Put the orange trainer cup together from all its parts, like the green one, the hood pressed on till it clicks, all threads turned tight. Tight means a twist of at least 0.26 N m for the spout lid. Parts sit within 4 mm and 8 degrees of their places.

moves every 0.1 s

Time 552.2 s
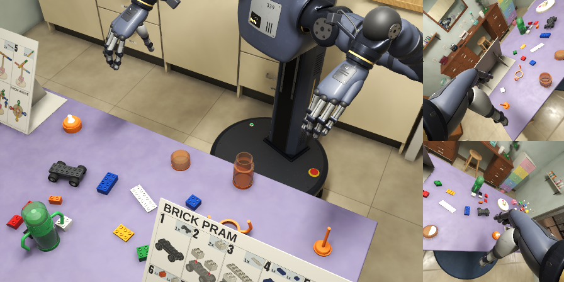C547 R446690504500600500424500435096t515488623i521606624m504606625r487607622l472604602e438673591 L561678432500600500576500565096t515512623i521394624m504394625r487393622l472396602e639678471

hold
B503500505
B509500517
B517501533
R500501497 L500501498 B525501548
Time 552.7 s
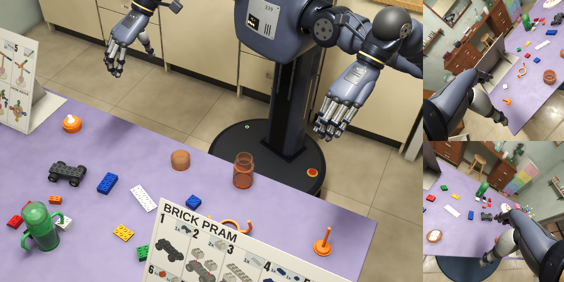C547 R449690493500600499429500430096t515488623i521606624m504606625r487607622l472604602e436673581 L569677429500600500571500570096t515512623i521394624m504394625r487393622l472396602e642678473

R501501496 L501502497 B531502557
L501501498 B534502564
B535502566
B534502563
B531502557
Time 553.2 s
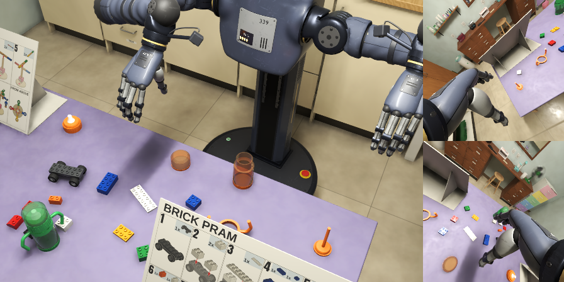C547 R463690453500600500448500415096t515488623i521606624m504606625r487607622l472604602e429673537 L595678421500600500552500585096t515512623i521394624m504394625r487393622l472396602e655678481

B525501546
B518501532
R499499503 L499499502 B509500517
hold
hold
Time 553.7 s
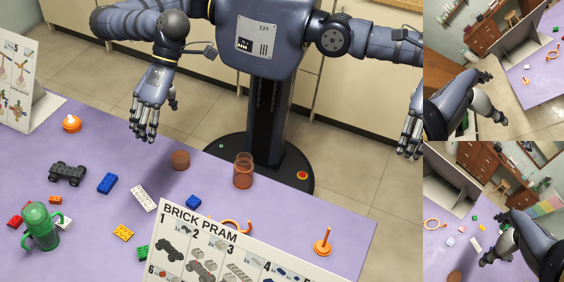C547 R470690441500600500455500411096t515488623i521606624m504606625r487607622l472604602e429673518 L604678420500600500545500589096t515512623i521394624m504394625r487393622l472396602e660678486

L499499502
hold
hold
hold
hold
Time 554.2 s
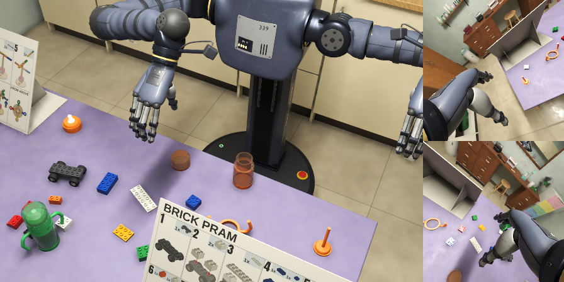C547 R470690441500600500455500411096t515488623i521606624m504606625r487607622l472604602e429673518 L604678420500600500545500589096t515512623i521394624m504394625r487393622l472396602e660678486

hold
Lr500503501
Li501500500m501500500r500525500l501510505
Li502500500m502500500r501555484l504540505
Li502500500r502559458l507562483
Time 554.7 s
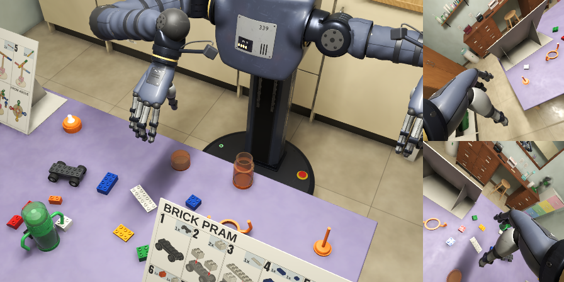C547 R470690441500600500455500411096t515488623i521606624m504606625r487607622l472604602e429673518 L604678420500600500545500589096t515512623i522395624m505394625r488436614l474424610e660678486

Lr502537446l506551456
Lr501512463l503524456
Lr501501485l500502474
Lr501500496l500500494
Ll501500498
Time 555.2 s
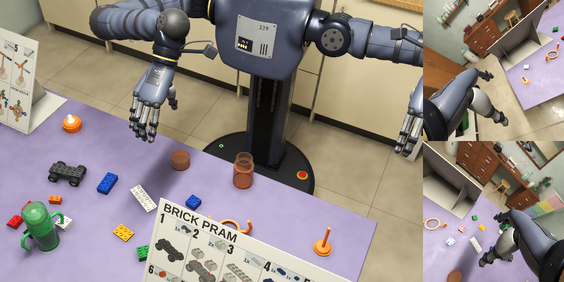C547 R470690441500600500455500411096t515488623i521606624m504606625r487607622l472604602e429673518 L604678420500600500545500589096t515512623i523394624m506394625r490460567l478462562e660678486

L500502499r500500499l501500498
L501506497501498501500
L501511495502497502500
L501516492503496503500
L501521489503495503500
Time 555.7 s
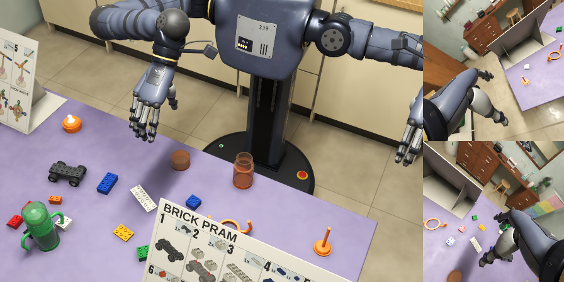C547 R470690441500600500455500411096t515488623i521606624m504606625r487607622l472604602e429673518 L604683418497600503541499591096t515512623i523394624m506394625r490460566l479461560e660682485

L499527487504494504500
Re500501500 L496532486505493504500e496520493
L492537485505493504500e494524490
L487540484505494504500e492526489
L481545484506494504500e488528486
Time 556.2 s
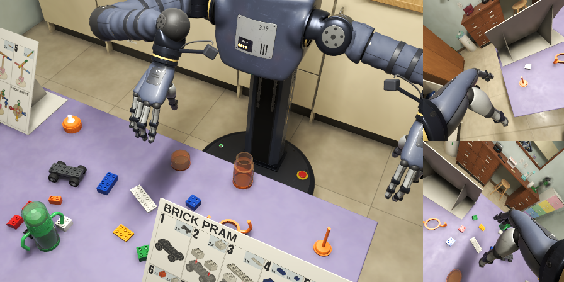C547 R470690441500600500455500411096t515488623i521606624m504606625r487607622l472604602e429673518 L600704409488598513529491595096t515512623i523394624m506394625r490460566l479461560e657693481

L474545485506494503500
L467546486505495502500
L460546488504497502500e479525481
L454544491504499501500e477523481
L449541494503499500500e473519479
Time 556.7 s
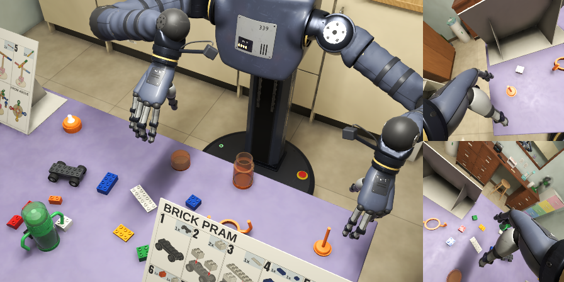C547 R470690441500600500455500411096t515488623i521606624m504606625r487607622l472604602e429673518 L581727403483596521524483596096t515512623i523394624m506394625r490460566l479461560e646708470

L444537497501500499500e470516478
L441533501499502498500e468513478
L439529505498504498500e467510479
L440524507497504497500e466506480
L442520509495505497500e466503481
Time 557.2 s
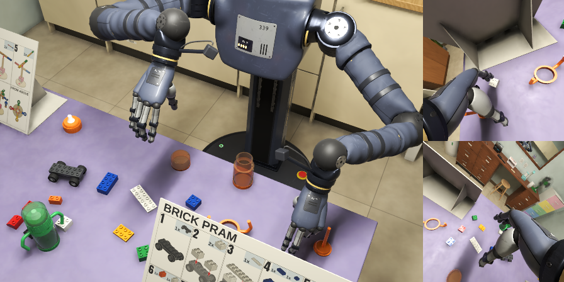C547 R470690441500600500455500411096t515488623i521606624m504606625r487607622l472604602e429673518 L545746404489597520528484595096t515512623i523394624m506394625r490460566l479461560e628715458

L445516511494506497500e467500483
L450513512494506497500e469497485
L455510512493505497500e471495487
L460508512493505498500e473495489
L465506511493505498500e476495491
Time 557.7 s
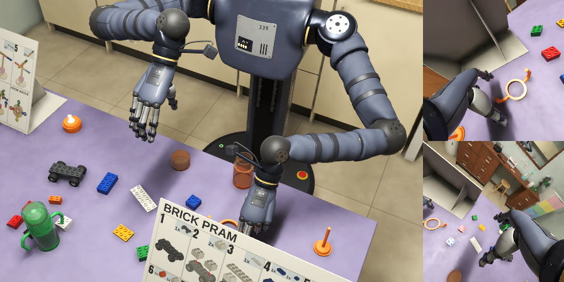C547 R470690441500600500455500411096t515488623i521606624m504606625r487607622l472604602e429673518 L520752410497600509537493592096t515512623i523394624m506394625r490460566l479461560e610713450

L472505510494505498500e480495493
L477503509495504498500e484493494
L483502507496503499500e488495496
L489501504497503500500e492498498
L494500503498502500500e496499499
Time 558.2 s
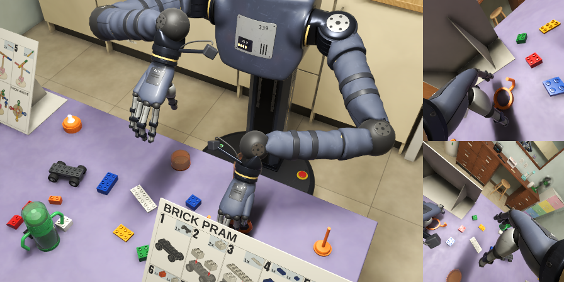C547 R470690441500600500455500411096t515488623i521606624m504606625r487607622l472604602e429673518 L510754413500600500544500590096t515512623i523394624m506394625r490460566l479461560e602710447

L498500501e498498499
hold
hold
hold
L500488500t500492501i500511501m500508500
L500475500t500488501i500513501m500512500
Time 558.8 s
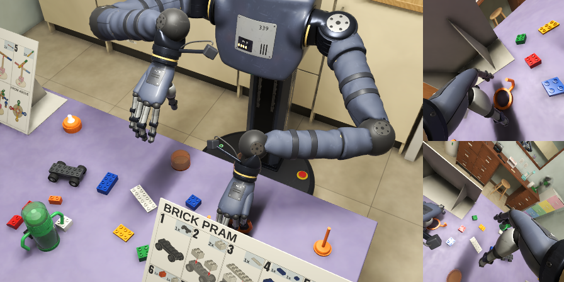C547 R470690441500600500455500411096t515488623i521606624m504606625r487607622l472604602e429673518 L509752413500600500544500590096t515510624i523398625m506396625r490460566l479461560e601709446

L500468501t500492501i501506500m500512500
L500469501500501499500t500495500i501503500m500505500
L499479500t500496500i500502500
L499495500t500488501i499507501m500504500r500500498l500499498
L500515500500501500500t500496500i500502500m500503500r500500499l500500499
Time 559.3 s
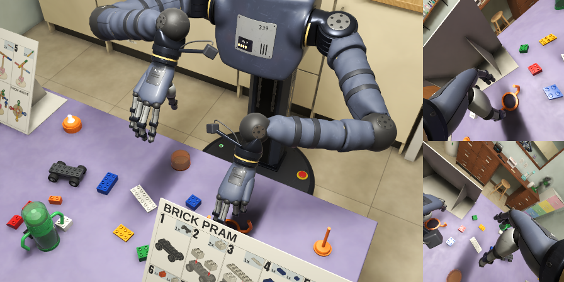C547 R470690441500600500455500411096t515488623i521606624m504606625r487607622l472604602e429673518 L509740413500600500545500590075t515497625i523408626m506407625r490460566l479461559e600704445

L500529500t500501500i500499500m500501500r500500501l500500501
L500533500r500500501l500500501e502511503
L500528500
L500516500
Lt500501500
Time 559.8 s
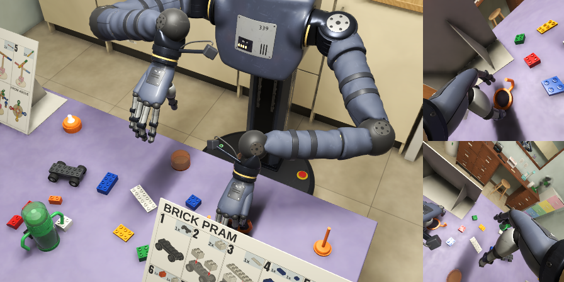C547 R470690441500600500455500411096t515488623i521606624m504606625r487607622l472604602e429673518 L509754413500600500545500589075t515498625i523408626m506408625r490460566l479461560e601710446

hold
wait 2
L500500500i500499500
L500502500t500496500i500502500m500503500l500500499
L500505500t500499500i500501500m501500500l501500500
L500506500t500495500i500503500m500503500r500500499l500500499
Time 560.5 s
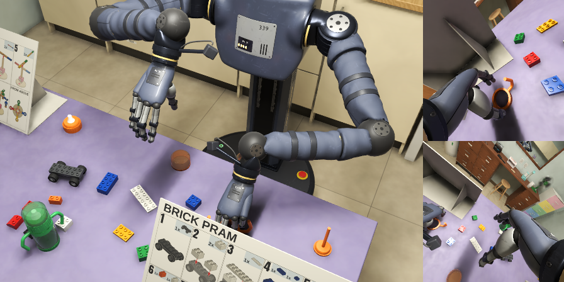C547 R470690441500600500455500411096t515488623i521606624m504606625r487607622l472604602e429673518 L509755413500600500545500589073t515497625i523409626m506409625r490460566l479461559e601710446

L501506500t500501500i501500500m500499500r499500500l500500501
L501506500i500499500r500500501
L500505500i500499500r500500501
L500505500
L500506500
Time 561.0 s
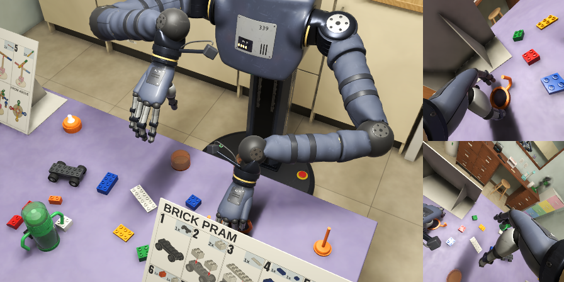C547 R470690441500600500455500411096t515488623i521606624m504606625r487607622l472604602e429673518 L509759413500600500545500589074t515497625i524409626m506409625r490460567l479461560e601712447

L500506500
L500505500
L500505501
L500505501
L500505500
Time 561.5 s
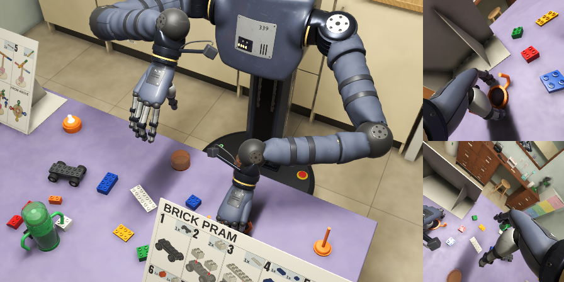C547 R470690441500600500455500411096t515488623i521606624m504606625r487607622l472604602e429673518 L509762413500600500545500589074t515497625i524409626m506409625r490460567l479461560e601713447

L500504500
L500502500
L500502500
L500503500
L500503500
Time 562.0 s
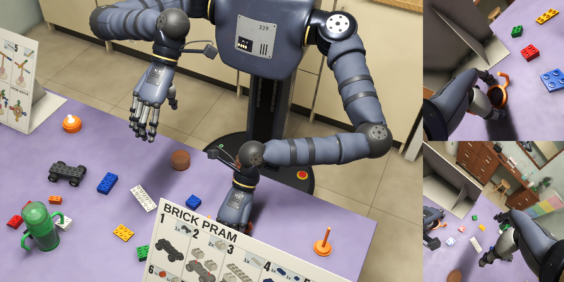C547 R470690441500600500455500411096t515488623i521606624m504606625r487607622l472604602e429673518 L509763413500600499545501589074t515497625i524409626m506409625r490460567l479461560e601714448

L500504501
L500505501
L500500500500500500500
hold
hold
Lm501499500
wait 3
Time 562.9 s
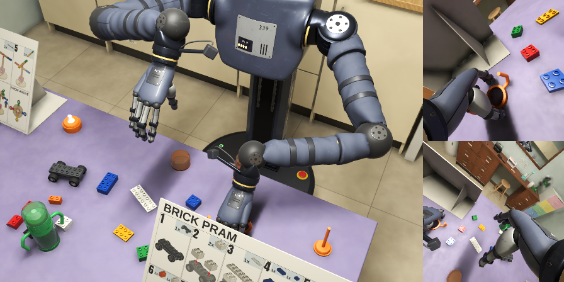C547 R470690441500600500455500411096t515488623i521606624m504606625r487607622l472604602e429673518 L509763413500600499545501589074t515498625i524409626m507408625r490460567l479461560e601714448

hold
Ri501500500m501500500r500484501l500495502
Ri502500500r500456492l502471507
Ri502500500m502500500r502438465l506442491
Rr503453448l507442463 Lm499500501
Rr502479458l505468455
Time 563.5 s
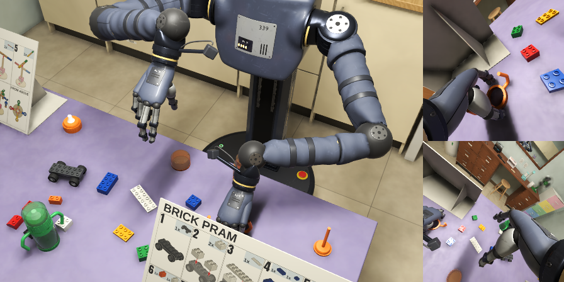C547 R470690441500600500455500411096t515488623i523606624m506606625r489543589l478546593e429673518 L509763413500600499545501589074t515498625i524409626m507408625r490460567l479461560e601714448

Rl501493470
Rl500501487 L500501500
Rt500502501i501496501m500498500r500501496 L500501500501500500500t500498500i500501500m500502500
R500501502501501497500t500511501i501486501m500489500 L500501500501501500500t500496500i500504500m500505500
R500502504503503493500t500511501i500486501m500488500l500500499 L500501501501501499500t500496500
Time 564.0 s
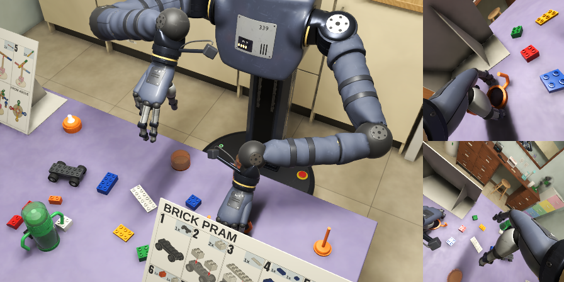C547 R470690442502600500455501411095t515491624i524599626m506603625r490540567l479539560e429673518 L509763413500600500546501589071t515496625i524410626m506409626r490460567l479461560e601714448

R499503506505505489500t500513501i500490500m500488500 L501501501501501499500t500496500i500504500
R497504508505506487500t500505500m500495500 Lt500496500i500504500m500505500
R496504508506507485500t500505500m500495500 L500501500501500500500t500496500i500504500
R495504508507507484500t500504500i500498500m500498500r500500499l501500499 Lt500496500i500504500m500505500
R495504508506506484500t500501500i500499500e491505509 Lt500496500i500504500m500505500
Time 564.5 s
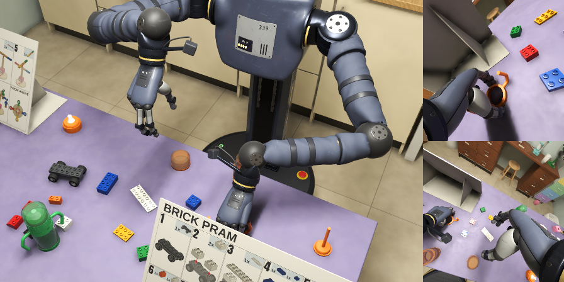C547 R470692446528596509448523418071t515504624i524589626m506590625r490540566l479539560e426678520 L509763413500600500547500588060t515490625i524416626m506414626r490460567l479461560e601714448

R495504508506506485500m500499500e491501510 Lt500496500i500505500m500505500
R495504508506507485500i500501500e491505510 Lt500496500i500505500m500505500
R495504507506507484500 Lt500501500i500499500m500505500
R496505507507507484500 Lt500499500i500501500m500501500
R496505507507507485500 L500500500t500493499i500503499m500502499r500500499l500500499
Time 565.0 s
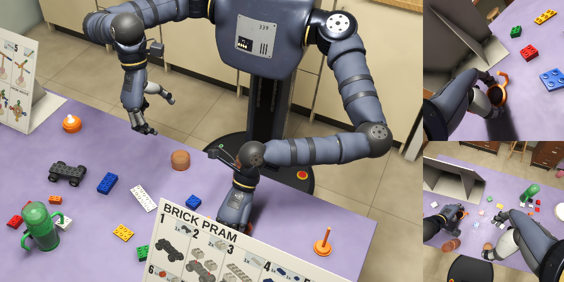C547 R468694451556581515449548429070t515504625i524589626m506589625r490540566l479539559e422682525 L509763413500600500547500588057t515490625i524418626m506418626r490460567l479461560e601714448

R496504506506506485500 L500492501t501487499i499506499m500505499r500500497l501500497
R497505506506506484500 L500481500t501484498i499507499m500507498
R497505507506507484500 L499474500502499502500t501486499m500507499r500500497l501499497
R497504507506507485500 L499472500504497504500t501485499i499509500m500508499r500500497l501500497
R498505507507507485500 L497466500506495506500r500500497
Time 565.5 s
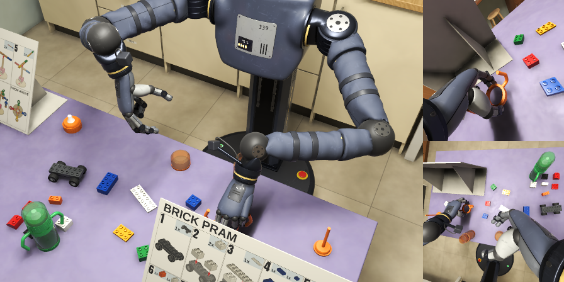C547 R467696454579559514458570442070t515504625i524589626m506589625r490540566l479539559e418689530 L509753414497600504545498589053t515488624i524420625m506419625r490460562l479460556e601710447

R499506506507506484500 L494459500508493508500r500500497l500500498
R499506506506506484500 L491456502510493509500
R500505507506507485500 L490455503510492510500r500499497l500500498e494484495
R501506507506507485500 L490458504510492510500
R502506506506507484500 L491461505511492510500t500484498i500507499r500499498l500499498
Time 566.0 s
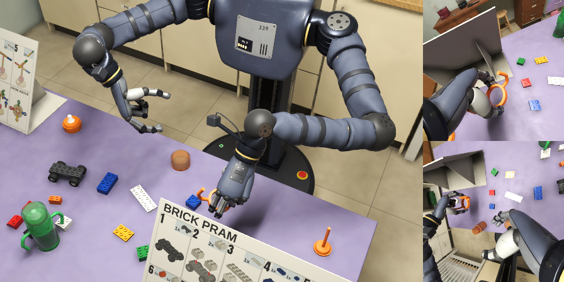C547 R468698457595531508475587457070t515504625i524589626m506589625r490540566l479539559e415699535 L504729415478596519533489594053t515488625i524420626m506419625r490460558l479460553e599703444

R503506505506506484500 L491464507511492510500
R505506504506506485500 L491466508511491510500r499499498
R506506503506507485500 L491468510511491511500
R506505502506507484500e501521510 L492468512510492511500r500499499l500499499
R507504502506506484500e502521509 L492469517510492510500
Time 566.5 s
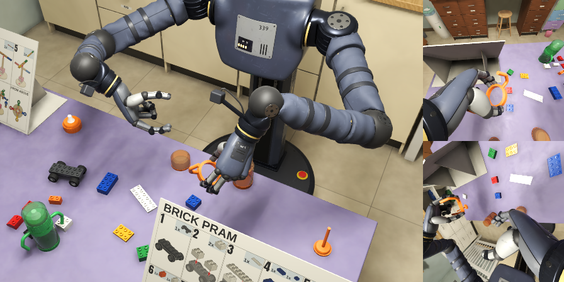C547 R470700459600504498495595468070t515504625i524589626m506589625r490540566l479539559e414709542 L498712420457585532522476595053t515488625i524420626m506419625r490459556l478459552e596700443

R508504501506506485500e502519509 L492471522511492510500t501485498r500498499
R508504501507507485500 L494476529511492510500
R508504501507507484500 L498481536510492510500e506502501
R509503500506507484500 L501487541510493510500e509505502
R510502499506507485500 L503490542509493509500e506507502
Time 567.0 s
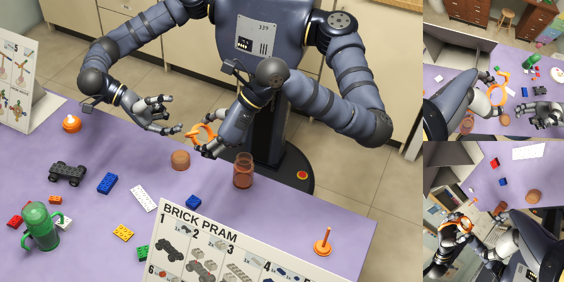C547 R475701459595473483524595480070t515504625i524589626m506589625r490540566l479539559e416719548 L494697439435565539513459590053t515488624i524420626m506419625r490457556l478458551e597700444

R510502499506506485500 L502488534508494507500e503502500
R510502499506506484500 L499485524506496505500e497497499
R511501498506507484500 L498488513503498503500
R511500498506507485500
R510499499505505488500
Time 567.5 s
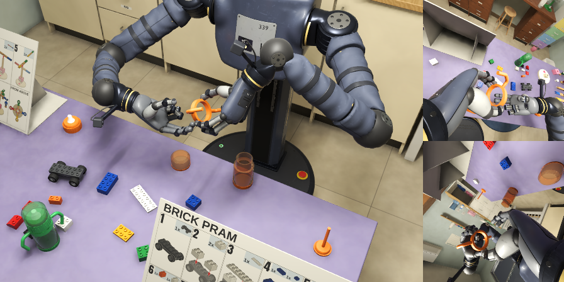C547 R480701457580450467549586487070t515504625i524589626m506589625r490540566l479539559e419728553 L494691450427556539510453588053t515488624i524420626m506419625r490457556l478458551e596700444

R508499499504504490500
R504499499502503494500 Lt502485498i499508499
hold
R500500501500500500500
hold
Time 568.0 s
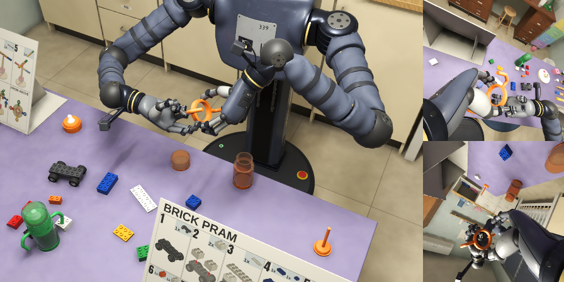C547 R482700457573444461556582487070t515504625i524589626m506589625r490540566l479539559e420730555 L494691450427556539510453587053t515488624i524420625m506419625r490457556l478458551e596700444

R501500500
R508496496
R516491492501499500500
R518488490
R515488491501499500500t500502500i500498500m500498500
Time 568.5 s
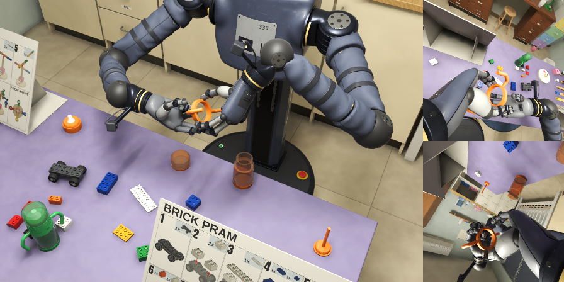C547 R489696453573444462557582489070t515504625i524589626m506589625r490540566l479539559e421729549 L494691450427556539510453587053t515488624i524420625m506419625r490457556l478458551e596700444

R512491494t500504500i500496500m500495500
R508494496t500505500i500496500
R505496498t500504500i500496500m500495500
Rt500504500i500496500m500495500
Rt500504500i500495500m500495500
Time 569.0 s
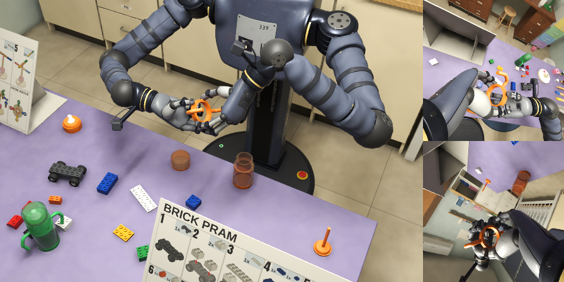C547 R492694452574444462557582489058t515509624i524583626m506582625r490540566l479539559e422728545 L494691450427556539510453587053t515488624i524420625m506419625r490457556l478458551e596700444

Rt500499500i500495500m500495500
Ri500495500m501500500
Rt500501500i500499500m500499500
Rt500509499i500499499m500497499r500500499
Rt500515499i499496499m500494498r500500497l500500498
Rt500516499i499494500m500493499
Ri499493500m500493499r500500497l501500497
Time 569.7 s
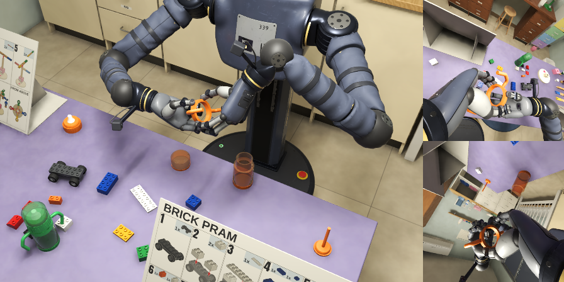C547 R492694452574444462557582489054t515511624i524580625m506580625r490540563l479539558e422728545 L494691450427556539510453587053t516488624i524420625m506419625r490457556l478458551e596700444

Rt500515499i499492500m500491499r500500497
Rm500491498l501501498
Rr500500497l500500498 Lt500487499i499506500m500506499
Lt500494500i500503500m500503500
Rr500501497l500500498 Lt500501500i500499500m500499500
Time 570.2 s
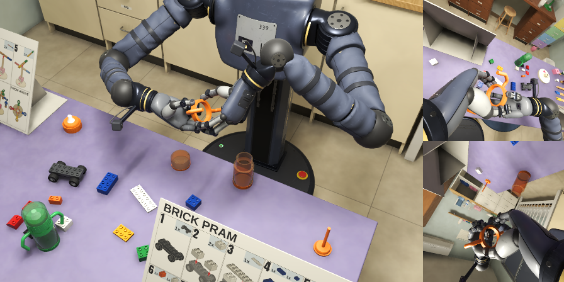C547 R492694452574444462557582489054t515511625i523579626m506580625r490540560l479539554e422728545 L494691450427556539510453587054t516488624i524420626m506419626r490457556l478458551e596700444

Lt500502500i500498500m500498500
Lt500503500i500497500m500497500
Rt501516498r500501498l500501499 Lt500504500i500496500m500496500
Lt500504500i500495500m500495500r500502504l500501503
Lt500502500
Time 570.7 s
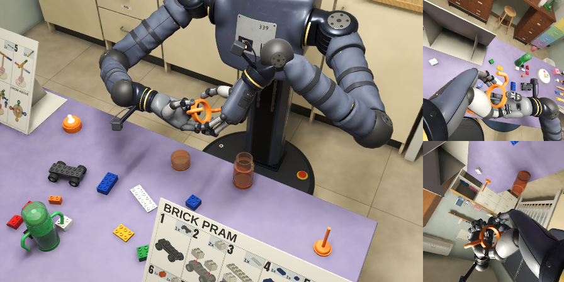C547 R492694452574444462557582489054t515511624i523580626m506580625r490541557l478540552e422728546 L494691450427556539510453587064t515493624i524415626m506414626r490457556l478459552e596700444

Ri500493499r499501499l500501499 L501500500t500502500i500497500r500502507l501502506
L508494496t500504500i500495500m500496500r500500504
L516487491r500500504l500500503
L524481487r500500502l500500502
L529478485500501501500t500497500i500501500m500503500r500501503l500500502
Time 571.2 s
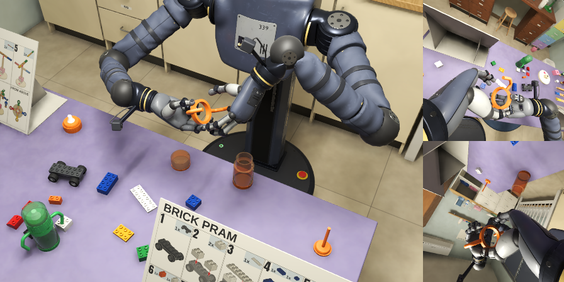C547 R492694452574444462557582489054t515511624i524579626m506580625r490542556l478541551e422728546 L501686446427556539510453587073t515497624i524409626m506409626r490459564l478460558e601698444

L528482483t500488500i500510500m500512500l501501502
R500500500501500500500 L524490481499500502500i500511500
R502502501504501500500 L524499474498500503500t499489500i500510500m500512500
R505504503507503500500 L527507467498501504500t499490500i500512500m500512500
R508504505511505499500 L530512464497501506500t500491500i500511500m500506500
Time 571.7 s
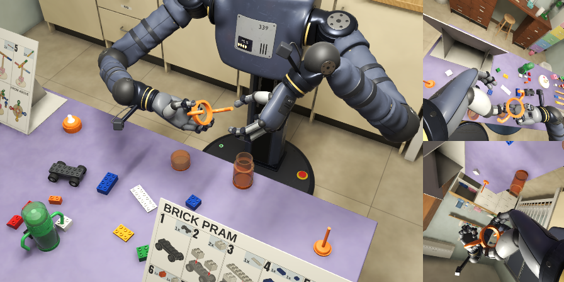C547 R493695452573446457557582493054t515511624i524579626m506580625r490542556l478541551e421727547 L515682433425554539514455588044t515483625i524423626m506425626r490460566l479461560e615700448

R510504508514506499500 L531515463496500507500t500496500i500507500m500505500
R510503509516506498500 L532517464496500507500t500497500i499503500
R510502510516506498500 L533519466496500507500i499502499m500503499
R509501510516506499500 L534520467496500507500t501493499i499504499m500504499r500500499l500500499
R509501510517507499500 L535521469496500508500t500498500i501500500m500500499r500500501l500499500
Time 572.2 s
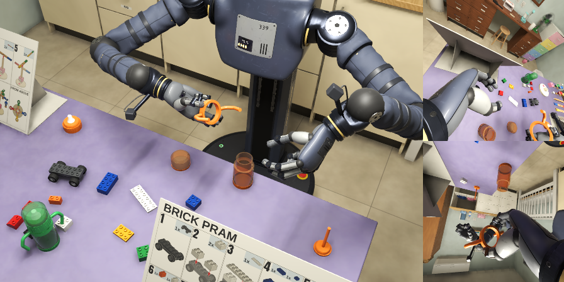C547 R498697456565461435559580510054t515511624i524579626m506580625r490542556l478541551e414718551 L533692413419546536520464591029t515476624i523432625m506432625r490460566l479461560e632708458

R509501509517507499500 L536523471495500508500i500499500m500499500r500500501l500499500e527508522
R509501508517506498500 L537524473495500508500i500498500r500500501l500500501
R509501507517506498500 L538525475495500509500
R509502506517506499500 L538526477495500509500
R508503505516507499500 L539527480495500508500
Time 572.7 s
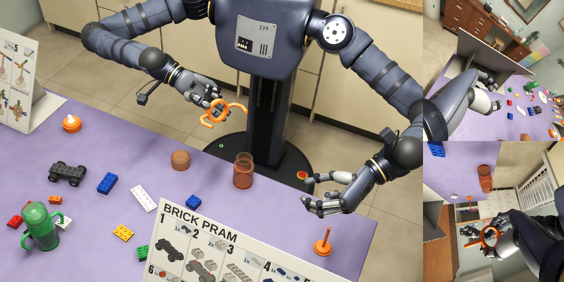C547 R502699460555483418563572527054t515511624i524579626m506580625r490542556l478541551e410705550 L554705399412535532525477594030t515475625i523431625m506431625r490460567l479461560e643713469

R508503504516507498500 L540528482495501508500
R508503503517506498500e501480489 L539529485495501508500
R508503502517506499500 L539531487495500508500
R507504501517507499500 L539532491496500507500
R507504501517507498500 L538534495496501507500
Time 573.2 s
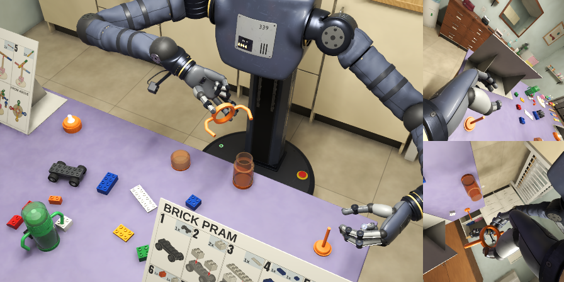C547 R506702461543509410569560540054t515511624i524579626m506580625r490542556l478541551e411695544 L576721391408524530528489595030t515475625i523431625m506431625r490460567l479461560e643724476

R506504501517506498500 L533534500496501506500
R507504500517506499500 L526534505497501505500
R507504499517507499500 L515529509498501504500
R506504499516507498500 L502525511498500503500
R505504499516506498500 L489519511498500503500
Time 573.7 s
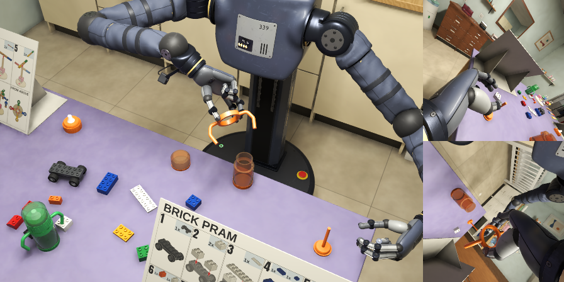C547 R510705461533537413577543547054t515511624i524579626m506580625r490542556l478541551e415689535 L588738393406517529529498596030t515475625i523431625m506431625r490460567l479461560e641734482

R505504498516506499500 L480513511498501503500
R505505497516507499500 L485507507
R506505497517507498500
R506505497517506498500 L499500500
R506506497516506499500
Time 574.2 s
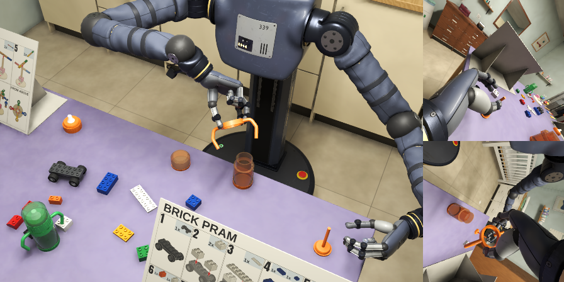C547 R512709460524563426584525549054t515511624i524579626m506580625r490542556l478541551e420685527 L582742396406515530530500595030t515475625i523431625m506431625r490460567l479461560e639738484

R505506496516507499500
R505506496516507499500
R505507496516506498500
R505507496516506498500
R505508496516507499500
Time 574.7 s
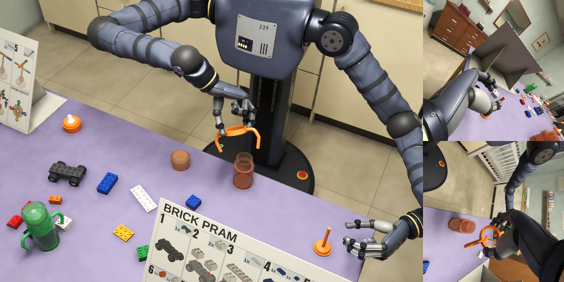C547 R515714458518583447590508543054t515511624i524579626m506580625r490542556l478541551e426683520 L582742396406515530530500595030t515475625i523431625m506431625r490460567l479461560e639738484

R506508496516507499500
R507509495516506499500t502516499i499493499m500492499r500501500
R506510495517506499500
R506510496516507498500
R506510496515507498500
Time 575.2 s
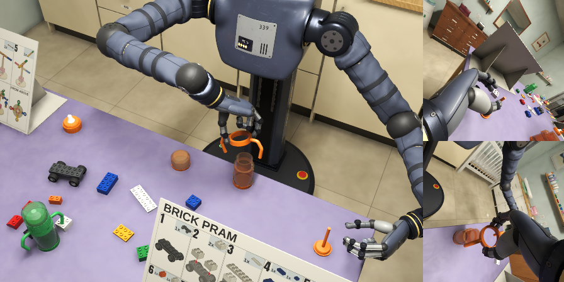C547 R518719457515595473595494531054t517511625i524580625m506580626r490543556l478541551e433684513 L582742396406515530530500595030t515475625i523431625m506431625r490460567l479461560e639738484

R505509497513505499500
R504508498511504499500
R503505499506503500500
R501501500502501500500
Rt499516498
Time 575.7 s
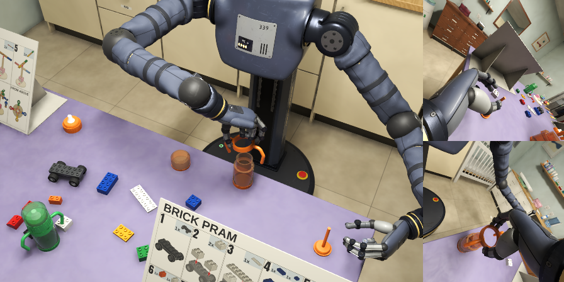C547 R520723456514598489596489524054t517511625i524580625m506580626r490543556l478541551e437686509 L582742396406515530530500595030t515475625i523431625m506431625r490460567l479461560e639738484

hold
R500501500 Lt500496499i500501500m500502500
R500508500t500514498m500493498 L493505503i500501500m500501500r500500499l500500499
R500516501499499499500 L485510506t501492499i500502500m500502500r500500498l500500498e499507505
R500519502t500514499i499494499e498509502 L481510507t500499500i500503500m500503500r500500499l501500500e499507506
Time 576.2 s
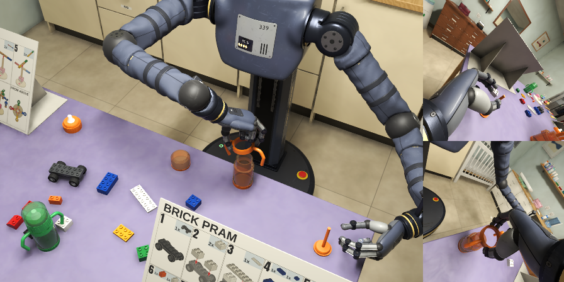C547 R521727456515598488596488524054t516511624i524579625m506580625r490543556l478541551e437688510 L579744398406515530530500595024t515471624i523432625m506432625r490460566l478461559e638739485

R500519501498499499500t500513499 L482507506t500499500i500501500m500502500l501500500
R501516501m500494499 L486504505t499502500r500500501l500500501
R501514501499499500500 L490502503t500498500i500504500m500504500
R500510500 L494501501
R500508500 Lm500504500
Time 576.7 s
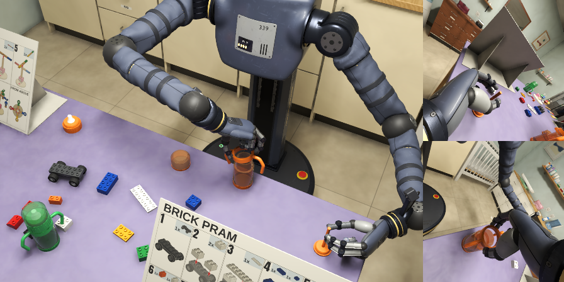C547 R521735457516598486596488526054t516510624i524579625m506580625r490543556l478541551e436692510 L572746400406515530530500595018t515469624i523436625m506437625r490460566l478461560e637742487

R500505500 Lt500498500i500504500m500504500
Lt500498500i500504500m500504500
Lt500498500i500504500m500504500
Lt500497500i500504500m500504500
Li500504500m500504500
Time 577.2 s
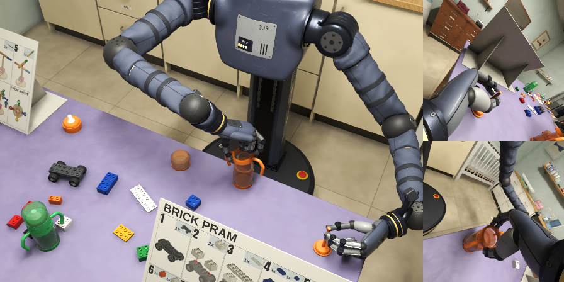C547 R521736457516598486596488526054t516510624i524579625m506580625r490543556l478541551e436693510 L572746400406515530530500595009t516466624i523442625m506443625r490460566l478461560e637742487

Lt499497500i500504500m500505500
R501500499 Lt499497500i500505500m500505500
R503500498501500500500 Lt500501500i500505500m500499500
R504501498502500502500 Lt500498500i500501500m500501499
R504502498504500505500 Lt501493498i499501499m500503498r500500499l500500499
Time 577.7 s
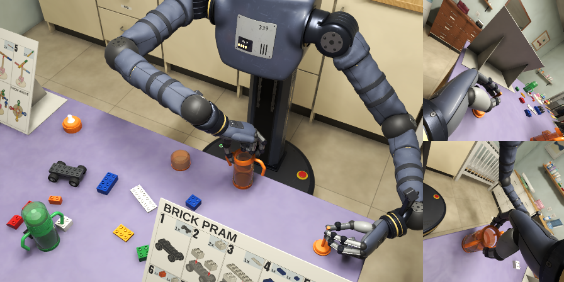C547 R522737456515598488596488526054t516510624i524579625m506580625r490543556l478541551e438693509 L572746400406515530530500595006t515467625i524446626m506445625r490460566l478461560e637742487

R503502497507500508500 Lt501488497i499503498m500506498r500500497l501500497
R502504498508500509500 Lt501488496i499505498
R502505499506500509500 Li499506498m499506498r500500497l501499497
R501507500504500506500 L500492501t500489496m499506497r500500497l501500497
R499509500 L500481501r500500497l500500498
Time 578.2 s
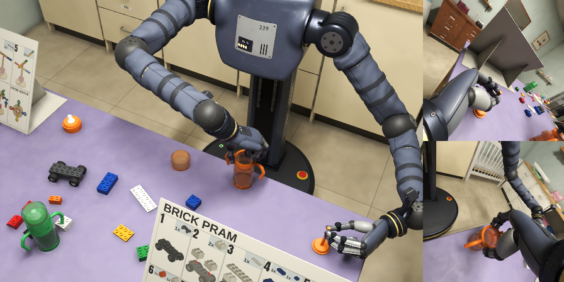C547 R523739455501600499597500525054t516510624i524579625m506580625r490543556l478541551e446689503 L572745400406515530530500595003t515464624i524446625m506447625r490460562l479460556e637741487

R499509501 L497469499504499500500r500500497l500500498
R499508501 L494461497510498501500
R499507501 L491458497514497501500r500499497l500499498e517474492
R499505500t500512499i499495500 L489458496516497501500e517470489
R500502500t500506500i500498500m500497500 L487461496516497501500e513470488
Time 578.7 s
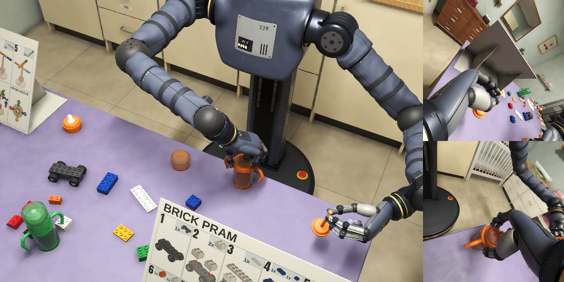C547 R522744456501600500597500525054t516510624i524579625m506580625r490543556l478541551e446691504 L568724398404508528527482595003t515464624i524446625m506447625r491459558l479460553e645730483

R500501500t500499500i501500500m500501500 L486465496516497501500r499499499l500499498e510471488
Rt500498500i500501500m500502500 L486468497517497501500
Rt500497500i500503500m500503500 L487470497517497501500
Rt500497500i499504500m500504500 L486472497517497501500t501489497r500499499
Rt500499500i500502500m500502500r500499502l500500501 L485474498517496501500
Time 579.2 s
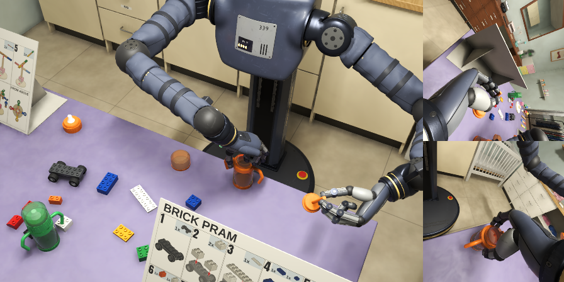C547 R522744456501600499597500525061t516507624i524583625m506583626r490543556l478541551e446691504 L560706396403497524522453585003t515464624i524446625m506447625r490458557l478459551e648715476

R500492500t500495500i500507500m500507500r500500504l500499504 L484475499517496501500
R500479500t499500500i500501500m500502500r500499504l500499503 L483476499516497501500
R500472500499502498500t499503500m500499500r500497504l501498505 L481477500516497501500
R500472501498505494500r500498504l501500503 L478479501517497501500
R501476501497507489500r500499505 L475481503517497501500
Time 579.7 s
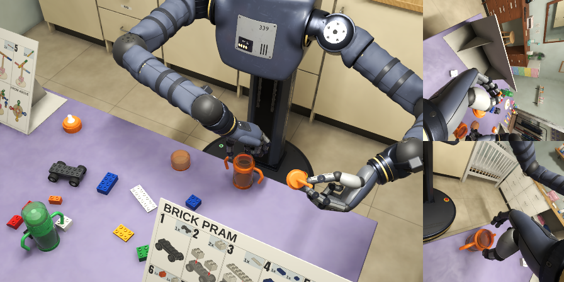C547 R523733456505600498598496522062t515508624i524585625m506585626r490540562l478539557e443687505 L550693395402489515519429568003t515464624i524446625m506447625r490458556l478459551e644709468

R502480500497509487500l500500502 L472484506517497501500
R504483499496510486500l500499502 L469491511517497501500
R505485499496510486500r500500501 L468499516517497501500
R506486499496510486500 L470505523516497501500
R506487499496510485500 L473510529516497501500
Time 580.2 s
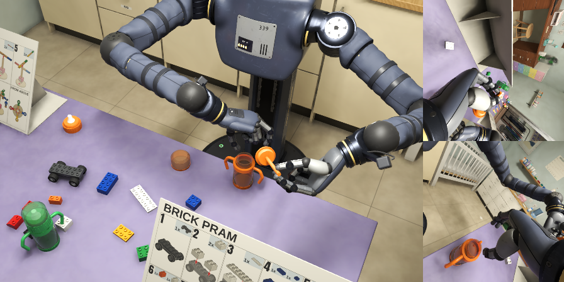C547 R526724455529595487596472505061t515509624i524585625m506584626r490540566l478539559e434691512 L533690402401484505517411543003t515464624i524446625m506447625r490458556l478459551e638708462

R506488500495510485500 L480511530514497501500
R506489500496511486500 L487509528512498501500
R506489500496511486500 L493505520508499500500
R506490500495510486500 L497502508
R505491499495510486500
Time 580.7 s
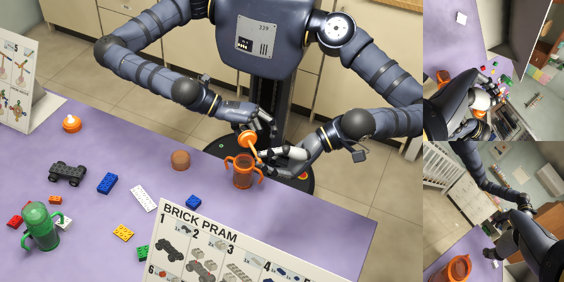C547 R530717454548584474585449491061t515509624i524585625m506584626r490540566l478539559e427698520 L526693414402483499516405526003t515464624i524446625m506447625r490458556l478459551e639707463

R505491499496510485500 L500500500
R505492500496510485500
R506492500496510486500
R506492500496510486500
R506491500496510486500
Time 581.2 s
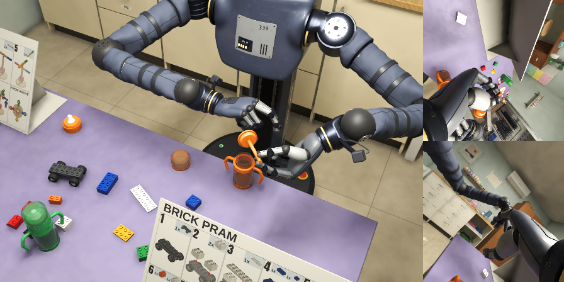C547 R533711453563564455563425480061t515509624i524585625m506584626r490540566l478539559e424704524 L526694414402483499516405527003t515464624i524446625m506447625r490458556l478459551e639707463

R505491500495510486500
R505491501495510486500
R505492501496510486500
R504491500496511486500e505504495
R503491499496511486500e508512495
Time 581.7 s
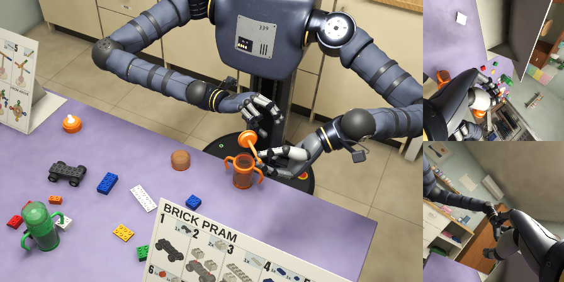C547 R536705452566542438536409477061t515509624i524585625m506584626r490540566l478539559e424704524 L526694414402483499516405527003t515464624i524446625m506447625r490458556l478459551e639708463

R502490499495510486500e509519496
R498490500495510486500e509523499
R495492501496510486500e510526501
R492494501496510485500e510528503
R489498501495511485500e510529505
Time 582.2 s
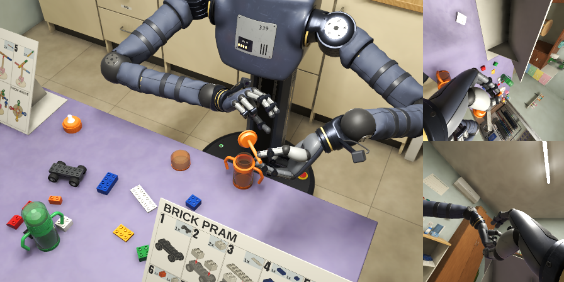C547 R534700452561518423505402481061t515509624i524585625m506584626r490540566l478539559e429716524 L526694414402483499516405527003t515464624i524446625m506447625r490458556l478459551e639707463

R488500500495511486500
R488501500496510486500
R487502500496510486500
R486502499495510486500
R486503498495511486500
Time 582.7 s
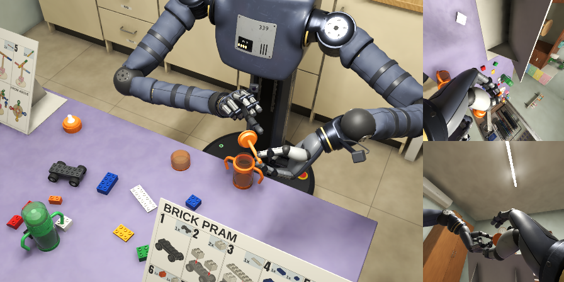C547 R526699451546496411475404491061t515509624i524585625m506584626r490540566l478539559e436731527 L526694414402483499516405527003t515464624i524446625m506447625r490458556l478459551e639707463

R486504496496511486500e518520501
R487503494496510486500e519516498
R488502491496510486500
R492501489496509488500
R498500489497507490500
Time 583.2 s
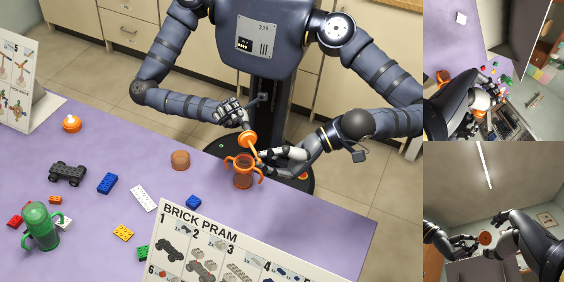C547 R519700447526480405451413505061t515509624i524585625m506584626r490540566l478539559e447741526 L526694414402483499516405527003t515464624i524446625m506447625r490458556l478459551e639707463

R500500492499505493500
hold
hold
hold
hold
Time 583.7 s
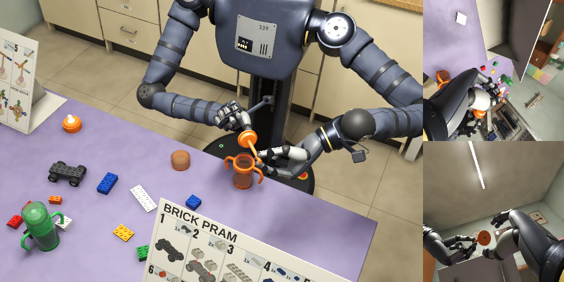C547 R518700445520478405446416508061t515509624i524585625m506584626r490540566l478539559e452743525 L526694414402483499516405527003t515464624i524446625m506447625r490458556l478459551e639707463

R500496490500499501500t500501500i500499500m500499500
R500492481t501506500i500497500m500497499r500500499l501500500
R501492479500499501500t500503500i500498500m500498500r500500501
R502495482501498501500t500504500i500498500m500498500r500500499
R502496487t500502500i500497500m500497500r500500501
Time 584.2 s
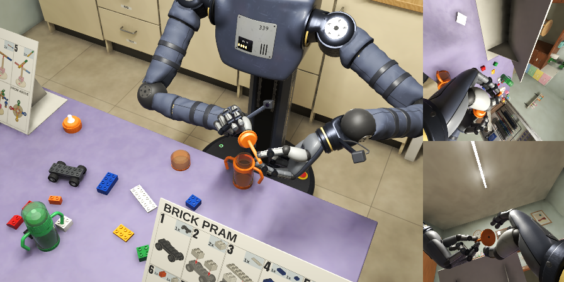C547 R519697436523478405447415507055t515512624i524582625m506582625r490540566l479539559e453740521 L526694414402483499516405527003t515464624i524446625m506447625r490458556l478459551e639707463

R502497492t500504500i500495500m500495500
R501499496t500504500i500495500m500495500e501496495
Rt500504500i500495500m500495500
Rt500504500i500495500m500495500
Rt500504500i500495500m500495500
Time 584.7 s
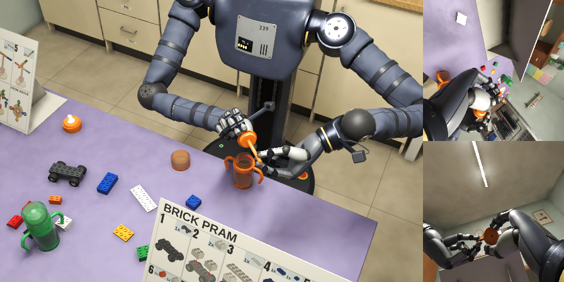C547 R519697434523479405447415506043t515517624i524575625m506575625r490540566l479539559e454738519 L526694414402483499516405527003t515464624i524446625m506447625r490458556l478459551e639708463

Rt500499500i500495500m500500499
Rt500502500i500499500m500499500r500500499
Rt500508499i500499500m500497499r500501498l500500499
Rt501513498i499497499m500494499r500500497l500500497
Ri499496499r500500497
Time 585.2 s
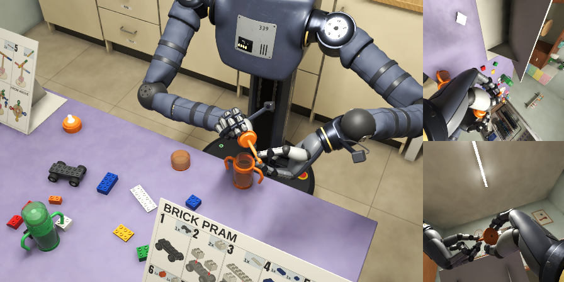C547 R519697434523479405447415506041t515518624i524574626m506574625r490540565l479539558e454738519 L526694414402483499516405527003t515464624i524446625m506447625r490458556l478459551e639708463

Rt501512498i499494499m500493498r500500497l501501497
Rr500500497
Rr500500497l501501498
Rr500500497l500500498 Lt501491497i499504498m500504498r500499500
Lt500497499i500501499m500501499
Rr500501497l500500498 Lt500501500i500499500m500499500r500501500
Lt500502500i500498500m500498500r500501500
Lt500503500i500497500m500497500
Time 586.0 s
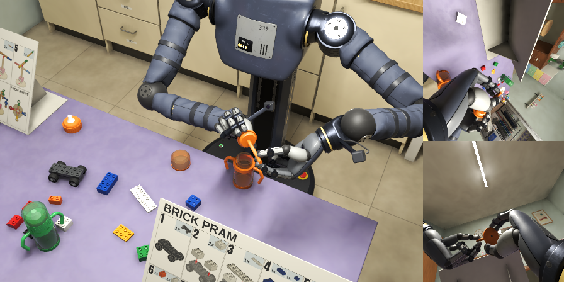C547 R519697434523479405447415506040t515518624i523574625m506574625r490541558l479540552e454738519 L526694414402483499516405527006t515466624i524445625m506446625r490458556l478459551e639708463

Rr500501499l500501499 Lt500504500i500496500m500496500
Lt500504500i500493500m500492500r500500503l500500503
Lt500501500r500501504l500501503
Rr499501499l500501499 Lm500496500r500501507l501502506
Ll500501504
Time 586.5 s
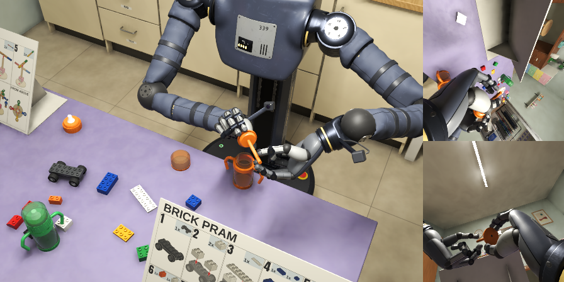C547 R519697434523479405447415506040t515518624i523574625m506574625r490542557l478541551e454738519 L526694414402483499516405527017t515470624i524437625m506437625r490459561l478460554e639708463

L501500500t500503500i500496500m500496500r500501504l500500503
L510502500r500500502l500500502
L520504500r500500502
R501499500 L525504501500500501500
R501499501 L524503501l500500501
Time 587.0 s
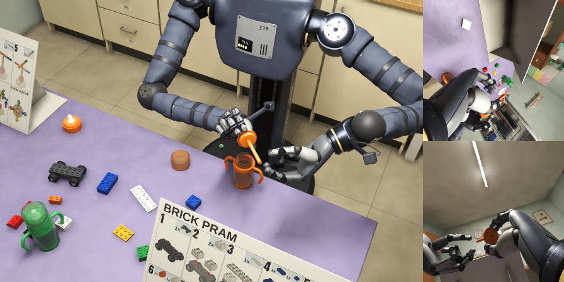C547 R519697434523479405447415506040t515518624i523574625m506574625r490542556l478542551e454738519 L534695414402482499517405526024t515472624i524433625m506434625r490460566l478461558e645705468

R499501504504499502500 L514502501
R496502507508498504500
R492501509511498506500 L499500500
R489499511514497507500
R489498511515497508500
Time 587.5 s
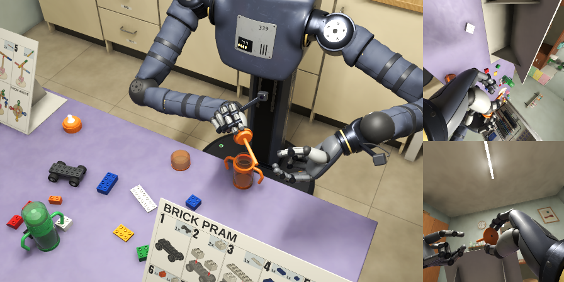C547 R517698438527497404455411490040t515518624i523574625m506574625r490542556l478542551e445737524 L537696414402482499517405527024t515472624i524433625m506433625r490460566l478461559e648704471

R490497510515497508500e473482508
R491497509516496508500
R492498509516496508500
R492498509516497508500
R493497508516497509500
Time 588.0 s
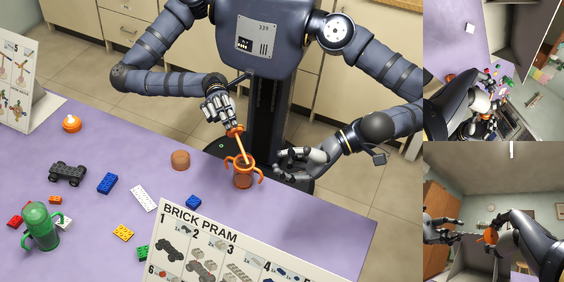C547 R512698443531530410470413461040t515518624i523574625m506574625r490542556l478542551e432725527 L537696414402482499517405527024t515472624i524433625m506433625r490460566l478461559e648704471

R495498508516496509500e481466499
R496499509516496508500e485465498
R498500509516497508500e488466497
R501501508516497508500e491466495
R503502507516497508500e495467493
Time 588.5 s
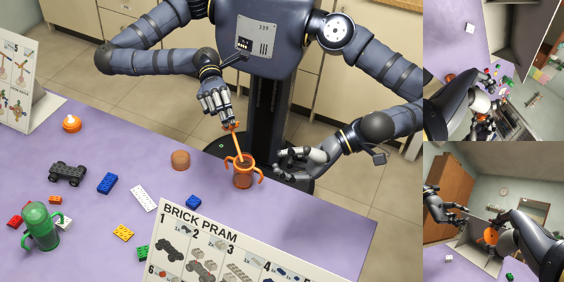C547 R510698448529560425487425435040t515518624i523574625m506574625r490542556l478542551e424707525 L537695414402482499517405527024t515472624i524433625m506433625r490460566l478461559e648704471

R505502506516497508500e499468491
R507502505516496508500
R508503504516496508500
R508503503516497509500
R509504503516497509500
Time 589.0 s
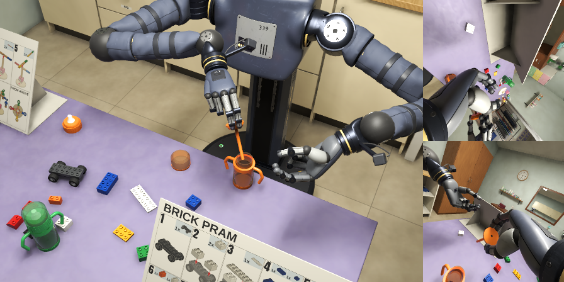C547 R514701452522583449502447415040t515518624i523574625m506574625r490542556l478542551e426691520 L537696414402482499517405527024t515472624i524433625m506433625r490460566l478461559e648704471

R510505502516497508500
R510505502516497508500
R510506502516496508500e516478487
R510508502515496508500e518480487
R510509501515497508500
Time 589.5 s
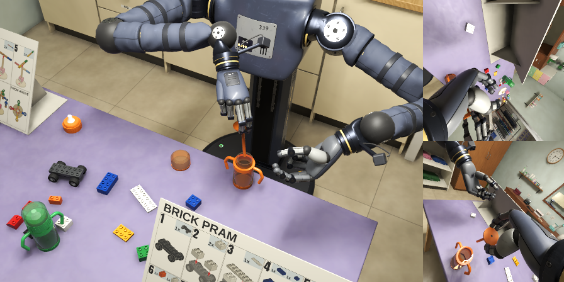C547 R519705454509597478515476404040t515518624i523574625m506574625r490542556l478542551e434679512 L537696414402482499517405527024t515472624i524433625m506433625r490460566l478461559e648704471

R510510501515497508500t499512498i500494499r500501500
R507510501512497506500
R504508501509498505500
R501505501505499503500 L499499501499500500500
hold
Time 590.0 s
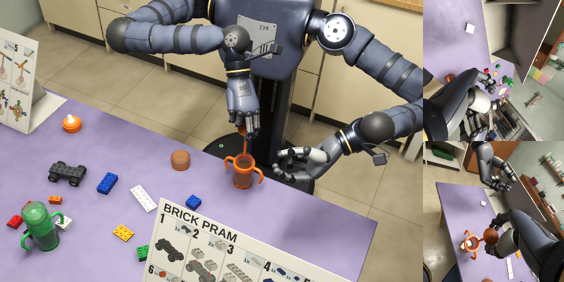C547 R522710455499600498520498402040t514519624i524573625m507574625r490543556l478542551e441676507 L537696414402482499517405527024t515472624i524433625m506433625r490460566l478461559e648703471

L500500500
Rt502512498
hold
Lt500504501i500494502m500498501r500500501
Lt500516502i500482503m500488502r500503512l501502506
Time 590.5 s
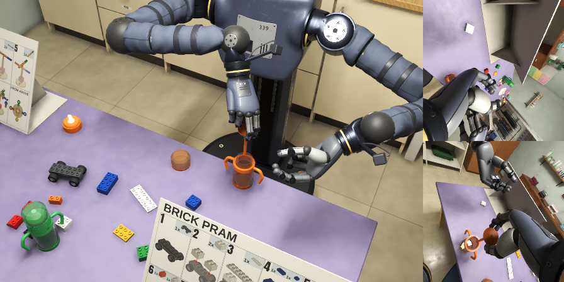C547 R522710455499600498520498402040t515518624i524573625m507574625r490543556l478542551e441676507 L537696414402482499517405527029t515475625i524430627m506432626r490460567l478461559e648704471

Lt500530501i498473501m499479503r498488541l501500526
Lt500533498i497469497m498467500r497458553l497477546
Lt500524496i498478496m498474498r497432539l492441538
Li499489497m498482497r500453516l492438516
Lr500477500l496462498
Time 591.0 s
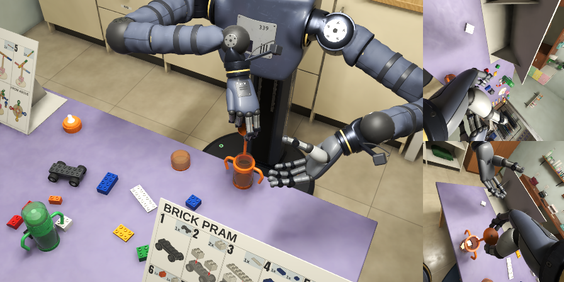C547 R522710455499600498520498402040t515518624i524573625m507574625r490543556l478542551e441676507 L537696414402482499517405527096t515511623i521395624m504395626r488402623l471404607e648704471

Lr500490498l500487495
Lm500499500l501494497
R500505500 L499502503499501500500t500490502i500509501m500508500r500503499l501504502
R500516501 L496508508495503500500m500511500r500505500l500504502
R500526501 L490511512490504500500i500508501m500505500r500505500l500504502
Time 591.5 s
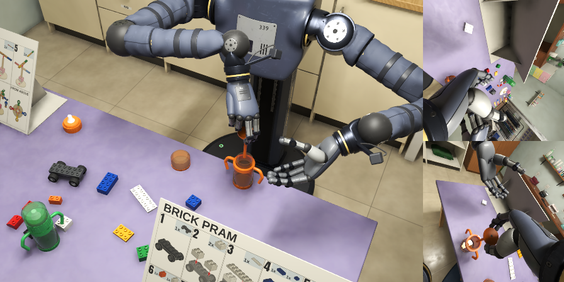C547 R522715455499600498520498402040t515518624i524573625m507574625r490543556l478542551e441678507 L536698416402482503518407532086t515503624i521403625m504402625r487400622l472403606e648704471

R500531500 L483508516487505500500t500499500i500501500r500505500l500502501
R500531500499500500500 L481507518486506500500t500495501i500503501m501500500
R500528501 L486510517486506500500t500499500i500501500m500502500r500502500
R500524501499500501500e499510500 L493515515485507500500t500498500i500502500m500501500r500501500l500499500
R500520500e499507500 L501520512484507500500t500495500i500503500m500501500
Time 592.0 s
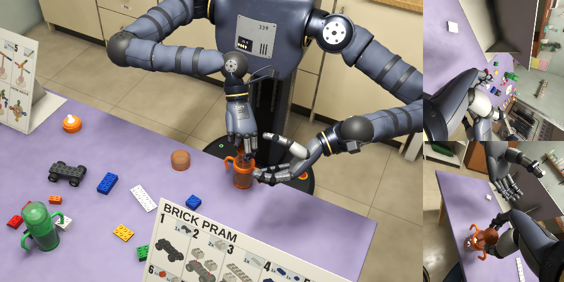C547 R522730455498600497520497402040t515518624i524573625m507574625r490543556l478542551e440687507 L529704426403485520523419554081t515500625i521406626m504403625r488404622l472404607e648708472

R501516500 L506522510484507500500t500501500i500499500m500502500e510499511
R500512500 L508521508484507500500
R500508500 L509520506483507500500
R500508501 L509520505483507500500
R500507500 L508519505483507500500
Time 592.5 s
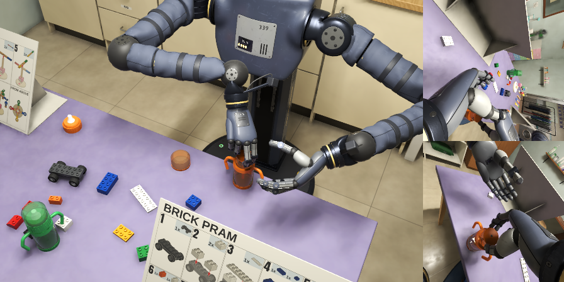C547 R522736455498600497520497402040t515518624i524573625m507574625r490543556l478542551e440690507 L534716430407494536532440573082t515501625i521405626m504404625r488404622l473405607e652709478

R500506500 L508519505483507500500
R500505500t501507499i499497499m500496499 L508519505483507500500
R500502500499500500500t500501500i500499500m500499500 L508520506484508500500
Rt500499500i500502500m500501500 L508521506484508499500
R499501500t500498500i500503500m500503500 L507521506483507499500
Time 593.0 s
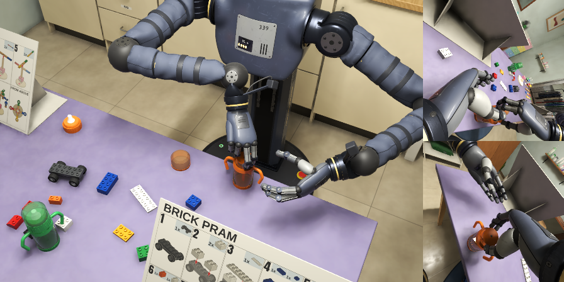C547 R522738455498600496520496402043t515517624i524575625m507575625r490543556l478542551e440691507 L539728434413508548543465583082t515501625i521405626m504404625r488404622l473405607e652719483

Rt500497500i500504500m500504500 L507522508483507500500
Rt500496500i500505500m500505500r500499502l500499501 L506524509483507500500
R500496500t500494500i500507500m500507500r500498503l500498504 L504525511483507500500
R500490500t500496500r500497504l500499503 L500527513484507500500
R500486500r500499506l501499505 L495524514486507500500
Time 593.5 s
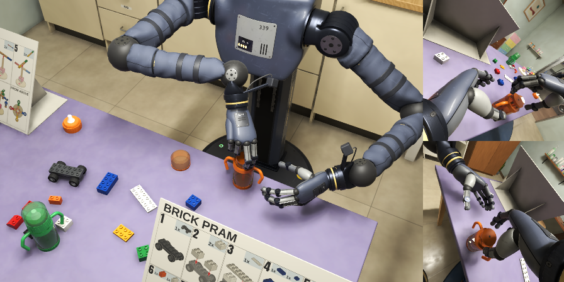C547 R522735455498600496520496402057t515511624i524583625m507583625r490540560l478540554e440690507 L541743440420524554554491584082t515501625i521405626m504404625r488404622l473405607e649731491

R500484501 L491517514488506500500
R498482501t500494500i500506500m500506500r500500504l500500503 L491511511491504500500
R493478502500501500500l500500502 L494504505
R483475505501502500500t500495500r500500502 L498500501
R472474510501503500500
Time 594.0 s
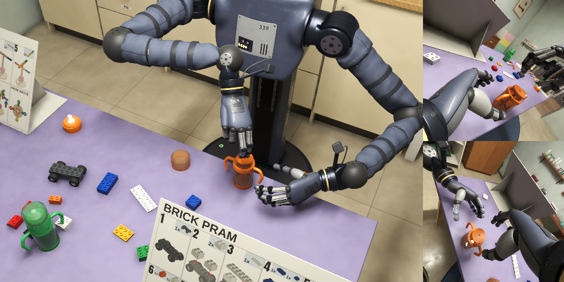C547 R517724457498600496518497402069t515505624i524589625m507589625r490540565l478540558e437685509 L538747443422530555558500581082t515501625i521405626m504404625r488404622l473405607e646736493

R463475513500503500500r500500501l501500501e472485525
R458478515500503499500
R455482516501503499500l500499501
R454488517501504500500l500499501
R454492517501504500500
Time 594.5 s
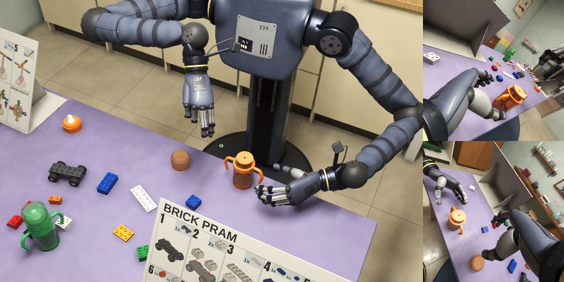C547 R492714466499600497512497401069t515504624i524589625m507589625r490540566l478539560e420680527 L538747443422530555558500581082t515501625i521405626m504404625r488404622l473405607e646736493

R454495518501504500500
R453498519501504500500e476501546
R453501519501504500500
R453504519500505500500
R454506520500505500500
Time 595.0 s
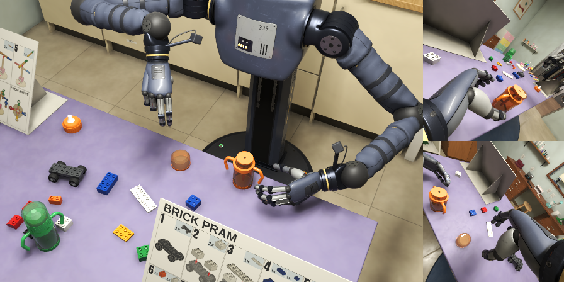C547 R466714476499600497503497400069t515504624i524589625m507589625r490540566l478539560e408683553 L538747443422530555558500581082t515501625i521405626m504404625r488404622l473405607e646737493

R454508520501505500500
R455510520501505500500
R455512520501505500500
R455513519501505500500
R456515519501505500500
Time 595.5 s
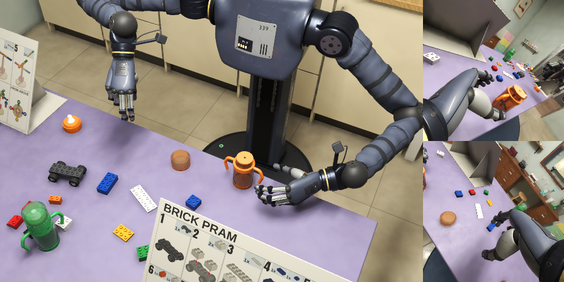C547 R441720487500600499493499400069t515504624i524589625m507589625r490540566l478539560e404688579 L538747443422530555558500581082t515501625i521405626m504404625r488404622l473405607e646736493

R457516520500505500500
R457517520500505500500
R457519520501505500500
R458520520501504500500
R458520520500504500500
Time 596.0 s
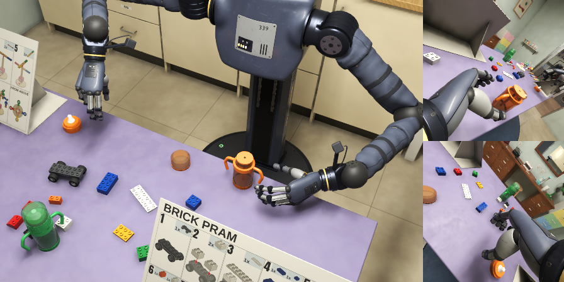C547 R417731498500600500485500401069t515504624i524589625m507589625r490540566l478539560e408688600 L538747443422530555558500581082t515501625i521405626m504404625r488404622l473405607e646736493

R458521520500504500500
R459521520500504500500
R459521519500503500500
R460521518501503500500
R463518517500503501500
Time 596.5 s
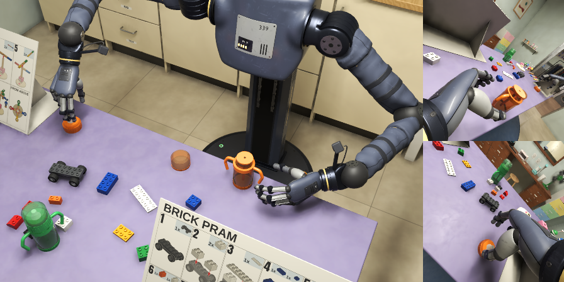C547 R394743509501600500478500402069t515504624i524589625m507589625r490540566l478539560e412687610 L538747443422530555558500581082t515501625i521405626m504404625r488404622l473405607e646736493

R469514514500502501500
R479510510500502500500
R491504504
R498501501
hold
hold
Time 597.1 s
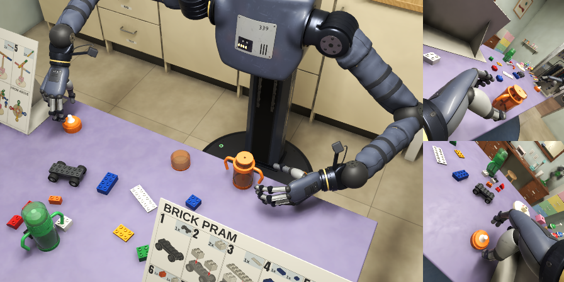C547 R386746512500600500476500403069t515504624i524589625m507589625r490540566l478539560e413687612 L538747443422530555558500581082t515501625i521405626m504404625r488404622l473405607e646736493

R501510499
R501520499
R501523499
R501522500
R501519500
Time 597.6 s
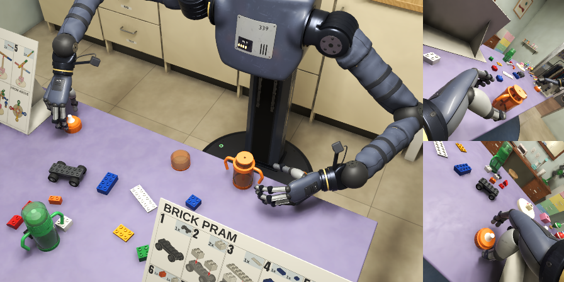C547 R387756512500600500476500403069t515504624i524589625m507589625r490540566l478539560e412688610 L538747443422530555558500581082t515501625i521405626m504404625r488404622l473405607e646736493

R500516500t500504500i500495500m500496500
R500512500t500505500i500494500m500495500
R500508500t500505500m500495500
R500504500t500504500i500495500m500495500
Rt500504500i500495500m500495500
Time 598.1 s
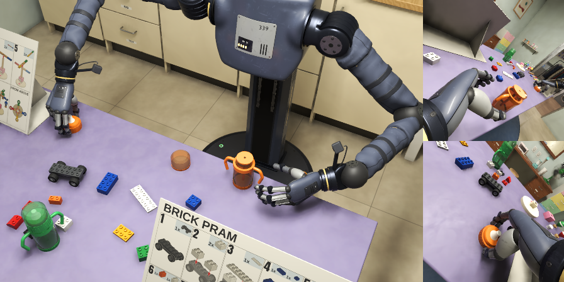C547 R387761512500600500476500403058t515509624i524582625m507583625r490540566l478539560e411689609 L538747443422530555558500581082t515501625i521405626m504404625r488404622l473405607e646736493

Rt500504500i500495500m500495500
Rt500499500i499500500m500495500
Rt500499500m500495500
Rt500507500i499497500m500498500
Rt501523497i499489499m500493498r500500498l501501498
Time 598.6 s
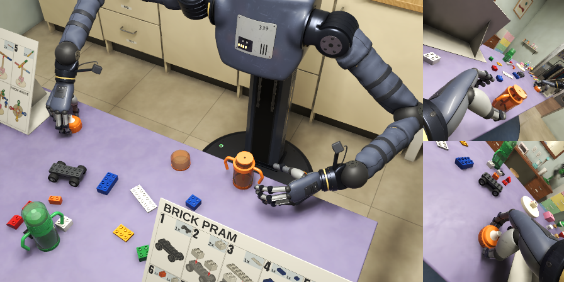C547 R387761512500600500476500403054t515510624i523580625m507578626r490540566l478539560e411689609 L538747443422530555558500581082t515501625i521405626m504404625r488404622l473405607e646736493

Rt502535493i499483498m499487496r500500497
Rt503537491i499482497m499483495l501500497
R500498500t503537490i499480496m499481494r500500497l501500497
R500487500i498479496r500500497
R502475500500499500500r500500497l500500498
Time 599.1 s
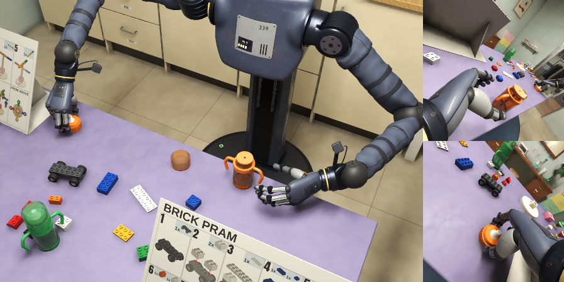C547 R387759512500600500476500403050t515514624i524579625m506578625r490540562l479540556e412688609 L538747443422530555558500581082t515501625i521405626m504404625r488404622l473405607e646736493

R509466498499494500500r500500497l500500498
R517463495498490500500
R525463491498487500500r500501497l500501498
R532464489498485499500
R537467487497484499500
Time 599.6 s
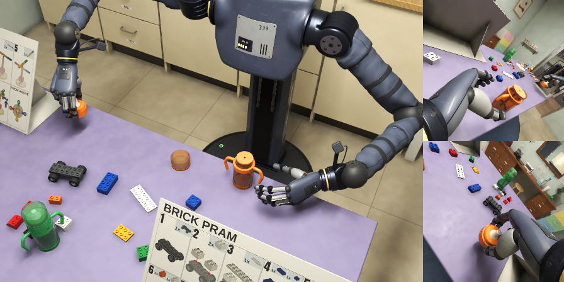C547 R396742509500600497493497400050t515514624i523579625m506578625r490540558l479540553e413686611 L538747444422530555558500581082t515501625i521405626m504404625r488404622l473405607e646737493

R539470486496483499500r500501499l500501498
R540474485497483499500
R540477485497483499500
R539481485497482499500r499501499
R538483485497482499500e493500482 Le500500500
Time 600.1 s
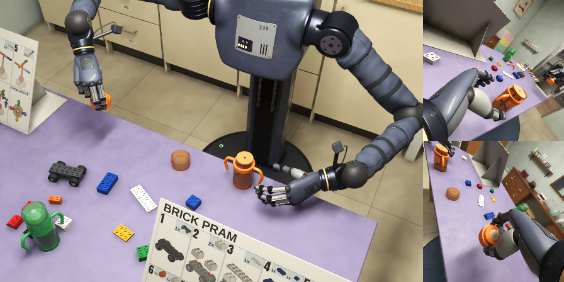C547 R420726500503600491529490405050t515514624i523579625m506578625r490542557l478541551e410688605 L538747443422530555558500581082t515501625i521405626m504404625r488404622l473405607e646737493

R537486485496483499500
R537487485496482499500
R536491485497482499500
R535492485497483499500
R535493485496483499500
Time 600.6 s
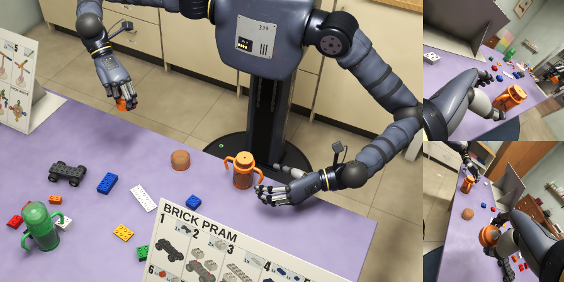C547 R440719492508599487559484421050t515514624i523579625m506578625r490542556l478541551e406688592 L538747443422530555558500581082t515501625i521405626m504404625r488404622l473405607e646736493

R535494485496482499500
R534496485497482499500
R534497485497483499500
R535498484496483499500
R536500484496482499500
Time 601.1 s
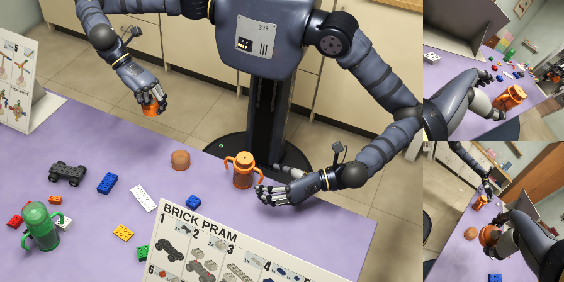C547 R460717483515598484582479446050t515514624i523579625m506578625r490542556l478541551e404690574 L538747443422530555558500581082t515501625i521405626m504404625r488404622l473405607e646736493

R537501484497482499500e503504460
R537502483497483500500e505502460
R539503482496483500500e508505458
R540505481496483499500e512509455
R542507480496483499500e517509452 L500500500
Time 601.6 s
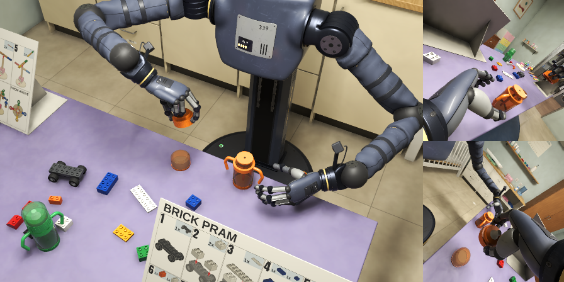C547 R482719473521596484594475478049t515514624i523579625m506578625r490542556l478541551e409693550 L538747444422530555558500581082t515501625i521405626m504404625r488404622l473405607e646737493

R544508480496483499500e520508453
R545510480497483500500e524508453
R544511479497484500500e528508454
R543511479497485499500e531508457
R542512481497486499500
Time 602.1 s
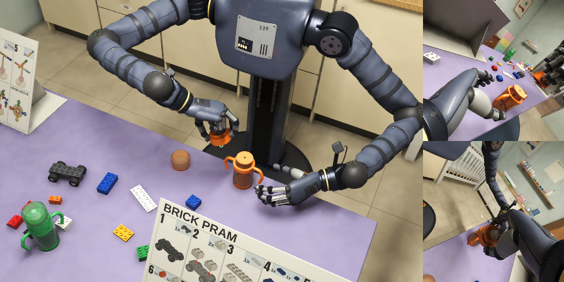C547 R507724462527595486596474511050t515514624i523579625m506578625r490542556l478541551e423697524 L538747443422530555558500581082t515501625i521405626m504404625r488404622l473405607e646737493

R536510484497489500500
R528507488497492500500
R515503494
R504501498499499500500
hold
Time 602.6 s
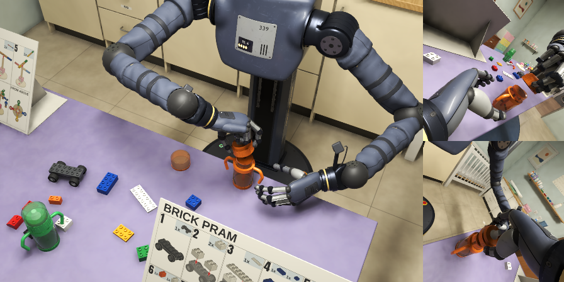C547 R520728456529595487594475524050t515514624i523579625m506578625r490542556l478541551e434700513 L538747443422530555558500581082t515501625i521405626m504404625r488404622l473405607e646737493

hold
R500499500499499500500
R500499500499498500500
R500500500499498500500
hold
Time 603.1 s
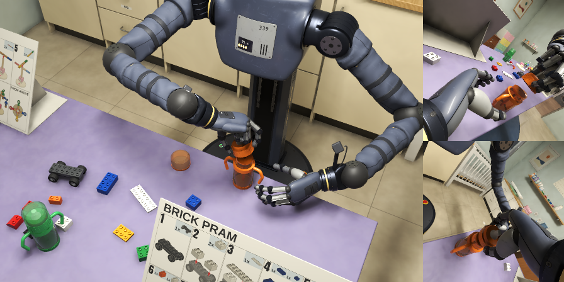C547 R519728456529595486593475527050t515514624i523579625m506578625r490542556l478541551e434700513 L538747443422530555558500581082t515501625i521405626m504404625r488404622l473405607e646737493

hold
hold
R500504501
R500508501
R500509500
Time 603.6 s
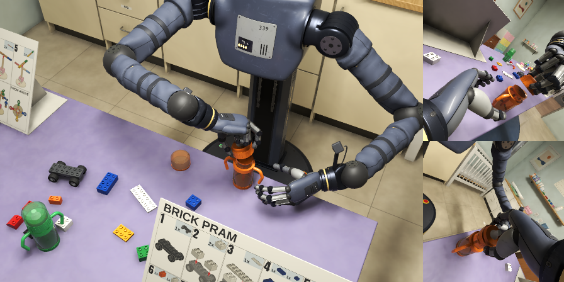C547 R519730456529595486593475527050t515514624i523579625m506578625r490542556l478541551e434701513 L538747443422530555558500581082t515501625i521405626m504404625r488404622l473405607e646737493

R500507500 L499500501t500498500i500503500m500503500r500503500l500501500
R500507500e500499500 L493503506t500497500i500502500m500501500e500498499
R500507500e499499501 L485506511t501485501i500507501m500504500e498501499
R499506500e500501500 L481507514499499500500t500498500i500501500m500501500
R500506500e500504501 L479508515t501488500i500507500m500505500l499497499
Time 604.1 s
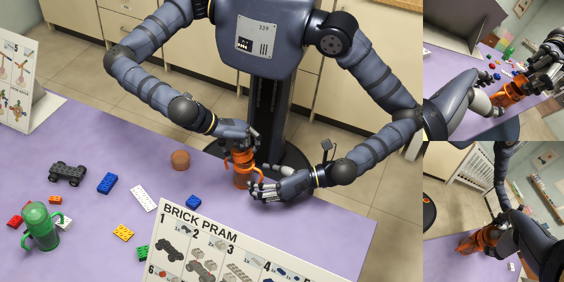C547 R519734456529595486593475527050t515514624i523579625m506578625r490542556l478541551e434702513 L531750448422530555558501582069t515493625i521410626m504408625r488407622l473409609e645737492

R502503499 L481507514500499500500t500507499i500498499m499500500
R503501499500500501500 L484507512m500499500
R504500498501500502500 L486506510m500498500
R505500498502500503500 L488504508t500498500i500504500m500505500r500504500l500504501
R505500498503500507500 L491503505t500496500i500506500m500505500r500505500l500505501
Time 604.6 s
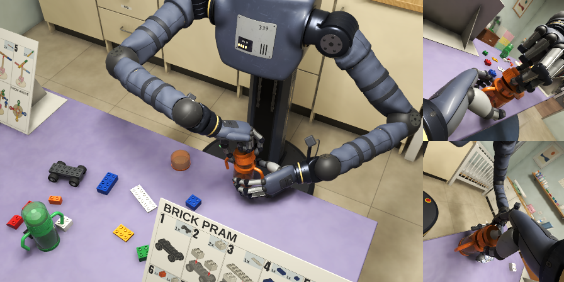C547 R521735455525596488594479526050t515514624i523579625m506578625r490542556l478541551e436702512 L523753454422530554557500582070t515496625i521411625m504411625r488409622l473410609e641741492

R504501498505500510500 L494503504m500505500r500505500l500506501
R504502498506500512500 L498501502500499500500t500497500i500505500m500505500r500505500l499502500
R504502498506500513500 L500500501t500497500i500505500m500505500r500505500l499499499
R504502499505500512500 Lt500497500i500505500m500505500r500505500l499497498
R502503499505500510500 Lt500497500i500505500m500505500r500505500l499496498
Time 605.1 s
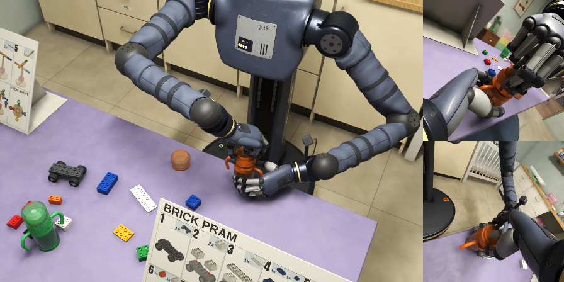C547 R522736455503600498597497525050t515514624i523579625m506578625r490542556l478541551e445694504 L522753455421530554556500583058t515491625i521419625m504418625r488417622l473418611e641741492

R500502500503500506500 Lt500497500i500505500m500505500r500505500l499496498
R499501501 Lt500496500i500505500m500505500r500505500l499492498
Lt500496500i500501500m500501500r500505500
Lt500493499i500503499m500502499r500506500
Lt501479497i500510498m500505498r500502500
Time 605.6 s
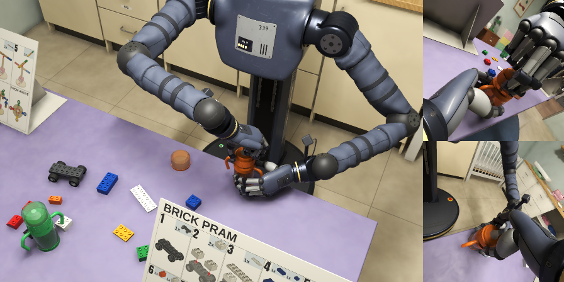C547 R522737455500600500597500525049t515514624i523579626m506578625r490542556l478541551e447693503 L522753455421530554556500583052t516489624i521422625m504421625r488423622l472410609e641741492

Lt502467493i499517497m500509498r500504499l500501500
Ri498479495m501482495r500501499 Lt502464492i499518497m500510498r500505499
Lt502464491i499520496m501512498
Lt501464491i500521496l500502501
hold
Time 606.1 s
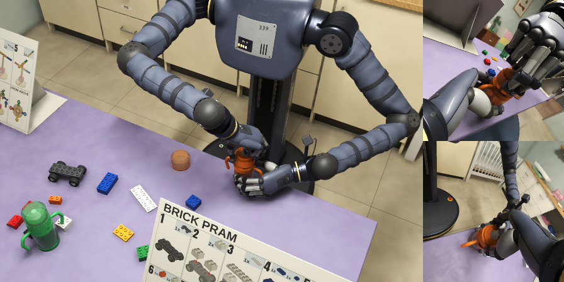C547 R522737455500600500597500525050t514513624i523578625m507578625r490543556l478541551e447693503 L522753455421530554556501583049t516487624i521423625m504422625r487422621l472412610e641741492

Lm500512497
Ll500499500
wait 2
R500502500t502519497i499490498m499491498
R500504500500504500500t501500500i500499500m500499500
R499503500500522500500t500499500i500501500m500501500e483494510
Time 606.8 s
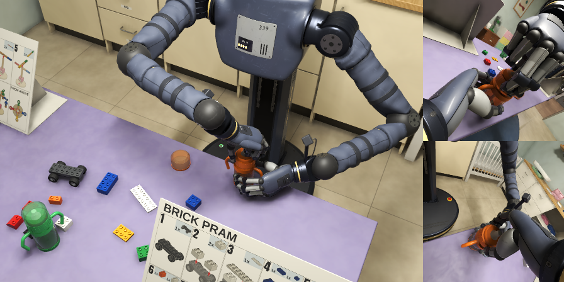C547 R522738455500600500597500523051t514512624i523579625m507578625r490543556l478541551e446693503 L522753455421530554556501583049t515487624i521424625m504422625r487422622l472413610e641741492

R498502500500540501500
R498501501500544500500t501505500m499499500r500497510l501498508e475476517 Le500500501
R500500500500541499500t502512499i500495500m499494499r500497509e482467514
R501500500500538500500t502522497i499490499m499489498r500499505l501499504
R501499500500536500500t503531494i499484498m499484496r500501498l500501498
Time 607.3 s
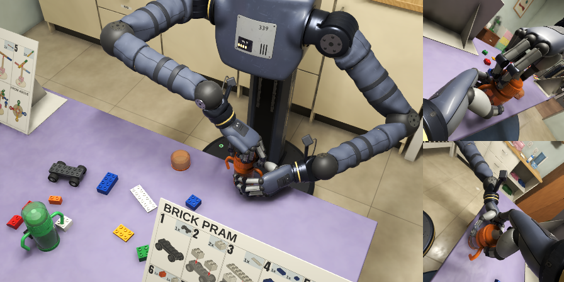C547 R522738455499600501587501450052t514513624i524580625m507580625r490540564l479539558e436679510 L522753455421530554556500583049t515487624i521424625m504422625r487422622l472413610e641741492

R500499501499534499500t503529494i499485498r500500497e501484502
R500500501500536500500t503526495i499487498m500486496r500500497l500500498e500510498
R500500500500541500500t502523496i499489498m500489497r500501497l500501498e505529492
R500500499500546500500t502520497i499491499m500490498r500501497l500501498e514523487
R501500499500549500500t502517498i499492499m500491498r500501497l500501498
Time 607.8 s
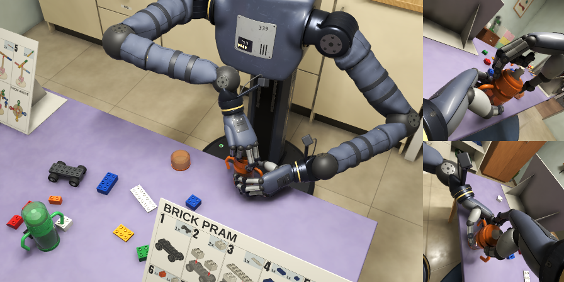C547 R522738455500600501530501405051t514514624i524579625m507579625r490541559l478541553e439683508 L522753455421530554556500583049t515487624i521424625m504422625r487422622l472413610e641741492

R501500500500551501500t502515498i499493499m500492498l500501498
R500500500500551501500t502514498r500501498
R500500500500551501500
R500500500500552501500t502515498r500501499e546500481
R500499500500547501500t501512499i499495500m500494499e540497486
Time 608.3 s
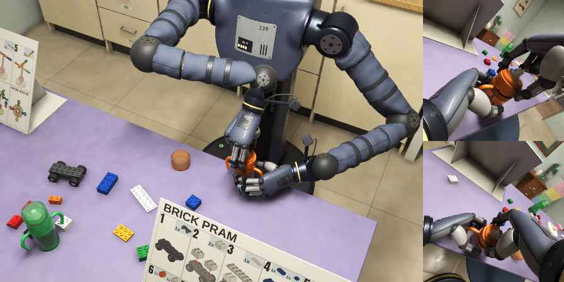C547 R522738455501600500438501422051t514512624i524579625m507579625r490542556l478542551e460684497 L522753455421530554556501583049t515487624i521424625m504422625r487422622l472413610e641741492

R500499501500529501500t500504500i500499500m500498500
R499499501500512501500t500499500i500501500m500501500r500499500
R499499500500502501500t500498500i500502500m500502500
R499500501501493501500t501497500i500504500m500504500
R500500501501474500500t501496500i500505500m500505500r500500501
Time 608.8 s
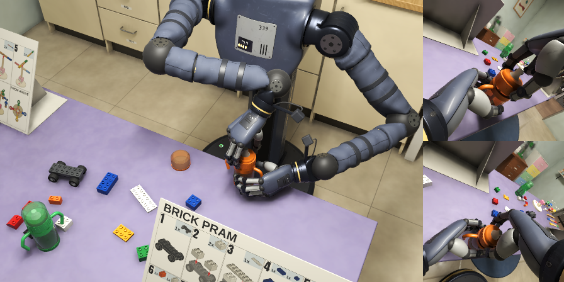C547 R522738455500600500422500437057t513510624i524581625m507582626r490542556l478542551e465684496 L522753455421530554556500583049t515487624i521424625m504422625r487422622l472413610e641741492

R500500500500457500500t501495500i500506500m500506500r500499504l500500503
R499500500500451500500t501497500l501498505e458491517
R500500501500449499500r500499507l501497504
R501500501500448499500m499501500l501498503
R501500501500449500500r500500504l501499503e463502522
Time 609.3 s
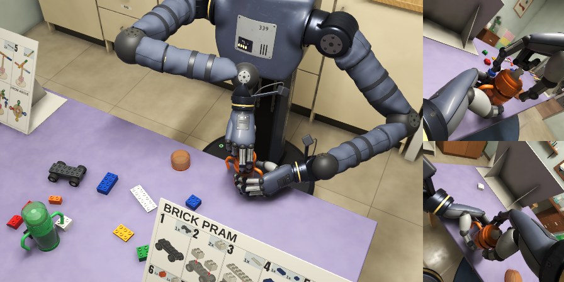C547 R522738455500600500502500400067t515506624i524587625m507587626r490540564l479539556e445682504 L522753455421530554556500583049t515487624i521424625m504422625r487422622l472413610e641741492

R500500500500453499500r500500502l500500502
R500499500500456499500l500500502e480495515
R500500500500459499500r500500501
R500499499500461499500
R500500500500462499500t500501500
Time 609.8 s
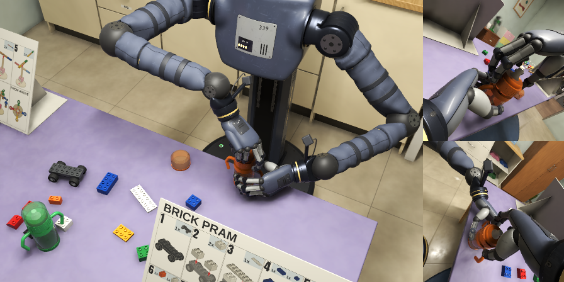C547 R522738455499600500575501434067t515505624i524587625m506588626r490540566l479539559e435682511 L522753455421530554556500583049t515487624i521424625m504422625r487422622l472413610e641741492

R500500500500462499500t501508500i500497500m500497499r500500499
R500500500500461499500t500503500m500497500r499500500e509528493
R500500500500459500500t501510500i500495500m500495499r500500499l500500499
R500500500500454500500t500499500i500499500m500499500r500500501l500500501
R501500500500459500500t500504500i500495500m500495500
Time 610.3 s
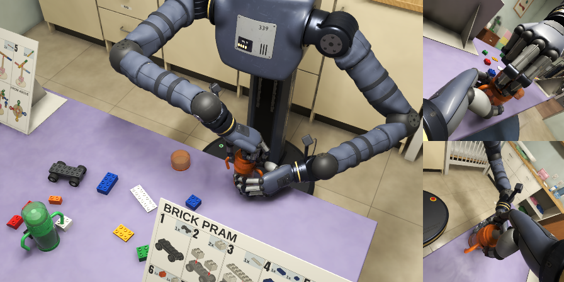C547 R522738455500600500600500507056t516513624i524583625m506583625r490540565l478539559e443694506 L522753455421530554556500583049t515487624i521424625m504422625r487422622l472413610e641741492

R501500500500477500500t499498500i500495500
R500500500500492500500i500495500m500495500
R499500500500500500500t500505500i500499500m500499500r500500499l501500499
R499500500500513501500t501518498i499495499m500495499r500500497l501500498
R500500500500532501500t501529495i499490499m500490498l501500497e477491513
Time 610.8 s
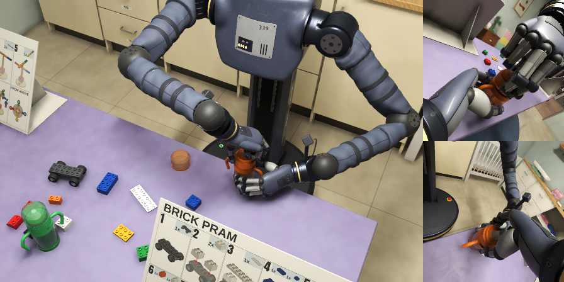C547 R522738455500600500598500519052t515513624i524580625m506580625r490540565l479539559e446696504 L522753455421530554556500583049t515487624i521424625m504422625r487422622l472413610e641741492

R500500500499543500500t502529494i499487498m500487497r500500497
R499499500499543500500i499485498m500485497r500500497l501500497e476474515
R500499500500541500500t502523495i498487498m500487497r500500497
R500499499500539499500t502521497i498488499m500489498r500500497l500500498
R500499500500537499500t502518497i498491499m500491498r500500497l500500498
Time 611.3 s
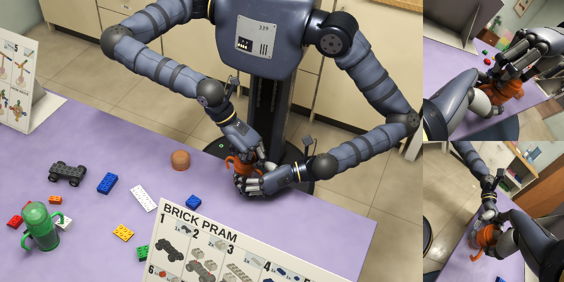C547 R522738455499600500583500444050t515514624i524579625m506580625r490540561l479539555e435683511 L522753455421530554556500583049t516487624i521423626m504422625r487422622l472413610e641741492

R500499500500537500500t502516498i499492499m500492498l500500498e502492499 Lt500464491i499521495r501506499
R500499500500539500500t501514498i499493499m500493498r500501497l500501498
R500499499500542500500t501512499i499494500m500494499l500501498
R500499499500545500500
R500499499500549500500t501514498i499493499m499493498r499501499l500501499 L500500500
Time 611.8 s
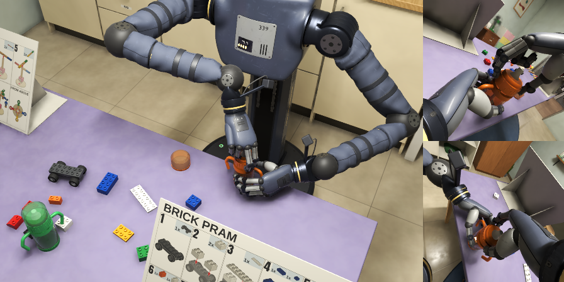C547 R522738455500600501520501402051t515513624i524580626m507580625r490541557l479540552e441680507 L522753455421530554556500583049t516487624i521423625m504422625r488423621l472413610e641741492

R500499499500551500500t502516498i499492499m499492498e538498478
R500499500500551501500r500501499l500501499
R500499500500551501500t502517498r500502499e545502480
R500500500500551501500r500501499
R500499501500539501500t501508499i500496499m500496499
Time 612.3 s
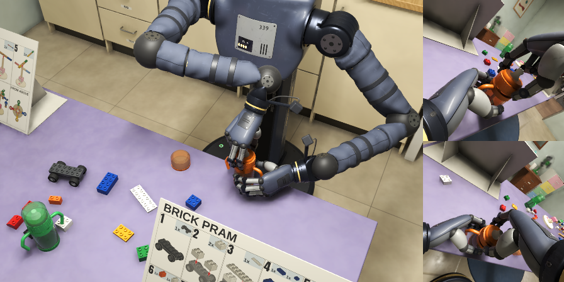C547 R522738455501600500431500428051t515514624i524579626m506580625r490543556l478542551e462681497 L522753455421530554556501583049t516487624i521423625m504422625r488422621l472413610e641741492

R499499501501520501500t500499500i500501500m500501500r500499501l500500501
R499499501501507501500t500498500i500502500m500502500
Rt500497500i500503500m500503500
R500500500500500500500t500497500i500504500m500504500
Rt500494500i500507500m500506500r500499502l501499502
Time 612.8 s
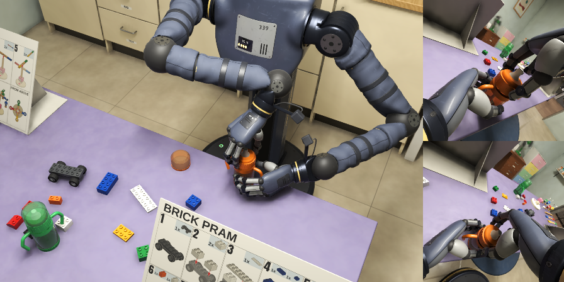C547 R522738455500600500419500442058t515510624i524583625m506583625r490542557l478541552e467683495 L522753455421530554556500583049t515487624i521424625m504422625r488422621l472413610e641741492

Rr500500504l501498504
R500500501500499500500t500497500r500499503l500500503
R500500501500498500500l500500503
R500500500500487500500r500500502l500500503e491493503
R500500499500468500500r500500502l500500502
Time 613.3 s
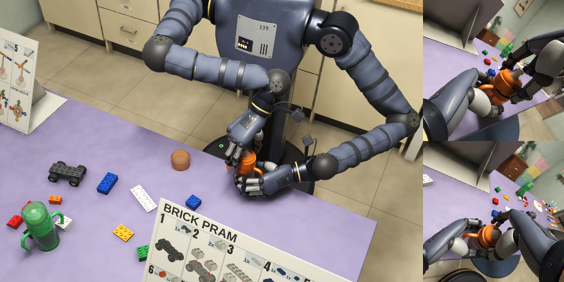C547 R522738455500600500424500435068t515505624i524588626m506588625r490540561l478540556e465682496 L522753455421530554556500583049t515487624i521424625m504422625r488422621l472413610e641741492

R500500500500454500500r500500502l500500502e463500513
R499500501500450500500r500500502e457510517
R500500500500449499500r500500502
R501499500500449499500r500500502l501499501
R500499501500450499500r500500502e465503522
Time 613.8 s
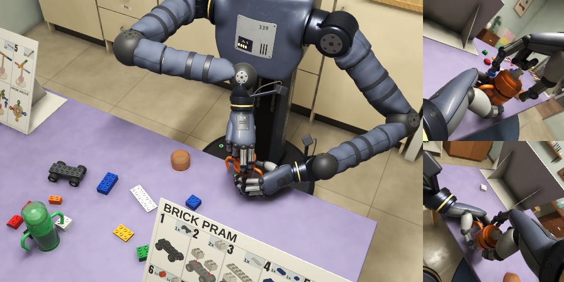C547 R522738455499600501507501400068t515505624i524588626m506588625r490540564l478540559e444684505 L522753455421530554556500583049t515487624i521424625m504422625r488422621l472413610e641741492

R500500501500452499500
R500500500500455499500
R500499499500458499500
R500499499500460499500
R500500499500461499500t500502500i500499500m501499500
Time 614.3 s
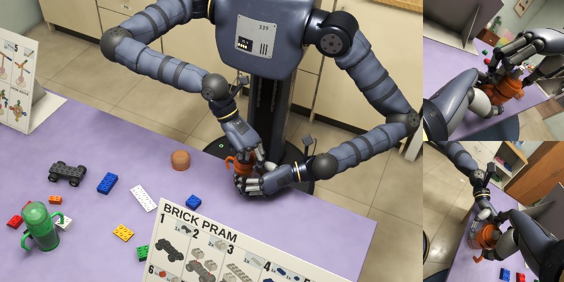C547 R522738455499600501580501439068t515505624i524588626m506588625r490540566l479539559e435687511 L522753455421530554556500583049t515487624i521424625m504422625r488422621l472413610e641741492

R500500500500460499500t500512500i499495500m500494500r500500499l500500499
R500500500500459499500t500503500i499499500m500498500r500500501l500500501
R500500500500455500500t500513499i499493500m500493499r500500499l500500499
R500500500500454500500t500498500i500496500m500496500r500500501l500500501
R501500501500469499500i501496500m500495500
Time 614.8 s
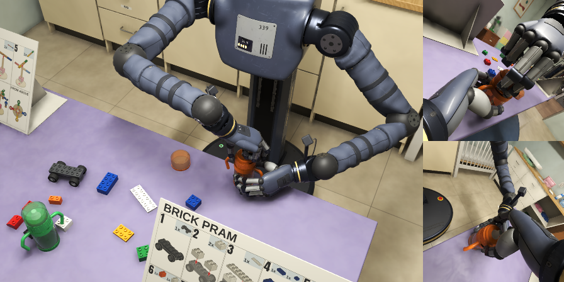C547 R522738455500600500599500516054t516513624i523582626m506582625r490540565l479539559e445696504 L522753455421530554556500583049t515487624i521424625m504422625r488422621l472413610e641741492

R501500501500487500500t499504500m500499500
R499500500500498501500t500519497i500494499m500496499r500500498l500500498
R499500500500506501500t501528495i499489499m500490498r500500497l501500497
R500500500500524501500t502529494i498487498m500486497
R500500500500541500500i498485498m500483496r500500497l501501497
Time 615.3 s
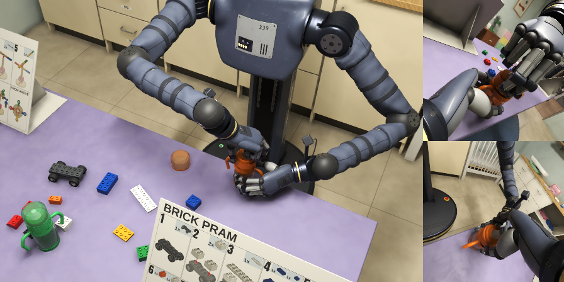C547 R522738455499600500599501511050t515515624i524580625m506581625r490540563l479539557e444696505 L522753455421530554556501583049t515487624i521424625m504422625r488422622l472413610e641741492

R499500500499545500500t503525495i498486498m500485497r500500497e473486517
R499500500499543500500t502523496i499488499m500487498l500500498
R500500500500541499500t502521496i499491499m500490498r500500497l500500498
R501500500500539499500t501518497i499492499m500492498l500500498e494492505
R500500500500539500500t501515498i499494499m500493498r500501497l500501498e501504499 Le500501499
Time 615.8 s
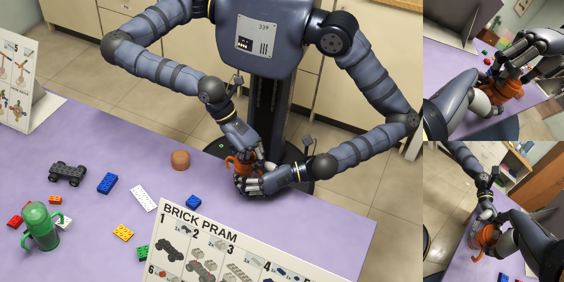C547 R522738455500600500577500436050t515514624i524580625m506580625r491540559l479540554e435689511 L522753455421530554557500583049t515487624i521424625m504422625r488422621l472413610e641741492

R500500499500542500500t501514498l500501498
R500500499500544500500m500492499
R500500499500546500500t501515498i499493500m500491499r499501498l500501498
R500500499500549500500
R500501499500551501500t501517498i498492499m500491498r499501499
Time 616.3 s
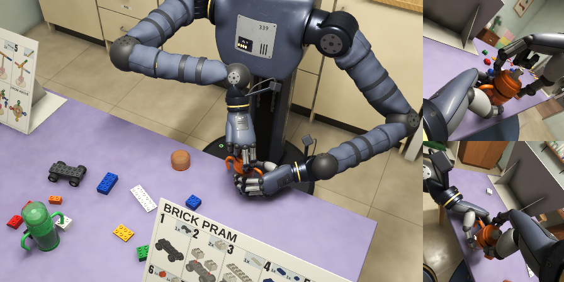C547 R522738455501600500502500400051t515514624i524580626m506580625r490542556l478542551e444690505 L522753455421530554556500583049t515487624i521424625m504422625r488422621l472413610e641741492

R499501499501552501500t501516498r500502499e544499477
R499500500501552501500i499493499e545489479
R499500500501551501500t501516498i499494500m500493499r500501500e544484484
R500500501500539501500t501508500i500497500m500496500e534486489
R500500501500520501500t500499500i499500500m500501500r500499500
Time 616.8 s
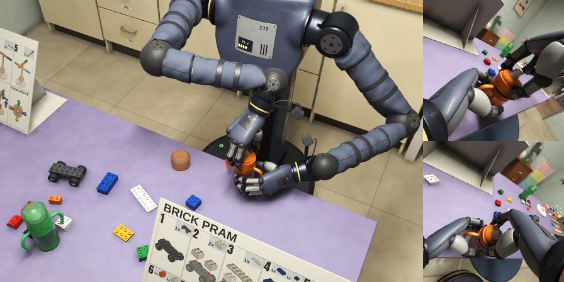C547 R522738455501600499422500437051t515513624i524580626m506580625r490543556l478542551e465685496 L522753455421530554557500582049t515487624i521424625m504422625r488422621l472413610e641741492

Rt500498500i500501500m500501500
R499500500501498500500t500497500i500503500m500503500
R499500500501484500500t500497500i500504500m500504500
R500500500500464500500t500494500i500507500m500506500r500499502l500499502e473491509
R500500500500452500500r500498506l501498505
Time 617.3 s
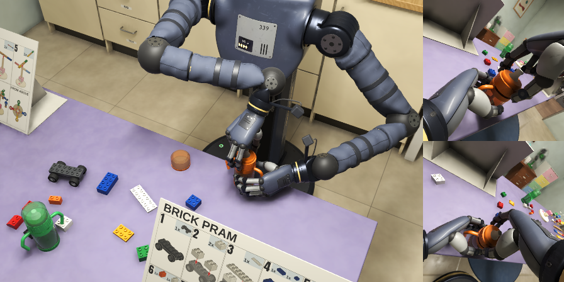C547 R522738455500600500438500421061t515508625i524584626m506585625r490542556l478542551e460683497 L522753455421530554556500583049t515487624i521424625m504422625r488422621l472413610e641741492

R499500501500449500500t500497500r500500505l500499504e457493519
R500500501500449500500r500499503l500499502
R501499500500449499500r500500502l501498503
R500499500500451499500t500501500r500500502e467501521 Lt502464491i499520495r501505499
R499500501500454499500r500500502l501499503e476496517
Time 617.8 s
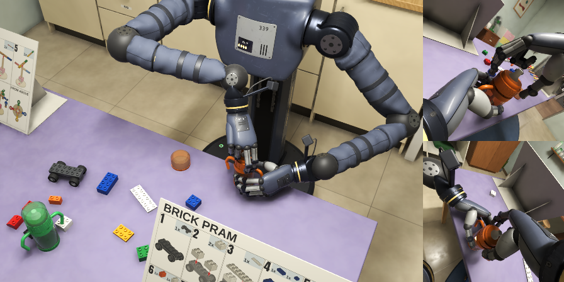C547 R522738455499600501529501404067t515505625i524588626m506587625r490541562l479538557e440682508 L522753455421530554556500583049t515487624i521424625m504422625r488422621l472413610e641741492

R500500500500457499500r500500502
R501500499500460499500r500500502
R501500500500462499500r500500502l500501501
R500500500500463499500t500502500m500499500l500501501
R499499499500462499500t500511500i499495500m500494500r500500499l500501500
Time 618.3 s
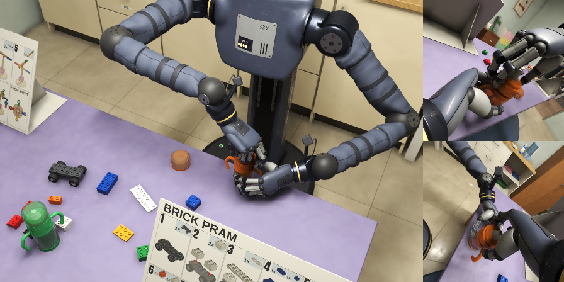C547 R522738455499600500587501451066t515506625i524588626m506587625r490541565l479539559e436686510 L522753455421530554556500583049t515487624i520424625m504422625r488422621l472413610e641741492

R500500500500460499500t500502500i500499500m500498500r500500501l500500501
R500500500500456500500t501513499i499493500m500493499r500500499l500500499
R500500500500454500500t500498500i500497500m500497500r500500501l500500501
R501500500500467500500i500496500m500495500
R501500501500485500500t499499500i501500500m501500500
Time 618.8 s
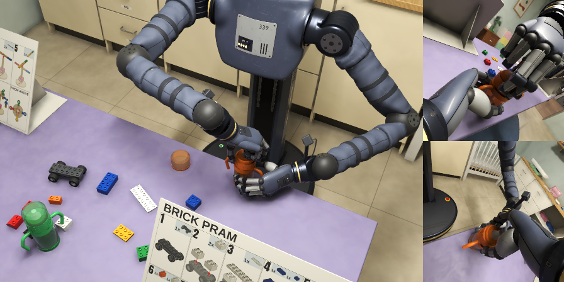C547 R522738455500600500597500524055t516511625i523582626m506581625r490541565l479539559e447695503 L522753455421530554556500583049t515487624i520424625m504422625r488422621l472413610e641741492

Rt500513499i500496500m501498500l500500499
Rt501524496i499491499m500492498r500500497l501500497
Rt502531494i499486498m500486497
Rt502528494r500500497l501501497
Rt502527495i499486498m500486497r500500497l501500498
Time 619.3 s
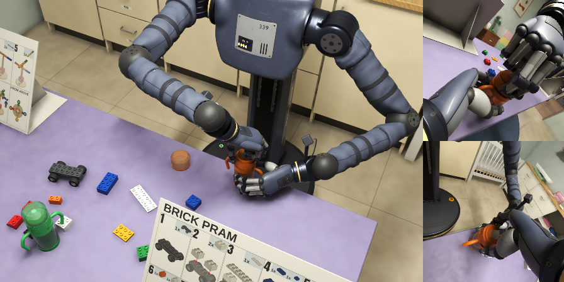C547 R522738455500600500596500528051t515514624i524580625m506580625r490541563l479539557e448695503 L522753455421530554556501583049t515487624i520424625m504422625r488422621l472413610e641741492

R500500500500501500500t501524495i499488498m499487497l500500498
R500500500500505500500t501522496i499489499m499489498r500500497l500500498
R500500500500522500500t501520497i499491499m500491498r500500497l500500498
R500500500500540501500t502518497i499492499l500501498e473491516
R499500500500544500500t502516497i499493499m500492498r500501497l500501498e474480516
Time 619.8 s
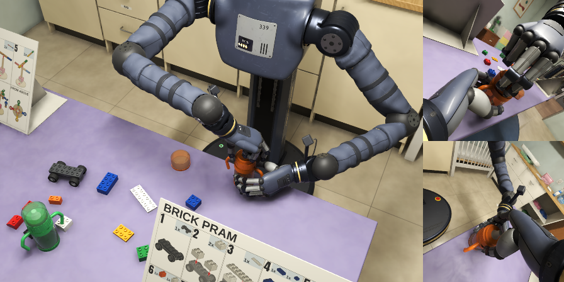C547 R522738455499600500600501495051t515514625i524580625m506580625r491540559l479540553e441693507 L522753455421530554556500583049t515487624i520424625m504422625r488422621l472413610e641741492

R499500500499542499500t502516498e480471513 Le500500501
R500500500499540500500l500501499
R500500500500538500500t501519497i499492499m500491498r499501499l500501499
R500500500501536499500t501520497i499491499e500491501
R500500499500538499500t501521497m500490498r499501499
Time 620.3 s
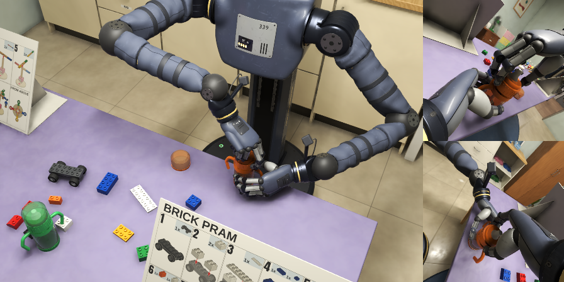C547 R522739455500600500570500428051t515514624i524580625m506580625r490542556l478542551e435681511 L522753455421530554557500582049t515487624i520424625m504422625r488422621l472413610e641741492

R500500499500541500500r500501499
R500500499500543500500t502520497
R500500499500547500500
R500500500500550500500
R500501500500551501500
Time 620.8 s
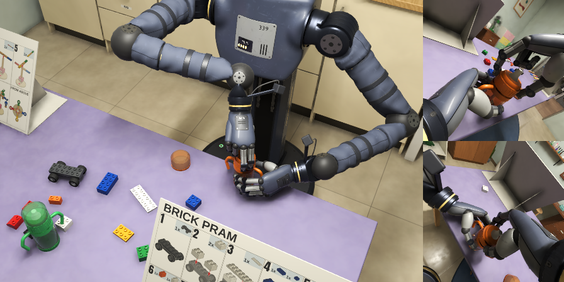C547 R522738455501600500492500400051t516514624i524580625m506580625r490543556l478542551e446680504 L522753455421530554556500583049t515487624i520424625m504422625r488422621l472413610e641742492

R500501499500551501500e543502479
R500500499500552501500
R499500500501547501500t501514499i499494500m500494499
R499500501501529501500t500504500i500498500m500498500
R499500501500512501500t500499500i500501500m500501500
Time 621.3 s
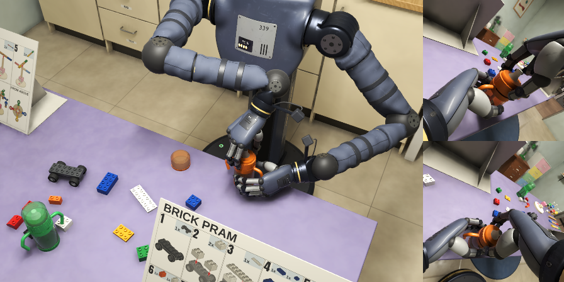C547 R522739455500600500421500439052t515513625i524580626m507580625r490543556l478542551e466684495 L522753455421530554557500582049t515487624i520424625m504422625r488422621l472413610e641741492

R499500501500502500500t500498500i500503500m500502500e501496500
R500500500500493500500t500498500i500504500m500504500
R500500500500474500500t500496500i500505500m500505500r500500501
R500501500501457500500t500494500i500505500m500506500r500497503l501498503
R500500501500450500500t500496500r500498506l501498506e458507516
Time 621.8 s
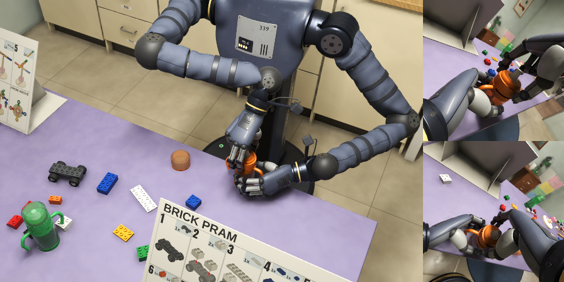C547 R522739455500600501446500416063t515508625i524586625m507586625r490542557l478541552e458681498 L522753455421530554556501583049t515487624i520424625m504422625r488422621l472413610e641742492

R500500501500449500500r500499504
R500500500500449499500r500500503l500499502
R500499500500449499500r500500502l500500502
R500499501500451499500r500500502e472503519 Lr499505500
R500500500500454499500r500500502l500500502
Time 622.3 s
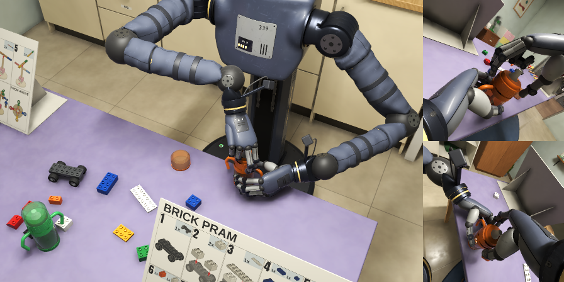C547 R522739455499600501538501407067t515505625i524587625m507588625r490540563l479539558e438685508 L522753455421530554556500583049t515487624i520424625m504422625r488422621l472413610e641741492

R500500500500457499500r500500502l500500502
R500500500500460499500r500500502
R500499499500461499500r500500502
R501500499500460499500t500508500i499496500m500496500r500500501l501500500
R501500500500459499500t500503500i500497500m500497500r500500501e512526492
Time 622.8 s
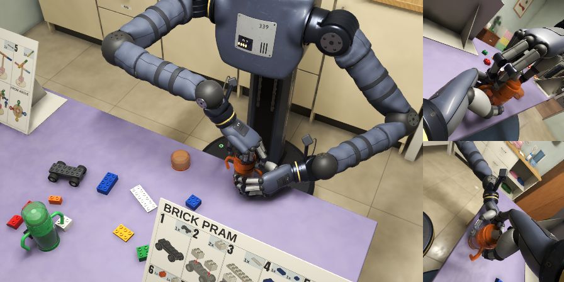C547 R522739455499600500592501461065t515507625i524587625m507587625r490540566l479539559e436690510 L522753455421530554556501583049t515487624i520424625m504422625r487423622l472413610e640741492

R500500500500456499500t500510500i500495500m500495500r500500499l500500499
R500500500500452500500t499500500i500499500m500498500r500500501l500500501
R501500500500464500500t500503500i500495500m500495500
R501500500500483500500t499498500i500495500m500495500r500500501l500500501
Ri500499500m500499500
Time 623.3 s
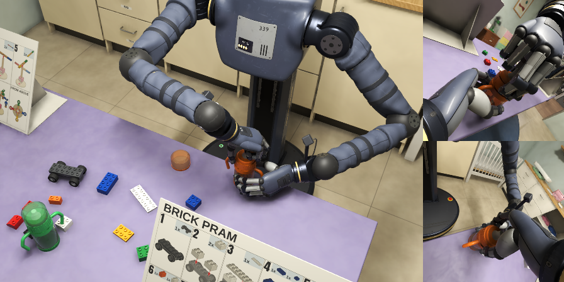C547 R523739455500600500597500525055t516511625i524581626m507582625r490540566l479539560e448698503 L522753455421530554556501583049t516487624i520424625m504422625r487423622l472413610e641742492

R499500500500502500500t500509499i500498500m500497499r500500499l500500499
R500500500500518501500t501522497i499493499m500493498r500500497l501500497e486495508
R500500499500538501500t502530494i499487498m499487497
R499500500500545500500t502527495r500500497l501500497 Lt501464491i500520496r501506499
R499500500499543499500t502527495i499485498m499484497r500500497l501500497e477483515
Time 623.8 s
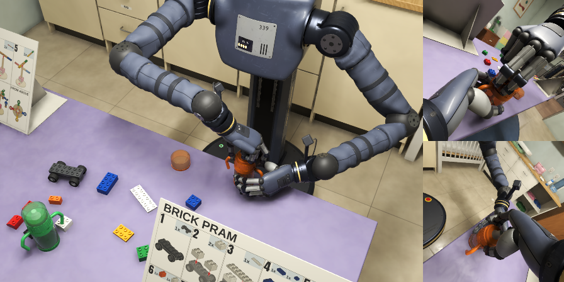C547 R522739455499600500598501481051t515514624i524580625m506580625r490540563l479539557e439695508 L522753455421530554556501583049t516487624i520424625m504422625r487423622l472413610e641741492

R500500499500542500500t502524495i498486498m500486497r500500497
R500500500500541500500t502522496i498488498m500488497r500500497l500500498e492485505 Le500500500
R500500500500539500500t501520497i499491499m500490498r500500497l500500498e498508502
R499500500500542500500t501517497i499492499m500492498l500500498e507523496
R500500499500547500500t501516498r500501497l500501498
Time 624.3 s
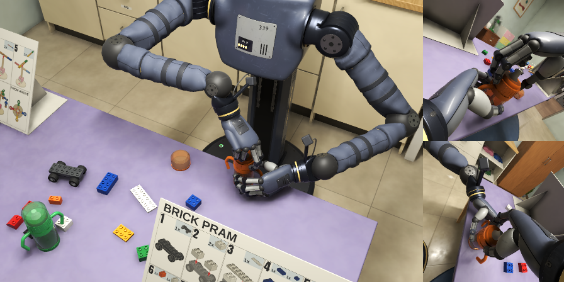C547 R522739455499600501556501417051t515514624i524579625m507580625r491540559l479539553e436694510 L521753455421530554557500583049t516487624i521423625m504422625r487423622l472413610e641742492

R500500499500549500500t502523496i499488498m499488497r499501498
R500501499500550500500t503529494i499485498m499485497
R500500499499540500500t503530494r499501499l500501499
R500500499499519501500t503531493m500484496
R499500500500505501500i498485497r500502499l500501499
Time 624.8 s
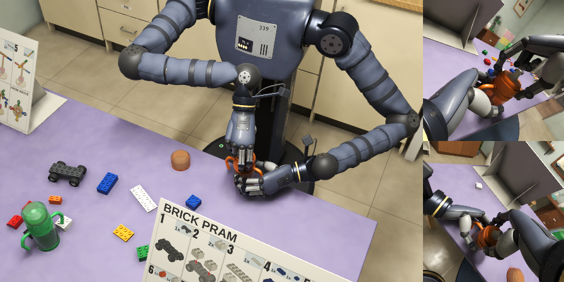C547 R522739455501600500486500401050t515513624i524578625m506579625r490541557l478541552e447695503 L522753455421530554556501583049t516487624i521423625m504422625r487423622l472413610e641741492

hold
Lt499464491
R500500500500505500500
R500500500500516500500
R499500500500519500500
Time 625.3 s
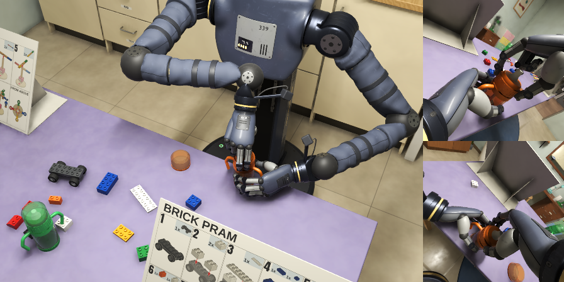C547 R522739455501600500474500403050t515513624i524578625m507579625r490543556l478542551e450695502 L521753455421530554556500583049t515487624i521423625m504422625r487423622l472413610e641741492

R499500500500514501500
R499500500500510501500e508497496
R499500500500509500500e508493496
R499500500500509500500e505491497
R500500500499509500500e508490496
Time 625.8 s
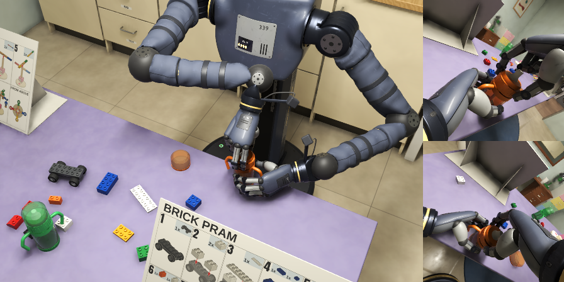C547 R522739455500600500455501411050t515513624i524578625m507579625r490543556l478542551e455693499 L521753455421530554557500582049t515487624i521423626m504422625r488422622l472413610e641741492

R500500500500512500500e511489495
R499500500500519500500t506531493e517487493
R499500500500520501500e518488493
R499500500500515501500
R499500500500511500500e509495496
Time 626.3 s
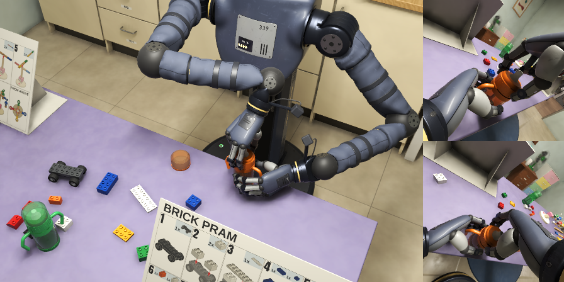C547 R522739455500600500432500427050t512513624i525577625m508579625r490543556l478542551e462688496 L522753455422530554557501582049t514487624i521423626m504422626r488422622l472413610e641742492

R499500500500499500500t510531493i497487498e498500501 L499500500500500500500
L500500500t502464491r500506499
Rt512531493
R500500500
hold
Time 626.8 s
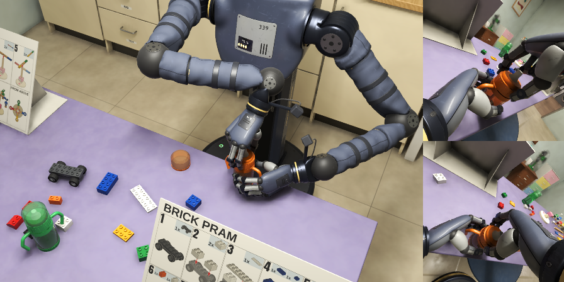C547 R522739455500600500433500426050t514513624i524578625m507579625r490543556l478542551e462688497 L521753455422530555558500581049t514487624i521423626m504422626r487421622l472413610e640742491

Rt509527495i498488498m498487497
Rt504511499i499495500m499494499
Rt500499500i500501500m500501500 Lt503464491
Rt500498500i500502500m501502500
Rt500498500i500503500m500503500
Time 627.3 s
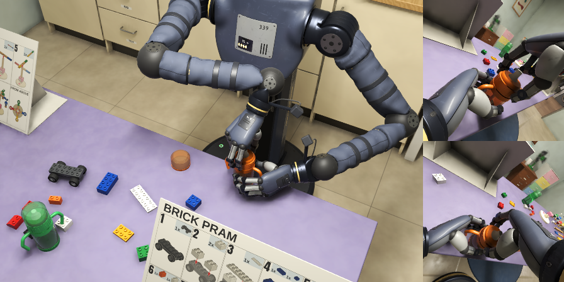C547 R522739455500600500432500426055t513511624i525580625m507581625r490543556l478542551e462688497 L521753455422530555558500582049t515487624i521423626m504422626r487422622l472413610e640741492

Rt500497500i500504500m500504500
Rt501494500i500506500m500505500r500500503l500500502
Rt501496500i499504500m500503500r500499504l500499503
R500499500i499503500m499502500r500498507l501497504
R500489500t501497500i499505500m499505500l501498505e501485500
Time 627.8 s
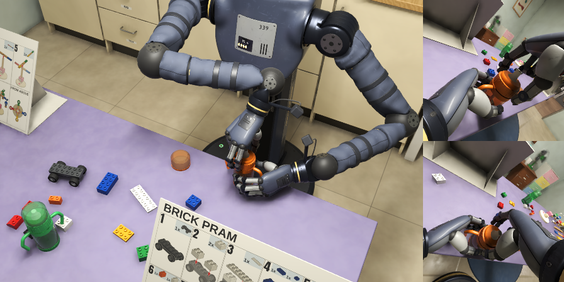C547 R522738455500600500432500427065t514506624i524586625m507586625r490541562l478539555e462688497 L521753455422530554557501582049t515487624i521423626m504422626r487422622l472413610e640741492

R500477500r500501503l500500503e500471501 Lt502469493i500518496m500510497r501505499
R501470501r500500502l500500503e502466502 Lt501487499i500508499m500504499r500502500
R500469501t500498500i500502500m500502500r500500502e501461505 Lt500501500i500499500m500499500r500499500
R496476502r500499502e497471506 Lt500502500i500498500m500498500r500498500l500498499
R490487504l501500501e491487506 Lt500502500i500497500m500497500r500496500l500497499
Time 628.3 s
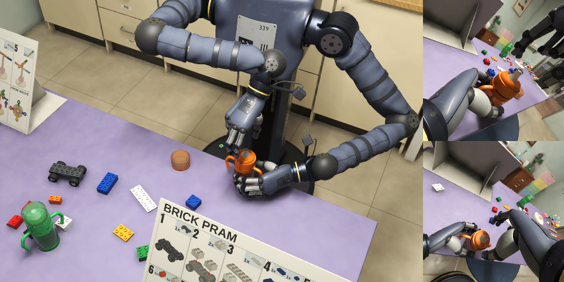C547 R521724456500600500432500426073t515502624i524591625m506591625r490541565l478539559e462671498 L522753455422530554557501582054t515490624i521421626m503420626r487420622l473413610e641742492

R482498507e484495507 Lt500503500i500496500m500496500r500496500l500495498
R475505510e478490511 Lt500508500i500490500m500491500r500490500l499490496
R469513513e470492515 Lt500505500m500493500r500493500l499490496
R464517515500499500500e466501517 L500500500t500501500i500496500m501497500r500497500l499494498
R462520515e465508518 L507497494t500506500i500492500m501492500r500492500l499491496
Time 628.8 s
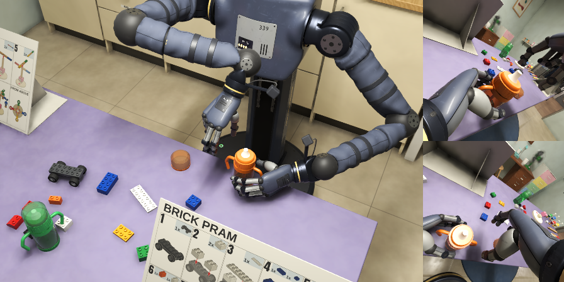C547 R505730462500600500433500426074t515502624i524591625m506591625r490541566l479539559e448668505 L522753455422530554557501582069t515496625i521412626m504412626r487412622l472405607e640742492

R462522515e466511519 L517493485500501500500t500507500i500492500m500491500r500491500
R463523515500499500500e468510521 L526489477l500496498
R464524514 L531486472500502500500l501501501
R465523513 L530486473l501504502
R466522513 L524489477
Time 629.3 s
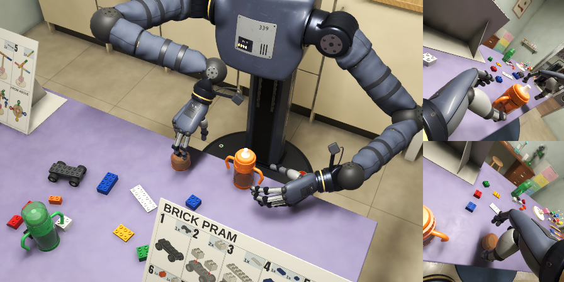C547 R484743470500600500434500425074t515502624i524591625m506591625r490541566l479539559e430675517 L537746441423530556559501581084t515503625i521404626m504403626r487403622l473402606e644737491

R471519511500499500500 L515494487
R477515509 L505497496500501501500
R486509506
L500500500500500500500
hold
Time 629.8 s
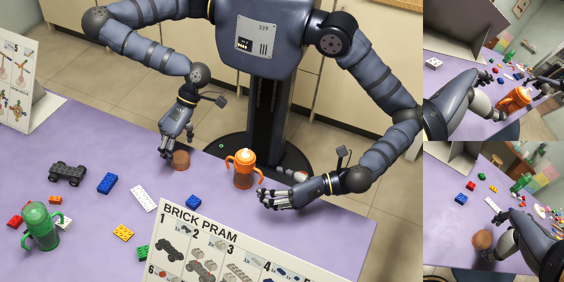C547 R476748473501600500434500425074t515502624i524591625m506591625r490541566l479539559e421679526 L539745439423530556559501580084t515503625i521404626m504403626r487403622l473403606e644737490

L500500500
R500500500t500502500i500499500m500498500
R499506500t501505500i500498500
R499515500t500501500i500499500e502506497
R500519500t500506500i500497500m500497500e504507495
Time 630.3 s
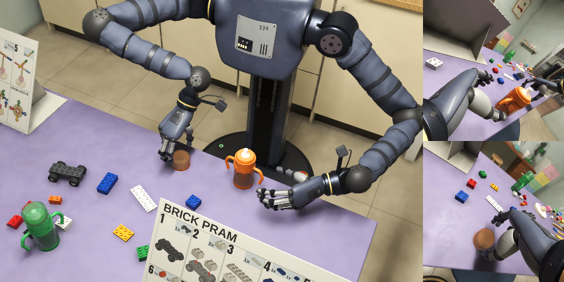C547 R476752473500600500434500425069t515505624i524589625m506590625r490541566l479539559e422680525 L539745439423530556559501580084t515503625i521404626m504403626r487403622l473403606e644737490

R501518499t500499500i500499500m500499500e502509496
R500515500i500501500m500501500
R500513501t500501500i500498500m500497500
R500510500t500504500i500495500m500495500
R500507500i500495500
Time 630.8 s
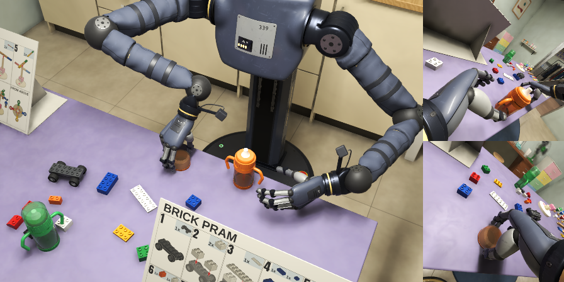C547 R476760473500600500434500425062t515508625i524585625m506585625r490541566l479539559e423685523 L539745439423530556559501580084t515503625i521404626m504403626r487403622l473403606e644736490

R500504500t500504500i500495500m500495500
Rt500504500i500495500m500495500
Rt500504500i500495500m500495500
Rt500504500i500495500m500495500
Rt500502500i500499500m500498500
Rt501517498i499493499m500493498r500500499l500500499
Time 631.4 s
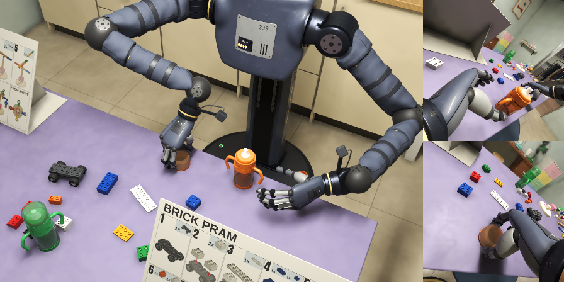C547 R476761473500600500434500425054t515511625i524580626m506579626r490541566l479539559e423686523 L539745439423530556559501580084t515503625i521404626m504403626r487403622l473403606e644736490

Rt502530494i499487498m500487496r500500497l500500497
Rt503537491i499483497m500483495
Rr500500497l501500497
R500499500t503537490i498480496m499481494r500500497l501501498
R500491500l501501498
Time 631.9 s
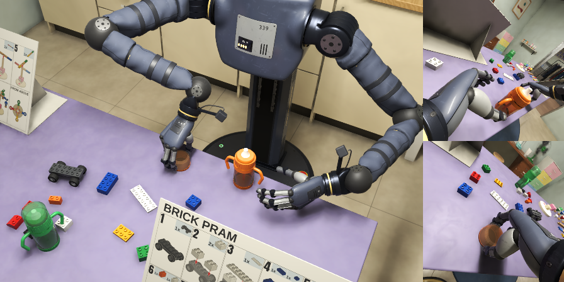C547 R476760473500600500434500425050t515514624i524579625m506579625r490541561l479540555e423685523 L539745439423530556559501580084t515503625i521404626m504403626r487403622l473403606e644736490

R500480500r500500497l500500498
R504473498
R510471496501499500500t502536490m500481495r500501497l500500498e506481495
R518469492501497500500e511479490
R525467488500496500500e516480486
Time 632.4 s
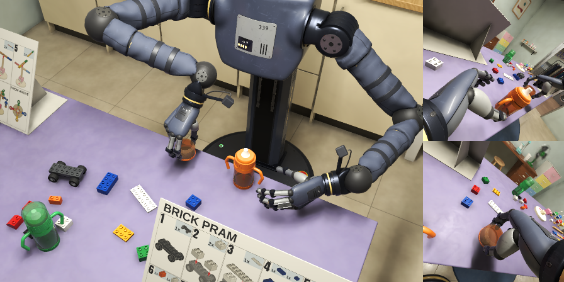C547 R482745470500600500436500423050t515514624i524579625m506579625r490541558l479540552e425677522 L539745439423530556559501580084t515503625i521404626m504403626r487403622l473403606e644737490

R530466486500495500500r499501498l500501499
R532467486500495500500
R533469486500495500500
R535470486500495500500r500501499l500501499
R537472486500495500500e530483482
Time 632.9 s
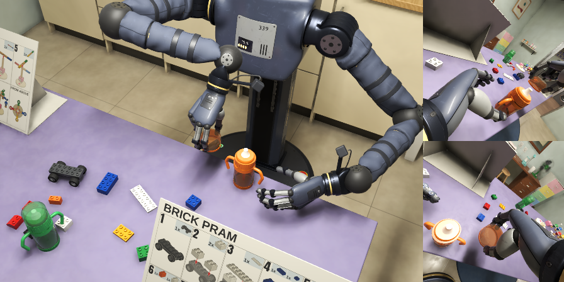C547 R500727462500600500444500417050t515514624i524579625m506579625r490542556l478541551e438668512 L539745439423530556559501580084t515503625i521404626m504403626r487403622l473403606e644737490

R538475486500495500500e531484483
R538480487499495500500e531489484
R537486488499496500500e531494485
R531495490e527499487
R523504492500498499500e520503490
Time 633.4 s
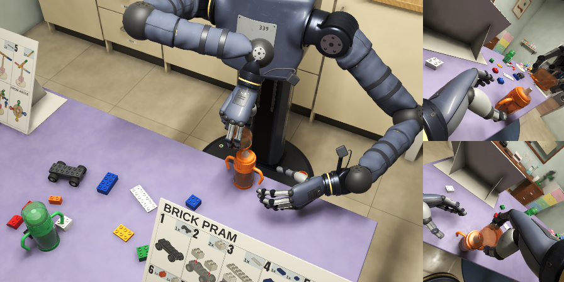C547 R520720456500600500450500413050t515514624i524579625m506579625r490543556l478542551e455663503 L539745439423530556559501580084t515503625i521404626m504403626r487403622l473403606e644737490

R513505495
R504502499
hold
hold
R499509500
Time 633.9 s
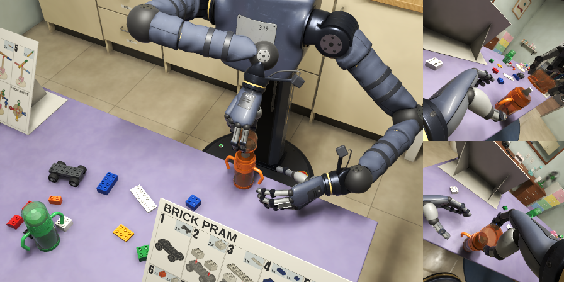C547 R522721455500600500451500413050t515514624i524579625m506579625r490543556l478542551e457663502 L539745439423530556559501580084t515503625i521404626m504403626r487403622l473403606e644737490

R499518501t502539489i498479496m500480494
R499520501t502540488i498478496m500479494
R500517501
R500513501t503540488
R500511500t504540488
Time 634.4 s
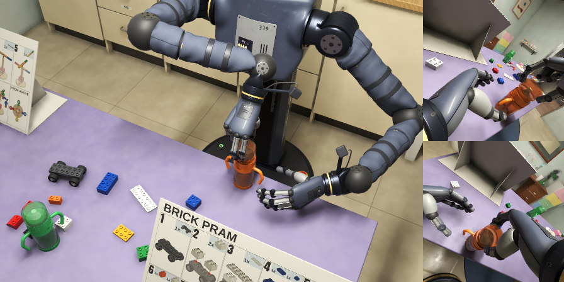C547 R522731455500600500451500413050t514514624i524578626m507579625r490543556l478542551e457668501 L539745439423530556559501580084t515503625i521404626m504403626r487403622l473403606e644737490

R500509500
R500508500
R500507500
R499507501e500510498
R499510500e498513498
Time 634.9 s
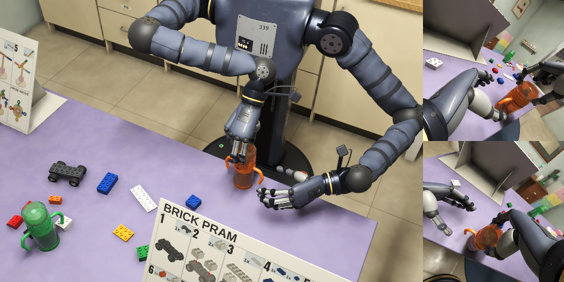C547 R522733455501600499451500413050t514514624i524578626m507578625r490543556l478542551e457672500 L539745440423530556559501580084t515503625i521404626m504403626r487403622l473403606e644737490

R499512500e498514498
R499514500e500512498
R498515500501500501500e501511498
R498516500e502509498
R498515500
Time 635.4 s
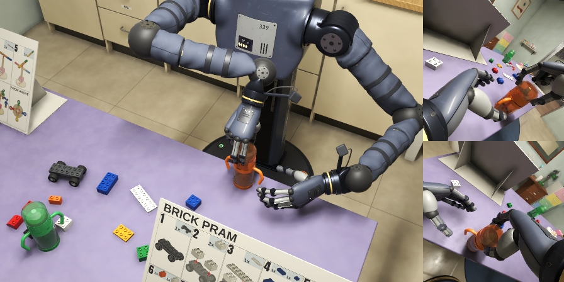C547 R522734455500600498451499413050t514513624i524577625m507578625r490543556l478542551e457675499 L539745440423530556559501580084t515503625i521404626m504403626r487403622l473403606e644737490

R498511500
R498507500
R498504500
R499501501
hold
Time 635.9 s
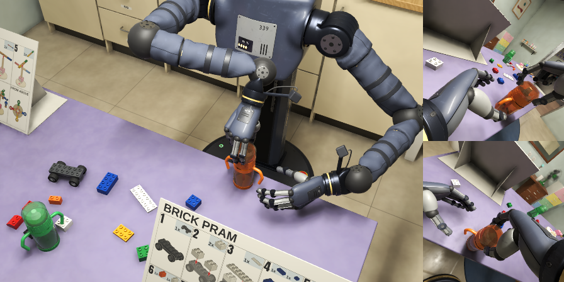C547 R522733455500600499451500413050t514513624i524578625m507578625r490543556l478542551e457674499 L539745439423530556559501580084t515503625i521404626m504403626r487403622l473403606e644737490

R499502500
hold
hold
R500500500500500500500
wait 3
Rt503536492i498482497m499483495
Rt501515498i499493499m500492498
Rt500499500i500501500m500501500
Rt500498500i500502500m500502500
Rt500498500i500503500m500503500
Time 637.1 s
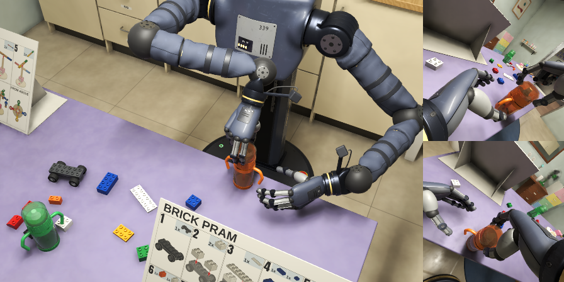C547 R522733455500600499451499413054t514510624i524579626m506579625r490543556l478542551e457674499 L539745439423530556559501580084t515503625i521404626m504403626r487403622l473403606e644737490

Rt500497500i500504500m500504500
Rt500494500i500507500m500507500r500500503l500499503
Rt501496500i500505500m500505500r500499504
Rt501499500r500498507l501498506
Rt501502500l501499503
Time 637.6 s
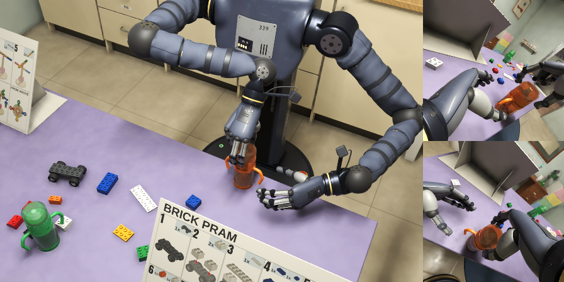C547 R522733455500600499451500413066t515505624i524586626m507586625r490541560l478540554e457674499 L539745439423530556559501580084t515503625i521404626m504403626r487403622l473403606e644737490

R500499500t500499500i500503500m500503500r500500504
R501491503t500495500i500506500m500506500r500500502l500500502
R502481506r500500502
R503469507
R503461506500501500500r500500502l500500502
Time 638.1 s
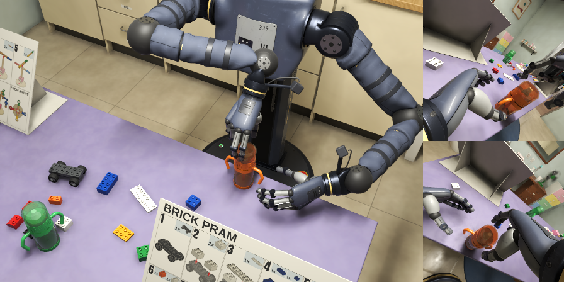C547 R523725457500600499451499413075t515502624i524592626m507592625r490541565l478539558e457670500 L539745439423530556559501580084t515503625i521404626m504403626r487403622l473403606e644737490

R502462503
R501468501e502477506
R500481500l501500501e502479506
R500493500
hold
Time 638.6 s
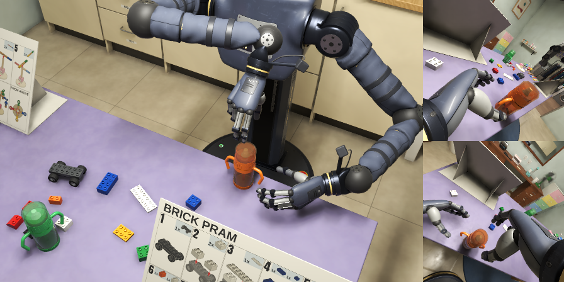C547 R523711458500600499450499413076t515501624i524592626m507592625r490541566l479539560e458661503 L539745439423530556559501580084t515503625i521404626m504403626r487403622l473403606e644737490

hold
hold
hold
hold
hold
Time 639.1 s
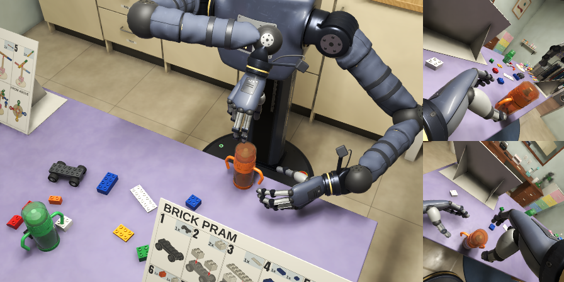C547 R523711458500600499450500413076t515501624i524592626m507592625r490541566l479539560e458661503 L539745439423530556559501580084t515503625i521404626m504403626r487403622l473403606e644737490

hold
hold
hold
hold
hold
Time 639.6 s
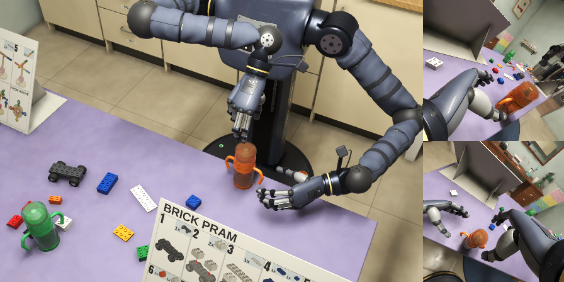C547 R523712458500600499450500413076t515501624i524592626m507592625r490541566l479539560e458661503 L539745439423530556559501580084t515503625i521404626m504403626r487403622l473403606e644737490

done
